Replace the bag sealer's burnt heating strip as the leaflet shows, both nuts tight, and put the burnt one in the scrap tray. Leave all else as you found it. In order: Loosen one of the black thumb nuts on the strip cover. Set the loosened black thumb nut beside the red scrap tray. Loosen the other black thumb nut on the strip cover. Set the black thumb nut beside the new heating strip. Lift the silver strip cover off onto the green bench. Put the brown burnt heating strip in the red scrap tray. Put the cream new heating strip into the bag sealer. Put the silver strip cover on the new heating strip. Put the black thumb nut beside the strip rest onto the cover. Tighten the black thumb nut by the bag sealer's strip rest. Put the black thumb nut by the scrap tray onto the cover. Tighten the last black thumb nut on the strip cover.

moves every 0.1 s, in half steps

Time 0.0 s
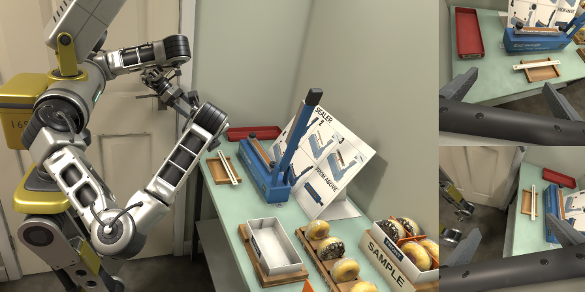C530 R498616452492568573578458547110e464622368 L487647567581556481483492402110e473575527

hold
B500500497
B499500489
B498500478
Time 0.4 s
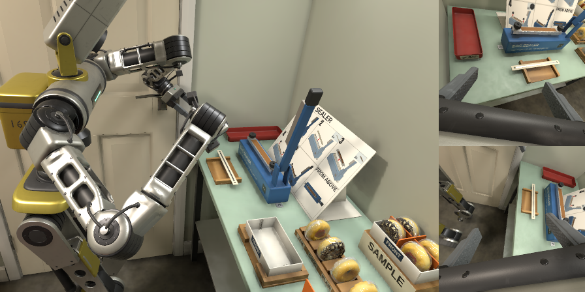C530 R498616450494568573579458546110e463622367 L489648566580556479481492402110e473575526

R499500498 B497500467
L501500497 B497500457
R499500498 B496500447
B495500439
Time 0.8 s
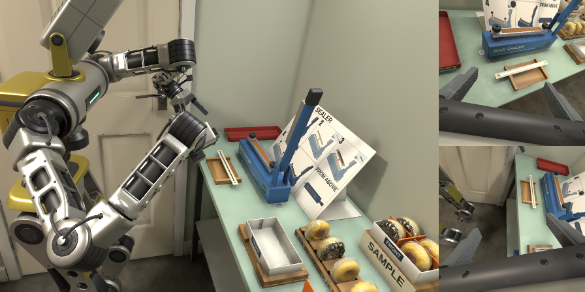C530 R492616435504568573584458534110e448622360 L499648552577556469467492406110e478575516

B494501432
B494501427
R500500500 L500500500 B494500422
B494500420
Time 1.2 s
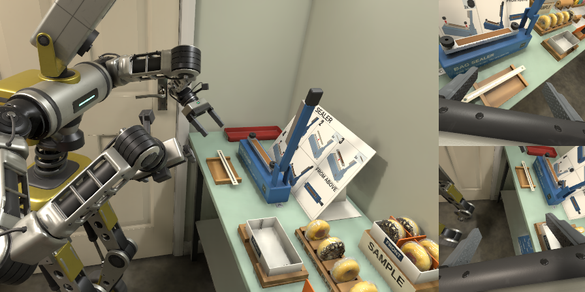C530 R479616415520568571590458515110e420622351 L511648527568556453448492415110e483575498

R499500498 B493500419
B493501420
B494501422
B494501426
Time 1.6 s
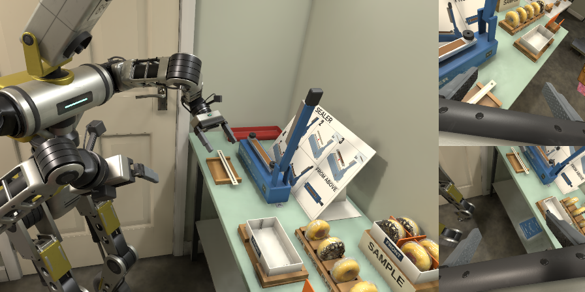C530 R461616397536568564591458494110e388622349 L518648498555556438429492430110e484575476

B494500431
B495500438
B496500446
B497500455
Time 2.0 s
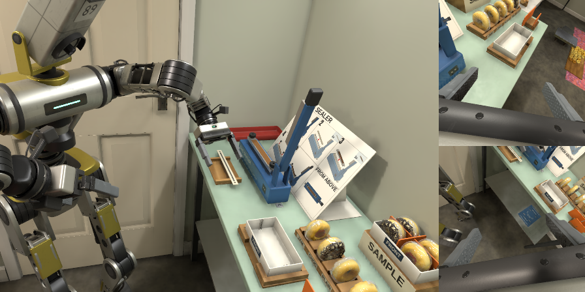C530 R444616386546568557588458478110e363622352 L519648476544556429418492443110e481575460

L501500502 B497500465
B498500476
R503500501 B499500487
L501500504
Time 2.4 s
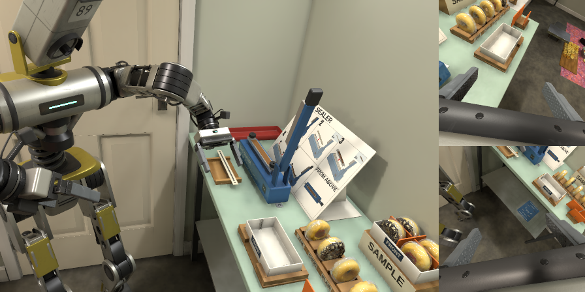C530 R438616384550568554587458472110e353622355 L518647468539556427415492449110e479575453

R503500501
hold
hold
hold
L506506517516516485500e511494511
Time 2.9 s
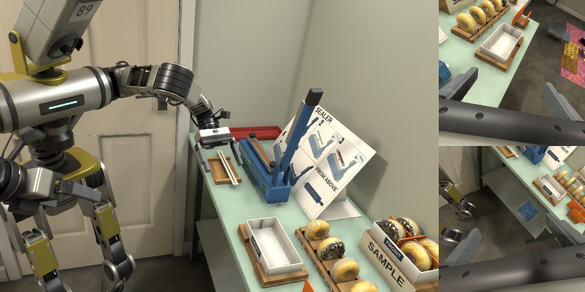C530 R439616384550568554587458473110e353622355 L518647469539556427415492448110e479575453

L512514538535534469500e518508512
L522518558549552455500e526518518
L527520571559564447500e527536515
L531520580563572446500e525548510
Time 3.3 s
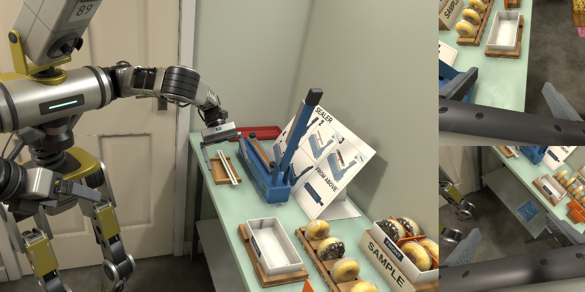C530 R439616384550568554587458473110e353622355 L523651480533568435406531485110e484579456

L530518583562578448500e528556513
L528514584559584452500e533540526
L528510584556588455500e533536530
L526508584551590461500e531544531
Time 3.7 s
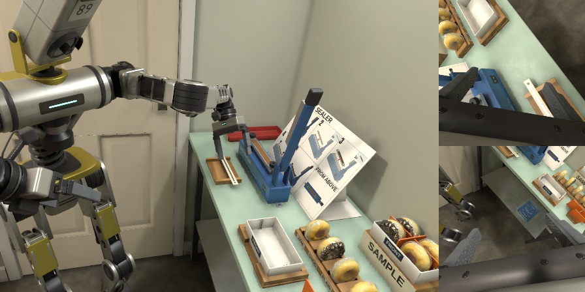C530 R439616384550568554587458473110e353621355 L529654498525583450435553555110e490588461

L524506585550592464460e529524536
L524502585547596467460e528516540
Re500498500 L527496586545600472461
L527494588543602477500
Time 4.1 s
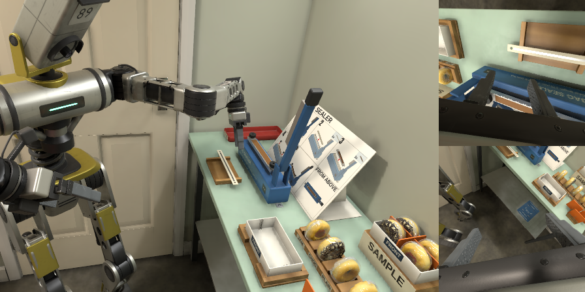C530 R439616384550568554587458473110e354622355 L534654516517593466502534594053e497594469

L527494586538602481500
L527492586535604485500
L529488585534606487500
L529486585531608492500
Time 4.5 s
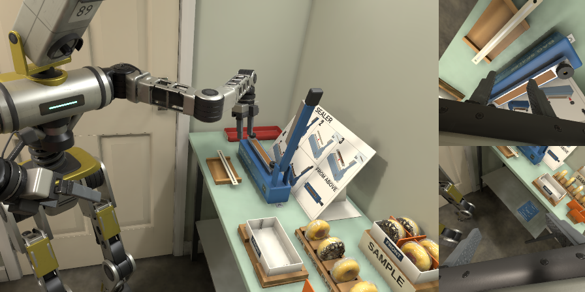C530 R439616384550568554587458473110e353622355 L540652535508598483571506570053e502601480

L530484583528608496500
L529482575521604498500
L525482565517594500500
L521486550513574501500e510494543
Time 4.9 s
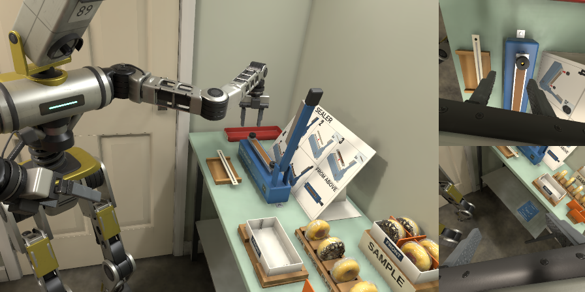C530 R439616384550568554587458473110e353622355 L545649551501600496600499502053e506605493

L517490534509552501500e504496528
L511494517504526500500e501500515
L503498507502508499500
hold
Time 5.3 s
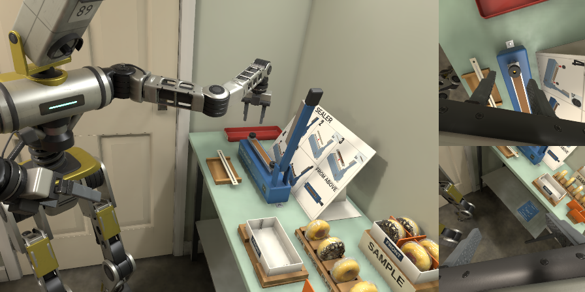C530 R439616384550568554587458473110e353622355 L548647556500600500598500478053e507604497

hold
L504524494500500500487
L506548489
L508560488
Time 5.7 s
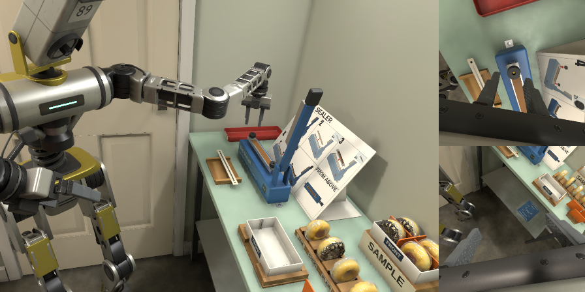C530 R439616384550568554587458473110e353622355 L548652555500600500597500478040e506606497

L507558491500498500500
L504550494
L499538498
L500520500
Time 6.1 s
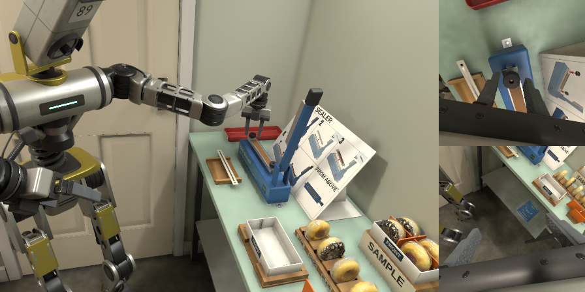C530 R439616384550568554587458473110e353622355 L549663553500600500598500478040e505612496

hold
hold
hold
L500500500500500500479
hold
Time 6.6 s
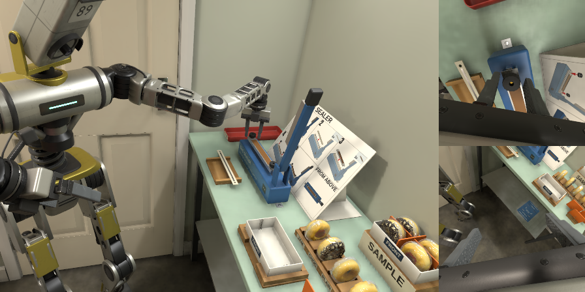C530 R439616384550568554587458473110e353622355 L549664553500600500598500479035e505612496

hold
hold
L500500500500476500500
L502500499500430500492e501486497
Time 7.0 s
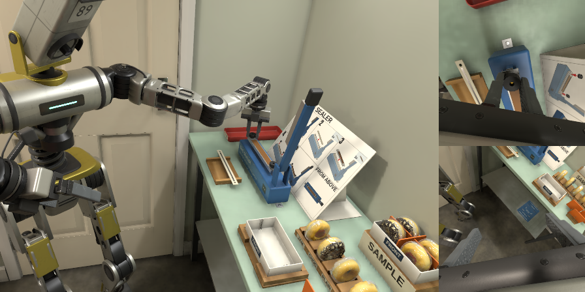C530 R439616384550568554587458473110e353622355 L549664553500600500599500485027e505612496

L502500499499396498500
L500500500499384498500
L500500500500382500500
L500500500500382500500
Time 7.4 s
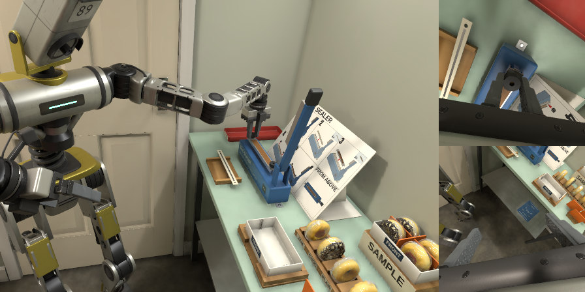C530 R439616384550568554587458473110e353622355 L549664553500600500580500560027e506610496

L500500500500384500500e501486497
L500500500500384500500
L500500500500382500500
L500500500502382499500
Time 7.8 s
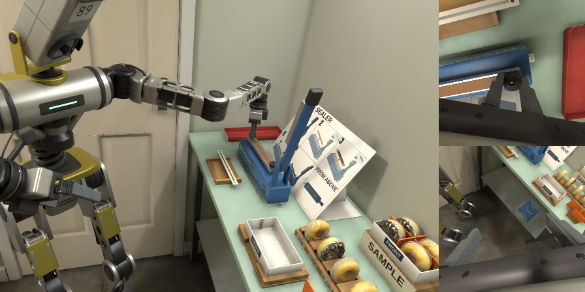C530 R439616384550568554587458473110e353622355 L549664554500600500507500600027e506608496

L499500498502382499500
L499500498500384500500e501488497
L499500498500384500500
L499500498500382500500
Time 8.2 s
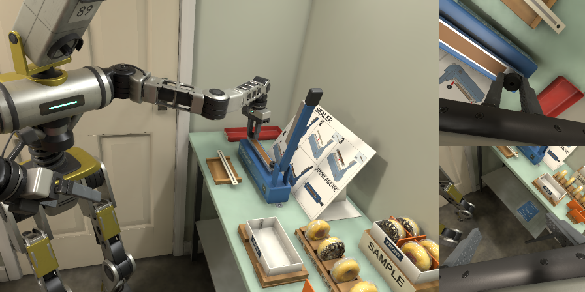C530 R439616384550568554587458473110e353622355 L549664554500600500429500570027e506606496

L499500498500382500500
L499500498500384500500
L501500497500384500500e499490496
L501500497500382500500
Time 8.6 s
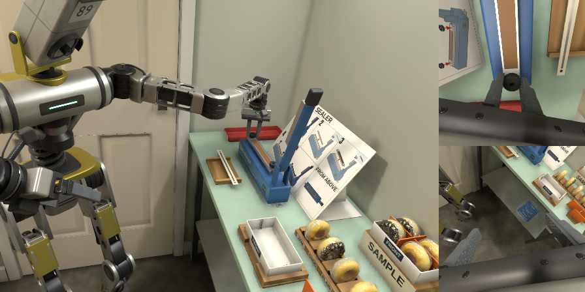C530 R439616384550568554587458473110e353622355 L549664554500600500400500493027e506605496

L501500497500382500500
L501500497500384500500
L501500497500384500500
L501500497500382500500e499492496
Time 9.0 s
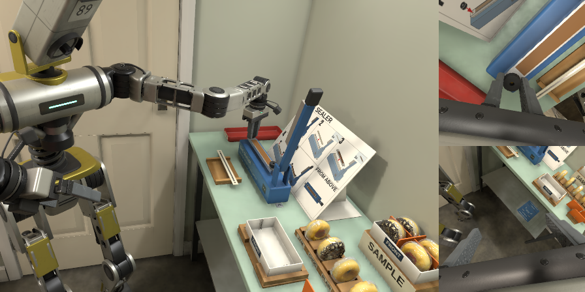C530 R439616384550568554587458473110e353621355 L549663554500600500440500420027e506605496

L501500497500382500500
L501500497500384500500
L502500499502384499500
L502500499502382499500
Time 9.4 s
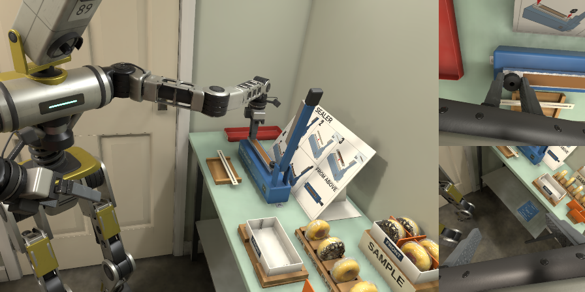C530 R439616384550568554587458473110e353621355 L549663553500600500522500402027e506604496

L502500499502402499500e502490499
L502500499500440500500
L502500499500472500500
hold
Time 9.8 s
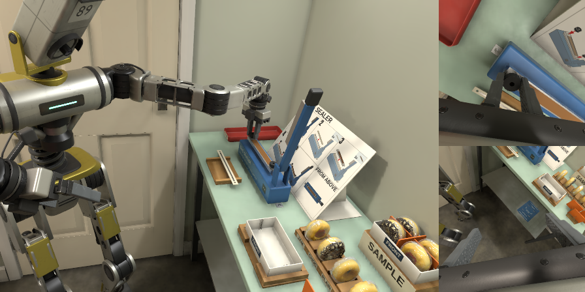C530 R439616384550568554587458473110e353622355 L549663553500600500566500425027e507603496

hold
hold
L502500499500550500510
L502500499500600500508
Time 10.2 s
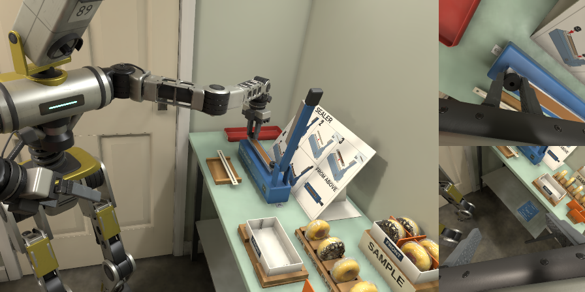C530 R439616384550568554587458473110e353622355 L549663553500600500556500417037e507603496

L500500500500622500500
L498500501500622500500
L498500501500622500500e499500498
L500500500500624500500
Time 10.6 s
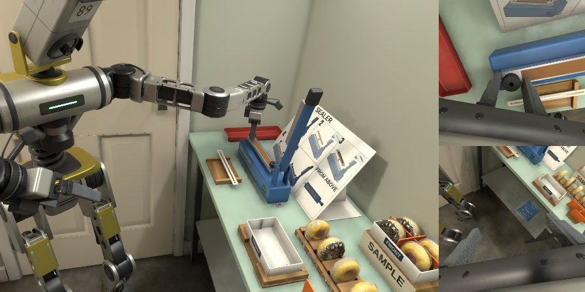C530 R439616384550568554587458473110e353622355 L549663553500600500471500404035e506604495

L500500500500624500500
L500500500500622500500
L500500500500622500500e500502500
L500500500500622500500
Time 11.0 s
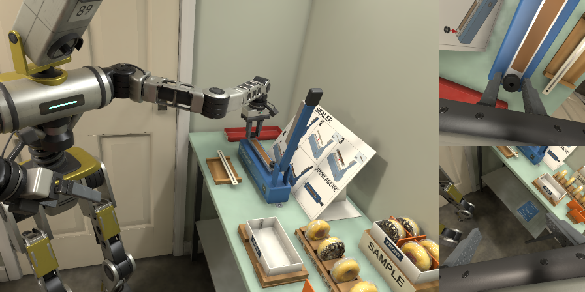C530 R439616384550568554587458473110e353621355 L549663553500600500407500463035e506605495

L500500500500622500500
L500502500500622500500e501504502
L500500500501622502500
L500500500501622502500
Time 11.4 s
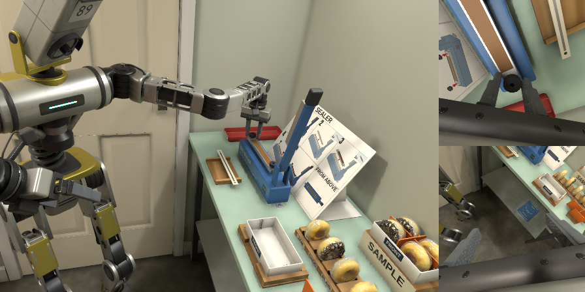C530 R439616384550568554587458473110e353622355 L549664553500600500413500549035e506606495

L500500500500624500500e501504502
L500500500498624501500
L500500500500622500500
L500500500500622500500
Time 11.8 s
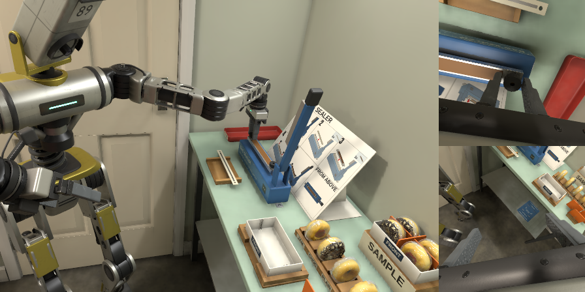C530 R439616384550568554587458473110e353622355 L549663553500600500485500599035e506607496

L500500500500622500500e501502502
L501500502500616500500
L500500500500586500500
L498500501502544499485
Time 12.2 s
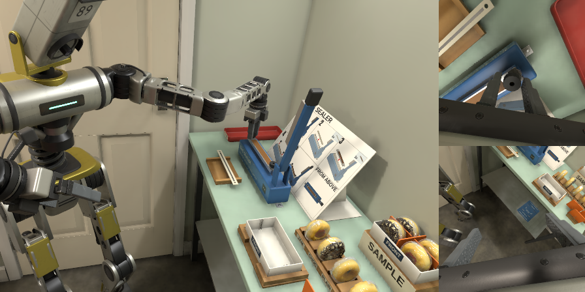C530 R439616384550568554587458473110e353622355 L549663553500600500559500580035e506608496

L500500500500474500500
L500500500500412500500
L500500500500382500500
L499500498500378500492e502488499
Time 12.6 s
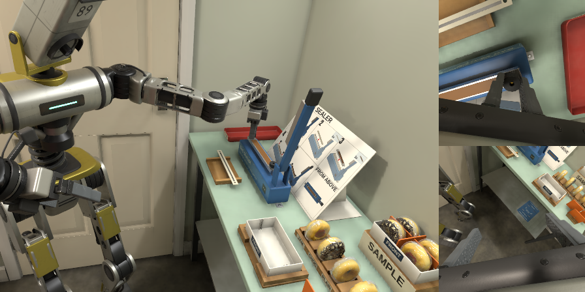C530 R439616384550568554587458473110e353622355 L549663554500600500517500599026e506608496

L499500498500378500500
L499500498500376500500
L499500498500376500500
L499500498500378500500e503490501
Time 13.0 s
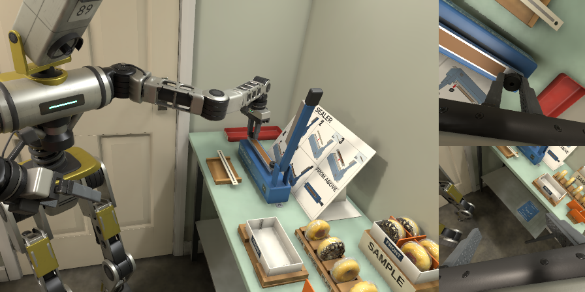C530 R439616384550568554587458473110e353621355 L549663554500600500433500574026e506607496

L499500498500378500500
L501500497500378500500
L501500497500378500500
L501500497500378500500e499492496
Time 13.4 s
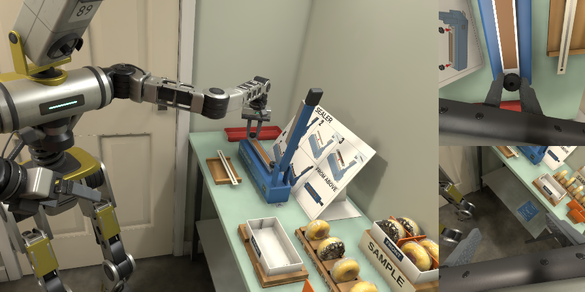C530 R439616384550568554587458473110e353622355 L549663554500600500400500495026e506606496

L501500497500376500500
L501500497500376500500
L501500497500378500500
L501500497502378499500e501494497
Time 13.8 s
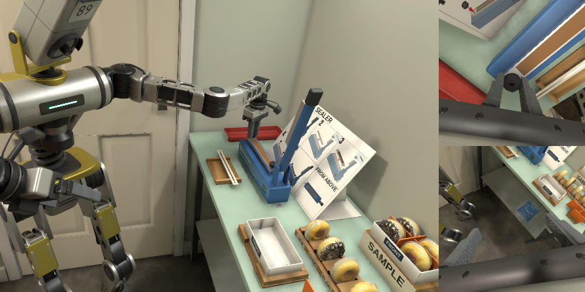C530 R439616384550568554587458473110e353622355 L549663554500600500442499418026e506605496

L501500497502378499500
L501500497500378500500
L502500499500378500500
L502500499502384499500e499496496
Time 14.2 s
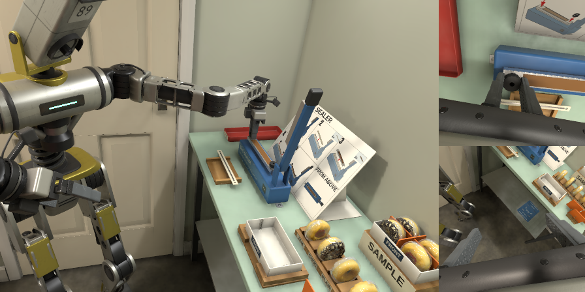C530 R439616384550568554587458473110e353622355 L549663553500600500527500404026e507604496

L502500499502414499500
L502500499500448500500
L502500499500476500500
hold
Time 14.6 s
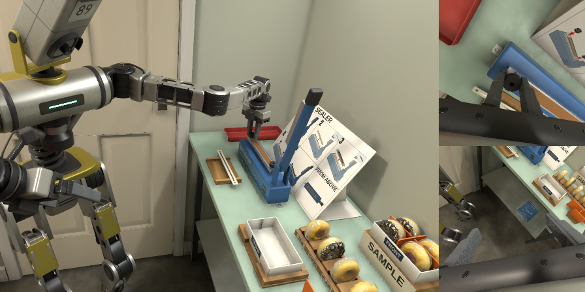C530 R439616384550568554587458473110e353621355 L549663553500600500566500425026e506603496

hold
L502500499500552500510
L502500499500602500509e499500498
L500500500500622500500
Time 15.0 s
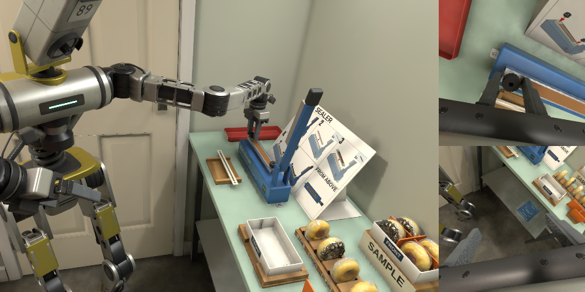C530 R439616384550568554587458473110e353622355 L549663553500600500537500407035e506604496

L498500501500622500500
L498500501500622500500e499500498
L500502500500622500500
L502500499500622500500
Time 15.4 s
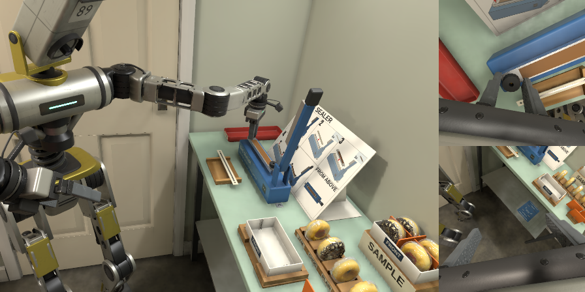C530 R439616384550568554587458473110e353622355 L549663553500600500450500413035e506604495

L500500500500624500500
L500500500500624500500e500500500
L500500500500622500500
L500500500500622500500
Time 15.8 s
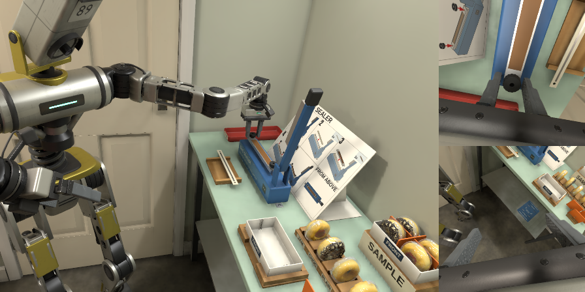C530 R439616384550568554587458473110e353621355 L549663553500600500401500485035e506605495

L500500500501622502500
L500500500501622502500e501502502
L500500500500622500500
L500500500498622501500
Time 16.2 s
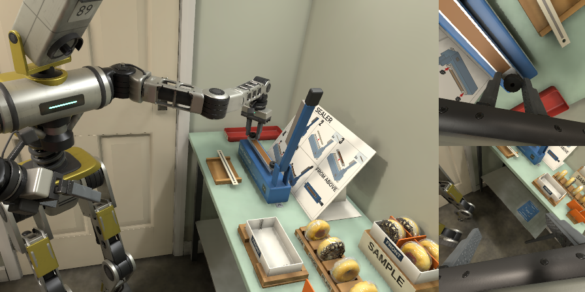C530 R439616384550568554587458473110e353622355 L549663553500600500426500568035e506606495

L500500500500624500500
L500502500500624500500e501504502
L500502500500622500500
L500500500500622500500
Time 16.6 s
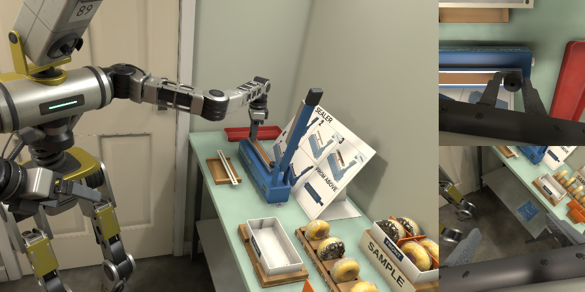C530 R439616384550568554587458473110e353622355 L549664553500600500507500600035e506607496

L500500500500616500500
L500500500500586500500
L500500500500542500484
L498500501500472500500e502490499
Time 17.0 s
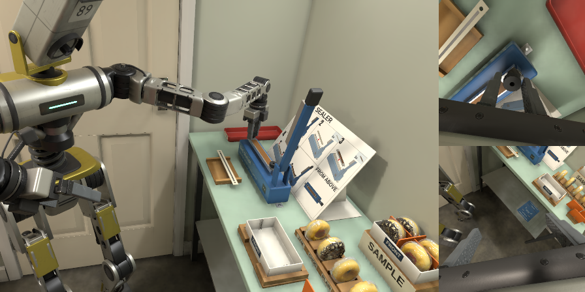C530 R439616384550568554587458473110e353622355 L549664553500600500563500577027e506609496

L498500501500412500500
L498500501500382500500
L498500501501376502492
L497500499500376500500
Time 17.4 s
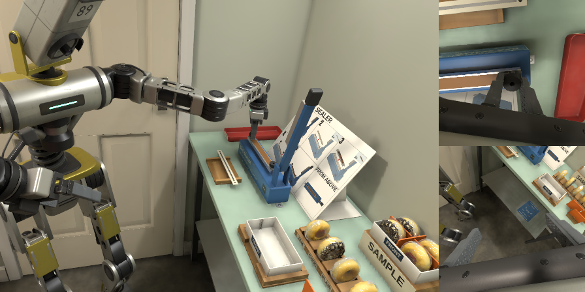C530 R439616384550568554587458473110e353622355 L550664554500600500495500600027e506607496

L497500499500376500500e501488497
L499500498500374500500
L499500498500374500500
L499500496498376501500
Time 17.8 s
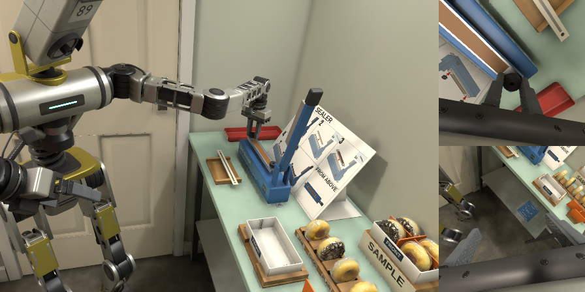C530 R439616384550568554587458473110e353622355 L549664554500600500418500558027e506606496

L499500496498376501500
L499500496500376500500e502490499
L500500496500376500500
L500500496499376498500
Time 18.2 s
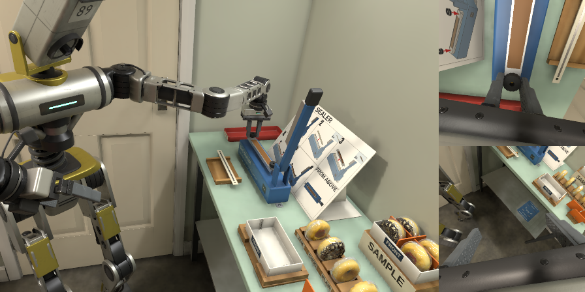C530 R439616384550568554587458473110e353622355 L549663554500600500404500472027e506605496

L500500496499376498500
L503500497499376498500
L503500497499376498500e499492498
L503500497499376498500
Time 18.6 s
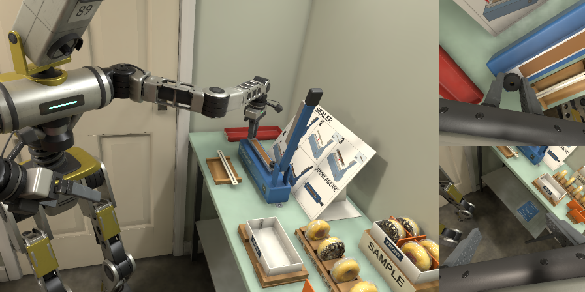C530 R439616384550568554587458473110e353621355 L549663554499600500462500408027e506604496

L503500497499376498500
L504500499501376497500
L504500499502382499500e502492499
L504500499500414500500
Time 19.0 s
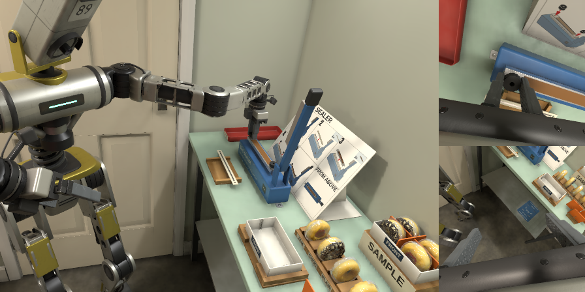C530 R439616384550568554587458473110e353622355 L549663553500600500547500412027e506603496

L504500499500448500500
L502500499500476500500
hold
hold
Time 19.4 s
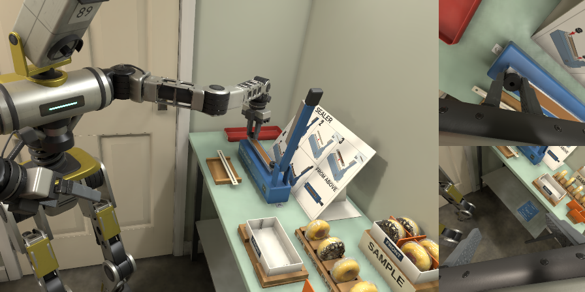C530 R439616384550568554587458473110e354622355 L549663553499600500566500425027e507603496

L503500501501546497510
L503500501499592498508
L500500500500610500500
L500500500500612500500
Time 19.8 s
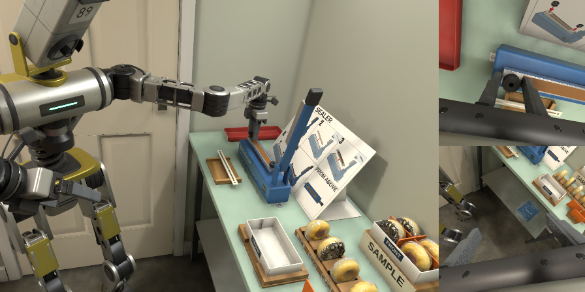C530 R439616384550568554587458473110e354622355 L549663553500600500520500402037e507604496

L500500500500612500500e501496502
L500500500500612500500
L500500500500612500500
L500502500500614500500
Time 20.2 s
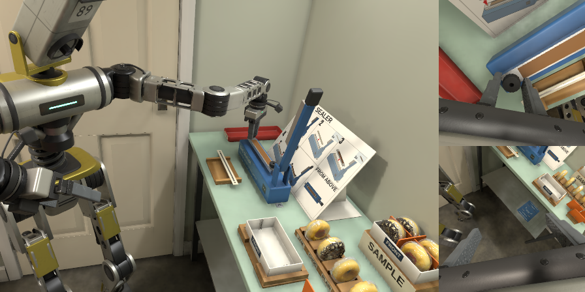C530 R439616384550568554587458473110e353622355 L549663553500600500442500419035e506604496

L500500500500614500500
L500500500500612500500e500500500
L500500500500612500500
L500500500500612500500
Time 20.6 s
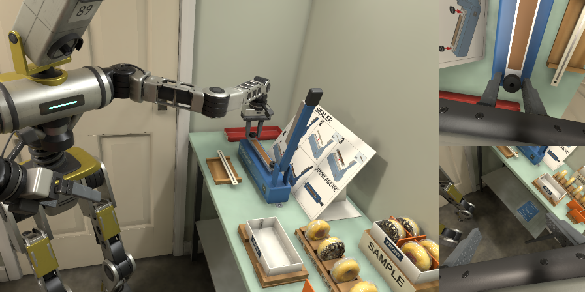C530 R439616384550568554587458473110e353622355 L549663553500600500401500488035e506605496

L500500500500612500500
L500500500500612500500e500502500
L500500500500614500500
L500500500500614500500
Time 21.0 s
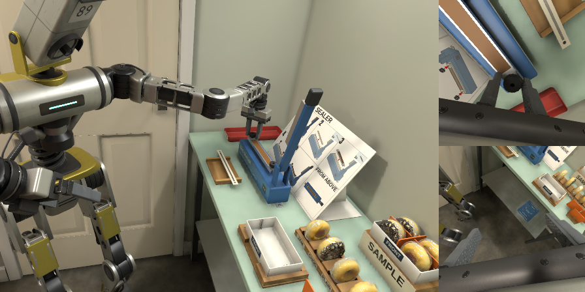C530 R439616384550568554587458473110e353622355 L549663553500600500424500565035e506606496

L500500500500612500500
L500500500500612500500e501500502
L500500500500612500500
L500500500500612500500
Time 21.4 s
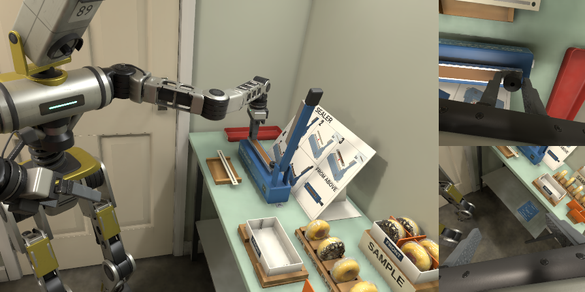C530 R439616384550568554587458473110e353622355 L549663553500600500496501600035e506607496

L500502500500612500500
L500500500500608500500
L500500500502578499500e499504496
L500500500502534499485
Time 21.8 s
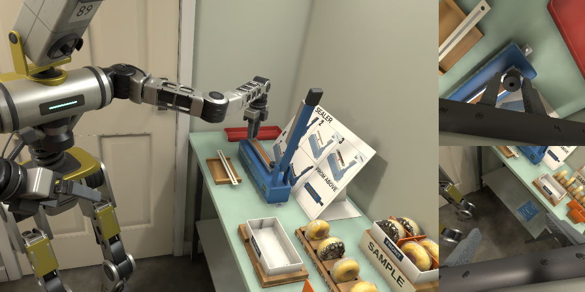C530 R439616384550568554587458473110e353622355 L549664553500600500563500577035e506609496

L499500498500470500500
L500500500500418500500
L500500500500392500500
L500500500500388500492e503486501
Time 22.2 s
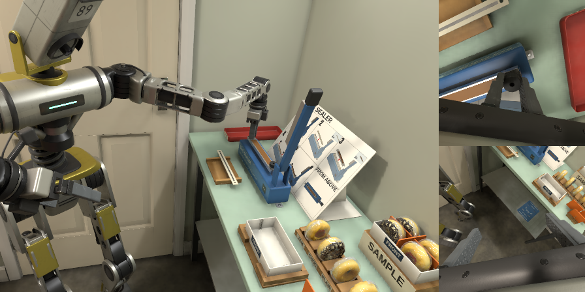C530 R439616384550568554587458473110e353622355 L549664553500600500523500597027e506608496

L499500498500388500500
L499500498500388500500
L499500498500386500500
L499500498500386500500
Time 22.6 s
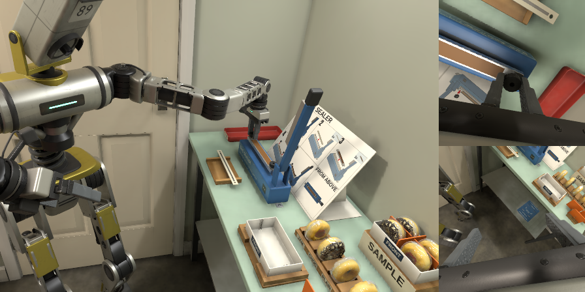C530 R439616384550568554587458473110e353622355 L549664554500600500444500583027e506606496

L499500498500388500500
L499500498500388500500e499490496
L499500498500388500500
L501500497500388500500
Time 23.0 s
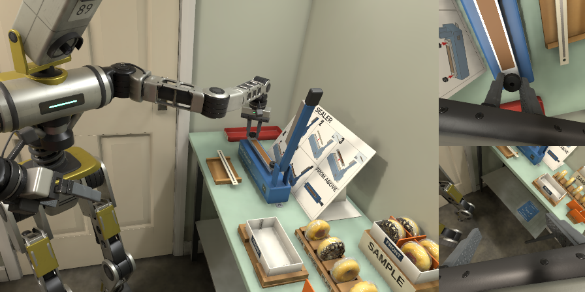C530 R439616384550568554587458473110e353621355 L549663554500600500401500515027e506605496

L501500497500388500500
L501500497499386498500
L501500497499386498500e501490497
L501500497500388500500
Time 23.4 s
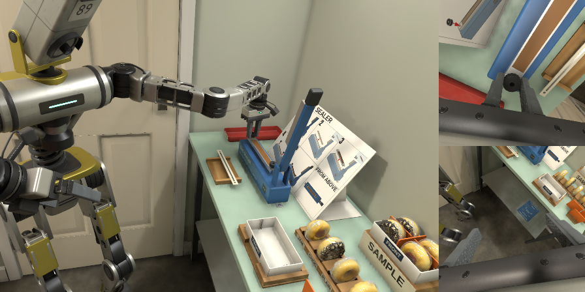C530 R439616384550568554587458473110e353621355 L549663554500600500422500438027e506604496

L501500497500388500500
L501500497500388500500
L503500497502388499500
L504500499502388499500e499496496
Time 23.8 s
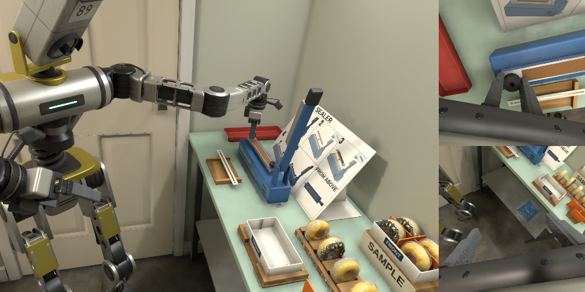C530 R439616384550568554587458473110e353622355 L549663554499600500492500400027e506604496

L502500499499386498500
L502500499499392498500
L502496499500424500500
L502494499500458500500
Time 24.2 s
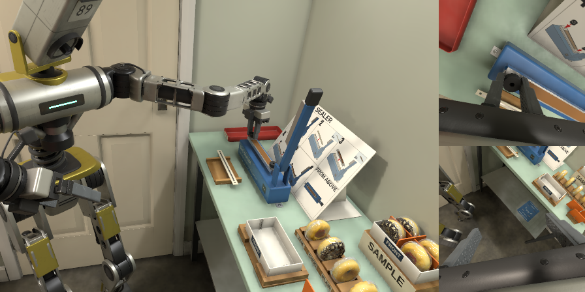C530 R439616384550568554587458473110e353621355 L549663553500600500560500420027e506604496

L502494499500482500500
hold
hold
hold
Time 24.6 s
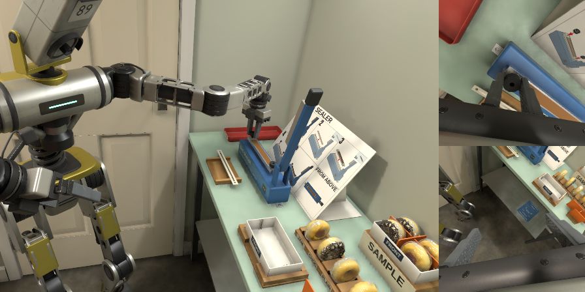C530 R439616384550568554587458473110e353621355 L549662553500600500566500425027e506603496

L497476503500510500500
L494454507500524500500e503470501
L481462518500554500500
L470484529500584500500
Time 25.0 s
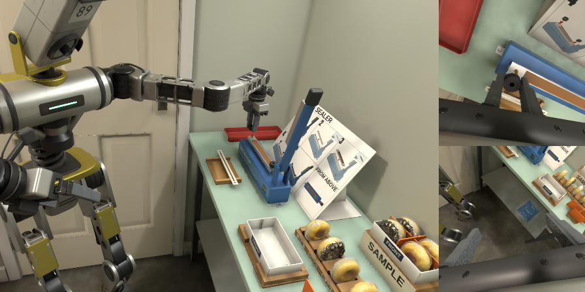C530 R439616384550568554587458473110e353622355 L547656556500600500543500410027e507599496

L467498536500604500500
L465504537500610500500
L464508535500612500500e501504515
L466512534500612500500e501500515
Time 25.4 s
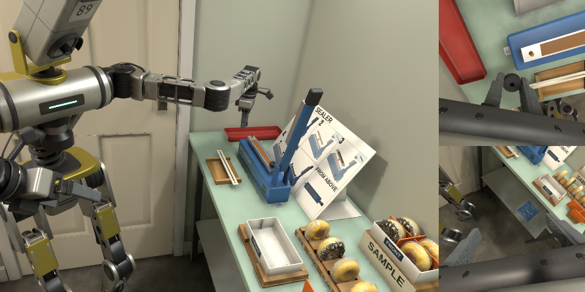C530 R439616384550568554587458472110e353621355 L539657563500600500465500406027e507600498

L468516534500614500500
L470522529501614502500
L477532524501612502500
L482544520500612500500
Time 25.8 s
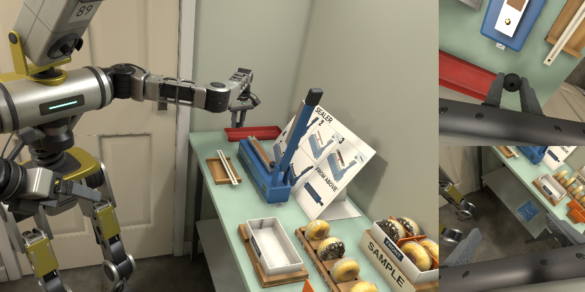C530 R439616384550568554587458473110e353622355 L534663569500600500407500462027e507603502

L487560511498614501500
L494574507500612500500e497530508
L497578503500608500500
L500574500500600500500
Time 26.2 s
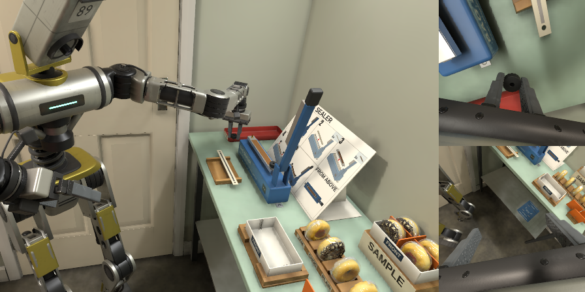C530 R439616384550568554587458473110e353622355 L532678571500600500409500540027e507610504

L500560500500578500500
L500544500500554500500
L500530500500528500500
L499522498500510500500
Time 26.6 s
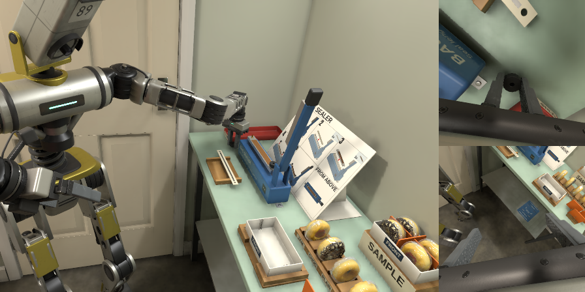C530 R439616384550568554587458473110e353622355 L532687571500600500427500569027e505616506

L499512498
hold
hold
L500500500500502500516
hold
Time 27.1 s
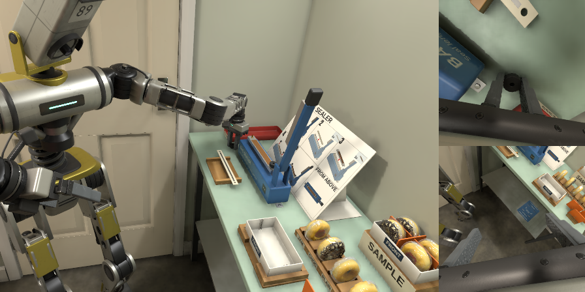C530 R439616384550568554587458473110e353622355 L532688570500600500428500569035e505617506

hold
hold
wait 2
L500468500500518500500
L500432500500538500500
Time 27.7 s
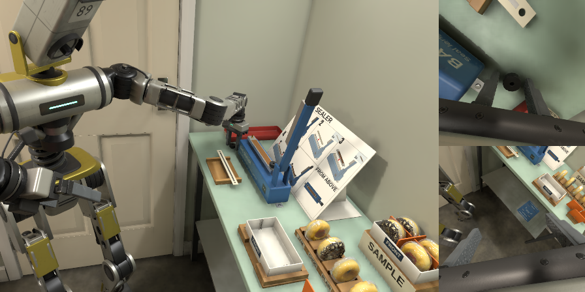C530 R439616384550568554587458473110e353622355 L532686571500600500431500573043e505616505

L502398499500558500500
L502382495500572500500e508452486
L509382479500588500500e506448476
L518394459500602500500
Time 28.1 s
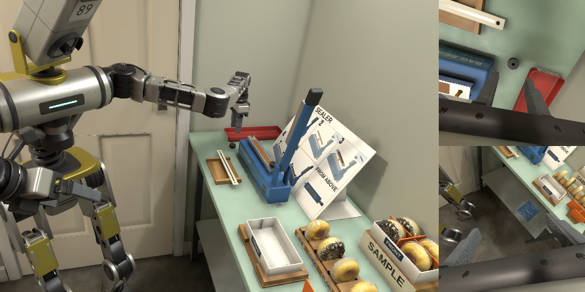C530 R439616384550568554587458473110e353621355 L533662569500600500476500597043e507606501

L529422435500610500500
L537450417501614502500
L546478401501614502500
L550496391498614501500e483496434
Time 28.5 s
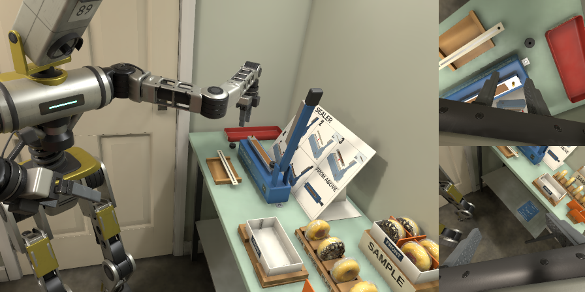C530 R439616384550568554587458473110e353621355 L541650552500600501555499584043e505603489

L553506387498614501500
L552506386500614500500
L552506386500614500500
L551508386500612500500
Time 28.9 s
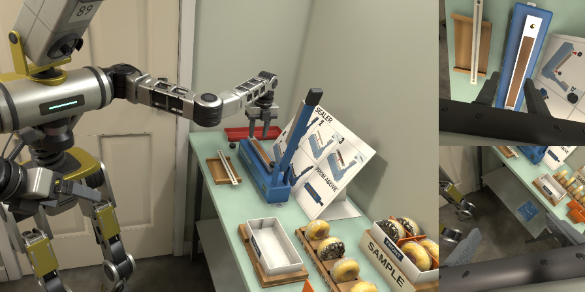C530 R439616384550568554587458473110e353622355 L552651528500600500599500515043e501604477

L549508393500608500500e486498469
L546506401500598500500
L534502422499576498500
L523504448499552498500
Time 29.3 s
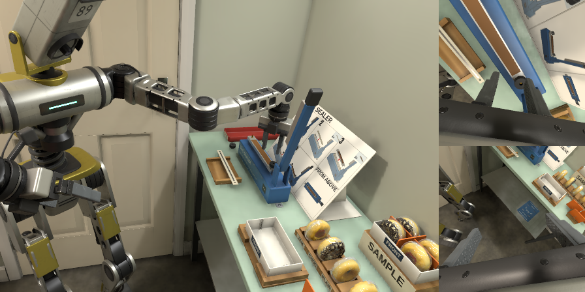C530 R439616384550568554587458473110e353622355 L561653507500600500585500447043e498604472

L513502473498528501500
hold
hold
hold
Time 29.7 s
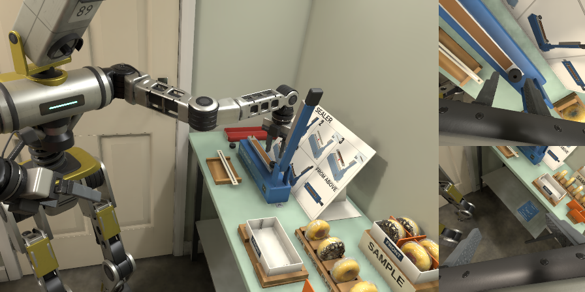C530 R439616384550568554587458473110e353622355 L563653504499600500578500437043e499604472

L503524490499500498497
L504548481
L502554484
L502542495
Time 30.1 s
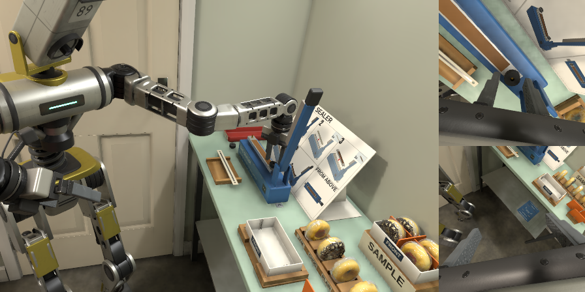C530 R439616384550568554587458473110e353622355 L563660502500600500578500437040e498608471

L500524500
hold
L500500500
hold
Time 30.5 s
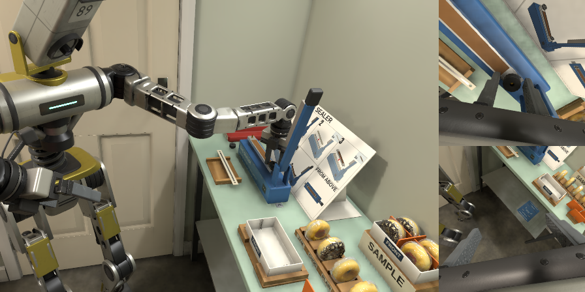C530 R439616384550568554587458473110e353622355 L563664501500600499578500437040e498610472

L500500500502500499480
L500500500
hold
hold
L500500500500492500492
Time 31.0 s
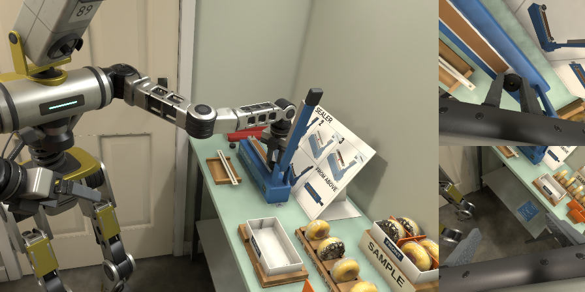C530 R439616384550568554587458473110e353622355 L563664502501600500578500437027e497610471

L500500500500450500500e502490499
L500500500500404500500
L500500500498382501500
L500500500498378501500
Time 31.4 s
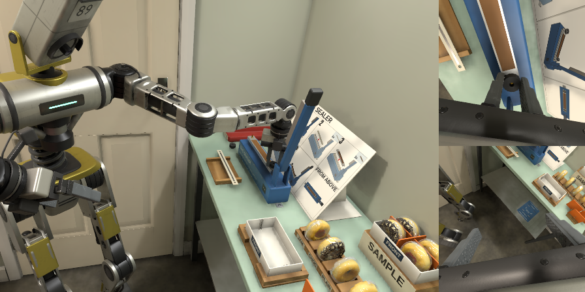C530 R439616384550568554587458473110e353622355 L563664502500600500599500489027e498608471

L502500499500378500500e503490501
L502500499500378500500
L502500499499376498500
L502500499499382498500
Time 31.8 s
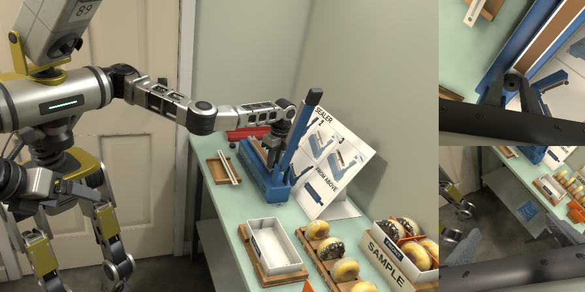C530 R439616384550568554587458473110e353622355 L563664502500600500570500571027e498607471

L502500499499414498500
L502500499499448498500
L502500499500476500500
hold
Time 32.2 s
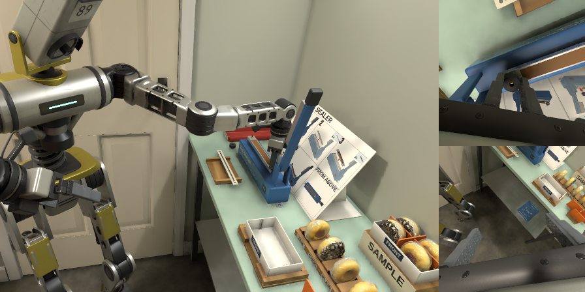C530 R439616384550568554587458473110e353622355 L563663501500600500532500595027e498607471

hold
L502500499499548498510e502496499
L502500499500598500508
L502500499500620500500
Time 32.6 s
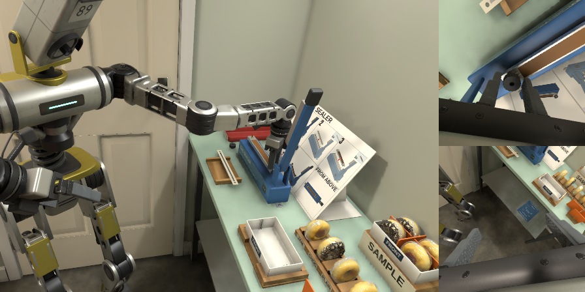C530 R439616384550568554587458473110e353622355 L563663501500600500562500579035e498607471

L501500502500620500500e501504502
L501500502500618500500
L500500500500620500500
L500502500500620500500e497502499
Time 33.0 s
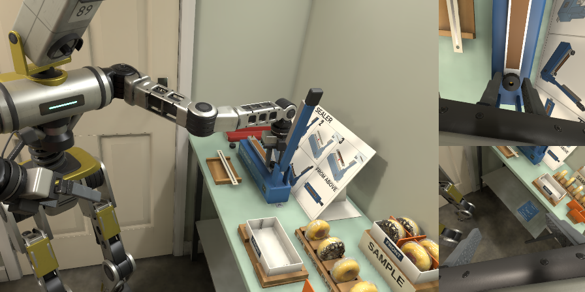C530 R439616384550568554587458473110e353622355 L563663501500600500600500503035e498609472

L498500501500612500500
L500500500500580500500
L500500500502536499485
L500500500500470500500
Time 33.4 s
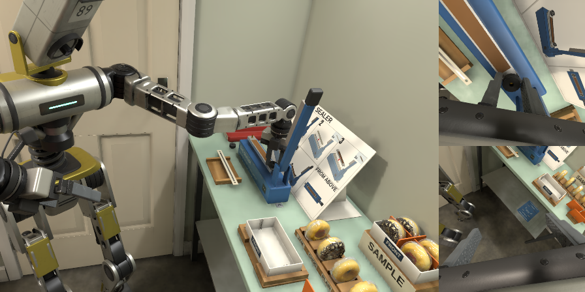C530 R439616384550568554587458473110e353622355 L563664502500600500585500448027e498609472

L500500500500412500500
L500500500500386500500e499490498
L500500500500380500492
L502500499500380500500
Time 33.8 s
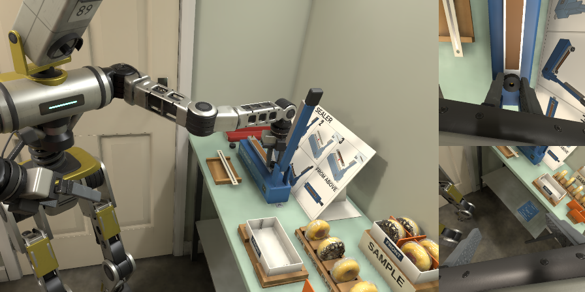C530 R439616384550568554587458473110e353622355 L563664502500600500598500518027e498608471

L502500499499380498500
L502500499499382498500e499492496
L502500499499388498500
L502500499500420500500
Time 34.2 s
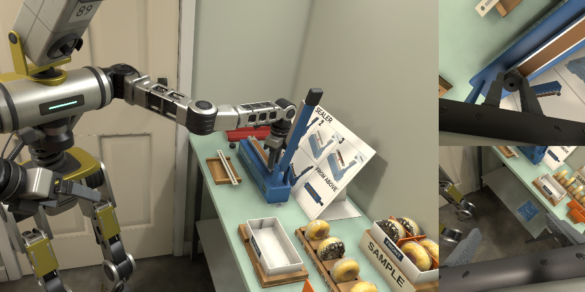C530 R439616384550568554587458473110e353622355 L563663501500600500551500586027e498607471

L502500499500464500510
L502500499499530498508
L502500499500586500500e497500499
L500500500500614500500
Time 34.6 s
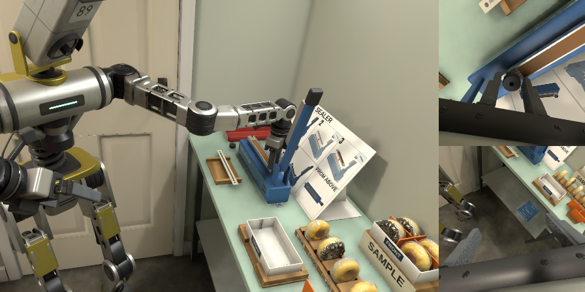C530 R439616384550568554587458473110e353622355 L563664501500600500562500579035e498607471

L500500500500620500500
L499502503500620500500e501506502
L500500500500620500500
L500500500502618499500
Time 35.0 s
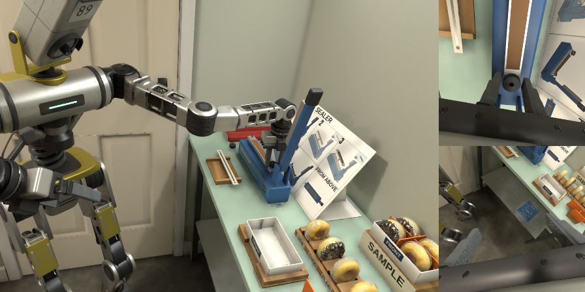C530 R439616384550568554587458473110e353622355 L563663501500600499600500503035e498608472

L500500500502612499500e499504498
L500500500500580500500
L500500500500536500485
L500500500500470500500
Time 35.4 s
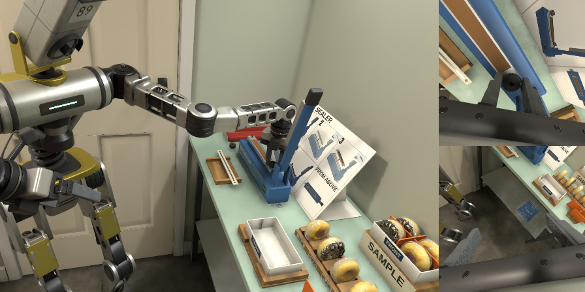C530 R439616384550568554587458473110e353622355 L563663501500600500585500448027e498609471

L500500500500414500500
L500500500500386500500
L500500500500380500492e499490498
L502500499500380500500
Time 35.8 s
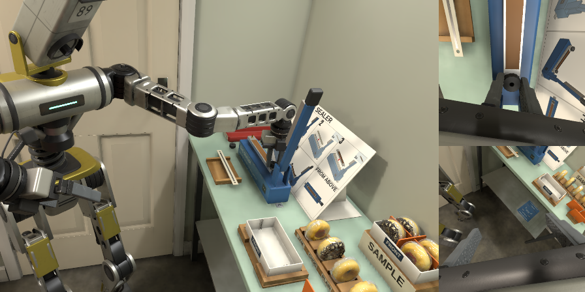C530 R439616384550568554587458473110e353622355 L563663501500600500598500518026e498608471

L502500499499380498500
L502500499499380498500
L502500499500388500500e500492500
L502500499500420500500
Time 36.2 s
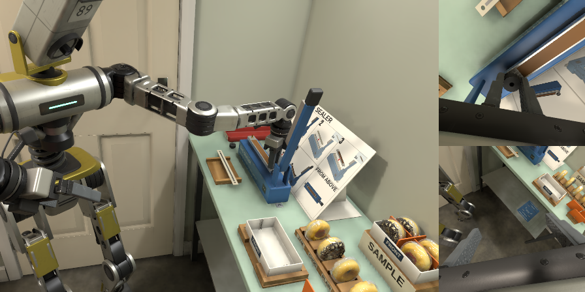C530 R439616384550568554587458473110e353622355 L563663501500600500551500586026e498607471

L502500499499456498500
L502500499499482498500
hold
L502500499500500500500
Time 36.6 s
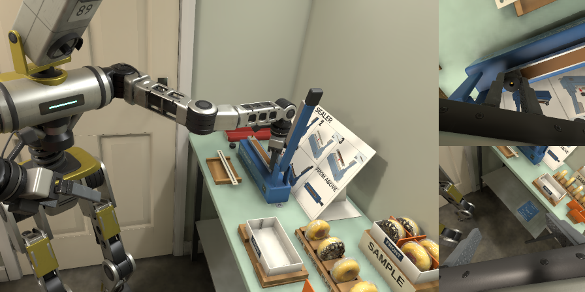C530 R439616384550568554587458473110e353621355 L563663501500600500532500595026e498607471

hold
hold
L502500499500548500510
L502500499500598500509
L500502500500620500500e500504500
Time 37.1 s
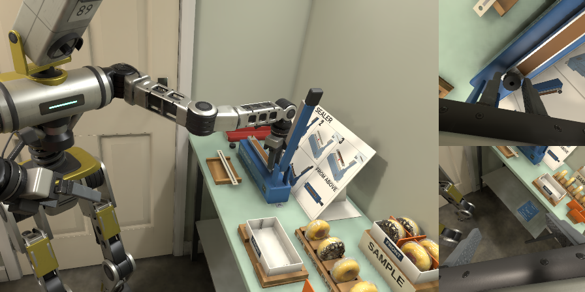C530 R439616384550568554587458473110e353621355 L563663501500600500570500571035e498607471

L499500503500620500500
L500500500500618500500
L500500500500618500500e503502503
L500502500500620500500
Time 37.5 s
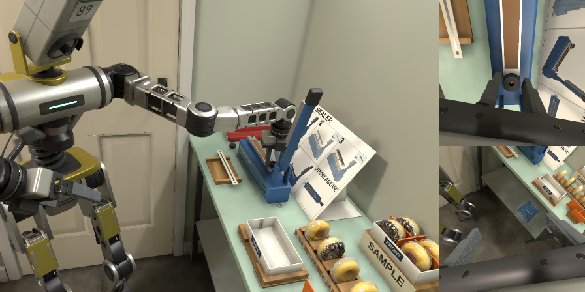C530 R439616384550568554587458473110e353622355 L563663501500600500600500492035e498608471

L500500500502614499500
L500500500502580499500
L500500500500536500484
L500500500500470500500e502492499
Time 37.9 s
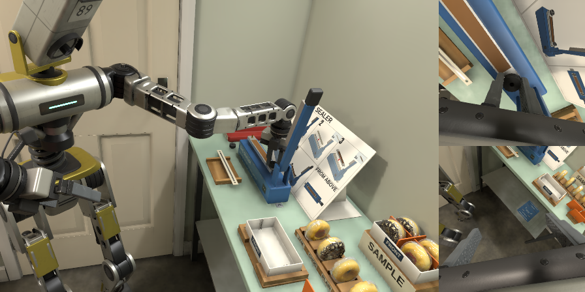C530 R439616384550568554587458473110e353622355 L563664501500600500586500450027e497610471

L500500500500412500500
L500500500500384500500
L500500500500380500492
L500500500499382498500e501490497
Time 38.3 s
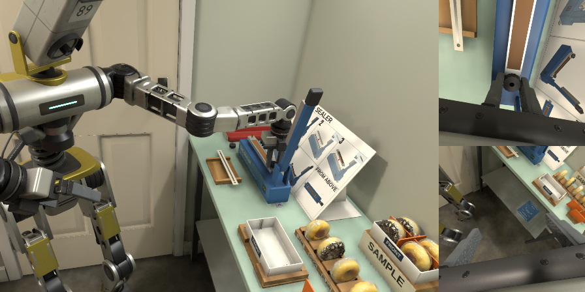C530 R439616384550568554587458473110e353622355 L563664501500600500596500529027e498608471

L502500499499382498500
L502500499499380498500
L502500499499386498500
L502500499499420498500
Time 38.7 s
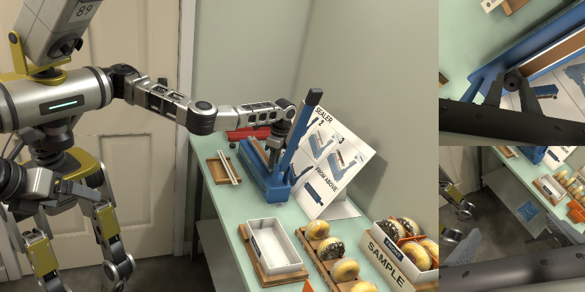C530 R439616384550568554587458473110e353622355 L563663501500600500544500590027e498607471

L502500499500464500510
L502500499500530500508e500494500
L502500499500586500500
L500500500500614500500
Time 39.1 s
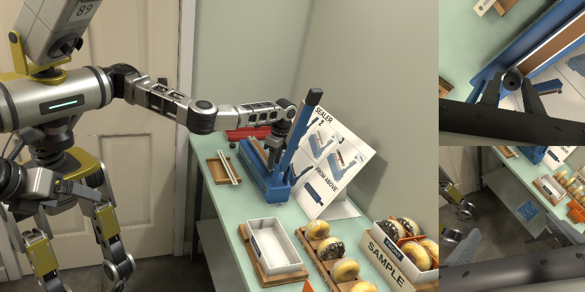C530 R439616384550568554587458473110e353621355 L563663501500600500570500572035e498607471

L498502501500620500500
L499500503500620500500e500504500
L500500500500620500500
L500500500500620500500
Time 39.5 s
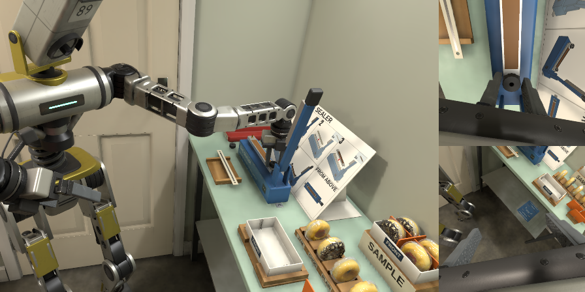C530 R439616384550568554587458473110e353622355 L563663501500600500600500492035e498608471

L500500500500612500500e500502500
L500500500500580500500
L500500500500536500485
L500500500500470500500
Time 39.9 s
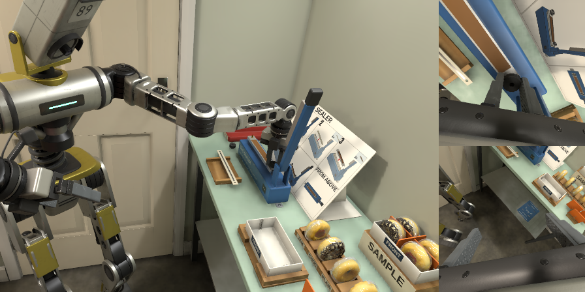C530 R439616384550568554587458473110e353622355 L563663501500600500586500450027e498609471

L500500500500412500500
L500500500500386500500
L500500500500380500492e502490499
L500500500500380500500
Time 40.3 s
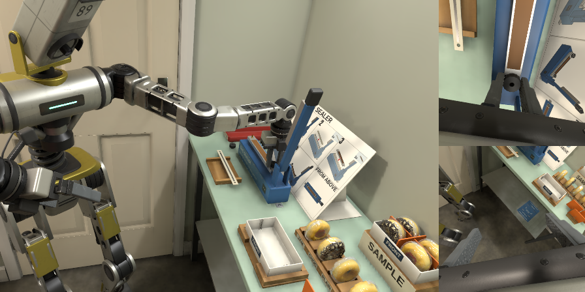C530 R439616384550568554587458473110e353622355 L563663501500600500596500529027e498608471

L502500499500380500500
L502500499500382500500
L502500499500388500500e500492500
L500500500500420500500
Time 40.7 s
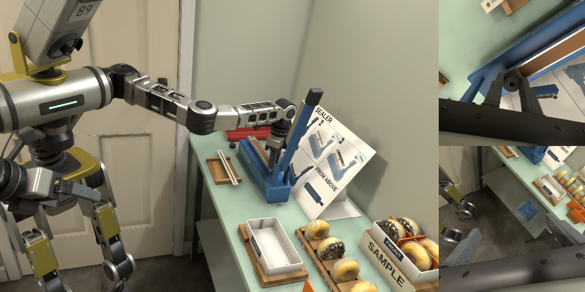C530 R439616384550568554587458473110e353622355 L563663501500600500544500590027e498607471

L502500499500456500500
L502500499500482500500
hold
hold
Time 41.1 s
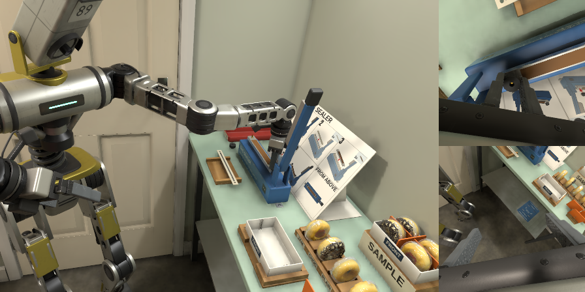C530 R439616384550568554587458473110e353622355 L563663501500600500532500595027e498606471

L502500499500548500510
L502500499500596500508
L500502500500618500500e500504500
L499500503500620500500
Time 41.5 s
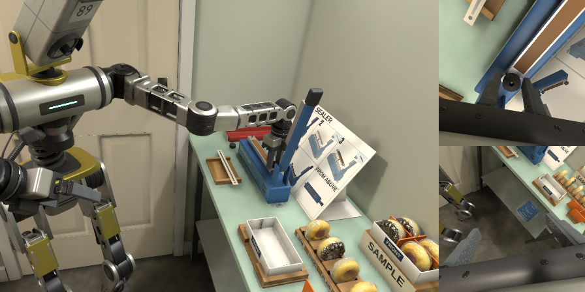C530 R439616384550568554587458473110e353622355 L563664501500600500584500555035e498607471

L500500500500620500500
L500500500500618500500e500502500
L500500500500618500500
L500500500500612500500
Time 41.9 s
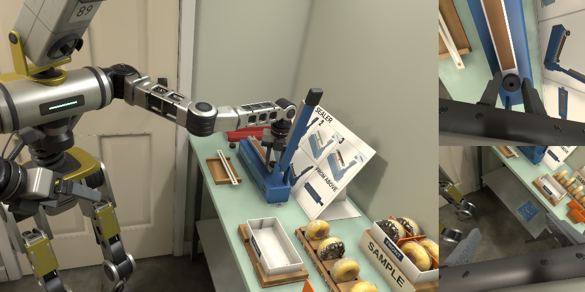C530 R439616384550568554587458473110e353622355 L563663501500600500596500472035e498608471

L500500500500580500500
L500500500500536500485
L500500500500470500500
L500500500500414500500e499490498
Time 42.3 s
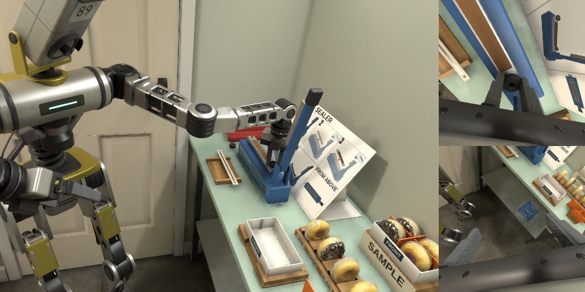C530 R439616384550568554587458473110e353622355 L563663501500600500594500465027e498609472

L500500500499386498500
L500500500499380498492
L502500499500380500500
L502500499500382500500e503492501
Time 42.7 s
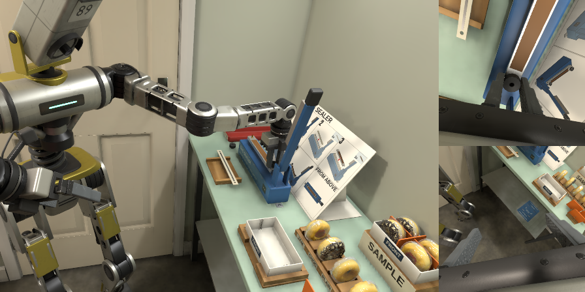C530 R439616384550568554587458473110e353622355 L563663501500600500587500549026e498608471

L502500499500382500500
L502500499500388500500
L502500499499420498500
L502500499499464498510
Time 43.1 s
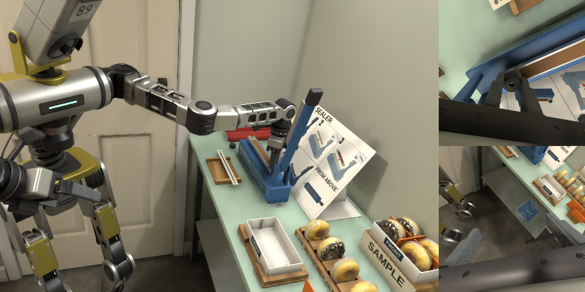C530 R439616384550568554587458473110e353622355 L563663501500600500537500593026e498607471

L502500499500530500508e500496500
L502500499500586500500
L500500500500614500500
L499502503500618500500e497504499
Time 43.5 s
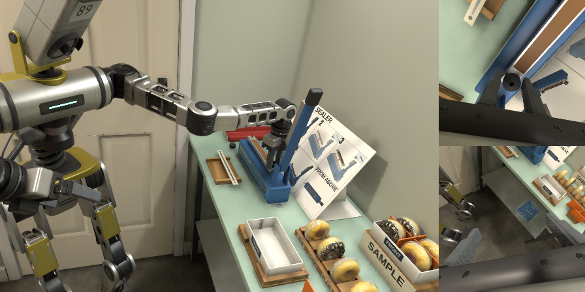C530 R439616384550568554587458473110e353622355 L563663501500600500584500555034e498607471

L500500500500618500500
L500500500500620500500
L500500500502620499500e503504501
L500500500500612500500
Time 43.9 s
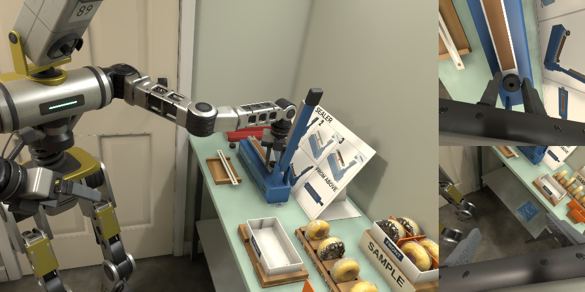C530 R439616384550568554587458473110e353622355 L563663501500600500596500472034e498608471

L500500500500580500500
L501502502500536500485
L500500500500470500500
L500500500500412500500
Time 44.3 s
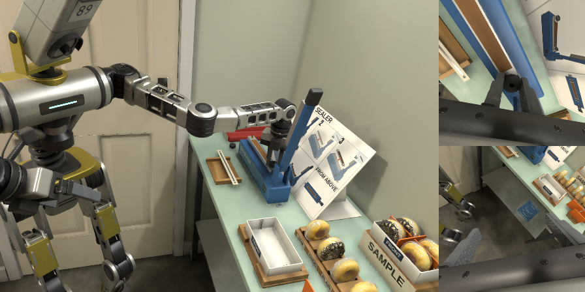C530 R439616384550568554587458473110e353622355 L563664502500600500594500465026e498609472

L500500500500386500500e499488496
L500500500500382500492
L502500499500382500500
L502500499500380500500
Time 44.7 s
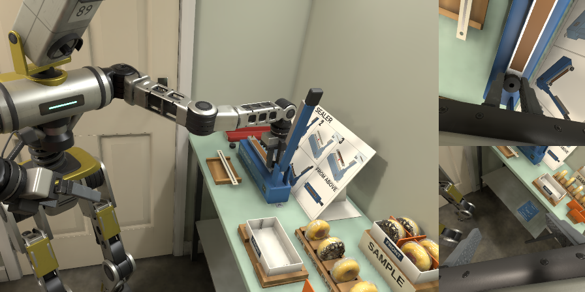C530 R439616384550568554587458473110e353622355 L563664502500600500587500549026e498607471

L502500499500380500500
L502500499500388500500e500494500
L502500499500420500500
L502500499500456500500
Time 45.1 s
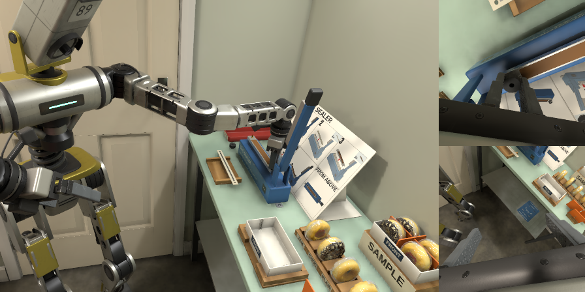C530 R439616384550568554587458473110e353621355 L563664501500600500536500593026e498607471

L502500499500482500500
hold
hold
L502500499500548500510
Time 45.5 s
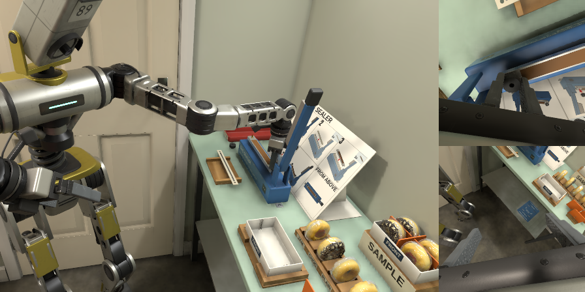C530 R439616384550568554587458473110e353622355 L563664501500600500535500594026e498607471

L502500499500598500509e500500500
L502500499500618500500
L500500500500618500500
L501500502500618500500
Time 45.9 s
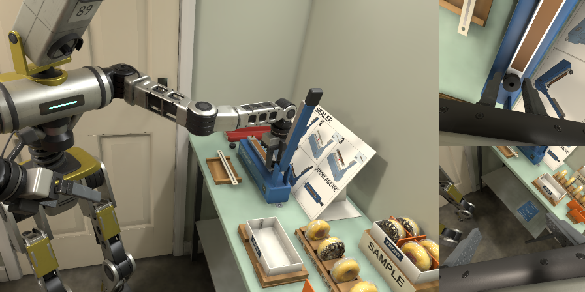C530 R439616384550568554587458473110e353622355 L563664501500600500593500536035e498608471

L500500500500618500500e500502500
L500500500500618500500
L500500500500612500500
L500500500500580500500
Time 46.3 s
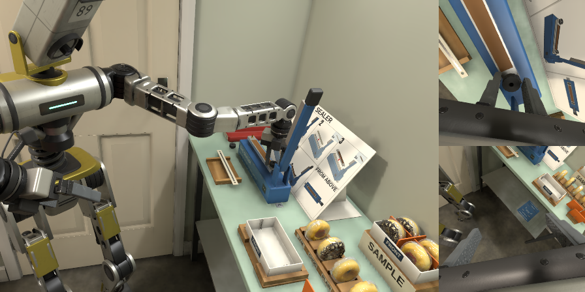C530 R439616384550568554587458473110e353622355 L563663501500600500590500457035e498609472

L500502500500536500484
L500500500500470500500e499492498
L500500500500414500500
L500500500499386498500
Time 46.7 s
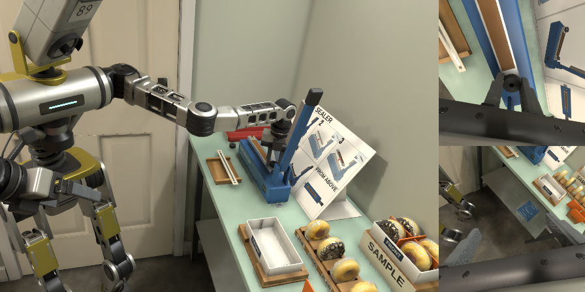C530 R439616384550568554587458473110e353622355 L563664501500600500599500487027e498608472

L500500500499382498500
L502500499500382500492e503492501
L502500499500382500500
L502500499500382500500
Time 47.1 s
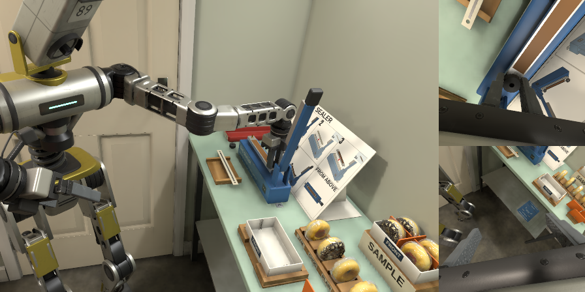C530 R439616384550568554587458473110e353622355 L563664501500600500574500567027e498607471

L502500499500388500500e500494500
L502500499500420500500
L502500499500464500510
L502500499500530500508
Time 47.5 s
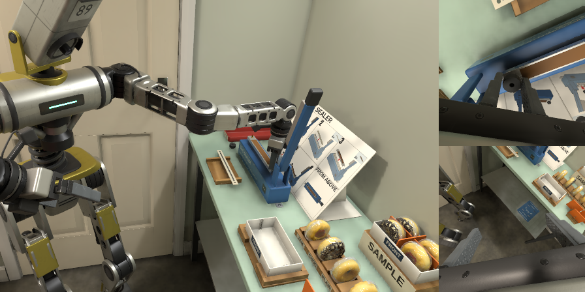C530 R439616384550568554587458473110e353621355 L563664501500600500539500592036e498607471

L502500499500586500500
L499500503500614500500e503500501
L499500503500618500500
L500500500500618500500
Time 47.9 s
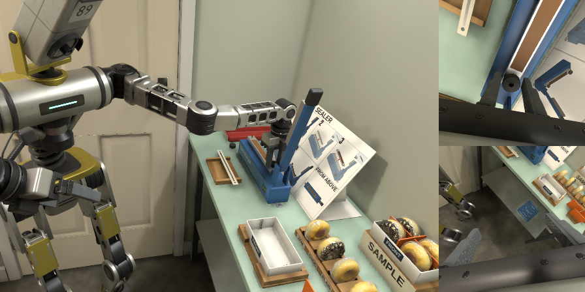C530 R439616384550568554587458473110e353622355 L563664502500600500593500536035e498607471

L500500500500618500500
L500500500500618500500e500502500
L500500500500612500500
L500500500500580500500
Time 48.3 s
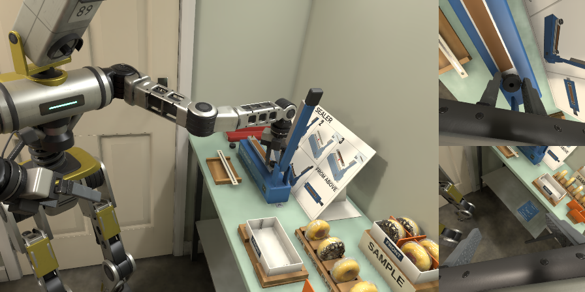C530 R439616384550568554587458473110e353622355 L563663501500600500590500456035e498608472

L500500500500536500485
L500500500500470500500
L500500500500414500500
L500500500500386500500e499492498
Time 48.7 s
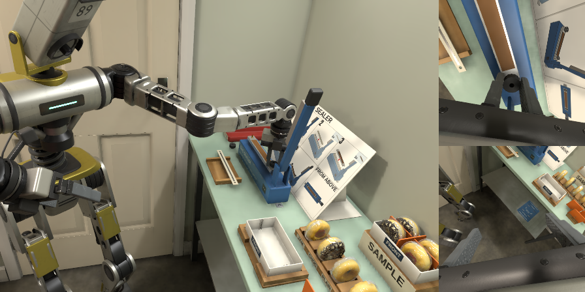C530 R439616384550568554587458473110e353622355 L563664502500600500599500486027e498609472

L500500500500380500492
L502500499500382500500
L502500499500382500500e497492497
L502500499500382500500
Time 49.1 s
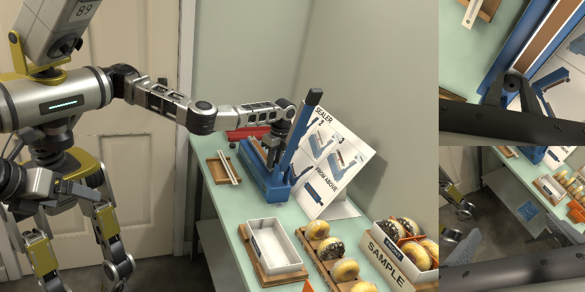C530 R439616384550568554587458473110e353622355 L563663501500600500574500567027e498607471

L502500499500388500500
L502500499500420500500
L502500499500456500500
L502500499500482500500
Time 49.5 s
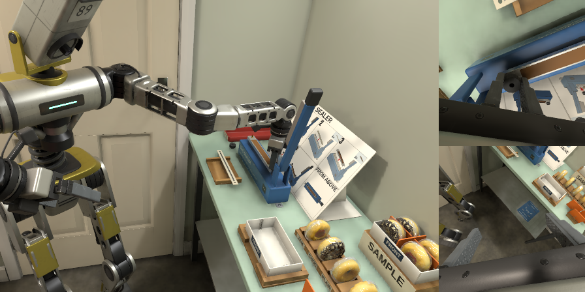C530 R439616384550568554587458473110e353622355 L563663501500600500533500594027e498607471

hold
hold
L502500499500548500510e500496500
L502500499500596500508
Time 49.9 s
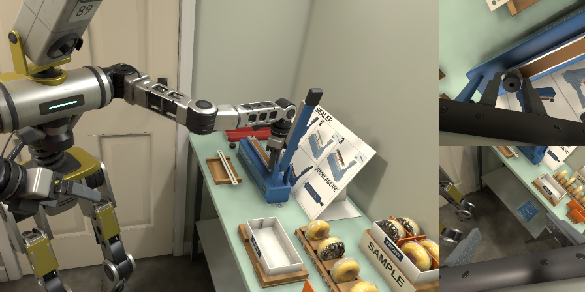C530 R439616384550568554587458473110e353622355 L563663501500600500552500585037e498606471

L502500499500618500500
L501502502500618500500
L500500500500616500500e500502500
L500500500500616500500
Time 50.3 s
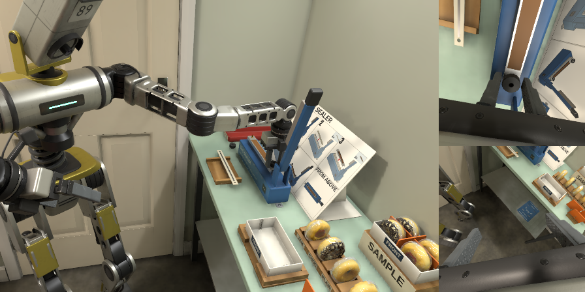C530 R439616384550568554587458473110e353622355 L563664501500600500599500516035e498608472

L500500500500616500500
L498500501500610500500e500504500
L500500500500580500500
L500500500500536500485
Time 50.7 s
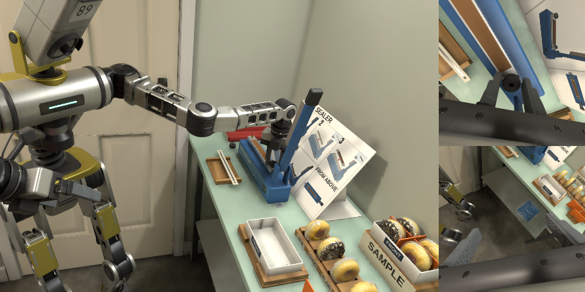C530 R439616384550568554587458473110e353622355 L563663501500600500587500451035e498608472

L500500500500470500500
L500500500500414500500
L500500500500388500500e502492499
L500500500500384500500
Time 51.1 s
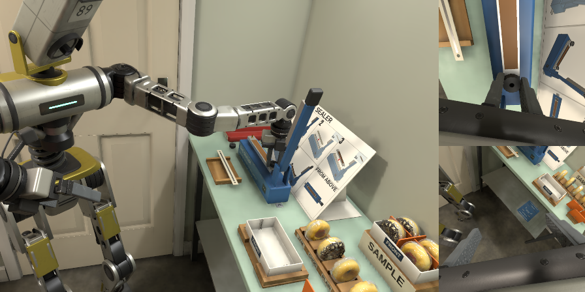C530 R439616384550568554587458473110e353622355 L563663501500600500600500509026e498608472

L500500500500382500492
L502500499500382500500
L502500499500384500500e497490497
L502500499500390500500
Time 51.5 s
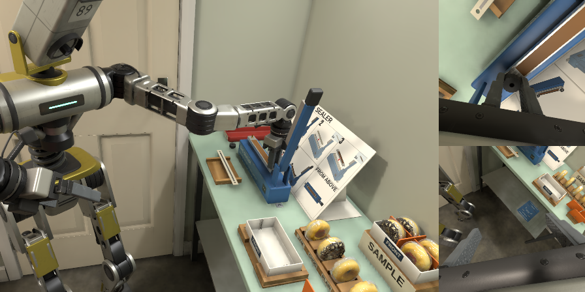C530 R439616384550568554587458473110e353622355 L563663501500600500559500581026e498607471

L502500499500420500500
L502500499502464499510
L502500499500530500509
L500500500500586500500
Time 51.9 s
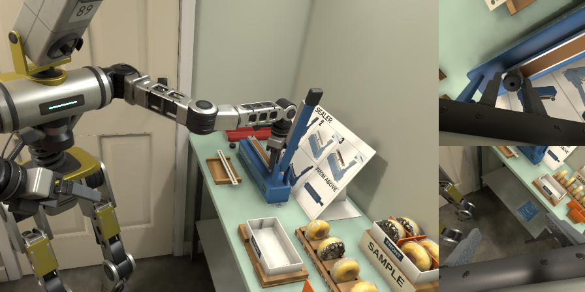C530 R439616384550568554587458473110e353622355 L563663501500600500553500585035e498607471

L499500503500612500500e500502500
L500500500500616500500
L500500500500616500500
L500502500502618499500e499504498
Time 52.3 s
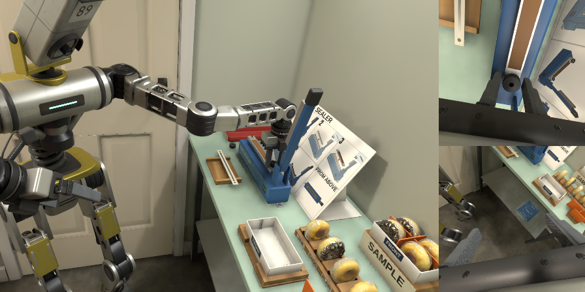C530 R439616384550568554587458473110e353622355 L563664502500600500599500516035e498608471

L500500500500618500500
L500500500500610500500
L500500500500578500500
L500500500500536500484
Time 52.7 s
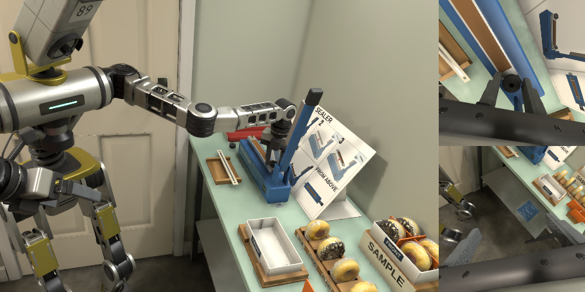C530 R439616384550568554587458473110e353622355 L563663501500600500588500452035e498609472

L500500500500470500500
L500500500500414500500e499492498
L500500500500388500500
L500500500500384500500
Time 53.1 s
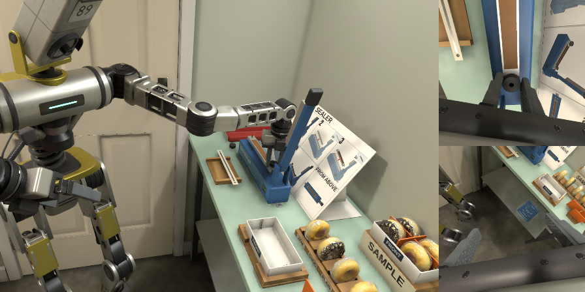C530 R439616384550568554587458473110e353622355 L563663501500600500600500510027e498608471

L500500500500384500500
L502500499500384500500e499488498
L502500499499384498500
L502500499499388498492
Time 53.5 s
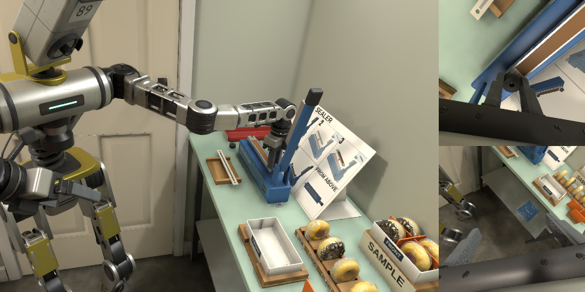C530 R439616384550568554587458473110e353622355 L563663501500600500559500581027e498606471

L502498499500420500500
L502494499500456500500
hold
hold
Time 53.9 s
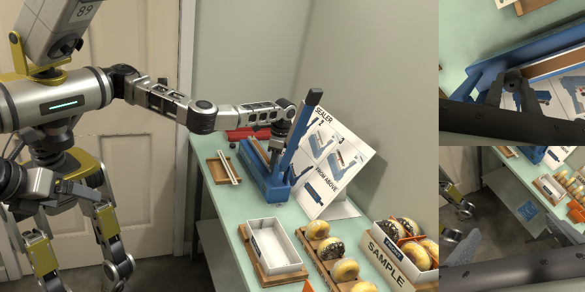C530 R439616384550568554587458473110e353622355 L563663501500600500532500595026e498606471

L502494499499500498500
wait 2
L502498499500546500510
L502500499500590500509e501500502
L500502500500608500500
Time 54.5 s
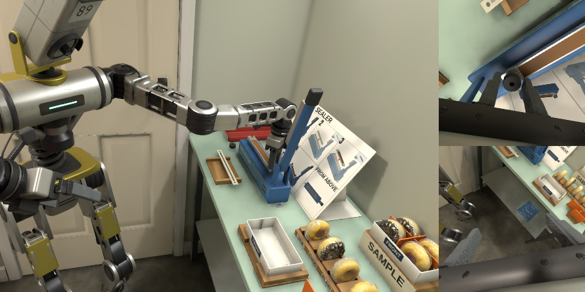C530 R439616384550568554587458473110e353622355 L563663501500600500560500580035e498607471

L501502502500608500500
L498502501500610500500
L500500500500610500500e497502499
L500500500500608500500
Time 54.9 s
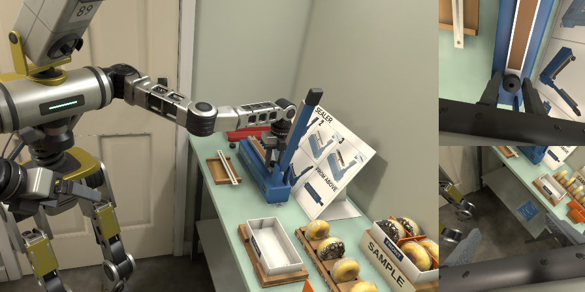C530 R439616384550568554587458473110e353622355 L563664501500600500599500513035e498608471

L500500500500602500500
L500502500500574500500
L500500500500534500484
L500500500500474500500e499492498
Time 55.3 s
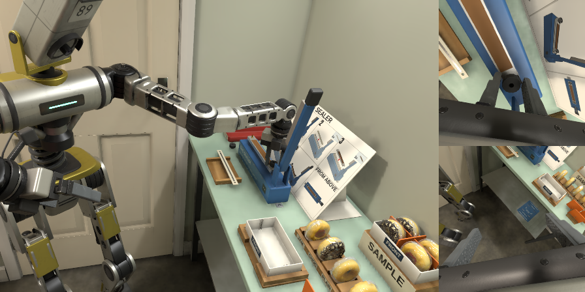C530 R439616384550568554587458473110e353622355 L563664501500600500592500461034e498609472

L500500500500422500500
L500500500500396500500
L500500500499390498500
L500500500500390500492
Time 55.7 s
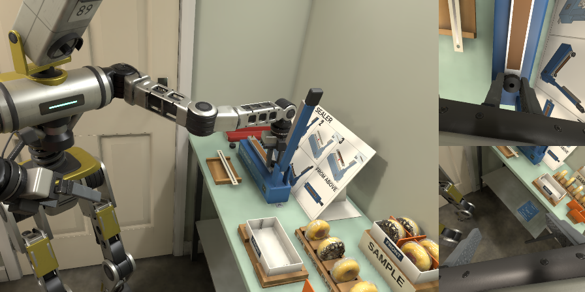C530 R439616384550568554587458473110e353621355 L563664502500600500597500526027e498608471

L500500500500390500500e502490499
L500500500500392500500
L500498500500396500500
L500496500500426500500
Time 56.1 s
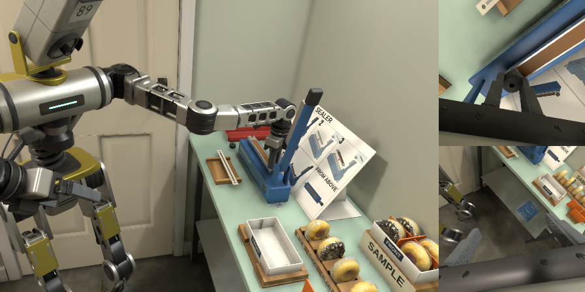C530 R439616384550568554587458473110e353622355 L563663501500600500550500587027e498606471

L500494500500458500500
L500496500500482500500
L500498500
hold
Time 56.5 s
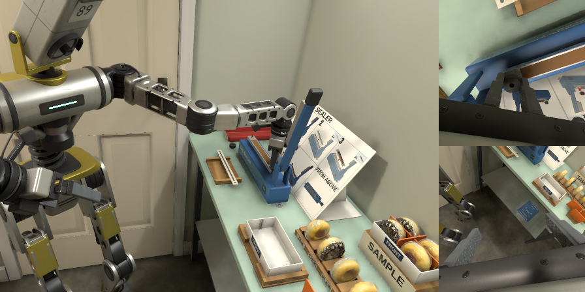C530 R439616384550568554587458473110e353622355 L563663501500600500532500595027e498606471

hold
L495474498500502500500
L485454495500508500500
L446466482500524500500e466480445
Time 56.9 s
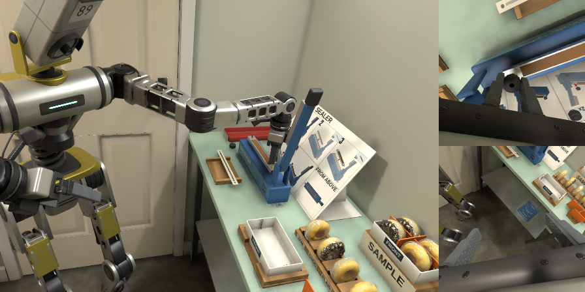C530 R439616384550568554587458473110e353622355 L561657501501600500536500593027e497604469

L411502470500538500500
L409548469501544502500
L429584478501544502500
L462608489501536502500
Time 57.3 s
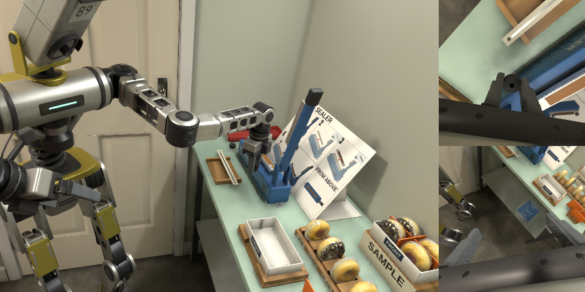C530 R439616384550568554587458473110e353622355 L544669495500600500563500578027e485609455

L486610497501528502500
L497590499500520500500
L500564500500512500500
L500540500e500514506
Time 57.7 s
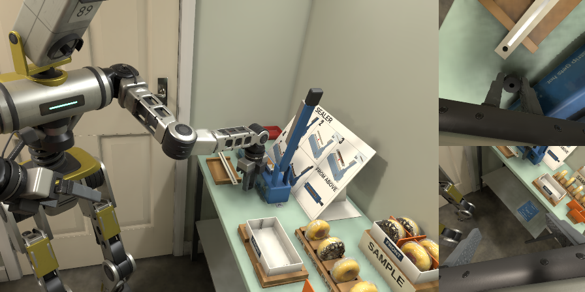C530 R439616384550568554587458473110e353622355 L543686495500600500572500569027e483619456

L500526500
L500512500
hold
hold
L500500500500500500516
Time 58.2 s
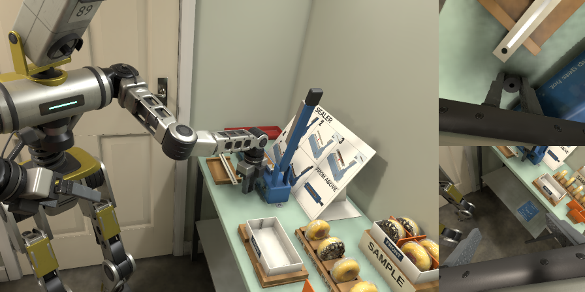C530 R439616384550568554587458473110e353622355 L543688495500600500572500569027e484620457

hold
hold
hold
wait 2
L500470500499502498500
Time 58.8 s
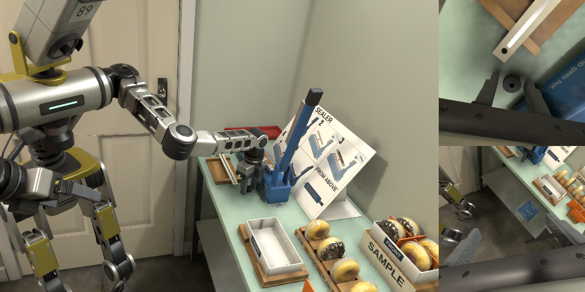C530 R439616384550568554587458473110e353622355 L543688495500600500572500569043e484620457

L500434500497504497500
L501402497492508495500
L502386499486514492500
L508382516481522490500e524426508
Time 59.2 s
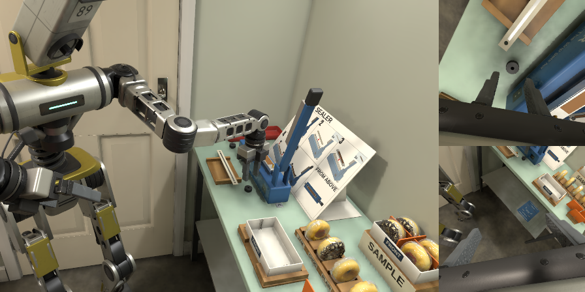C530 R439616384550568554587458473110e353622355 L544670495504600494576501565043e484611454

L512392538476526488500e543430533
L519430572473528487500e562452566
L524466600473528485500e573474596
L527492616473528487500e574488619
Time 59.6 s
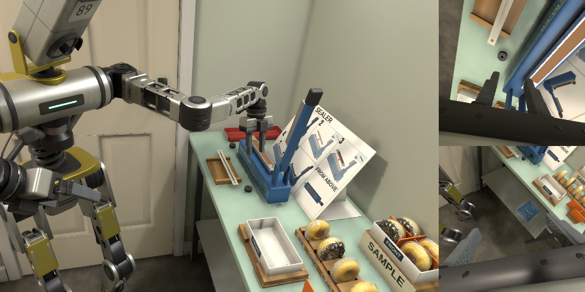C530 R439616384550568554587458472110e353621355 L547653508511596475588503548043e496600467

L528502618473528487500e567478635
L525510615475526486500e552474647
L523518605477524485500e536494643
L515538573486516491500e517516607
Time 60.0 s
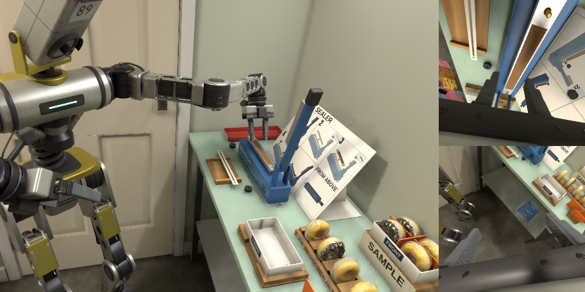C530 R439616384550568554587458473110e353622355 L553655532513588455596501529043e507597497

L507556536494506496500
L504554509499502498500
L501540502
L499522503
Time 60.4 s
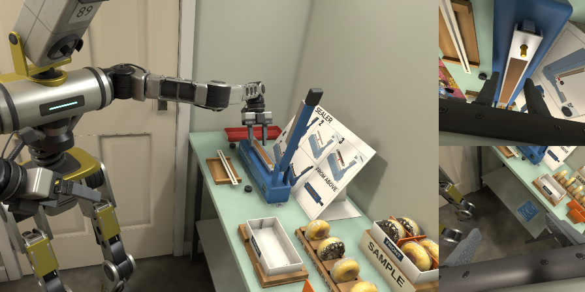C530 R439616384550568554587458473110e353622355 L554665537513587452597500525043e507602505

L500508500
hold
hold
L500500500500500500460
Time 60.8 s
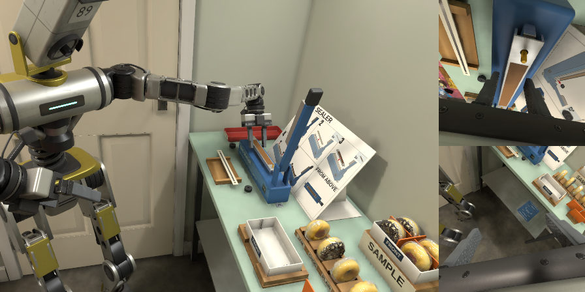C530 R439616384550568554587458473110e353622355 L554666537513587452597500526043e507603505

L500500500500500500460
L500500500500500500460
hold
L500498500
L500486500
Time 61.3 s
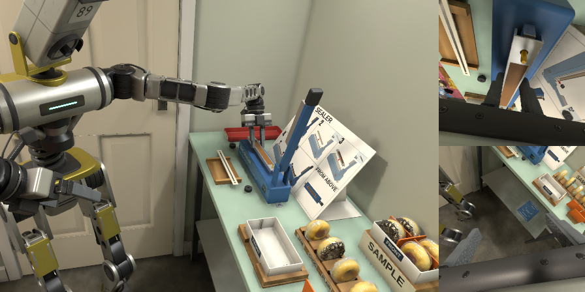C530 R439616384550568554587458473110e353622355 L554666537513587452597500526027e507603505

L500476500
L500482500
L500492500
hold
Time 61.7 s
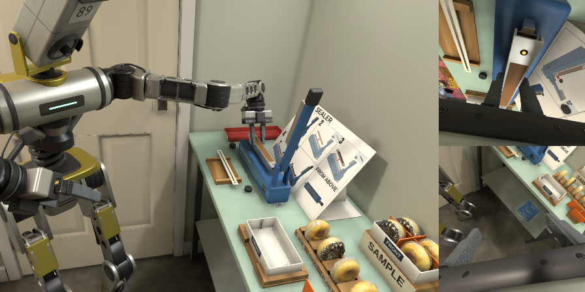C530 R439616384550568554587458473110e353622355 L554663537513587452597500526027e507601504

hold
L499474498
L492452495498498501500
Re498500501 L465452471500496500500e495456448
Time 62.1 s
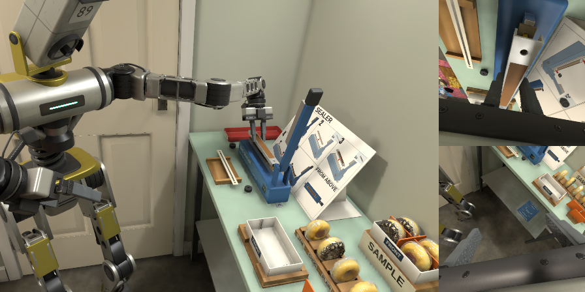C530 R439616384550568554587458473110e353622355 L553658537513587452596500526027e507599503

L437468441500492500500e489450414
L426486413500482500500e473456384
L430500396499470503500
L451506384499456503500
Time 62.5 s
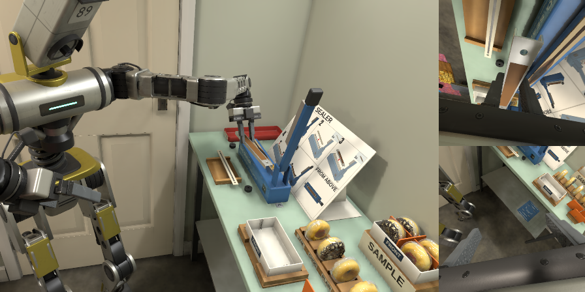C530 R439617384550568554587458473110e354622355 L540654520520587454592499539027e502590481

L470506377499444503500
L482510374500438500500e398476363
L486514379500436500500e384480377
L489542399500446500500
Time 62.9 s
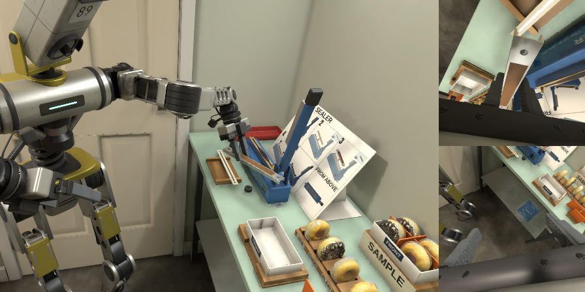C530 R439616384550568554587458473110e353622355 L535656494538587467566499575027e482586452

L492576424498458501500e432520445
L497604458498476501500e480534482
L499608485e511550502
L498592501e517556506
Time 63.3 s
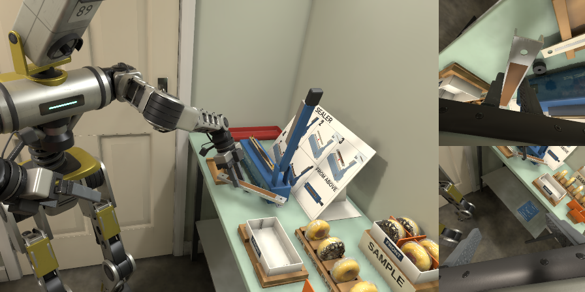C530 R439616384550568554587458473110e353622355 L534676484543587475550500587027e475593445

Re500500500 L499566503e514544508
L500542500
L500526500
L501512502
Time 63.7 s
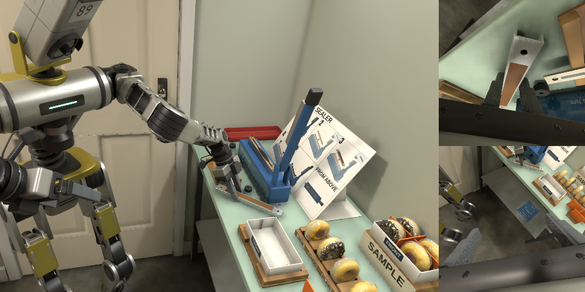C530 R439616384550568554587458473110e353622355 L534686484543587475550500586027e477601447

hold
L500500500
hold
L499500498500500500513
hold
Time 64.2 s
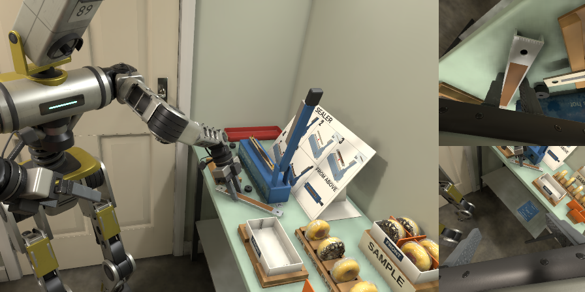C530 R439616384550568554587458473110e353622355 L534687484543587475550500586040e477601447

L500500500
hold
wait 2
L500470500
L500436500500504500500
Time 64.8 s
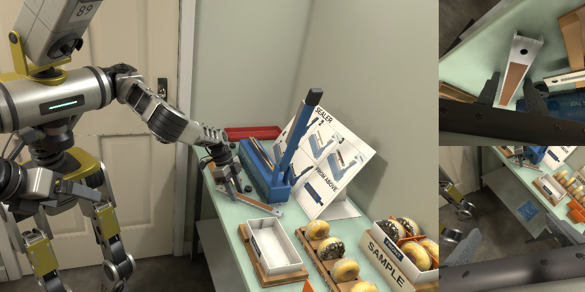C530 R439616384550568554587458473110e353622355 L534685484543587475550500586040e476600446

L501404497500514500500e492438497
L499390498500524500496e498428505
L504384511500532500500e512430519
L512392532500536500500e531442535
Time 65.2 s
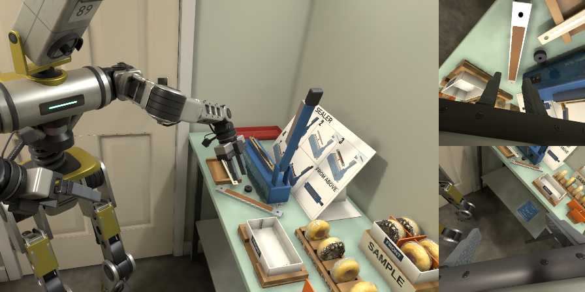C530 R439616384550568554587458473110e353622355 L534663485539586469563500578036e476586447

L527424565500538500500e565466563
L538460593500538500500e590490590
L545488607501536502500e595506607
L547502611500534500500
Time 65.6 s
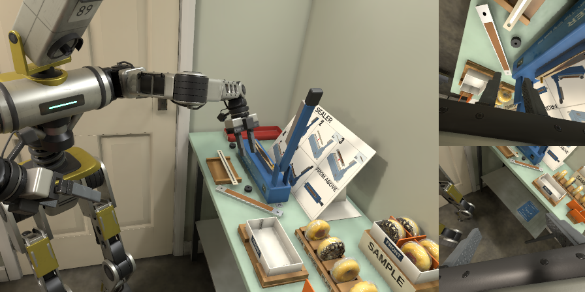C530 R439616384550568554587458473110e353622355 L541652502529587459582500557036e492582464

L545506611500534500500
L546508613500534500500
L544512609500532500500
L541522600499528498500
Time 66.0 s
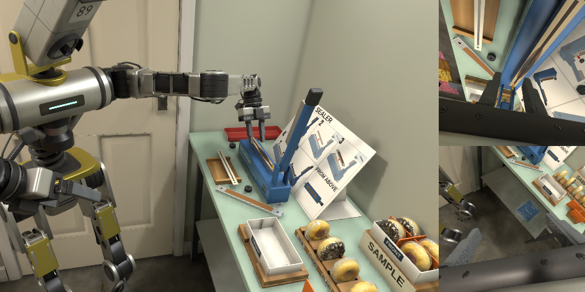C530 R439616384550568554587458473110e353622355 L551653526517587453594501535036e505589491

L527540565499518498500
L513556529499508498500
L505554507501502497500e502524516
L503540501
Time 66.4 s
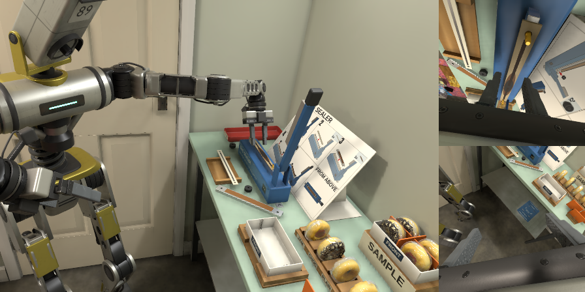C530 R439616384550568554587458472110e353622355 L554663535513586451597500526036e507596504

L502520499
hold
hold
hold
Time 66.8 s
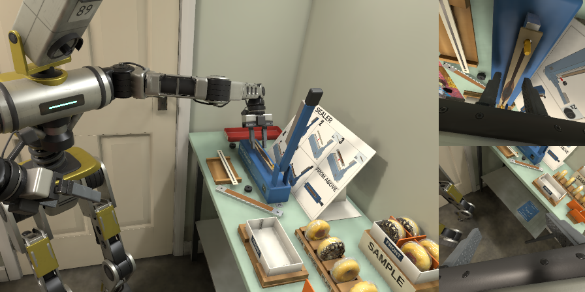C530 R439616384550568554587458473110e353622355 L554666535514587452596500526036e508597505

L500500500500500500464
hold
hold
hold
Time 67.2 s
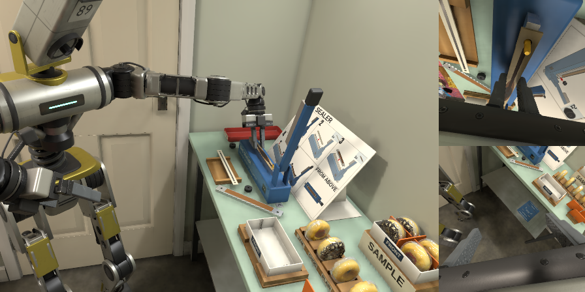C530 R439616384550568554587458473110e353622355 L554666535514587452596500526019e508597505

L500488500
L500470500
L497452503500496500500
L494442513500488500500
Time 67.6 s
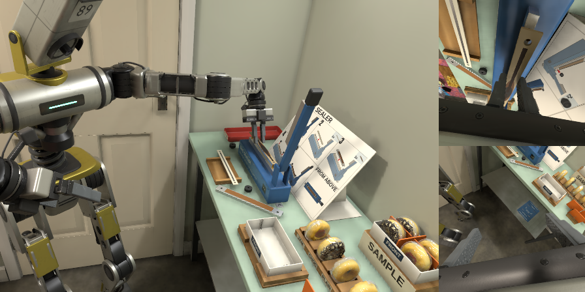C530 R439616384550568554587458473110e353622355 L554659536515587452596499529019e507595504

L490448540500468500500
L480462576498442501500
L474474604498424501500e497472525
L469478615500416500500e497476527
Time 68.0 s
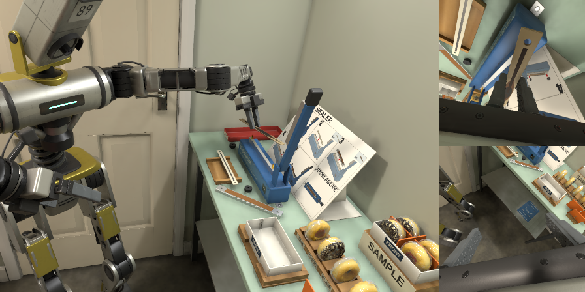C530 R439616384550568554587458473110e353622355 L550651553534586463574500567019e507588506

L467480615500414500500e497482527
L465482616500414500500e497486525
L469490619501414502500e497494527
L476502621501414502500e499508530
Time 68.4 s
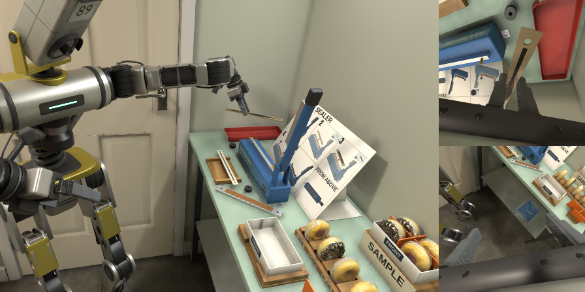C530 R439616384550568554587458473110e353622355 L543648578549587490519501598019e506585512

L493528610501424502500e499518537
L515562589501442504500
L531584565501460504500
L540590543501476504500
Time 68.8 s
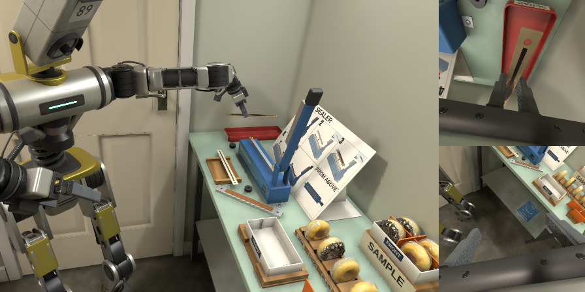C530 R439616384550568554587458473110e353622355 L546661595547588509480500598019e506592521

L538576526501486502500
L530556516501492502500
L519534510501496502500
L508516503
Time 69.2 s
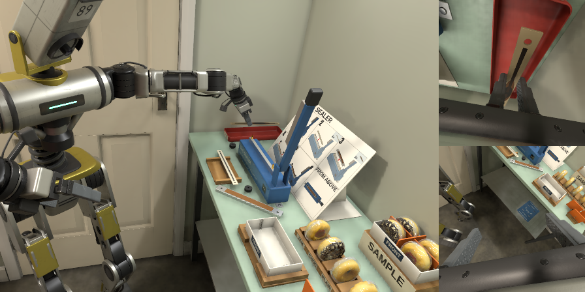C530 R439616384550568554587458473110e353622355 L551672599545589512474500597019e505599527

hold
hold
hold
L501524497
L502548499
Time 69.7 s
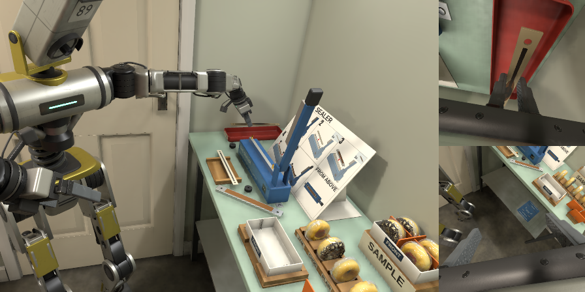C530 R439616384550568554587458473110e353622355 L551674598545589512475500597019e505600528

L501556502
L500548500
L499534498
L500524500e496506512
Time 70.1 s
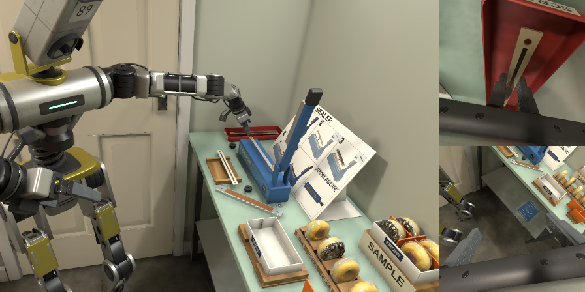C530 R439616384550568554587458473110e353622355 L551684599545589512475500597019e503605531

L500514500
L500504500
hold
hold
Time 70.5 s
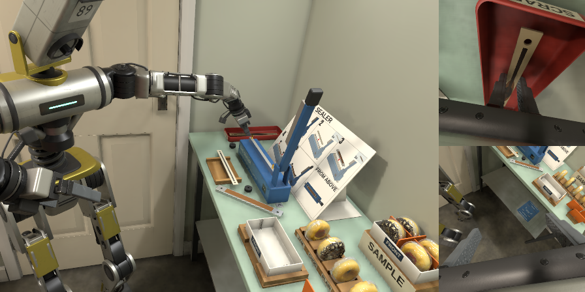C530 R439616384550568554587458473110e353622355 L551686599545589512475500597019e503605532

L500500500500500500517
hold
hold
hold
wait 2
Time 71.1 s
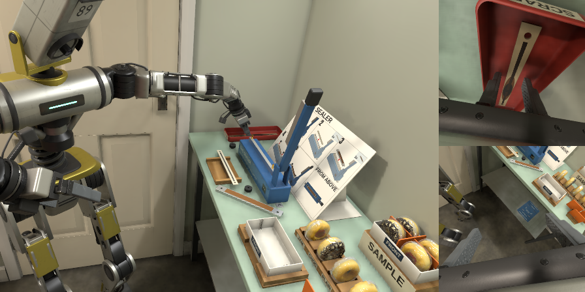C530 R439616384550568554587458473110e353622355 L551686599545589512475500597036e503605532

L490472497
L480438493
L472406487500502500500
L464392479500510500500
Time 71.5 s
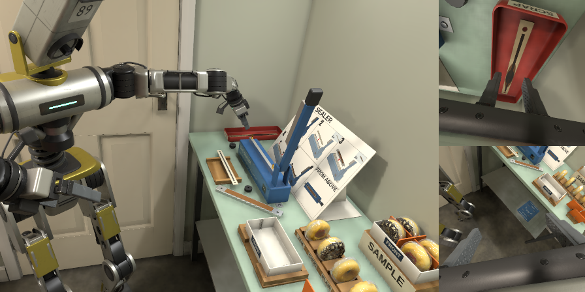C530 R439616384550568554587458473110e353622355 L547671597545589512476500597036e505599526

L457398454498530501500
L455414427497554499500e504448460
L459444404497574499500e502460465
L462474390497586499500e502478465
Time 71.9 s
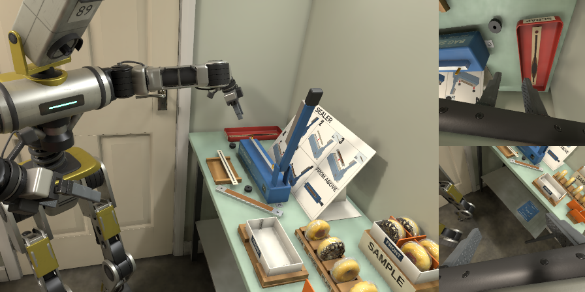C530 R439616384550568554587458473110e353622355 L538655581546588492517500598036e506589517

L463496386497592499500e502492467
L463506386497594497500e502500467
L459526387497594497500e503512469
L455544389497592499500e503524464
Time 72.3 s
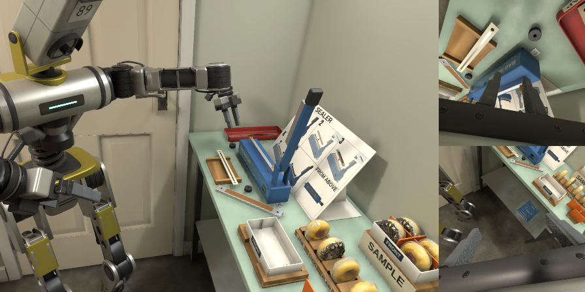C530 R439616384550568554587458473110e353622355 L529658557533587463575500566036e507589509

L455562404498580501500e503530463
L457572422498564501500
L466562445497546499500
L477544464497530499500
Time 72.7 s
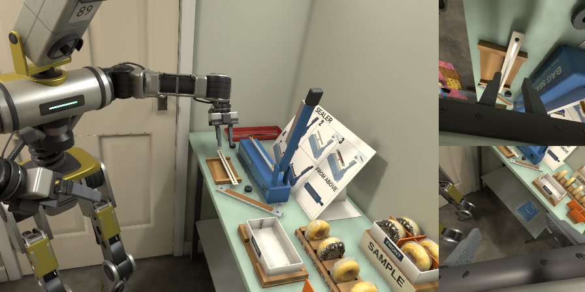C530 R439616384550568554587458473110e353622355 L522671542515586452596500530036e507595502

L489524483500516500500
hold
hold
hold
L503512486
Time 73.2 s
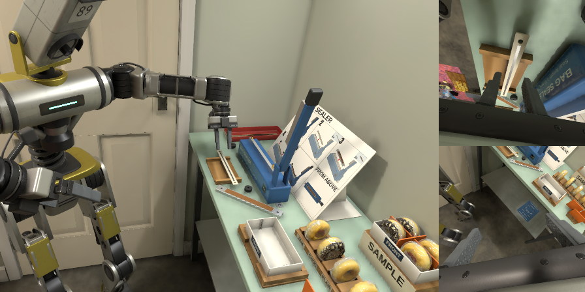C530 R439616384550568554587458473110e353622355 L521673541513587452597500525036e507597501

L507528469
L508538465
L506540472
L504534483
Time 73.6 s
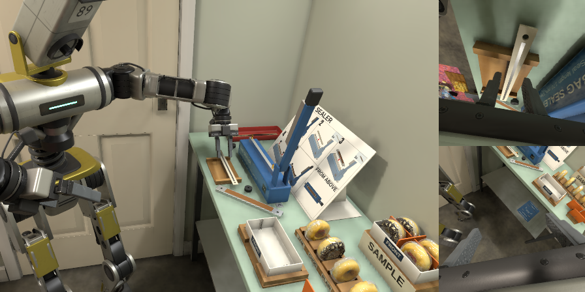C530 R439616384550568554587458473110e353622355 L522680534513587452597500525036e507599498

L502526493
L500516500
hold
L500500500
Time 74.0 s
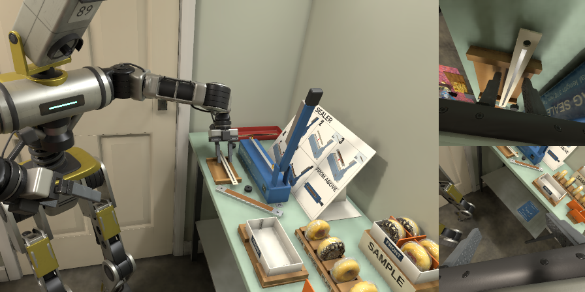C530 R439616384550568554587458473110e353622355 L523684534513587452597500525036e507601498

hold
L500500500500500500464
L500500500
hold
hold
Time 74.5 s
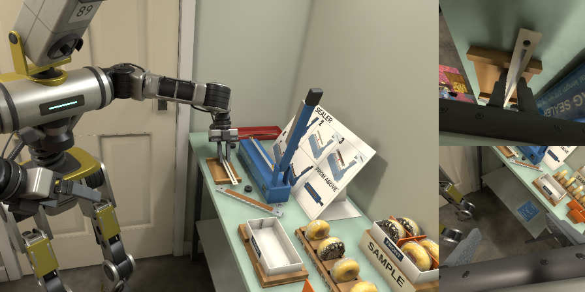C530 R439616384550568554587458473110e353622355 L523684534513587452597500525019e507601498

L500494500
L500470500
L500440500
L500410500
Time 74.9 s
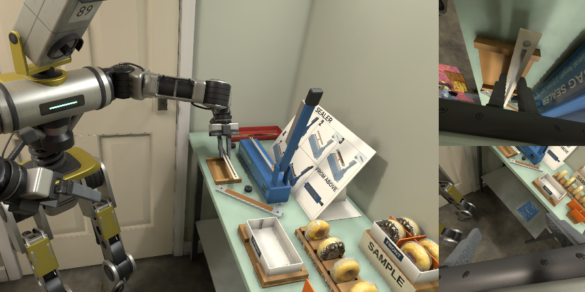C530 R439616384550568554587458473110e353622355 L522675534513587452597500525019e507598496

L506392500e494438483
L530394501
L561410502
L593448503
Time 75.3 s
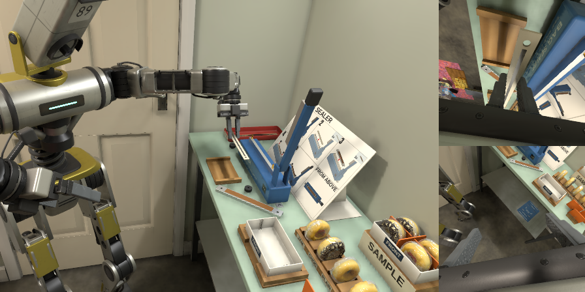C530 R439616384550568554587458473110e353622355 L531655534512587452597500525019e505587494

L611482504
L611504504
L598514505499498498500
L561526502
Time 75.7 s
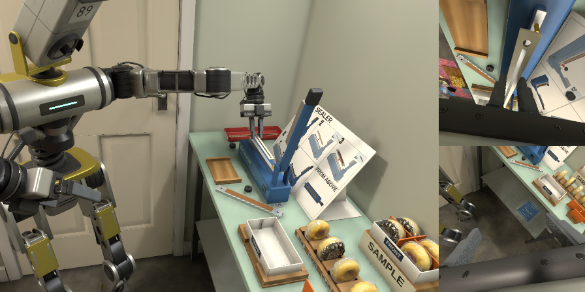C530 R439616384550568554587458473110e353622355 L553656535512587451597501525019e507590502

L526534501
L507526502
hold
L500502500
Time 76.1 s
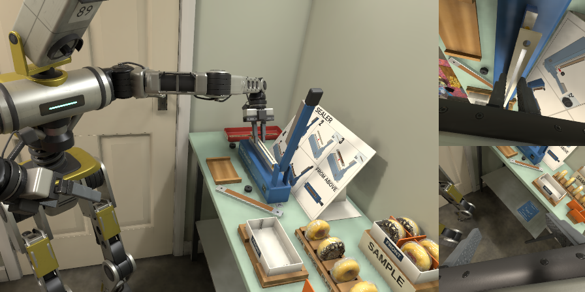C530 R439616384550568554587458473110e353622355 L554660535513587452597500526019e507593505

hold
hold
L500506500
L500512500503500501500
L500518500
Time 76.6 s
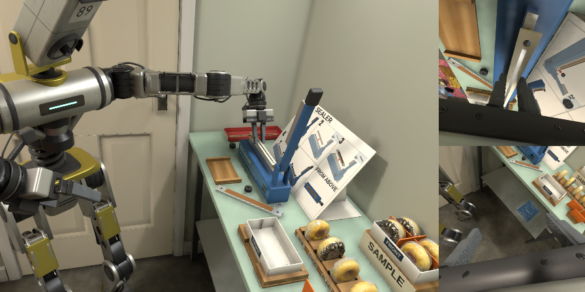C530 R439616384550568554587458473110e353622355 L554661535513587452597500526019e507594504

L499520498500500500500
L500522500
L501522502
hold
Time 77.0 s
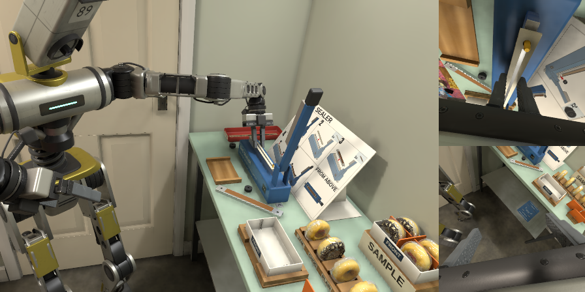C530 R439616384550568554587458473110e353622355 L554666535513587452597500526019e508596505

L500504500
hold
hold
L500500500500500500520
hold
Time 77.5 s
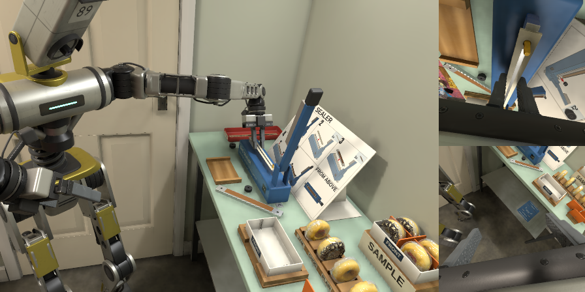C530 R439616384550568554587458473110e353622355 L554666535513587452597500526033e508597505

hold
hold
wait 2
L499468498e497474493
L496438491500496500504
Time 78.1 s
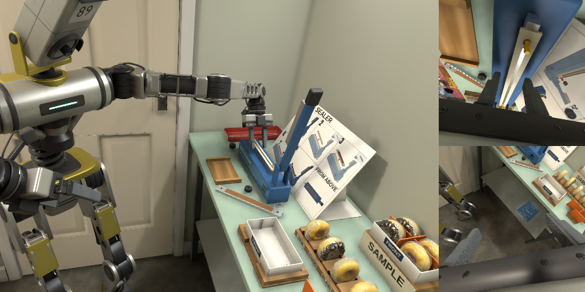C530 R439616384550568554587458473110e353622355 L554664535513587452597500526039e507595505

L480436458500484500500
L462456423500470500500
L450480397500462500500
L442500389501458502500e446462364
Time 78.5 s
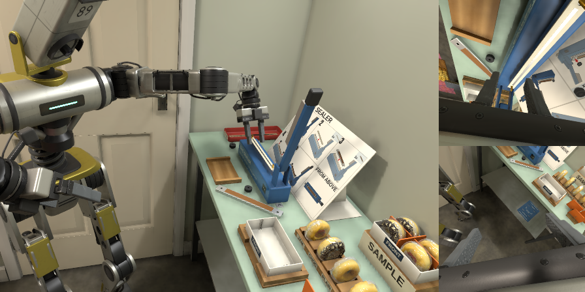C530 R439616384550568554587458473110e353622355 L548654521522587455590499544043e503585485

L441512386501456502500e430466368
L440514388500454500500
L441520390498454501500
L443532397498456501500
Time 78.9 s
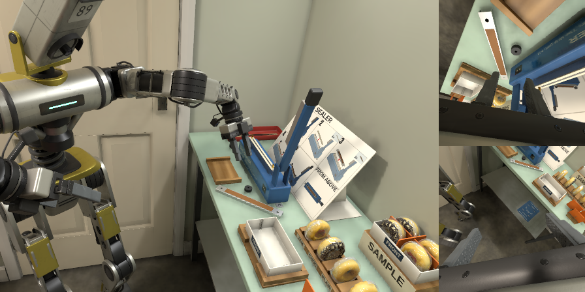C530 R439616384550568554587458473110e353622355 L535657497536587465570499571043e486580458

L459562428501462502500
L477588464501470502500e466544462
L493584488498478501500e498546488
L499560496498488501500e505536496
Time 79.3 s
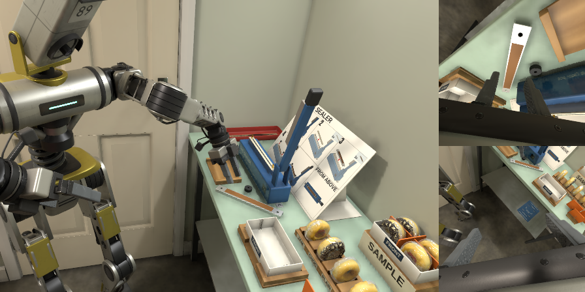C530 R439616384550568554587458473110e353622355 L529672487543587474552500586043e476587447

L500532500500494500500e504520499
hold
L500500500
hold
L502500499
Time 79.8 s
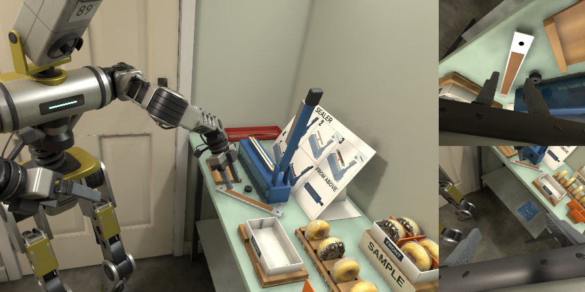C530 R439616384550568554587458473110e353622355 L529676487543587475549500587043e476590447

L514512492
L527524486
L530534482
L525538486
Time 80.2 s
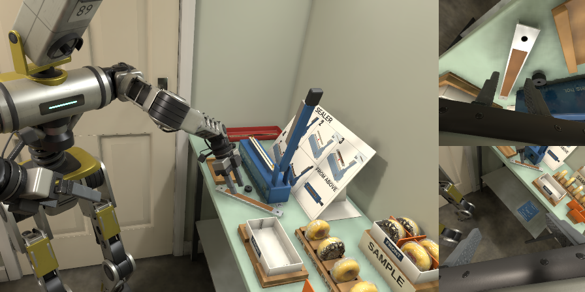C530 R439616384550568554587458473110e353622355 L534681484543587475550500587043e478593448

L516534492
L506526498
L500516500
hold
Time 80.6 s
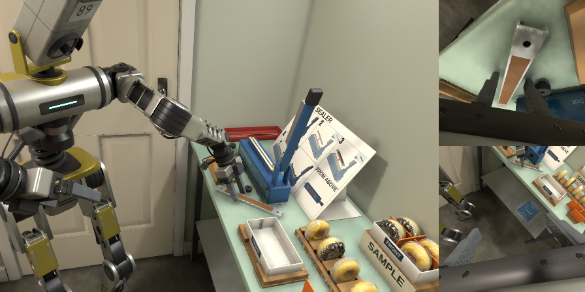C530 R439616384550568554587458473110e353622355 L536686483543587475549500587043e479597448

hold
hold
L500498500500500500460
L499500498500500500460
L500500500500500500466
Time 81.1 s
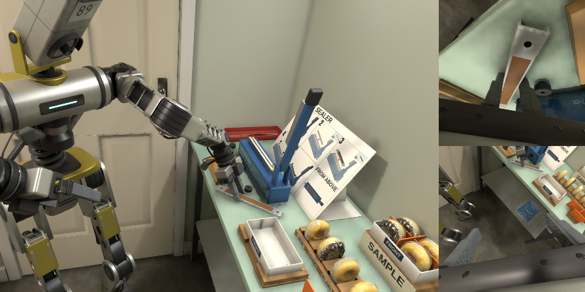C530 R439616384550568554587458473110e353622355 L536686483543587475549500587027e478597448

L500500500
L500482500e501484502
L500452500e496460500
L502414499e486434497
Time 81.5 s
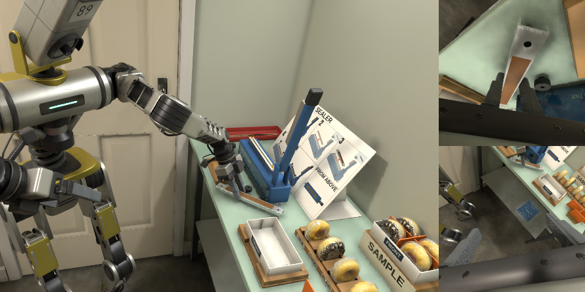C530 R439616384550568554587458473110e353622355 L536682483543587475550500587027e478593448

L500388500e474418495
L501380515500510500500e486418508
L504392544500526500500e519434533
L504424578500542500500e562460566
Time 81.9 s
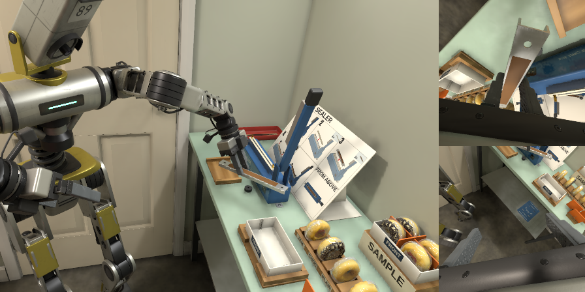C530 R439616384550568554587458473110e353622355 L536658487541587472557500582027e477577450

L508464604500558500500e598492599
L512492620500566500500e609514621
L516500625500566500500e598528634
L528500622500556500500e577532633
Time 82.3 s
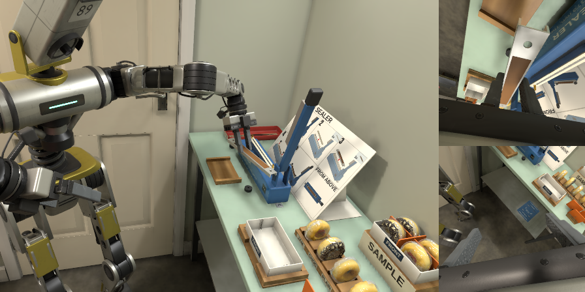C530 R439616384550568554587458473110e353622355 L538654511524587456587500549027e497578474

L548500614500542500500e557532630
L566504599499528498500
L572512577501514497500
L560522550501504497500
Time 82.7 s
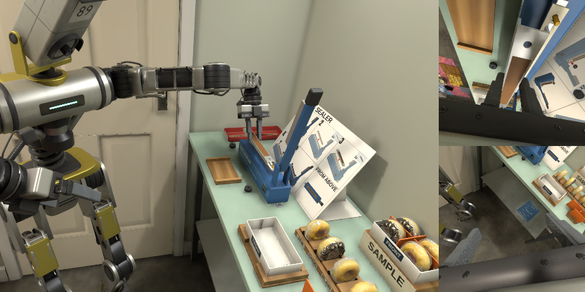C530 R439616384550568554587458473110e353622355 L550655532513587452596501527027e506586500

L532534522
L512532504
L504518499
L501504497500500500500
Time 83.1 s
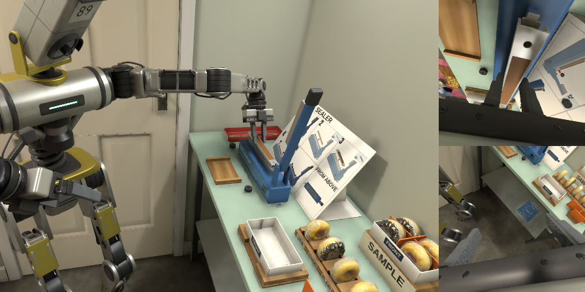C530 R439616384550568554587458473110e353622355 L554661535513587452596500527027e507591505

hold
hold
hold
L500504500
L501510502
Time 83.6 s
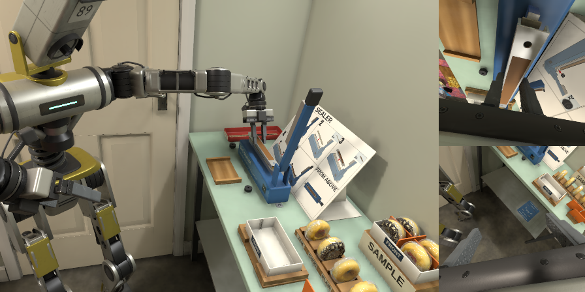C530 R439616384550568554587458473110e353622355 L554661535513587452596500527027e507591505

L501514502
L500518500
L500518500
L500516500
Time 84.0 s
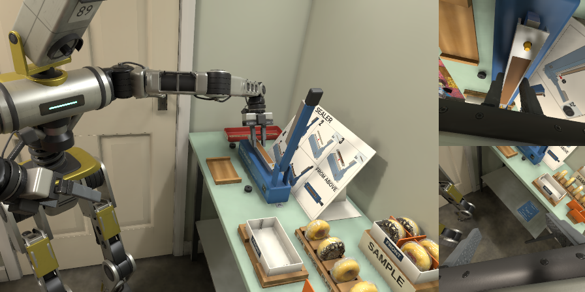C530 R439616384550568554587458473110e353622355 L554665535513587452596500527027e507593506

L500510500
hold
hold
hold
L500500500500500500519
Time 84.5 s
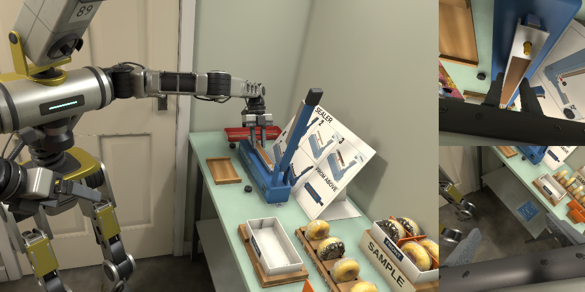C530 R439616384550568554587458473110e353622355 L554666535513587452596500527027e507594506

hold
hold
hold
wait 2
L499466498
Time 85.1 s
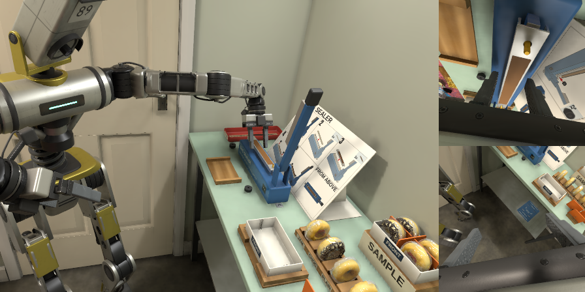C530 R439616384550568554587458473110e353622355 L554665535513587452596500527046e507594506

L497436493503496501497e496458478
L490438457512478510500e487450421
L480462420524458519500e472462365
L474488392533444524500e453488334
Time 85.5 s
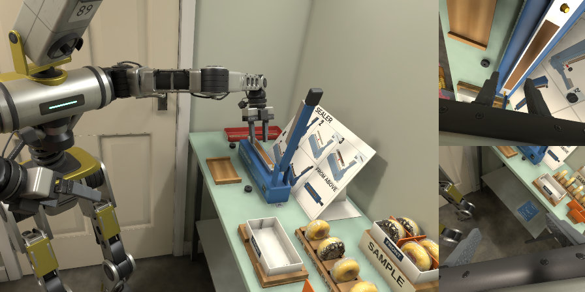C530 R439616384550568554587458473110e353622355 L551654524514593466588504547043e505586490

L471510385536438527500e435512336
L468526384535434529500e426530357
L468538388532434528500e427540387
L473564414525438520500
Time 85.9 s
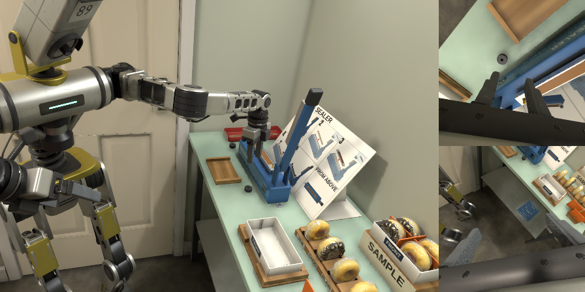C530 R439616384550568554587458473110e353622355 L545661500504600495556502582043e490590460

L483588444516444513500
L493584475507460508500
L497560493501476504500
L500530500500488500500
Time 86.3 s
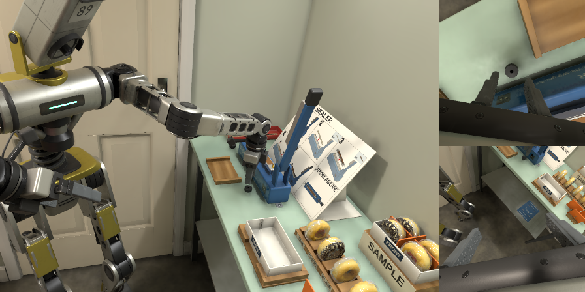C530 R439616384550568554587458473110e353622355 L543676495500600501533500594043e486601455

L500510500
hold
hold
L500524500
L499548498
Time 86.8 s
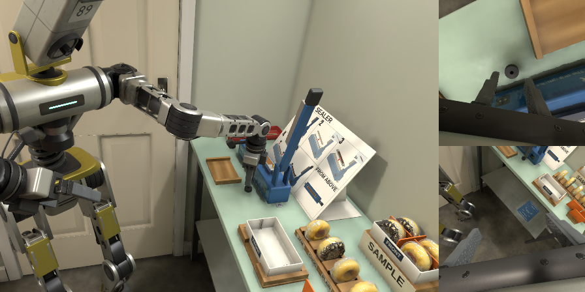C530 R439616384550568554587458473110e353622355 L543678495500600500533500595043e486603455

L500554500
L502542499
L500524500
hold
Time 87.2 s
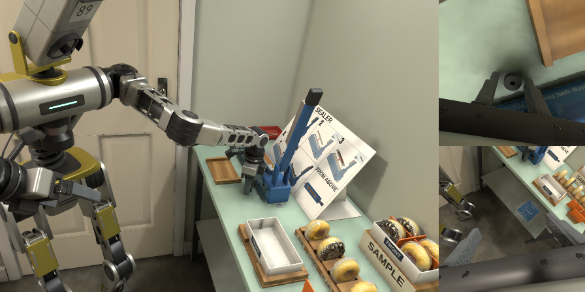C530 R439616384550568554587458473110e353622355 L543687495500600500533500595043e487609457

hold
L500500500
L500500500500500500476
hold
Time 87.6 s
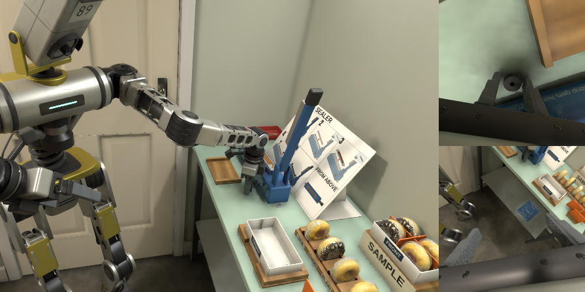C530 R439616384550568554587458473110e353622355 L543687495500600500533500595027e487609457

hold
hold
L500494500
L500468500500500500492e500474496
L500434500
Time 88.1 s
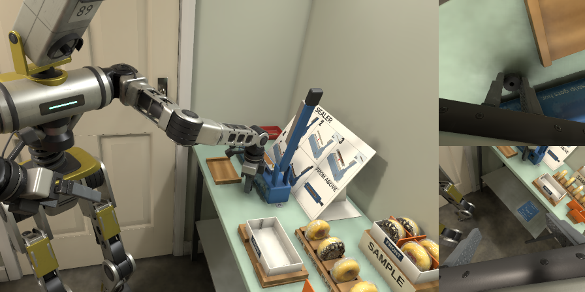C530 R439616384550568554587458473110e353622355 L543685495500600501533499595027e487607456

L501402497
L504384500
L525386510498500501500
L550402519e531450537
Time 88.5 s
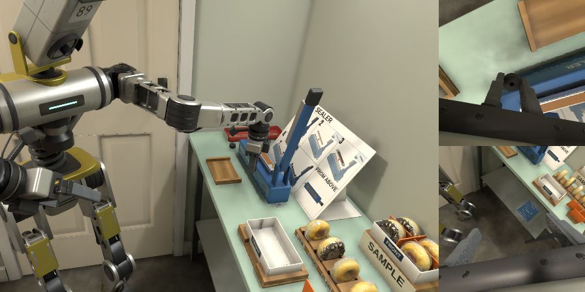C530 R439616384550568554587458473110e353622355 L545662495500600500533500594027e486595455

L579442527e552474563
L591480531e561502580
L569516525e547516566
L537532512
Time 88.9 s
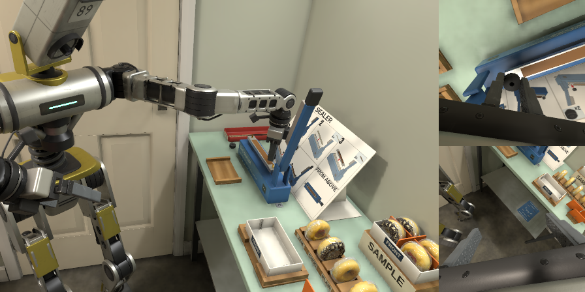C530 R439616384550568554587458473110e353622355 L561656501499600500533501595027e497593470

L513526501
hold
hold
hold
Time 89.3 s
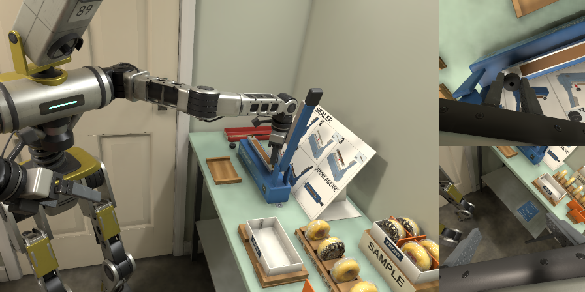C530 R439616384550568554587458473110e353622355 L563659501500600500533500595027e498595471

L500508500
L500514500
L500520500
L500520500
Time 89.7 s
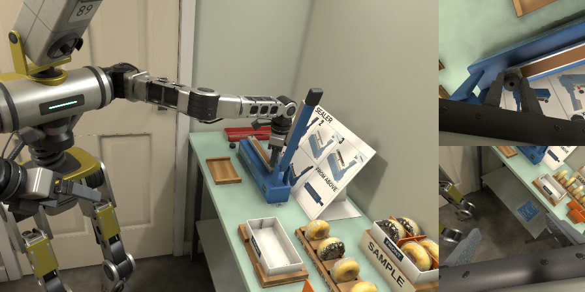C530 R439616384550568554587458473110e353622355 L563662501500600500533500595027e498596471

L500514500
L500504500
hold
hold
L500500500500550500500
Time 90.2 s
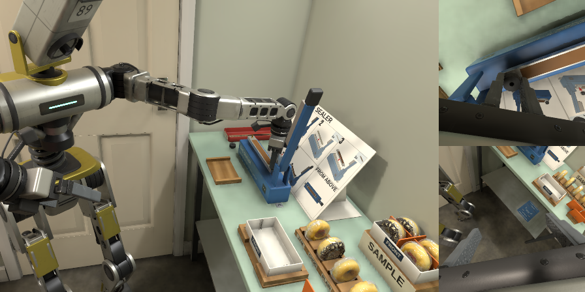C530 R439616384550568554587458473110e353622355 L563663501500600500533500595027e498597471

L500500500500600500500
L500500500500620500500e501496502
L500500500500622500500
L500500500500622500500e501492502
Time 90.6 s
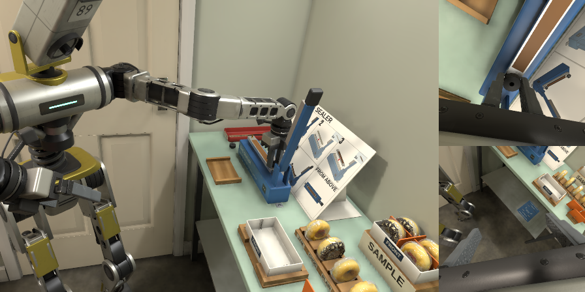C530 R439616384550568554587458473110e353622355 L563663501500600500590500543027e498597471

L500500500500622500500
L500500500500622500500e501494502
L500500500500618500500
L500500500500588500500
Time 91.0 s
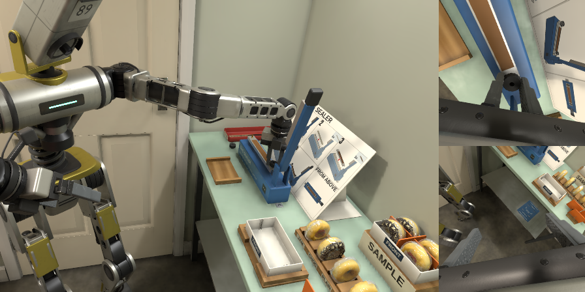C530 R439616384550568554587458473110e353622355 L563663501500600500591500458027e499596472

L500500500500552500500e501494502
L500500500500524500500
hold
hold
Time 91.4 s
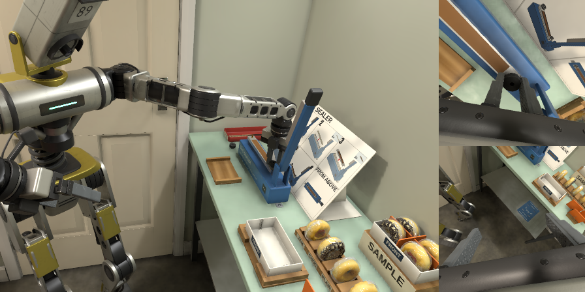C530 R439616384550568554587458473110e353622355 L563663501500600500578500437027e499595472

hold
L500502500502450499510
L500506500500400500508
L500504500500378500500e500506500
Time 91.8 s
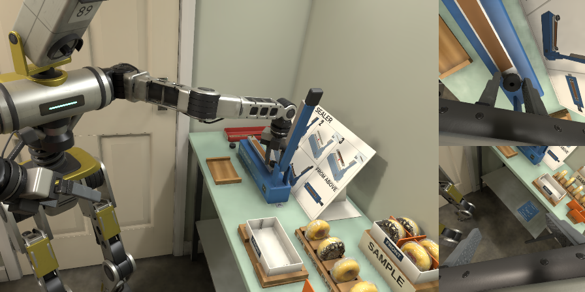C530 R439616384550568554587458473110e353622355 L563663501500600500595500467035e498597472

L501502502500378500500
L500500500500378500500
L500500500500378500500e500506500
L502500499500378500500
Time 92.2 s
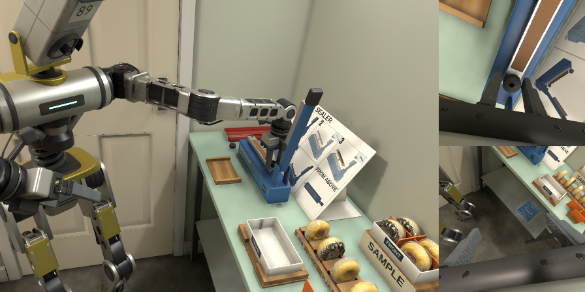C530 R439616384550568554587458473110e353622355 L563664501500600500585500553035e498598472

L500500500500384500500e500502500
L498500501500412500500
L500500500500456500485
L500500500500526500500
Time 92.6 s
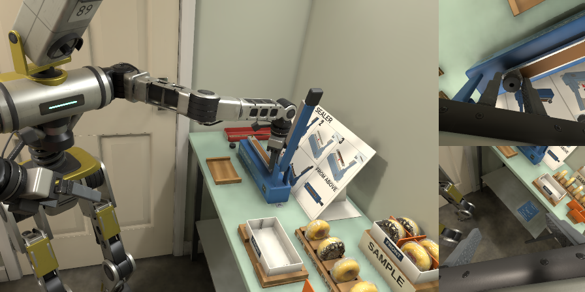C530 R439616384550568554587458473110e353622355 L563663501500600500538500593030e498598471

L500500500500588500500e502494499
L500500500500618500500
L500500500500622500500
Re502500499 L500500500500622500492e501492502
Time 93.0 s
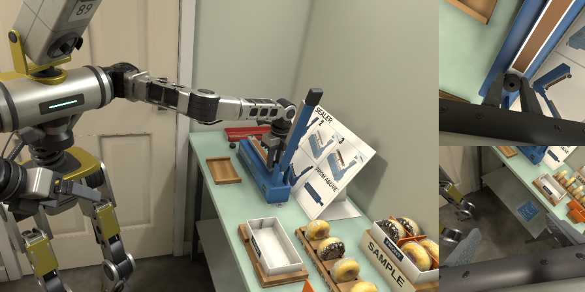C530 R439616384550568554587458473110e353621355 L563663501500600500590500543027e498598471

L500500500500624500500
L500500500500624500500
L500500500500616500500e503496503
L500500500500586500500
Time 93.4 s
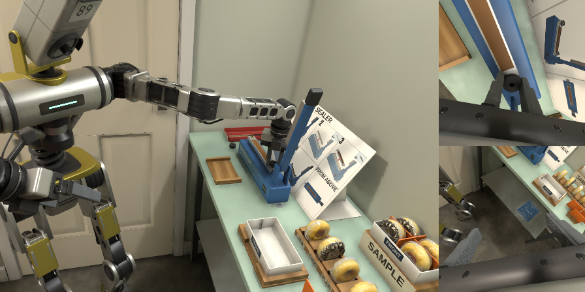C530 R439616384550568554587458473110e353622355 L563664501500600500590500457026e499596472

L500500500500544500510
L500500500500474500508
L500500500500412500500e503504501
L500500500501384502500
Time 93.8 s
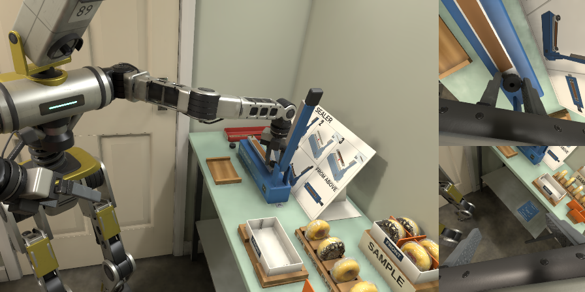C530 R439616384550568554587458473110e353622355 L563664501500600500595500467034e498596472

L500500500500378500500e503504501
L500500500500376500500
L500500500500376500500
L500500500500378500500e499504498
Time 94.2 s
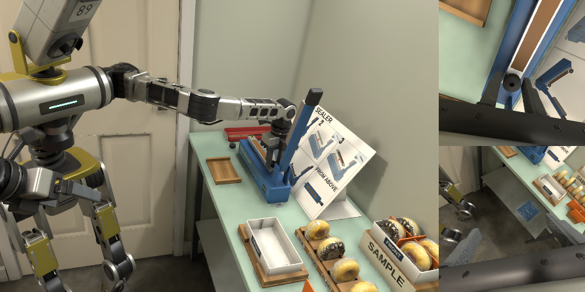C530 R439616384550568554587458473110e353622355 L563663501500600500584500554034e498598472

L500500500500384500500
L500500500500414500500
L500500500500458500485
L500500500500526500500e502494499
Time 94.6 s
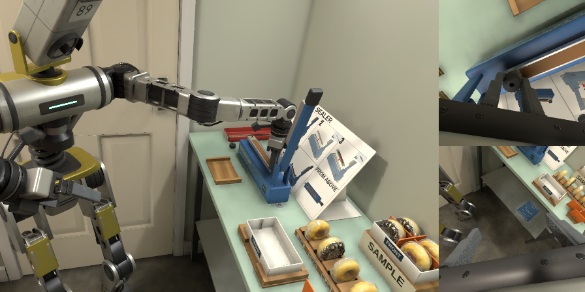C530 R439616384550568554587458473110e353622355 L563663501500600500538500592027e498599471

L500500500500588500500
L500500500500618500500
Re500502500 L500500500500622500492e501492502
L500500500500622500500
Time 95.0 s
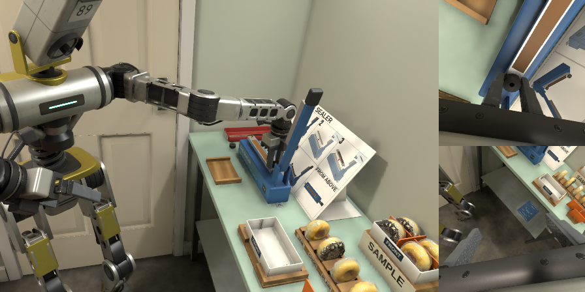C530 R439616384550568554587458473110e353622355 L563663501500600500591500542027e498597471

L500500500500622500500
L500500500500622500500e503494503
L500500500500618500500
L500500500501588502500
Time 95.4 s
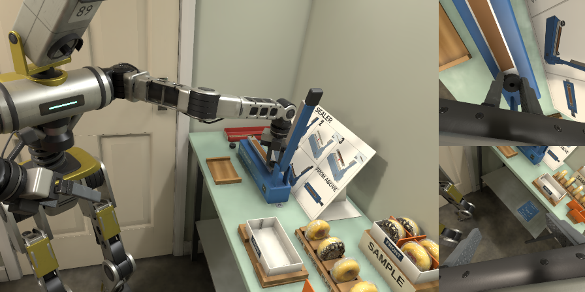C530 R439616384550568554587458473110e353622355 L563664501500600500590500457027e498596472

L500500500501552502500
L500500500500522500500
hold
hold
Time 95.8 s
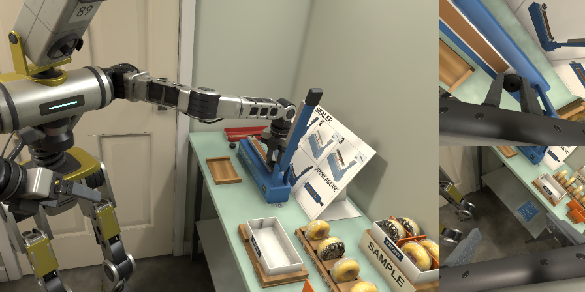C530 R439616384550568554587458473110e353622355 L563664501500600500578500437027e499596472

L500500500500452500510e500500500
L500500500500402500508
L500500500500378500500e500502500
L500500500500376500500
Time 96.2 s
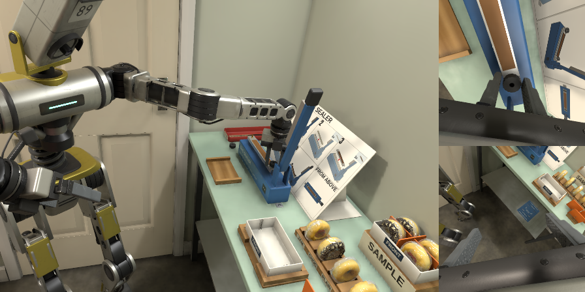C530 R439616384550568554587458473110e353622355 L563664501500600500599500489035e498597472

L500500500500378500500
L500500500500378500500e499506498
L500500500500378500500
L500500500500384500500
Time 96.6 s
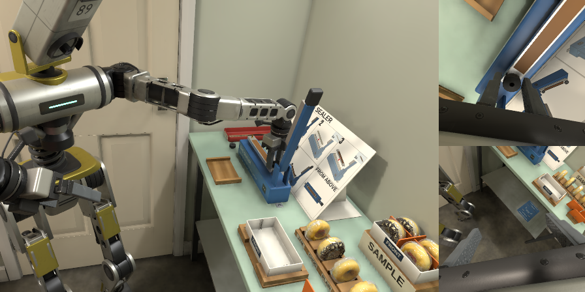C530 R439616384550568554587458473110e353621355 L563663501500600500571500571035e498598471

L500500500500414500500e502500499
L500500500500458500485
L500500500500526500500
L501500502500588500500
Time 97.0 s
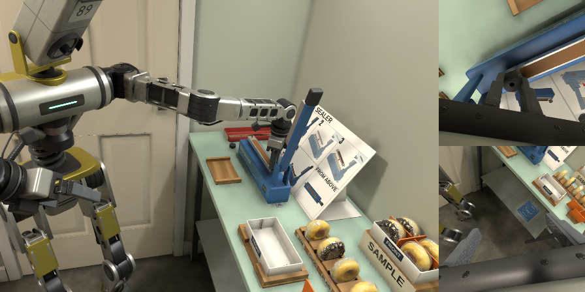C530 R439616384550568554587458473110e353622355 L563663501500600500547500588026e498598471

Re500500500 L500500500500618500500e501494502
L500500500500622500500
L500500500500622500492
L500500500500622500500e501492502
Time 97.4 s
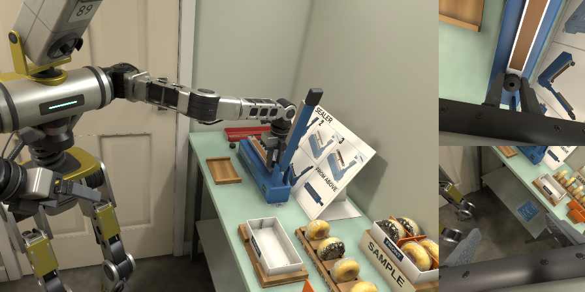C530 R439616384550568554587458473110e353622355 L563663501500600500598500521026e498597471

L500500500501624502500
L500500500501618502500
L500500500500586500500
L500500500500542500510
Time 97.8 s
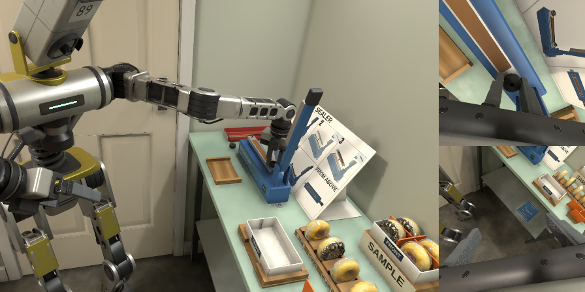C530 R439616384550568554587458473110e353622355 L563664501500600500584500445026e498596471

L500500500500472500509e503496503
L500500500500412500500
L500500500500384500500
L500500500500378500500e500504500
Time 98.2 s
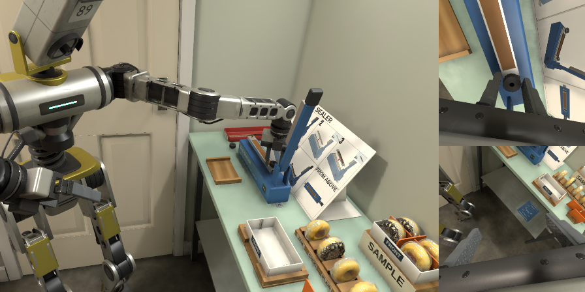C530 R439616384550568554587458473110e353622355 L563664501500600500599500489035e498597471

L500500500500378500500
L500500500500378500500
L500500500500378500500e501504502
L500500500500382500500
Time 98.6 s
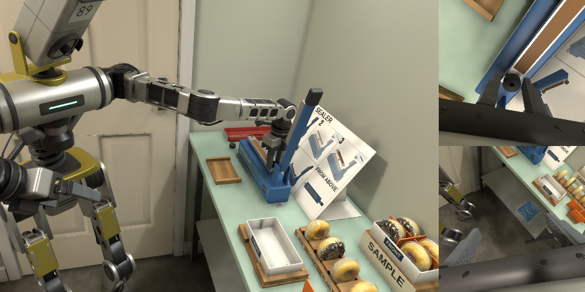C530 R439616384550568554587458473110e353622355 L563664501500600500571500571035e498598471

L500500500499414498500
L500500500500458500484
L500500500500528500500
L500500500500588500500e503494501
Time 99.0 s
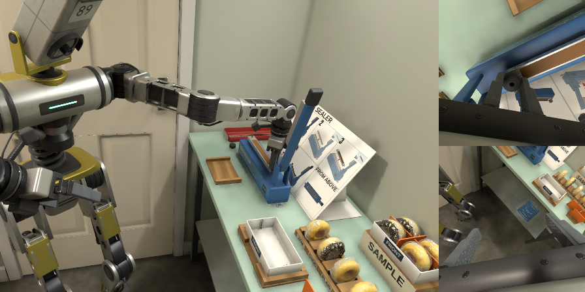C530 R439616384550568554587458473110e353622355 L563663501500600500547500588027e498598471

L500500500500616500500
L500502500500622500500
Re502500499 L500502500500624500492e501494504
L500502500501624502500
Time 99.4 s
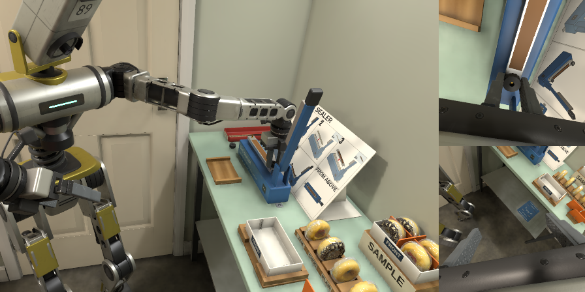C530 R439616384550568554587458473110e353621355 L563663501500600500598500521027e498597471

L500502500501622502500
L500500500500616500500e503492503
L500500500500586500500
L500500500500550500500
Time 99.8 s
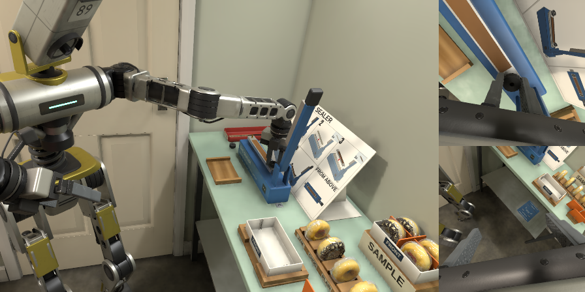C530 R439616384550568554587458473110e353621355 L563663501500600500584500445027e499596472

L500500500500522500500
hold
hold
L500500500500450500510
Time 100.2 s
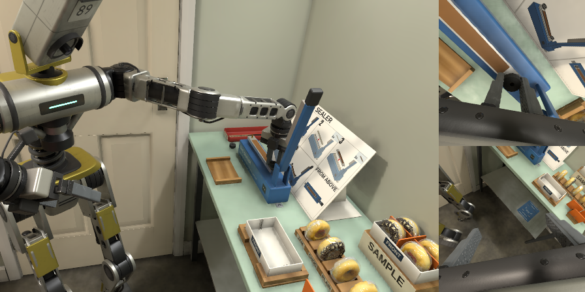C530 R439616384550568554587458473110e353621355 L563663501500600500578500437027e499596472

L500500500500400500508
L501500502500380500500e501502502
L500500500500378500500
L500500500500378500500
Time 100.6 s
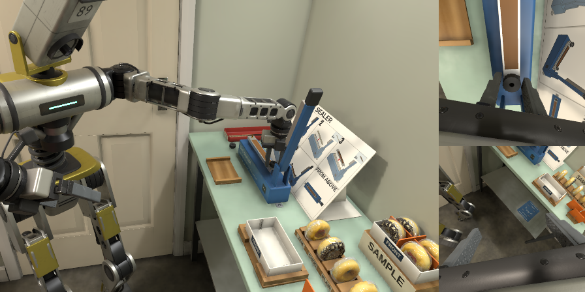C530 R439616384550568554587458473110e353622355 L563663501500600500599500512035e498597472

L500500500500378500500e500504500
L502500499500378500500
L500500500500382500500
L500502500500414500500
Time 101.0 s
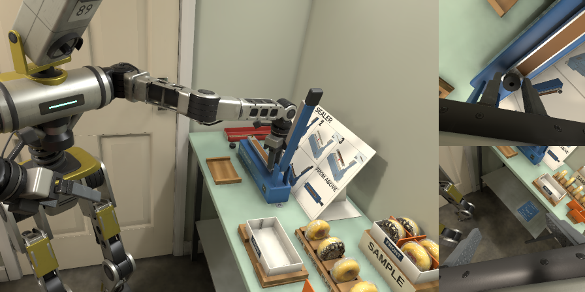C530 R439616384550568554587458473110e353621355 L563663501500600500554500584035e498598471

L500500500500458500485
L500500500500528500500e502492499
L498498501500588500500
L500498500500618500500
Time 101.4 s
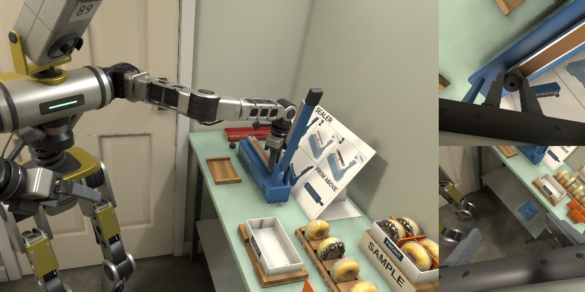C530 R439616384550568554587458473110e353621355 L563664501500600500564500577026e498598471

Re500502500 L500500500500624500492e501494502
L501500502500624500500
L501500502500622500500
L501500502500622500500e498492501
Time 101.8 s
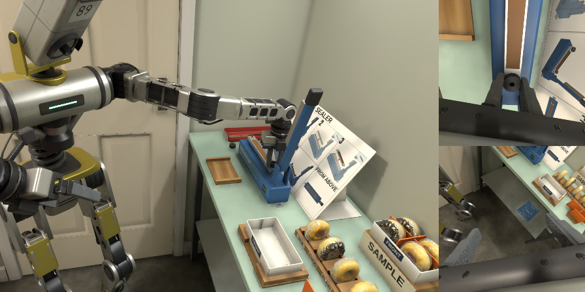C530 R439616384550568554587458473110e353622355 L563664501500600500600500498026e498597471

L501498502501616502500
L501498502501586502500
L501498502500542500510
L501498502500472500509
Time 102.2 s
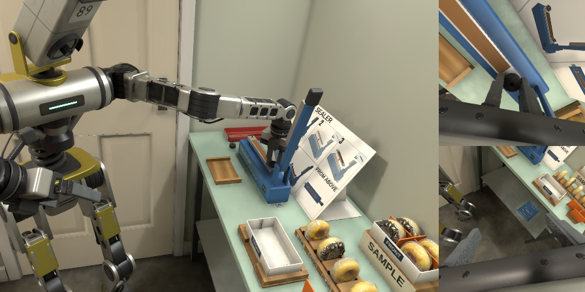C530 R439616384550568554587458473110e353622355 L563664501500600500581500441028e499596472

L501498502500412500500e500504500
L500502500500382500500
L499502498500378500500e499504498
L499500498500378500500
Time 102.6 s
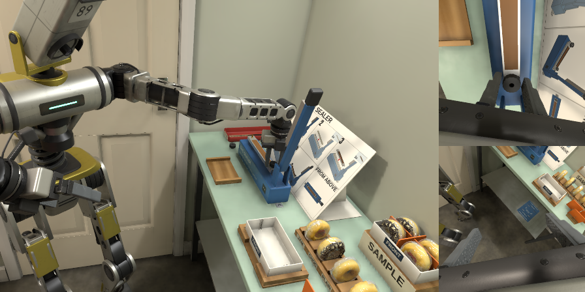C530 R439616384550568554587458473110e353622355 L563664502500600500599500511035e499597472

L500498500500376500500
L500500500500376500500e503504501
L502500499500384500500
L500500500500416500500
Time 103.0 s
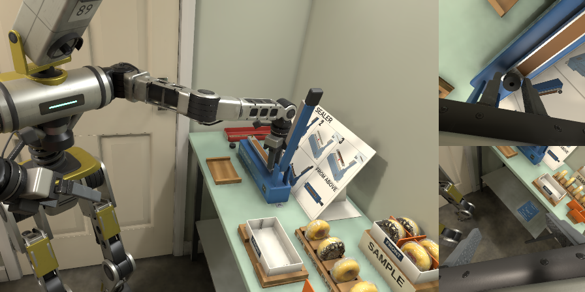C530 R439616384550568554587458473110e353621355 L563663501500600500554500584035e498598471

L500502500500458500484
L500500500500528500500e502494499
L500500500500588500500
L500500500500618500500
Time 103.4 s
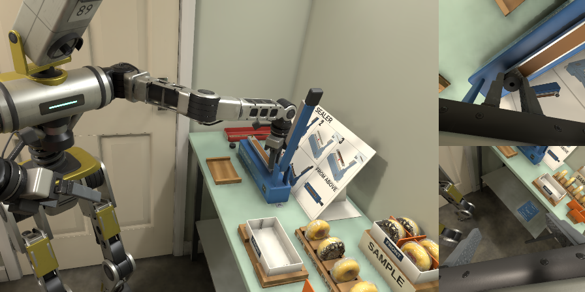C530 R439616384550568554587458473110e353622355 L563664501500600500564500577027e498598471

Re500502500 L500500500500622500500e501494502
L500500500500622500492
L501500502501624502500
Re500500500 L501500502501624502500e501492504
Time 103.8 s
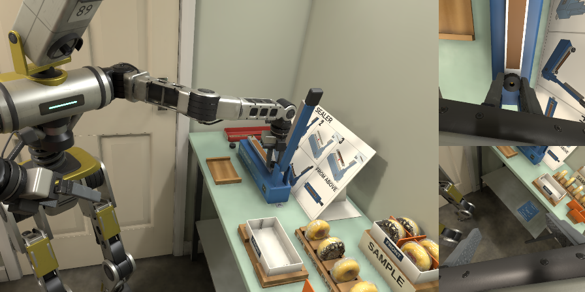C530 R439616384550568554587458473110e353622355 L563664501500600500600500498027e498597471

L501500502500616500500
L501500502500584500500
L501500502500550500500
L501500502500522500500
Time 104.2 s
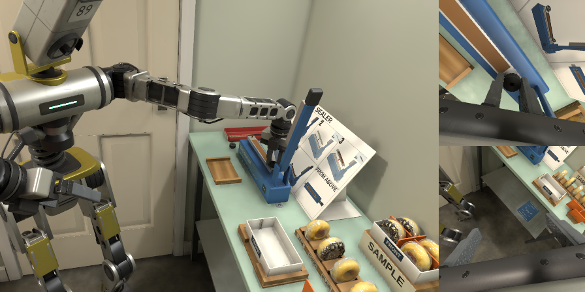C530 R439616384550568554587458473110e353622355 L563664501500600500580500439027e499596472

hold
hold
L501500502500450500510
L501500502500400500508e501498502
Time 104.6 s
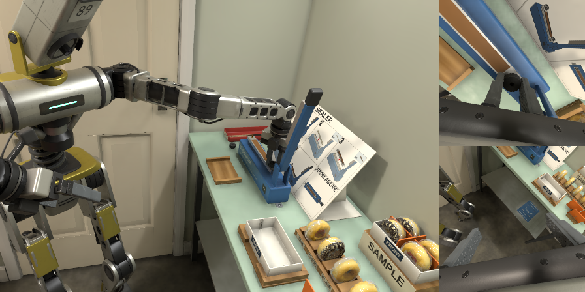C530 R439616384550568554587458473110e353622355 L563664501500600500585500447027e499597472

L501498502500378500500
L501498497500376500500
L499500498500378500500
L499502498500378500500e499506496
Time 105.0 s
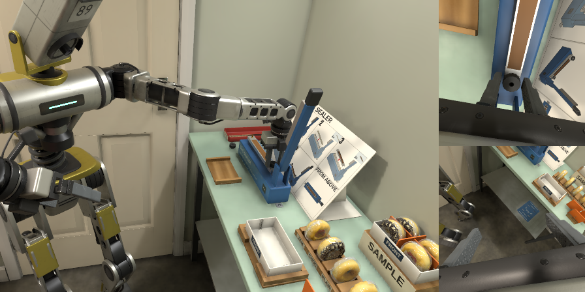C530 R439616384550568554587458473110e353622355 L563663501500600500594500533035e498598472

L500500500500378500500
L500500500500384500500
L500500500500414500500e502500499
L500500500500458500485
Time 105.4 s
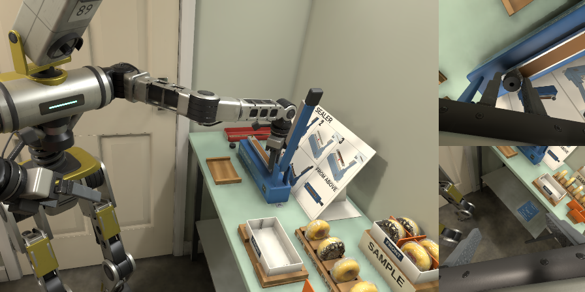C530 R439616384550568554587458473110e353622355 L563664501500600500543500590035e498598471

L500500500500528500500
L500500500500588500500
L500500500500618500500e503496501
L500500500500624500492
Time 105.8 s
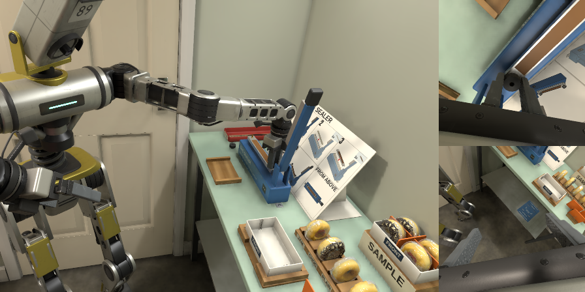C530 R439616384550568554587458473110e353622355 L563664501500600500579500561027e498598471

Re500500500 L500500500500624500500e501490504
L500500500500622500500
L501500502500622500500
L501500502501616502500e499494503
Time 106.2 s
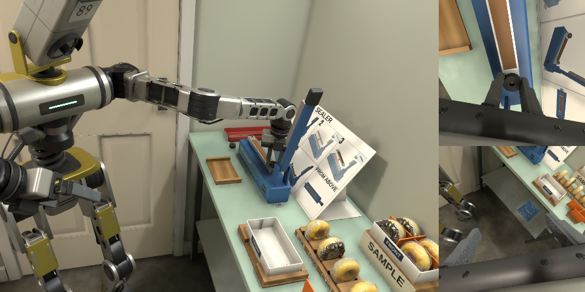C530 R439616384550568554587458473110e353622355 L563664501500600500597500476027e498597471

L501500502500586500500
L501500502500542500510
L500500500500472500508
L500500500500410500500
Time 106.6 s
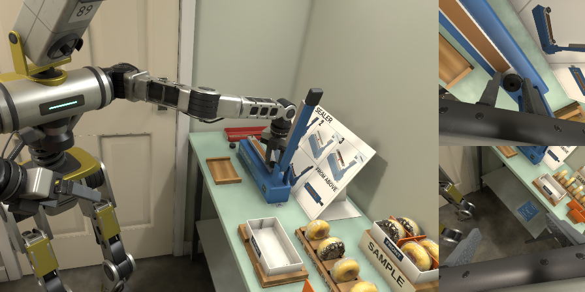C530 R439616384550568554587458473110e353622355 L563664502500600500586500449035e499596472

L500500500500382500500e500502500
L500500500500378500500
L500500500500378500500
L499500498500378500500
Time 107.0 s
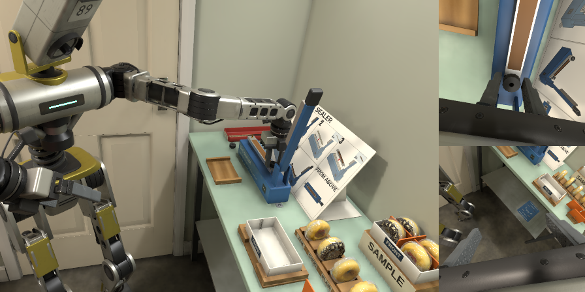C530 R439616384550568554587458473110e353622355 L563664502500600500594500533035e498597472

L501500497500378500500e502504499
L500500500500384500500
L501500502500414500500
L500500500500458500485
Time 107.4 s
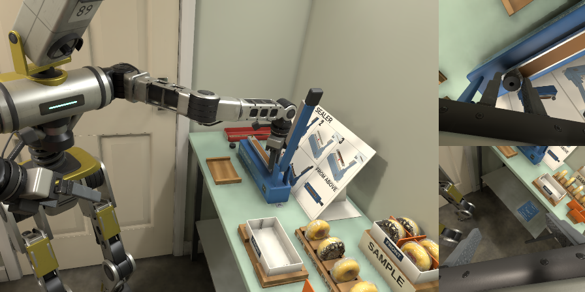C530 R439616384550568554587458473110e353622355 L563663501500600500543500590035e498599471

L500500500500528500500e503496501
L500500500500588500500
L500500500500618500500e503494501
L500500500500624500492
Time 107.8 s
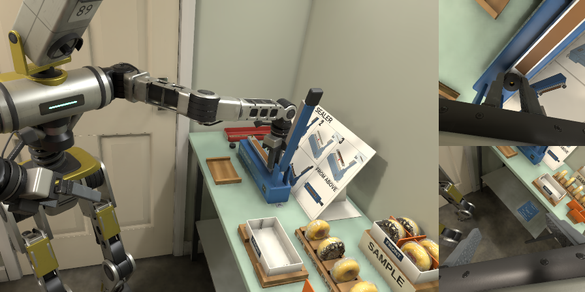C530 R439616384550568554587458473110e353622355 L563664501500600500579500561026e498598471

Re497500499 L500500500500624500500e501492502
L500500500500622500500
L501500502500622500500
L501500502501616502500e501496504
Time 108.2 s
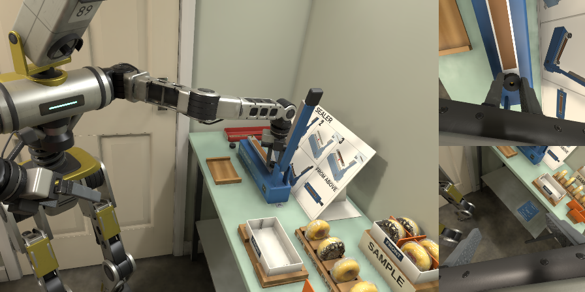C530 R439616384550568554587458473110e353621355 L563664501500600500597500476026e498597471

L501500502501586502500
L501500502500550500500
L501500502500522500500
hold
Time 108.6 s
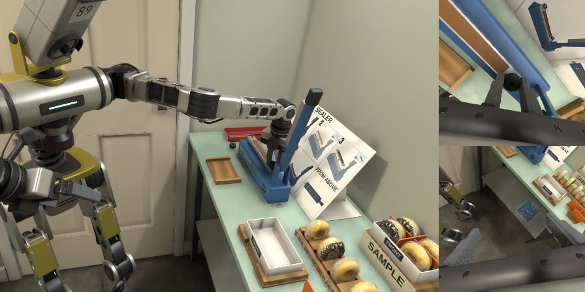C530 R439616384550568554587458473110e353621355 L563664501500600500578500437026e499596472

hold
L501500502500448500510
L501500502500398500509e500504500
L500500500500378500500
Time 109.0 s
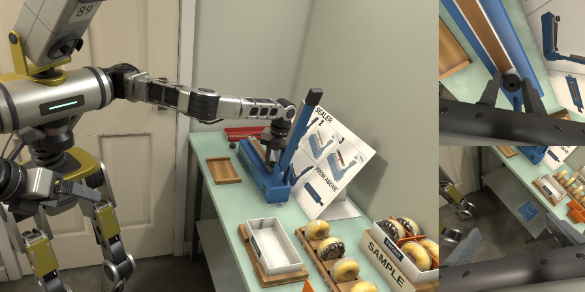C530 R439616384550568554587458473110e353621355 L563664502500600500595500468035e499597472

L501500497500378500500e500504500
L499500498500378500500
L500500500500378500500e501500502
L500500500500378500500
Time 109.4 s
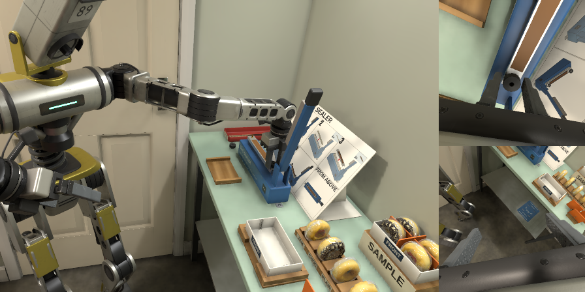C530 R439616384550568554587458473110e353621355 L563664501500600500585500553035e498598471

L500500500500384500500
L500500500500412500500
L500500500500456500484
L500500500498526501500e501494502
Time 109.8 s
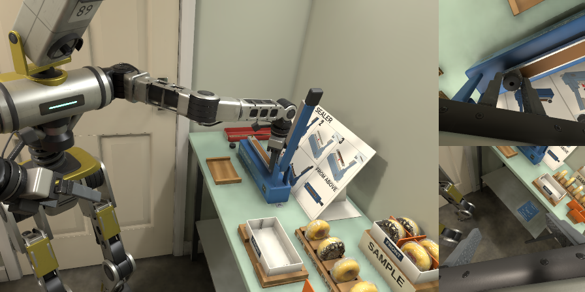C530 R439616384550568554587458473110e353621355 L563663501500600500538500593027e498599471

L500500500498588501500
L500500500500616500500
L500500500500622500492e502494499
L500500500500624500500
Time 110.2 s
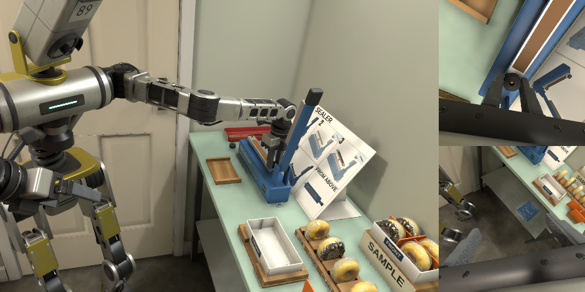C530 R439616384550568554587458473110e353621355 L563663501500600500590500543027e498598471

Re497498499 L501500502500624500500e501492502
L501500502500622500500
L501500502500616500500
L501500502500586500500e501494502
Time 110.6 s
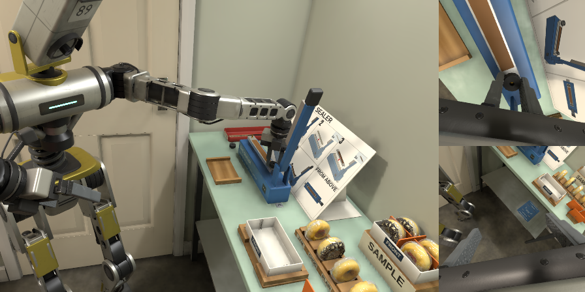C530 R439616384550568554587458472110e353621355 L563664501500600500591500458027e499597472

Re507506502 L501500502500552500500
L501500502500524500500
hold
hold
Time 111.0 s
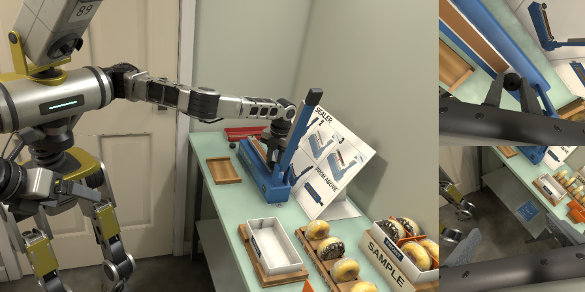C530 R439616384550568554587458473110e353622355 L563664501500600500578500437027e499596472

L501500502500450500510
L501500502500400500508
L501500502500378500500e497502499
L501500502500374500500
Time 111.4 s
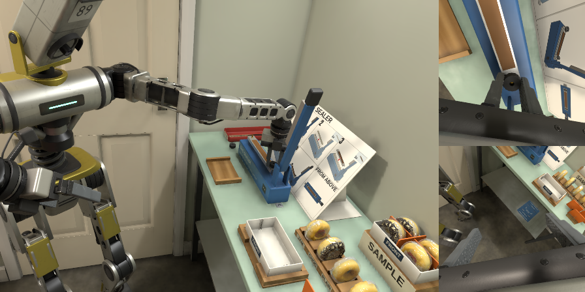C530 R439616384550568554587458473110e353622355 L563664501500600500599500488027e498597472

L501500502500374500500
L500500500500376500500e500504500
L499500498500378500500
L499500498500384500500
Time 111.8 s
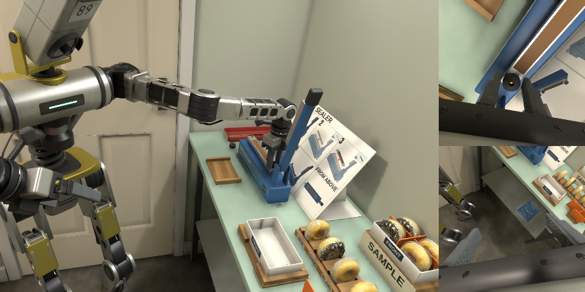C530 R439616384550568554587458473110e353622355 L563663502500600500571500571035e498598471

L500500500500414500500
L502500499500456500465
L500500500500520500500e503494501
L500500500500576500500
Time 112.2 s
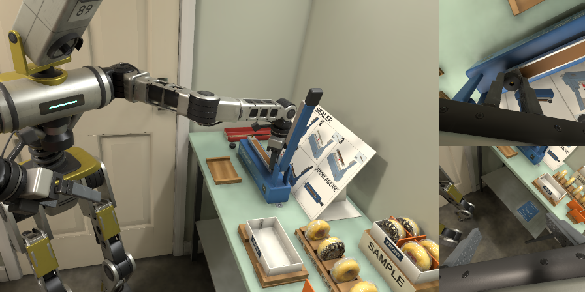C530 R439616384550568554587458473110e353622355 L563663501500600500545500589027e498598471

L500500500500604500500
L500500500500610500500e502494499
L500500500500610500500
L500500500500610500500
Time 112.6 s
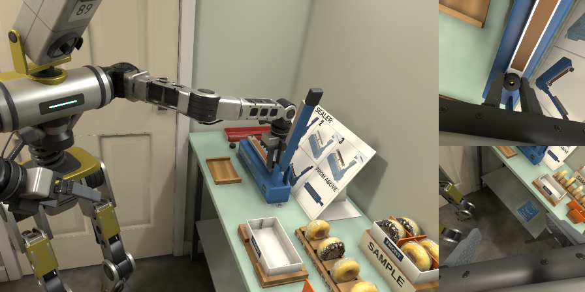C530 R439616384550568554587458473110e353621355 L563663501500600500595500532027e498597471

Re499500498 L500500500500610500500e501494504
L501500502500604500500
L501500502500576500500
L501500502500542500500
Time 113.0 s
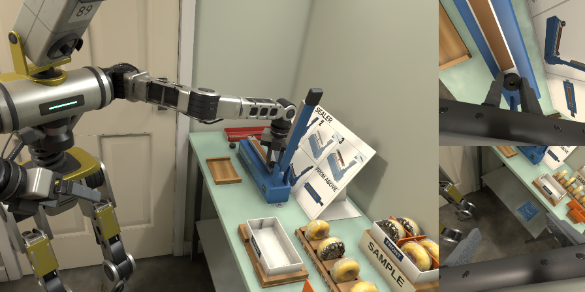C530 R439616384550568554587458472110e353621355 L563664501500600500593500463027e498597472

L500500500500518500500
hold
hold
L501500502501516502500
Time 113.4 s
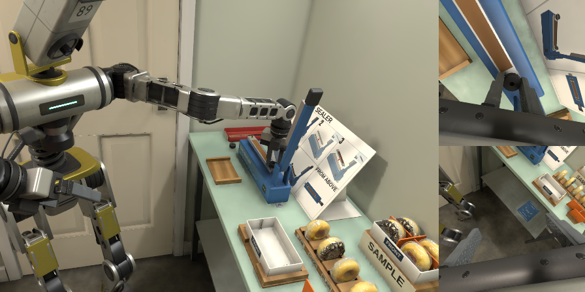C530 R439616384550568554587458473110e353621355 L563664501500600500590500456027e498597471

L501500502501530502500
L501500502500532500500
L501500502502526499500
L501500502502516499500
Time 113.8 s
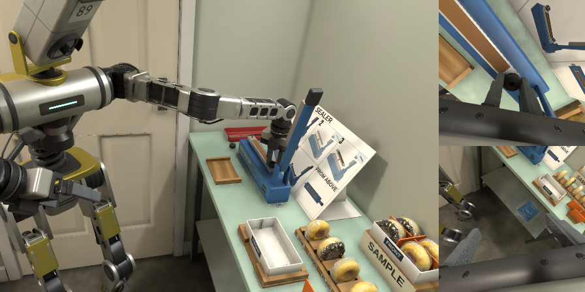C530 R439616384550568554587458473110e353621355 L563664501500600500580500440027e499597472

hold
hold
L501500502500452500510e501496502
L501500502500402500508
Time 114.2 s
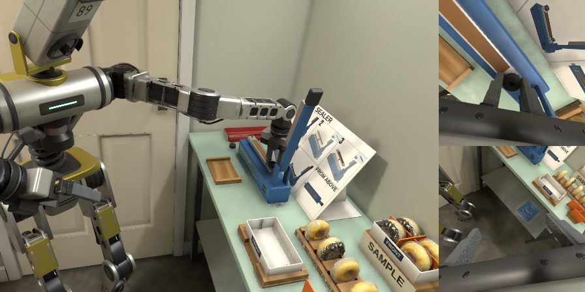C530 R439616384550568554587458473110e353621355 L563664502500600500586500448037e499597472

L500500500500380500500
L499500498500386500500e499504498
L501500497500416500500
L500500500500456500465
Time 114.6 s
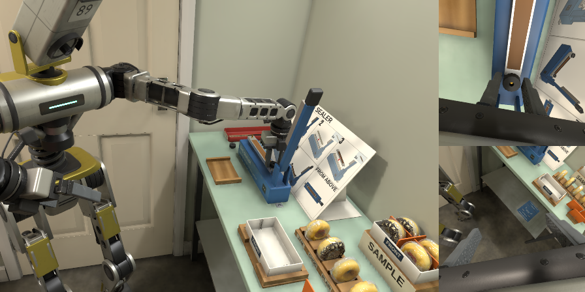C530 R439616384550568554587458473110e353621355 L563663501500600500597500523035e499597472

L500500500500516500500
L500500500500566500500
L500500500500592500500e501492504
L500500500500592500500
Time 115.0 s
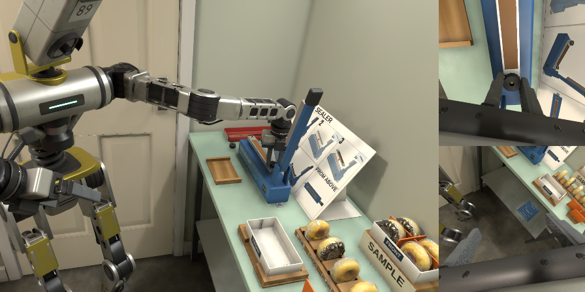C530 R439616384550568554587458473110e353621355 L563663501500600500599500489027e499597472

L500500500500568500500
L500500500500542500500
L500500500500520500500
hold
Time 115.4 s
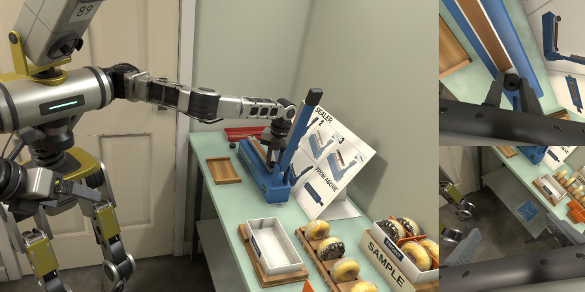C530 R439616384550568554587458473110e353621355 L563663502500600500591500458026e499597472

hold
L500500500500520500500
L500500500500534500500
L500500500500536500500
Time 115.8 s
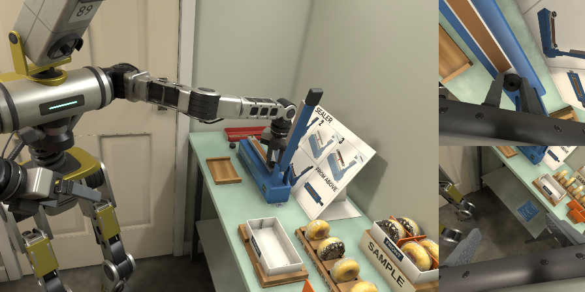C530 R439616384550568554587458473110e353621355 L563663502500600500585500448027e499597472

L500500500500528500500
L500500500500516500500
hold
hold
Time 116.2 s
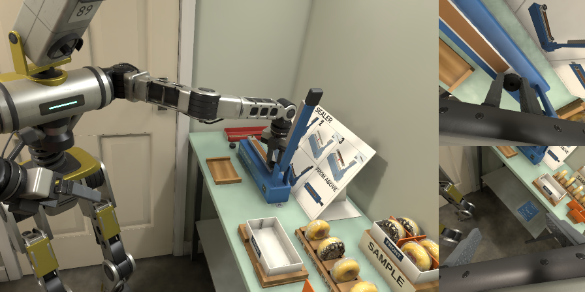C530 R439616384550568554587458473110e353621355 L563663502500600500578500438027e499597472

L500500500500502500516
hold
hold
hold
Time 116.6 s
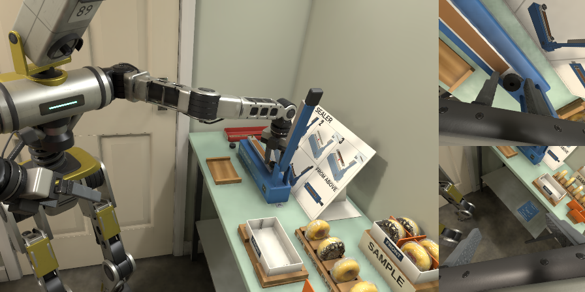C530 R439616384550568554587458473110e353621355 L563663502500600500578500437043e499597472

hold
hold
L499470503500496500500
L494444513500484500500e495460498
L479448545502450499500
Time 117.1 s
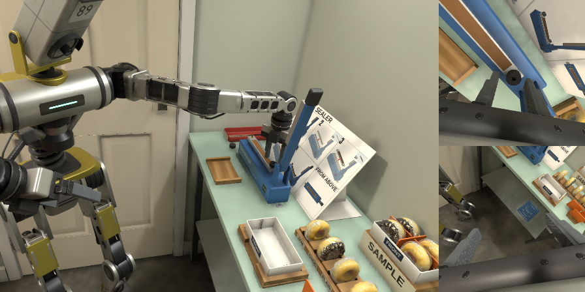C530 R439616384550568554587458473110e353621355 L562656503500600500583500444043e498593472

L466472578500414500500
L459492595500396500500
L456504598500392500500
L456508598500390500500e517504532
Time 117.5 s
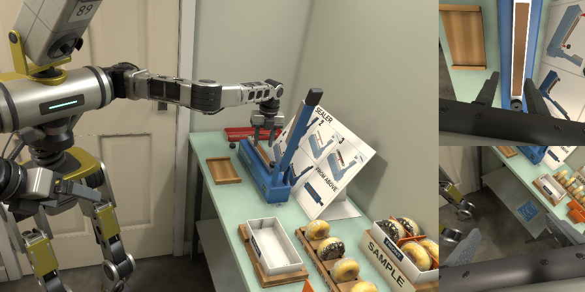C530 R439616384550568554587458473110e353621355 L553655523500600500599500517043e500591474

L456510598501390502500e517500538
L456510598500390500500
L456510598500390500500
L456508598500390500500
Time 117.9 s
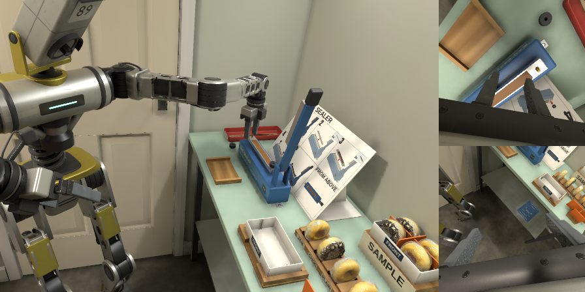C530 R439616384550568554587458473110e353621355 L544657544500600500555500583043e503592483

L456508596500392500500
L459510593500392500500e515506563
L462516590500390500500e513506568
L467530575500390500500e510516560
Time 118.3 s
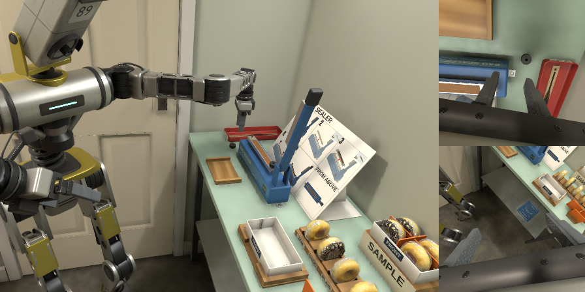C530 R439616384550568554587458473110e353622355 L535660564500600500478500598043e507594497

L475546557500392500500e506528545
Re498496501 L484560536503396501500e503532531
L492568518500406500500
L498558507500426500500
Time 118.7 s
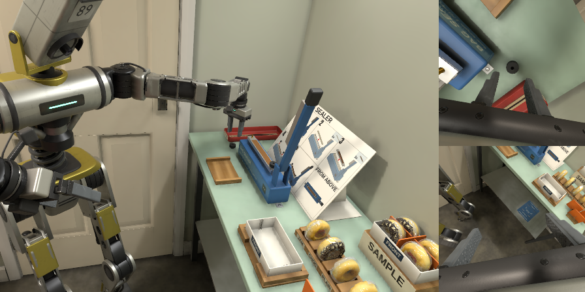C530 R439616384550568554587458473110e353621355 L532672570500600499419500559043e507601504

L499542503500450500500
L500522500502474499500
hold
hold
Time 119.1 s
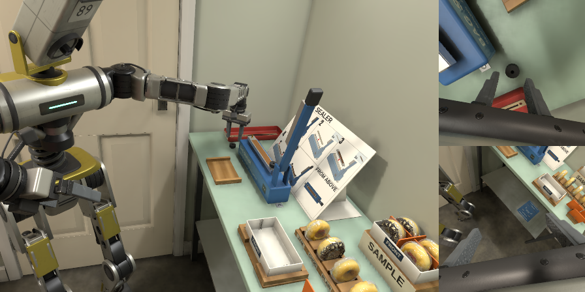C530 R439616384550568554587458473110e353621355 L532677570500600500410500544043e507604505

L500500500500500500500
L500500500
L500504500
L498524501
L497546499
L499552498
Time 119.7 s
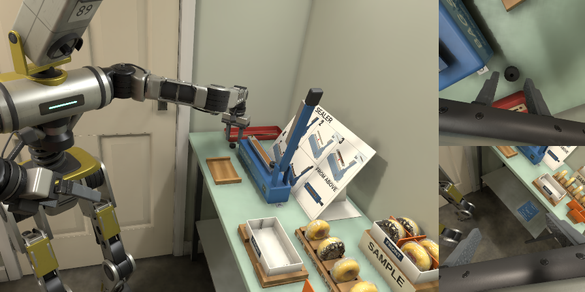C530 R439616384550568554587458473110e353621355 L532681570500600500410500544043e507606506

L502542499
L500524500
hold
hold
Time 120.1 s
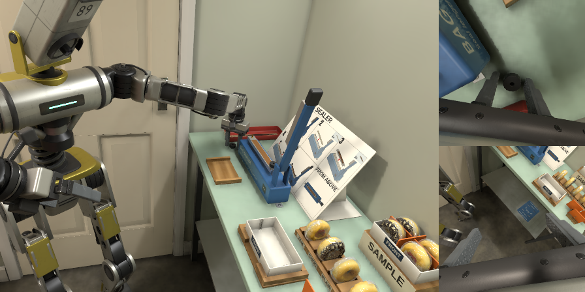C530 R439616384550568554587458473110e353621355 L532687570500600500410500544043e507610507

hold
L500500500500500500477
hold
hold
hold
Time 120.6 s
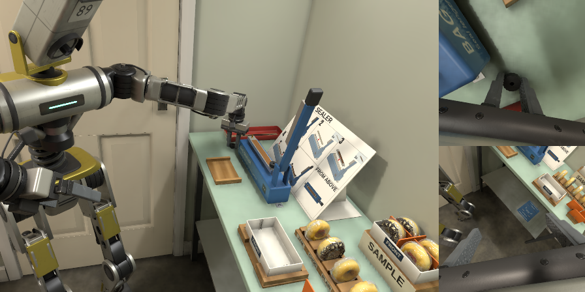C530 R439616384550568554587458473110e353621355 L532687570500600500410500544027e507610507

L500488500500486500500
L500468500500460500492
L499446498500430500500e504468494
Re503504501 L499430498500406500500e505458490
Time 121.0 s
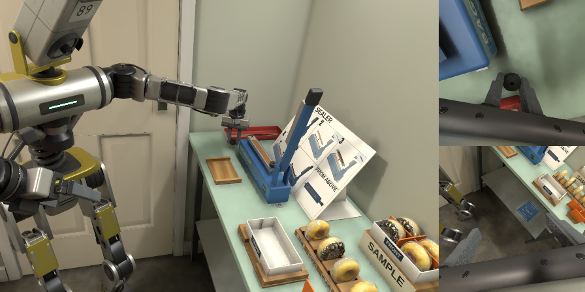C530 R439616384550568554587458473110e353621355 L532681570500600500402500518027e507606506

L500422500500392500500e503458492
L500418500500388500500
L504422499500388500500
L508432493500388500500
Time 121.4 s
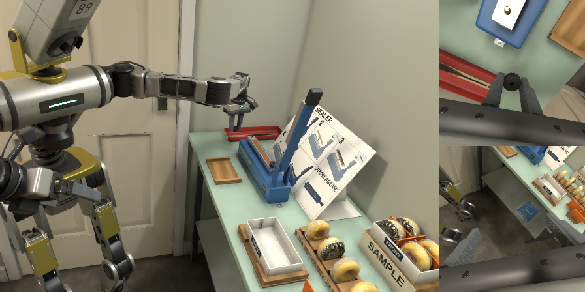C530 R439616384550568554587458473110e353621355 L532664570500600500419500442027e507598503

L519444482500388500500
L530460471500386500500
L539476462500386500500e497490480
Re504504499 L547490454500388500500e498494477
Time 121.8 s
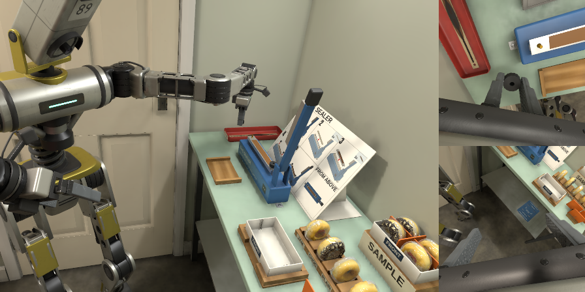C530 R439616384550568554587458473110e353622355 L538655565500600500488500401027e507595500

L550496451500390500500e495502476
Re496494501 L550500451500396500500e497504482
L539512462499416498500e500512489
L525526475501448497500e501516491
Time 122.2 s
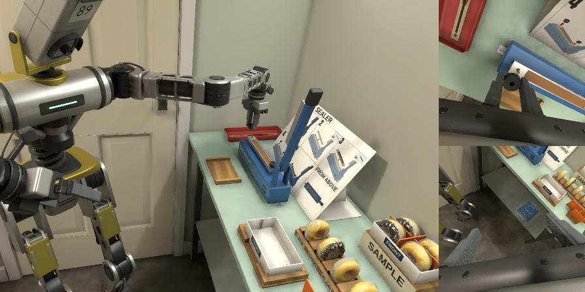C530 R439616384550568554587458473110e353621355 L548655555500600500557500418027e507596496

L511530489500474500500e499516496
L505516496500490500500
hold
hold
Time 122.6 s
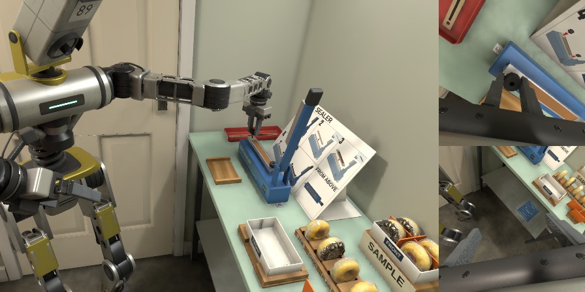C530 R439616384550568554587458473110e353622355 L549659553500600500566500425027e507598496

hold
L500506500
L498514501
L498518501
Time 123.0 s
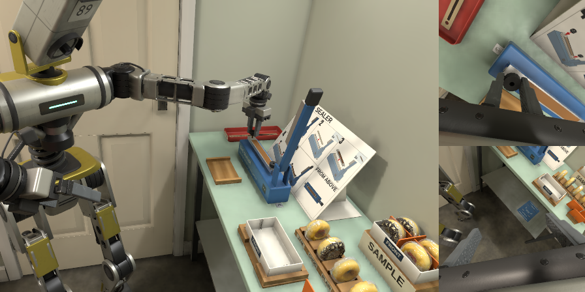C530 R439616384550568554587458473110e353622355 L549661553500600500566500425027e507599496

L500518500
L500512500
hold
L500502500
hold
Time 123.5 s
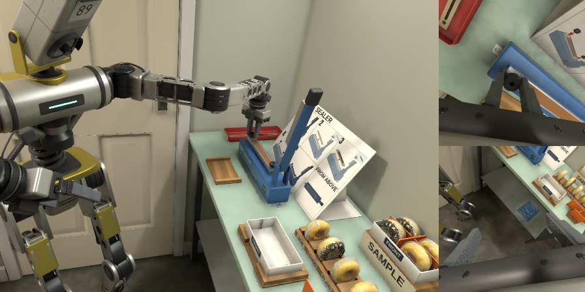C530 R439616384550568554587458473110e353622355 L549663553500600500566500425027e507600496

L500502500500508500500
L500502500500548500500
L503502501500592500500e501498504
L503502501500614500500
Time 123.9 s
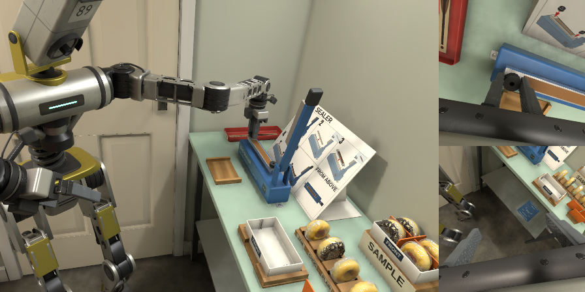C530 R439616384550568554587458473110e353622355 L549663553500600500528500404027e507600496

L503502501500618500500
L502502499500618500500e499498498
L502502499500618500500
L502502499500618500500
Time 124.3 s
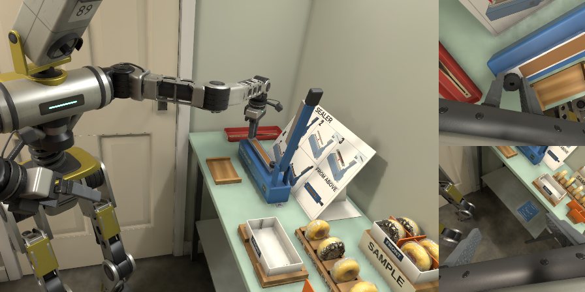C530 R439616384550568554587458473110e353622355 L549663554500600500446500416027e507600496

L502502499500616500500e500496500
L502502499500616500500
L502502499500618500500
L502502499500618500500e500498500
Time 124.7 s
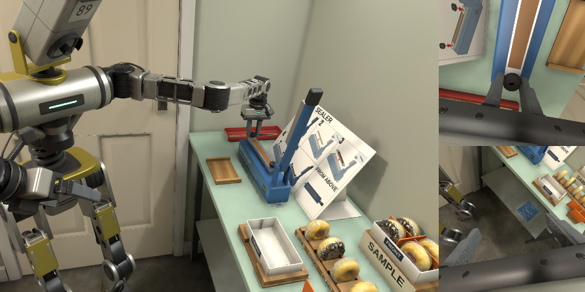C530 R439616384550568554587458473110e353622355 L549663554500600500401500486027e507600496

L502502499500618500500
L502502499500618500500
L500502500500618500500e499496498
L500502500500616500500
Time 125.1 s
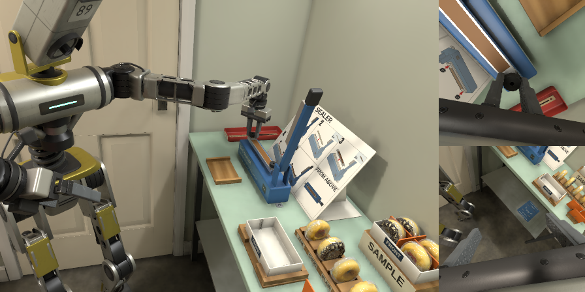C530 R439616384550568554587458473110e353622355 L549663554500600500425500566027e507599496

L500502500501616502500
L500502500501618502500e500496500
L500502500500618500500
L500502500500616500500
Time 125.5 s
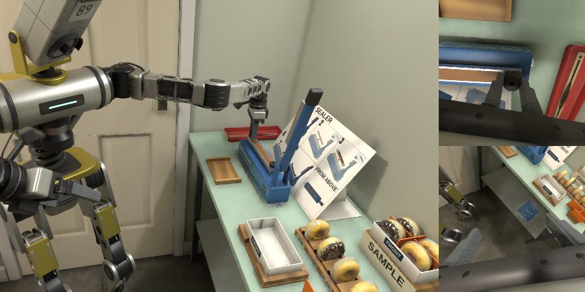C530 R439616384550568554587458473110e353622355 L549663554500600500500500600027e507598496

L500502500501616502500
L500502500501618502500e500496500
L500502500500618500500
L500502500500616500500
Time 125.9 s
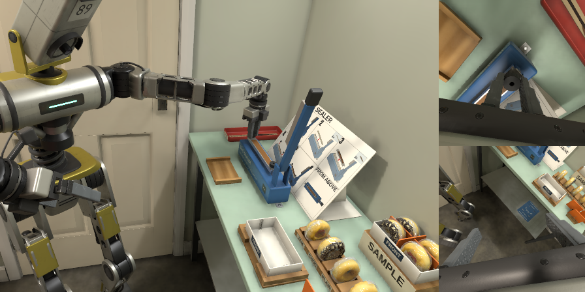C530 R439616384550568554587458473110e353621355 L549663553500600500576500565027e507597496

Re499500498 L500502500500616500500e500494500
L500502500500618500500
L501502502500612500500
L501502502500580500500
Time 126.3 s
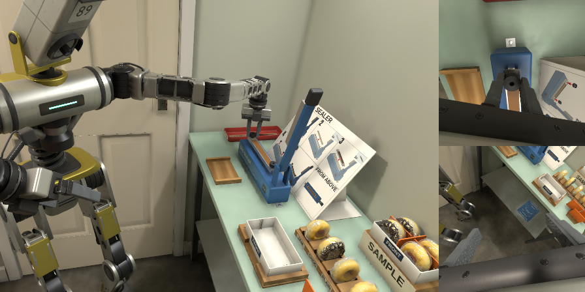C530 R439616384550568554587458472110e353621355 L549663553500600500599500490027e507597496

L501502502500544500500
hold
L501500502500504500500
hold
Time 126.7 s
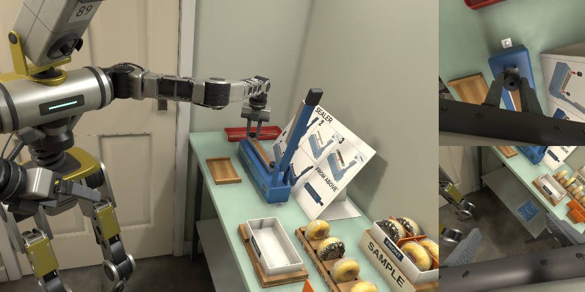C530 R439616384550568554587458473110e353621355 L549663553500600500597500478027e507597496

hold
L501502502500450500510e501500502
L501504502500402500508
L501504502500380500500
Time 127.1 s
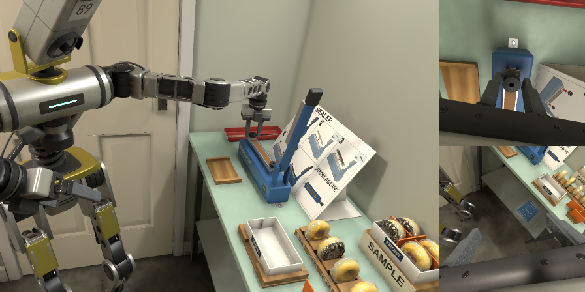C530 R439616384550568554587458473110e353621355 L549664554500600500597500522035e507597497

L500502500500380500500e501504497
L501500497500380500500
L500500500500380500500
L500500500500382500500e502500499
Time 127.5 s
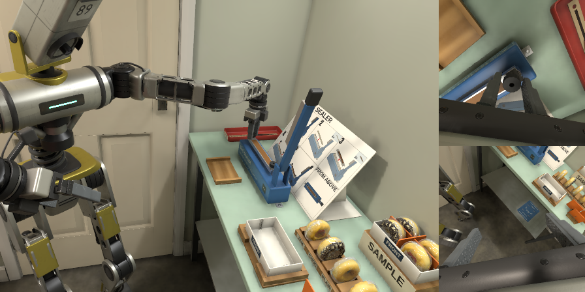C530 R439616384550568554587458473110e353621355 L549664554500600500545500589035e507598496

L500500500500382500500
L500498500500380500500
L500500500500380500500
L500500500500380500500e500500500
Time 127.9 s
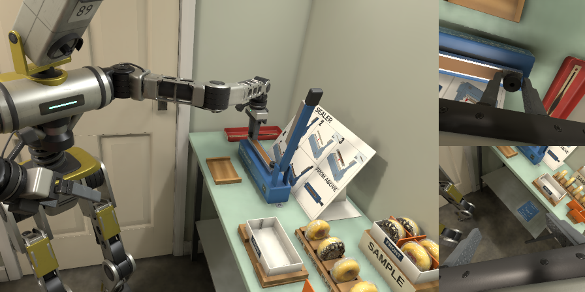C530 R439616384550568554587458473110e353621355 L549664554500600500461500592035e507599496

L500500500500380500500
L500500500500380500500
L500500500500380500500e501500502
L500500500499382498500
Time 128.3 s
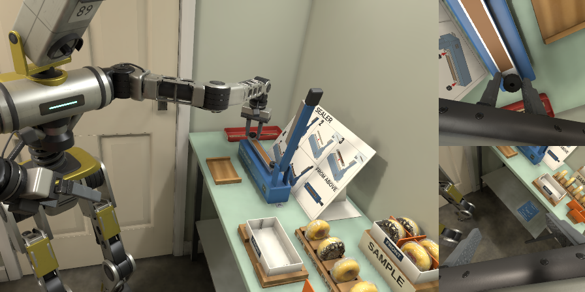C530 R439616384550568554587458473110e353621355 L549664553500600500404500528035e507599496

L500500500499382498500
L500500500500380500500
L500500500500380500500e500496500
L500500500500380500500
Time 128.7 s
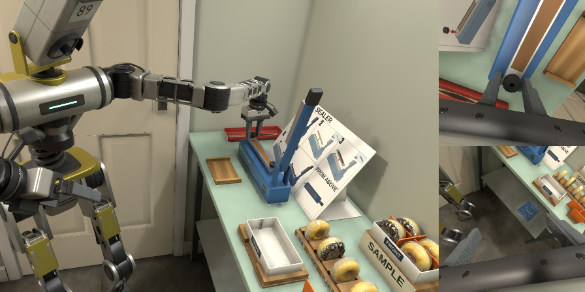C530 R439616384550568554587458473110e353621355 L549664553500600500417500445035e507600496

L500500500500380500500
L500500500500380500500
L500500500502388499500e502500499
L500500500500420500500
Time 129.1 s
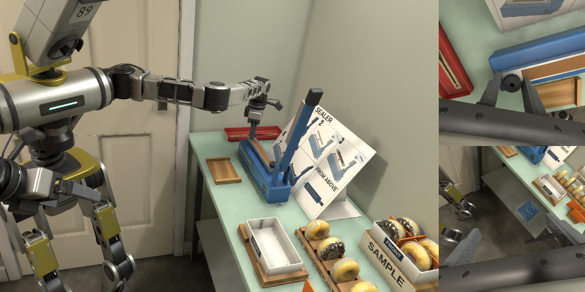C530 R439616384550568554587458473110e353622355 L549664553500600500484500401035e507600496

L500500500500464500485
L501498502500530500500
L500500500500588500500
L500500500500614500500e501496502
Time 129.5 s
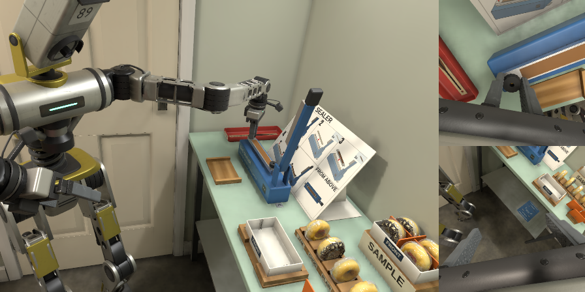C530 R439616384550568554587458473110e354622354 L549664553500600500454500411027e507600496

L500500500500620500500
L500500500500620500492
L500500500500620500500e499498498
L500500500500620500500
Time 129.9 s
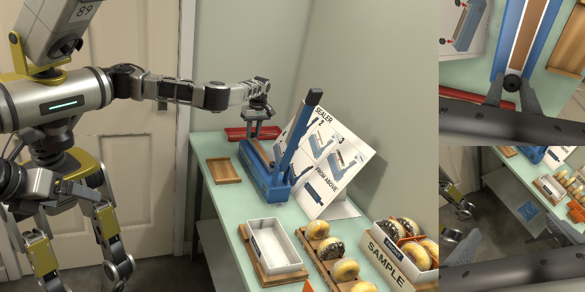C530 R439616384550568554587458473110e353621355 L549664553500600500402500479027e507600496

L500500500500620500500
L500500500500620500500e500494500
L500500500500620500500
L501500502500620500500
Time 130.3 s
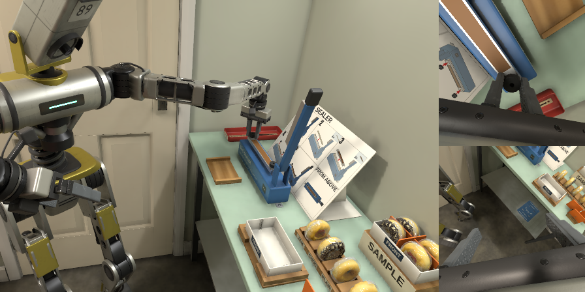C530 R439616384550568554587458473110e353621355 L549664553500600500421500562027e507599496

L500500500500620500500
L502500499500618500500e500494500
L502500499501618502500
L502500499501620502500
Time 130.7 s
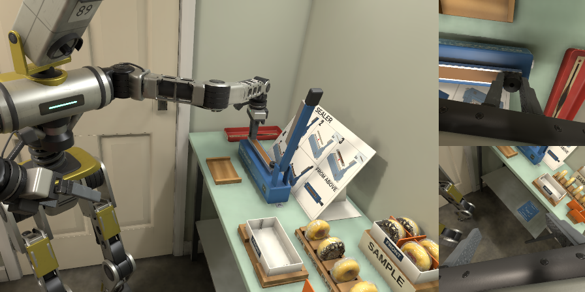C530 R439616384550568554587458473110e353621355 L549664554500600500496500600027e507599496

L502500499500620500500e503494501
L502500499500620500500
L502500499500620500500
L502500499500620500500e502496499
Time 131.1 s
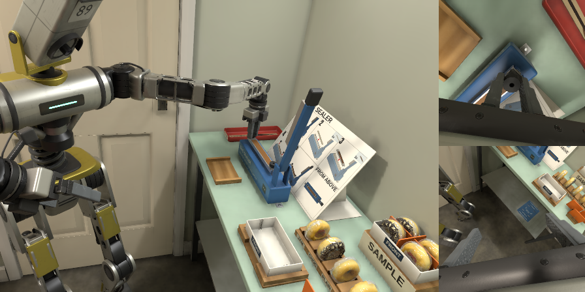C530 R439616384550568554587458473110e353621355 L549664554500600500574500567027e507598496

L502500499500620500500
L502500499500620500500
Re502500499 L502500499500614500500e501492502
L502500499500582500500
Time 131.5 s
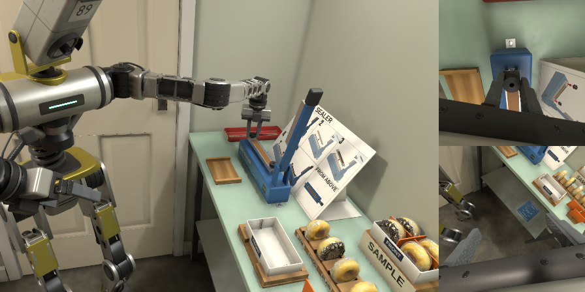C530 R439616384550568554587458473110e353621355 L549664554500600500600500490027e507597496

L500500500500544500500
L500500500500518500500
hold
hold
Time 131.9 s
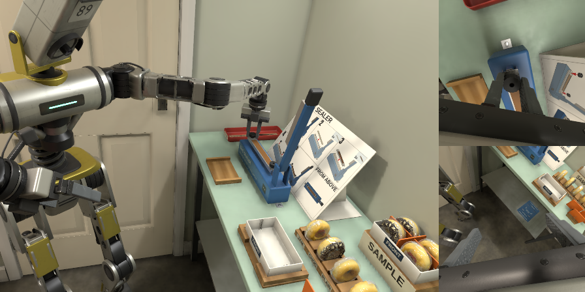C530 R439616384550568554587458473110e353621355 L549664554500600500598500478027e507597496

L502500499500450500510
L500500500500402500508
L500500500500380500500e501504502
L500500500500378500500
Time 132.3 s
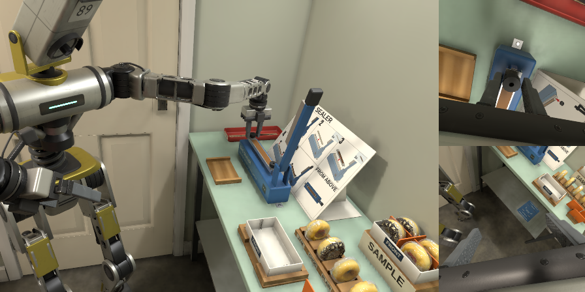C530 R439616384550568554587458473110e353621355 L549664554500600500590500544035e507598496

L500500500500378500500
L500500500500380500500e499502498
L500500500500378500500
L500500500499378498500
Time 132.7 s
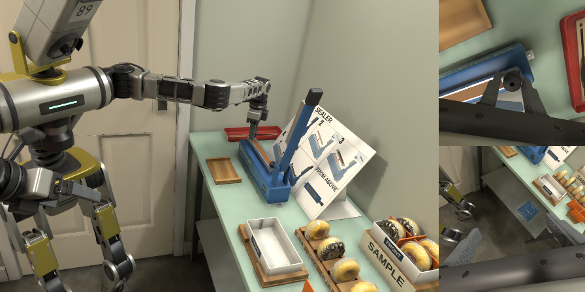C530 R439616384550568554587458473110e353621355 L549664554500600500522500597035e507598496

L500500500500378500500e500500500
L500500500500378500500
L500500500500378500500
L500500500500380500500
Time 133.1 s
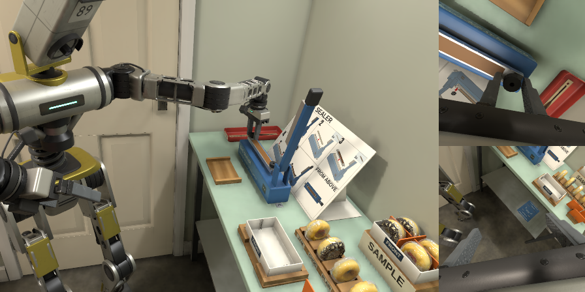C530 R439616384550568554587458473110e353621355 L549664554500600500438500579035e507599496

L500500500500380500500e501498502
L500500500500378500500
L500500500499378498500
L500500500502380499500
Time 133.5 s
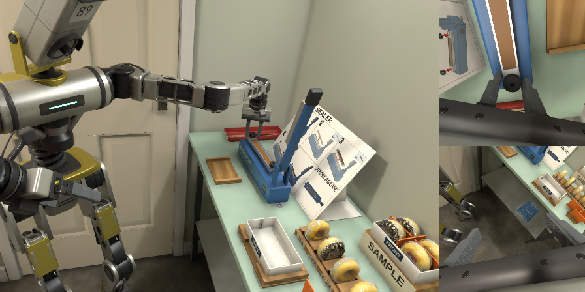C530 R439616384550568554587458473110e353621355 L549664554500600500400500502035e507600496

L500500500500380500500e500500500
L500500500500378500500
L500498500500378500500
L500500500502378499500e499498496
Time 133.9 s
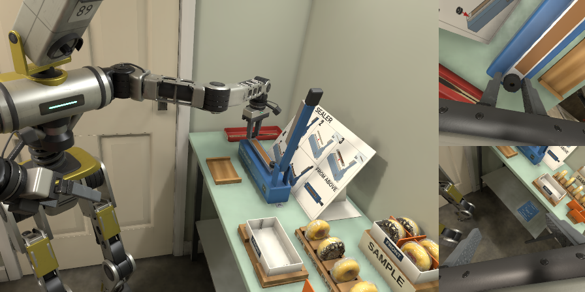C530 R439616384550568554587458473110e353621355 L549663554500600500435500424035e507600496

Re503504501 L500500500502378499500
L500500500499386498500
L500500500500418500500
L500498500500464500485
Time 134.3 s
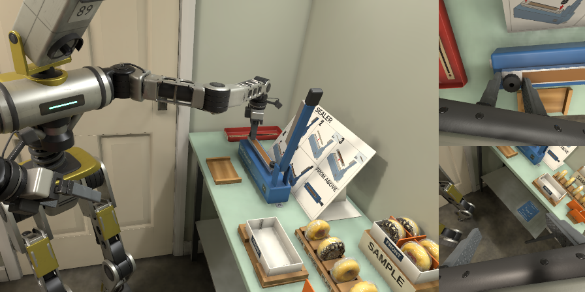C530 R439616384550568554587458473110e353622355 L549663553500600500499500400035e507601496

L500500500500532500500e500492500
L500500500500588500500
L500500500500616500500
L500500500500622500500e500498500
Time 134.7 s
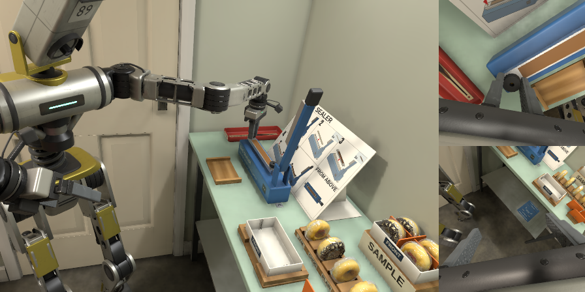C530 R439616384550568554587458473110e353622355 L549664554500600500441500419027e507600496

L500500500500622500492
L500500500500622500500
L500500500500622500500e500496500
L500500500500622500500
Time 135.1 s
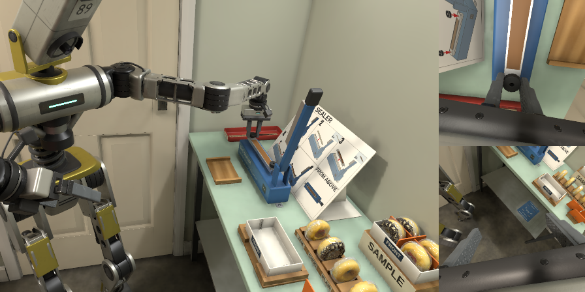C530 R439616384550568554587458473110e353621355 L549664553500600500400500496027e507600496

L500500500501622502500
Re499500498 L500500500501622502500e501496502
L500500500501622502500
L500500500500620500500
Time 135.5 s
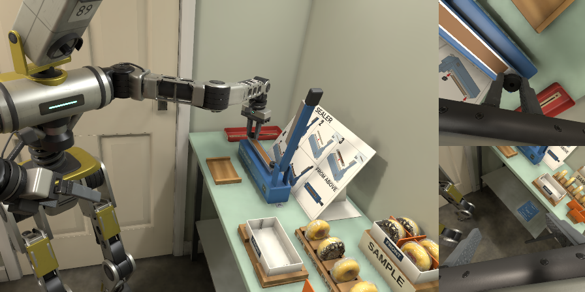C530 R439616384550568554587458473110e353621355 L549664553500600500434500575027e507599496

L500500500501620502500e500496500
L502500499501622502500
L502500499500622500500
L502500499500622500500e500496500
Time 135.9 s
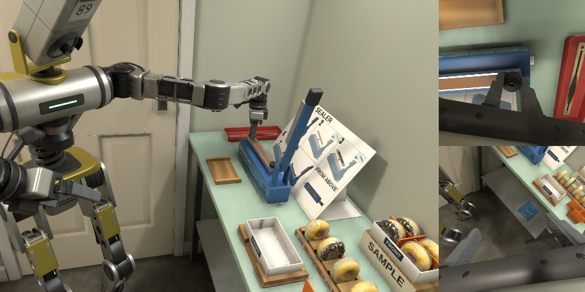C530 R439616384550568554587458473110e353621355 L549664554500600500516500599027e507599496

L502500499500622500500
L502500499500622500500
Re499500498 L502500499500622500500e501494502
L502500499500622500500
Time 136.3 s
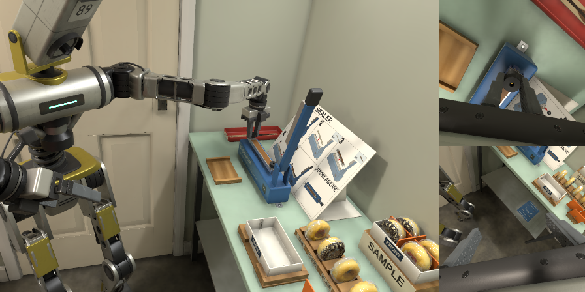C530 R439616384550568554587458473110e353621355 L549664554500600500587500550027e507598496

L502500499500622500500
L502500499500614500500e501496504
L502500499500582500500
L500500500500544500500
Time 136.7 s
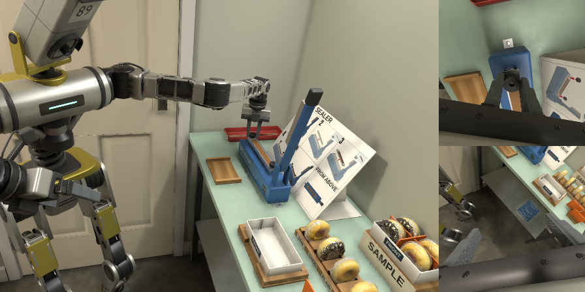C530 R439616384550568554587458473110e353621355 L549664554500600500598500482027e507597496

L500500500500518500500
hold
hold
L502500499500450500510
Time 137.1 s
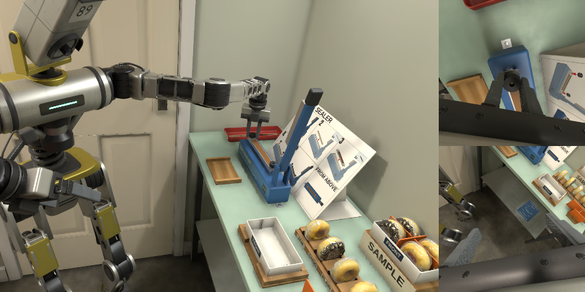C530 R439616384550568554587458473110e353621355 L549664554500600500598500481027e507597496

L500498500500400500508e500500500
L500498500500380500500
L500500500500378500500
L500502500500378500500e502504499
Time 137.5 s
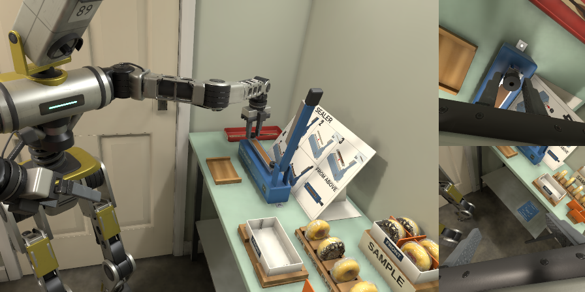C530 R439616384550568554587458473110e353621355 L549664554500600500578500563037e507598496

Re505506502 L500500500500378500500
L500500500500378500500
L500500500500378500500
L500500500500378500500
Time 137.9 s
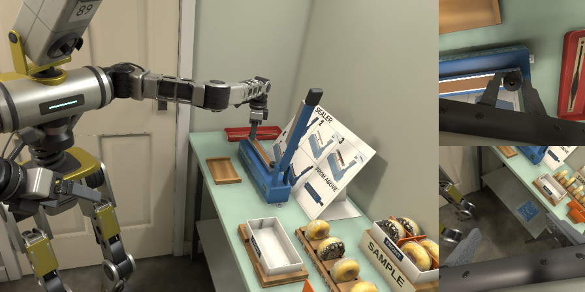C530 R439616384550568554587458473110e353622355 L549664553500600500500500600035e507599496

L500500500500378500500e501498502
L500500500500378500500
L500500500499378498500
L500500500499378498500
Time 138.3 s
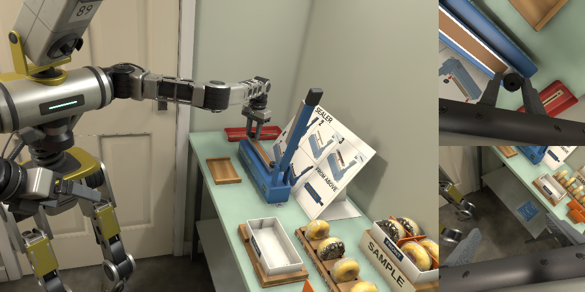C530 R439616384550568554587458473110e353622355 L549664554500600500422500562035e507599496

L500500500500378500500e501498502
L500500500500378500500
L500500500500378500500
L500500500500378500500
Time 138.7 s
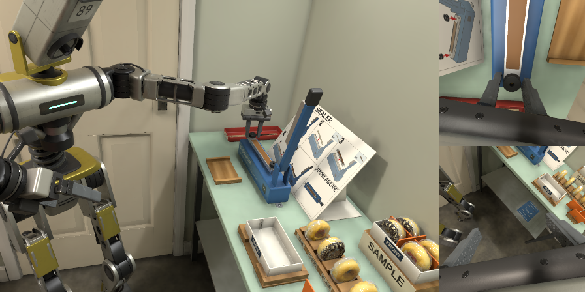C530 R439616384550568554587458473110e353622355 L549663553500600500402500478035e507600496

L500500500500378500500e501498502
L500500500500378500500
L500500500502378499500
L500500500502378499500
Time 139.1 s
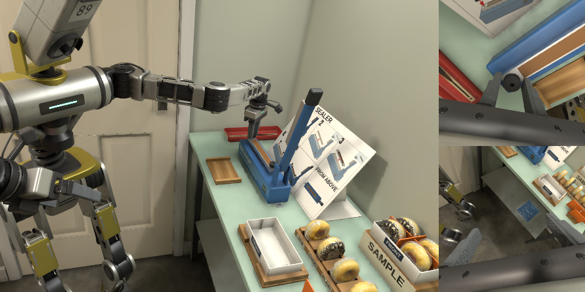C530 R439616384550568554587458473110e353622355 L549664553500600500456500410035e507600496

L500500500500384500500e501494502
L500500500500418500500
L500500500500464500465
L500500500500530500500
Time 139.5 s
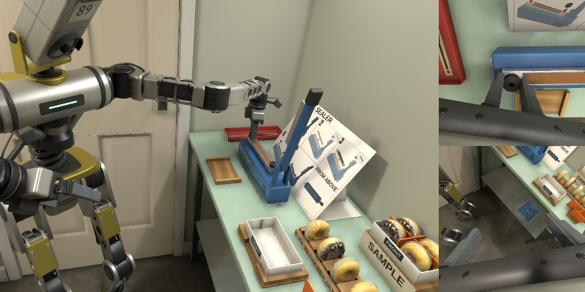C530 R439616384550568554587458473110e353622355 L549664554499600500500500400026e507600496

L500500500500584500500
L500500500500612500500
L500500500500616500500e499496498
L500500500500616500500
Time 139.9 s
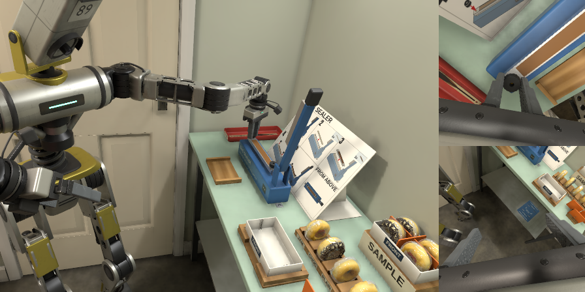C530 R439616384550568554587458473110e353622355 L549664553500600500429500430026e507600496

L500500500500616500500
L500500500500618500500
L500500500498618501500e502494506
L500500500498616501500
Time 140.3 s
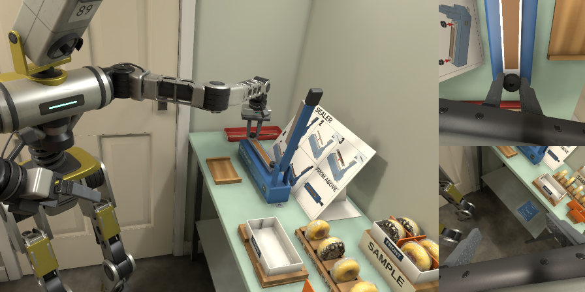C530 R439616384550568554587458473110e353622355 L549664553500600500400500508026e507600496

L501500502500616500500
L501500502500616500500e501496504
L501500502501616502500
L503500501501616502500
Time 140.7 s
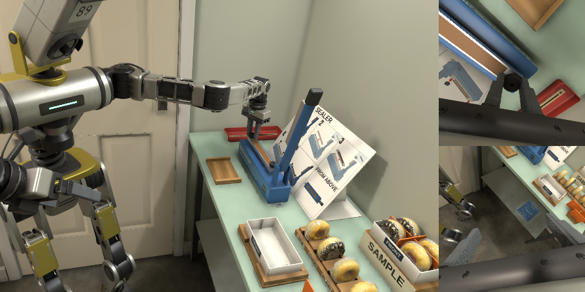C530 R439616384550568554587458473110e353622355 L549664553500600500440500580026e507599496

L503500501500616500500e501494502
L503500501500618500500
L502500499500618500500
L502500499500616500500
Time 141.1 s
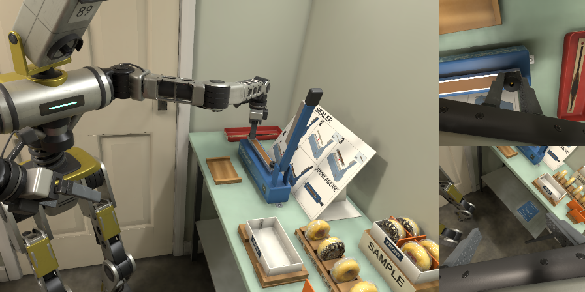C530 R439616384550568554587458473110e354622355 L549664554500600500521500598026e507599496

L502500499500616500500e500494500
L502500499500616500500
L502500499500618500500
L502500499500618500500e502496499
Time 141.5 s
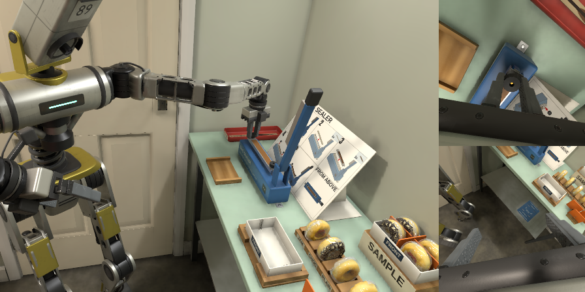C530 R439616384550568554587458473110e353622355 L549664554500600500587500549026e507598496

L502500499500612500500
L502500499500582500500
L500500500500548500500
L501500502500522500500
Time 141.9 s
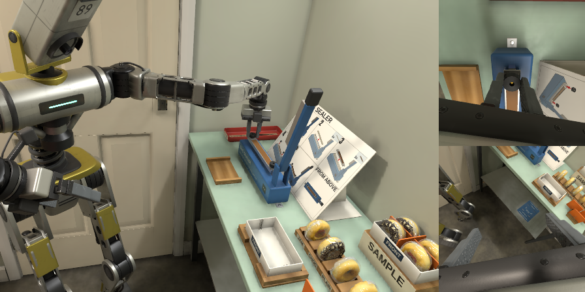C530 R439616384550568554587458473110e353622355 L549664553500600500600500502027e507598496

hold
hold
L500500500500516500500
L500500500500530500500
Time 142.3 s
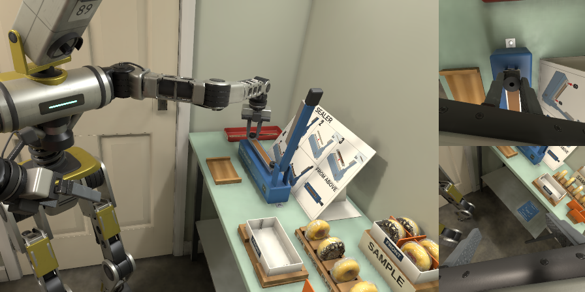C530 R439616384550568554587458473110e353622355 L549664554500600500600500494027e507598496

Re502500499 L502500499500534500500e500492500
L500500500500526500500
L500500500500516500500
hold
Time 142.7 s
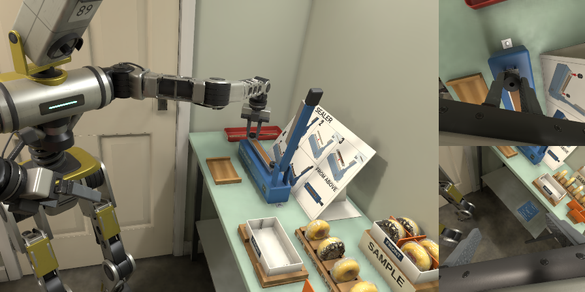C530 R439616384550568554587458473110e353622355 L549664554500600500598500479026e507597497

hold
L500500500500502500517
hold
hold
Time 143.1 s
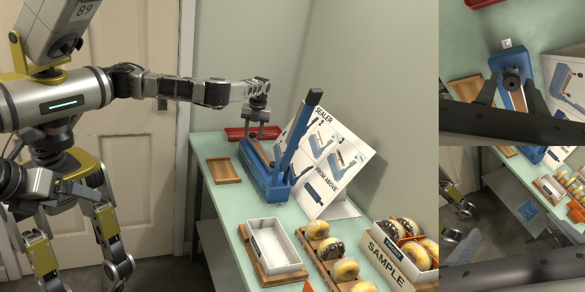C530 R439616384550568554587458473110e353622355 L549664554500600500598500478043e507597497

hold
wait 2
L500472500
L499444498501496497537
L492422495501482487500
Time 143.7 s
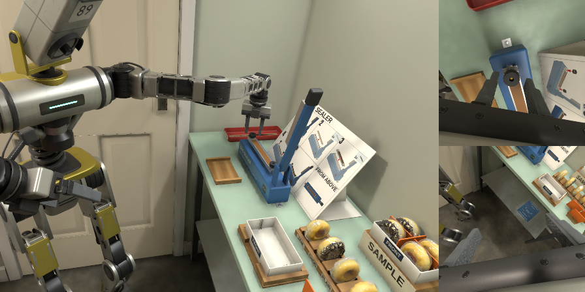C530 R439616384550568554587458473110e353622355 L549658553501600500598499479043e507594496

L481416490500464472500
L473428487499450460500
L469450486502440454500e468456422
L468464489502440454500
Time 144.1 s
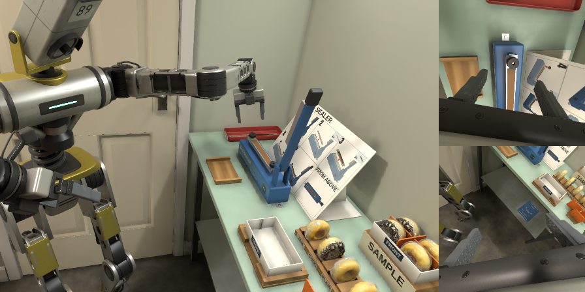C530 R439616384550568554587458473110e353622355 L544643551527596505596473512080e502583482

L469470491501446459500
L474476495501460470500
L484484498501472480500
L493494498500486489500
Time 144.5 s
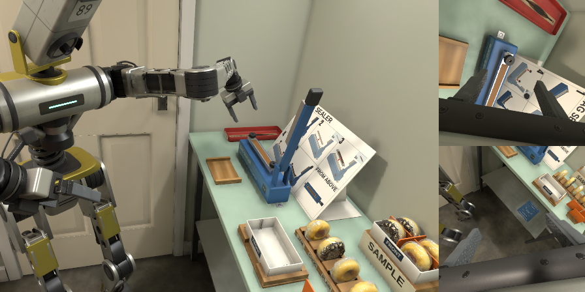C530 R439616384550568554587458473110e353622355 L539638550546587518578451539080e496581471

L497500499
hold
hold
hold
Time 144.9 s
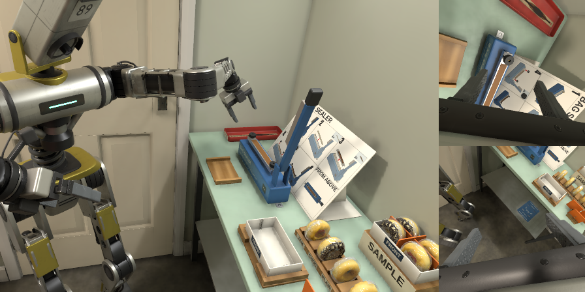C530 R439616384550568554587458473110e353622355 L539638549547586519576450541080e495581470

hold
hold
hold
hold
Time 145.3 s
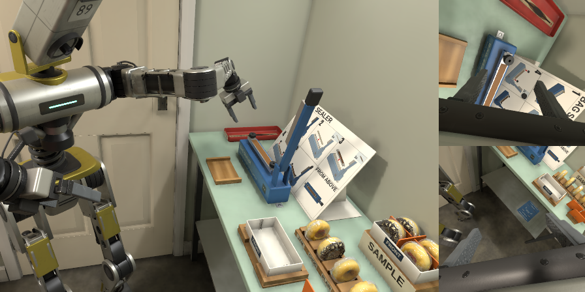C530 R439616384550568554587458473110e353622355 L539638549547587518577450541080e495581470

hold
hold
hold
hold
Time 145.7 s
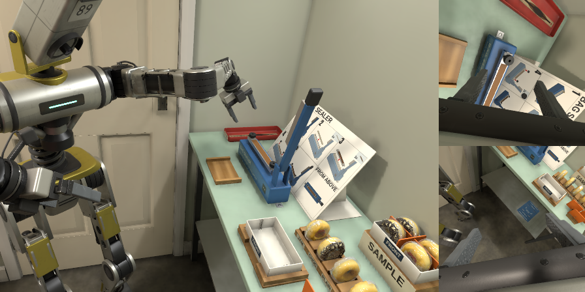C530 R439616384550568554587458473110e353622355 L539638549547587518577450541080e495581470

done
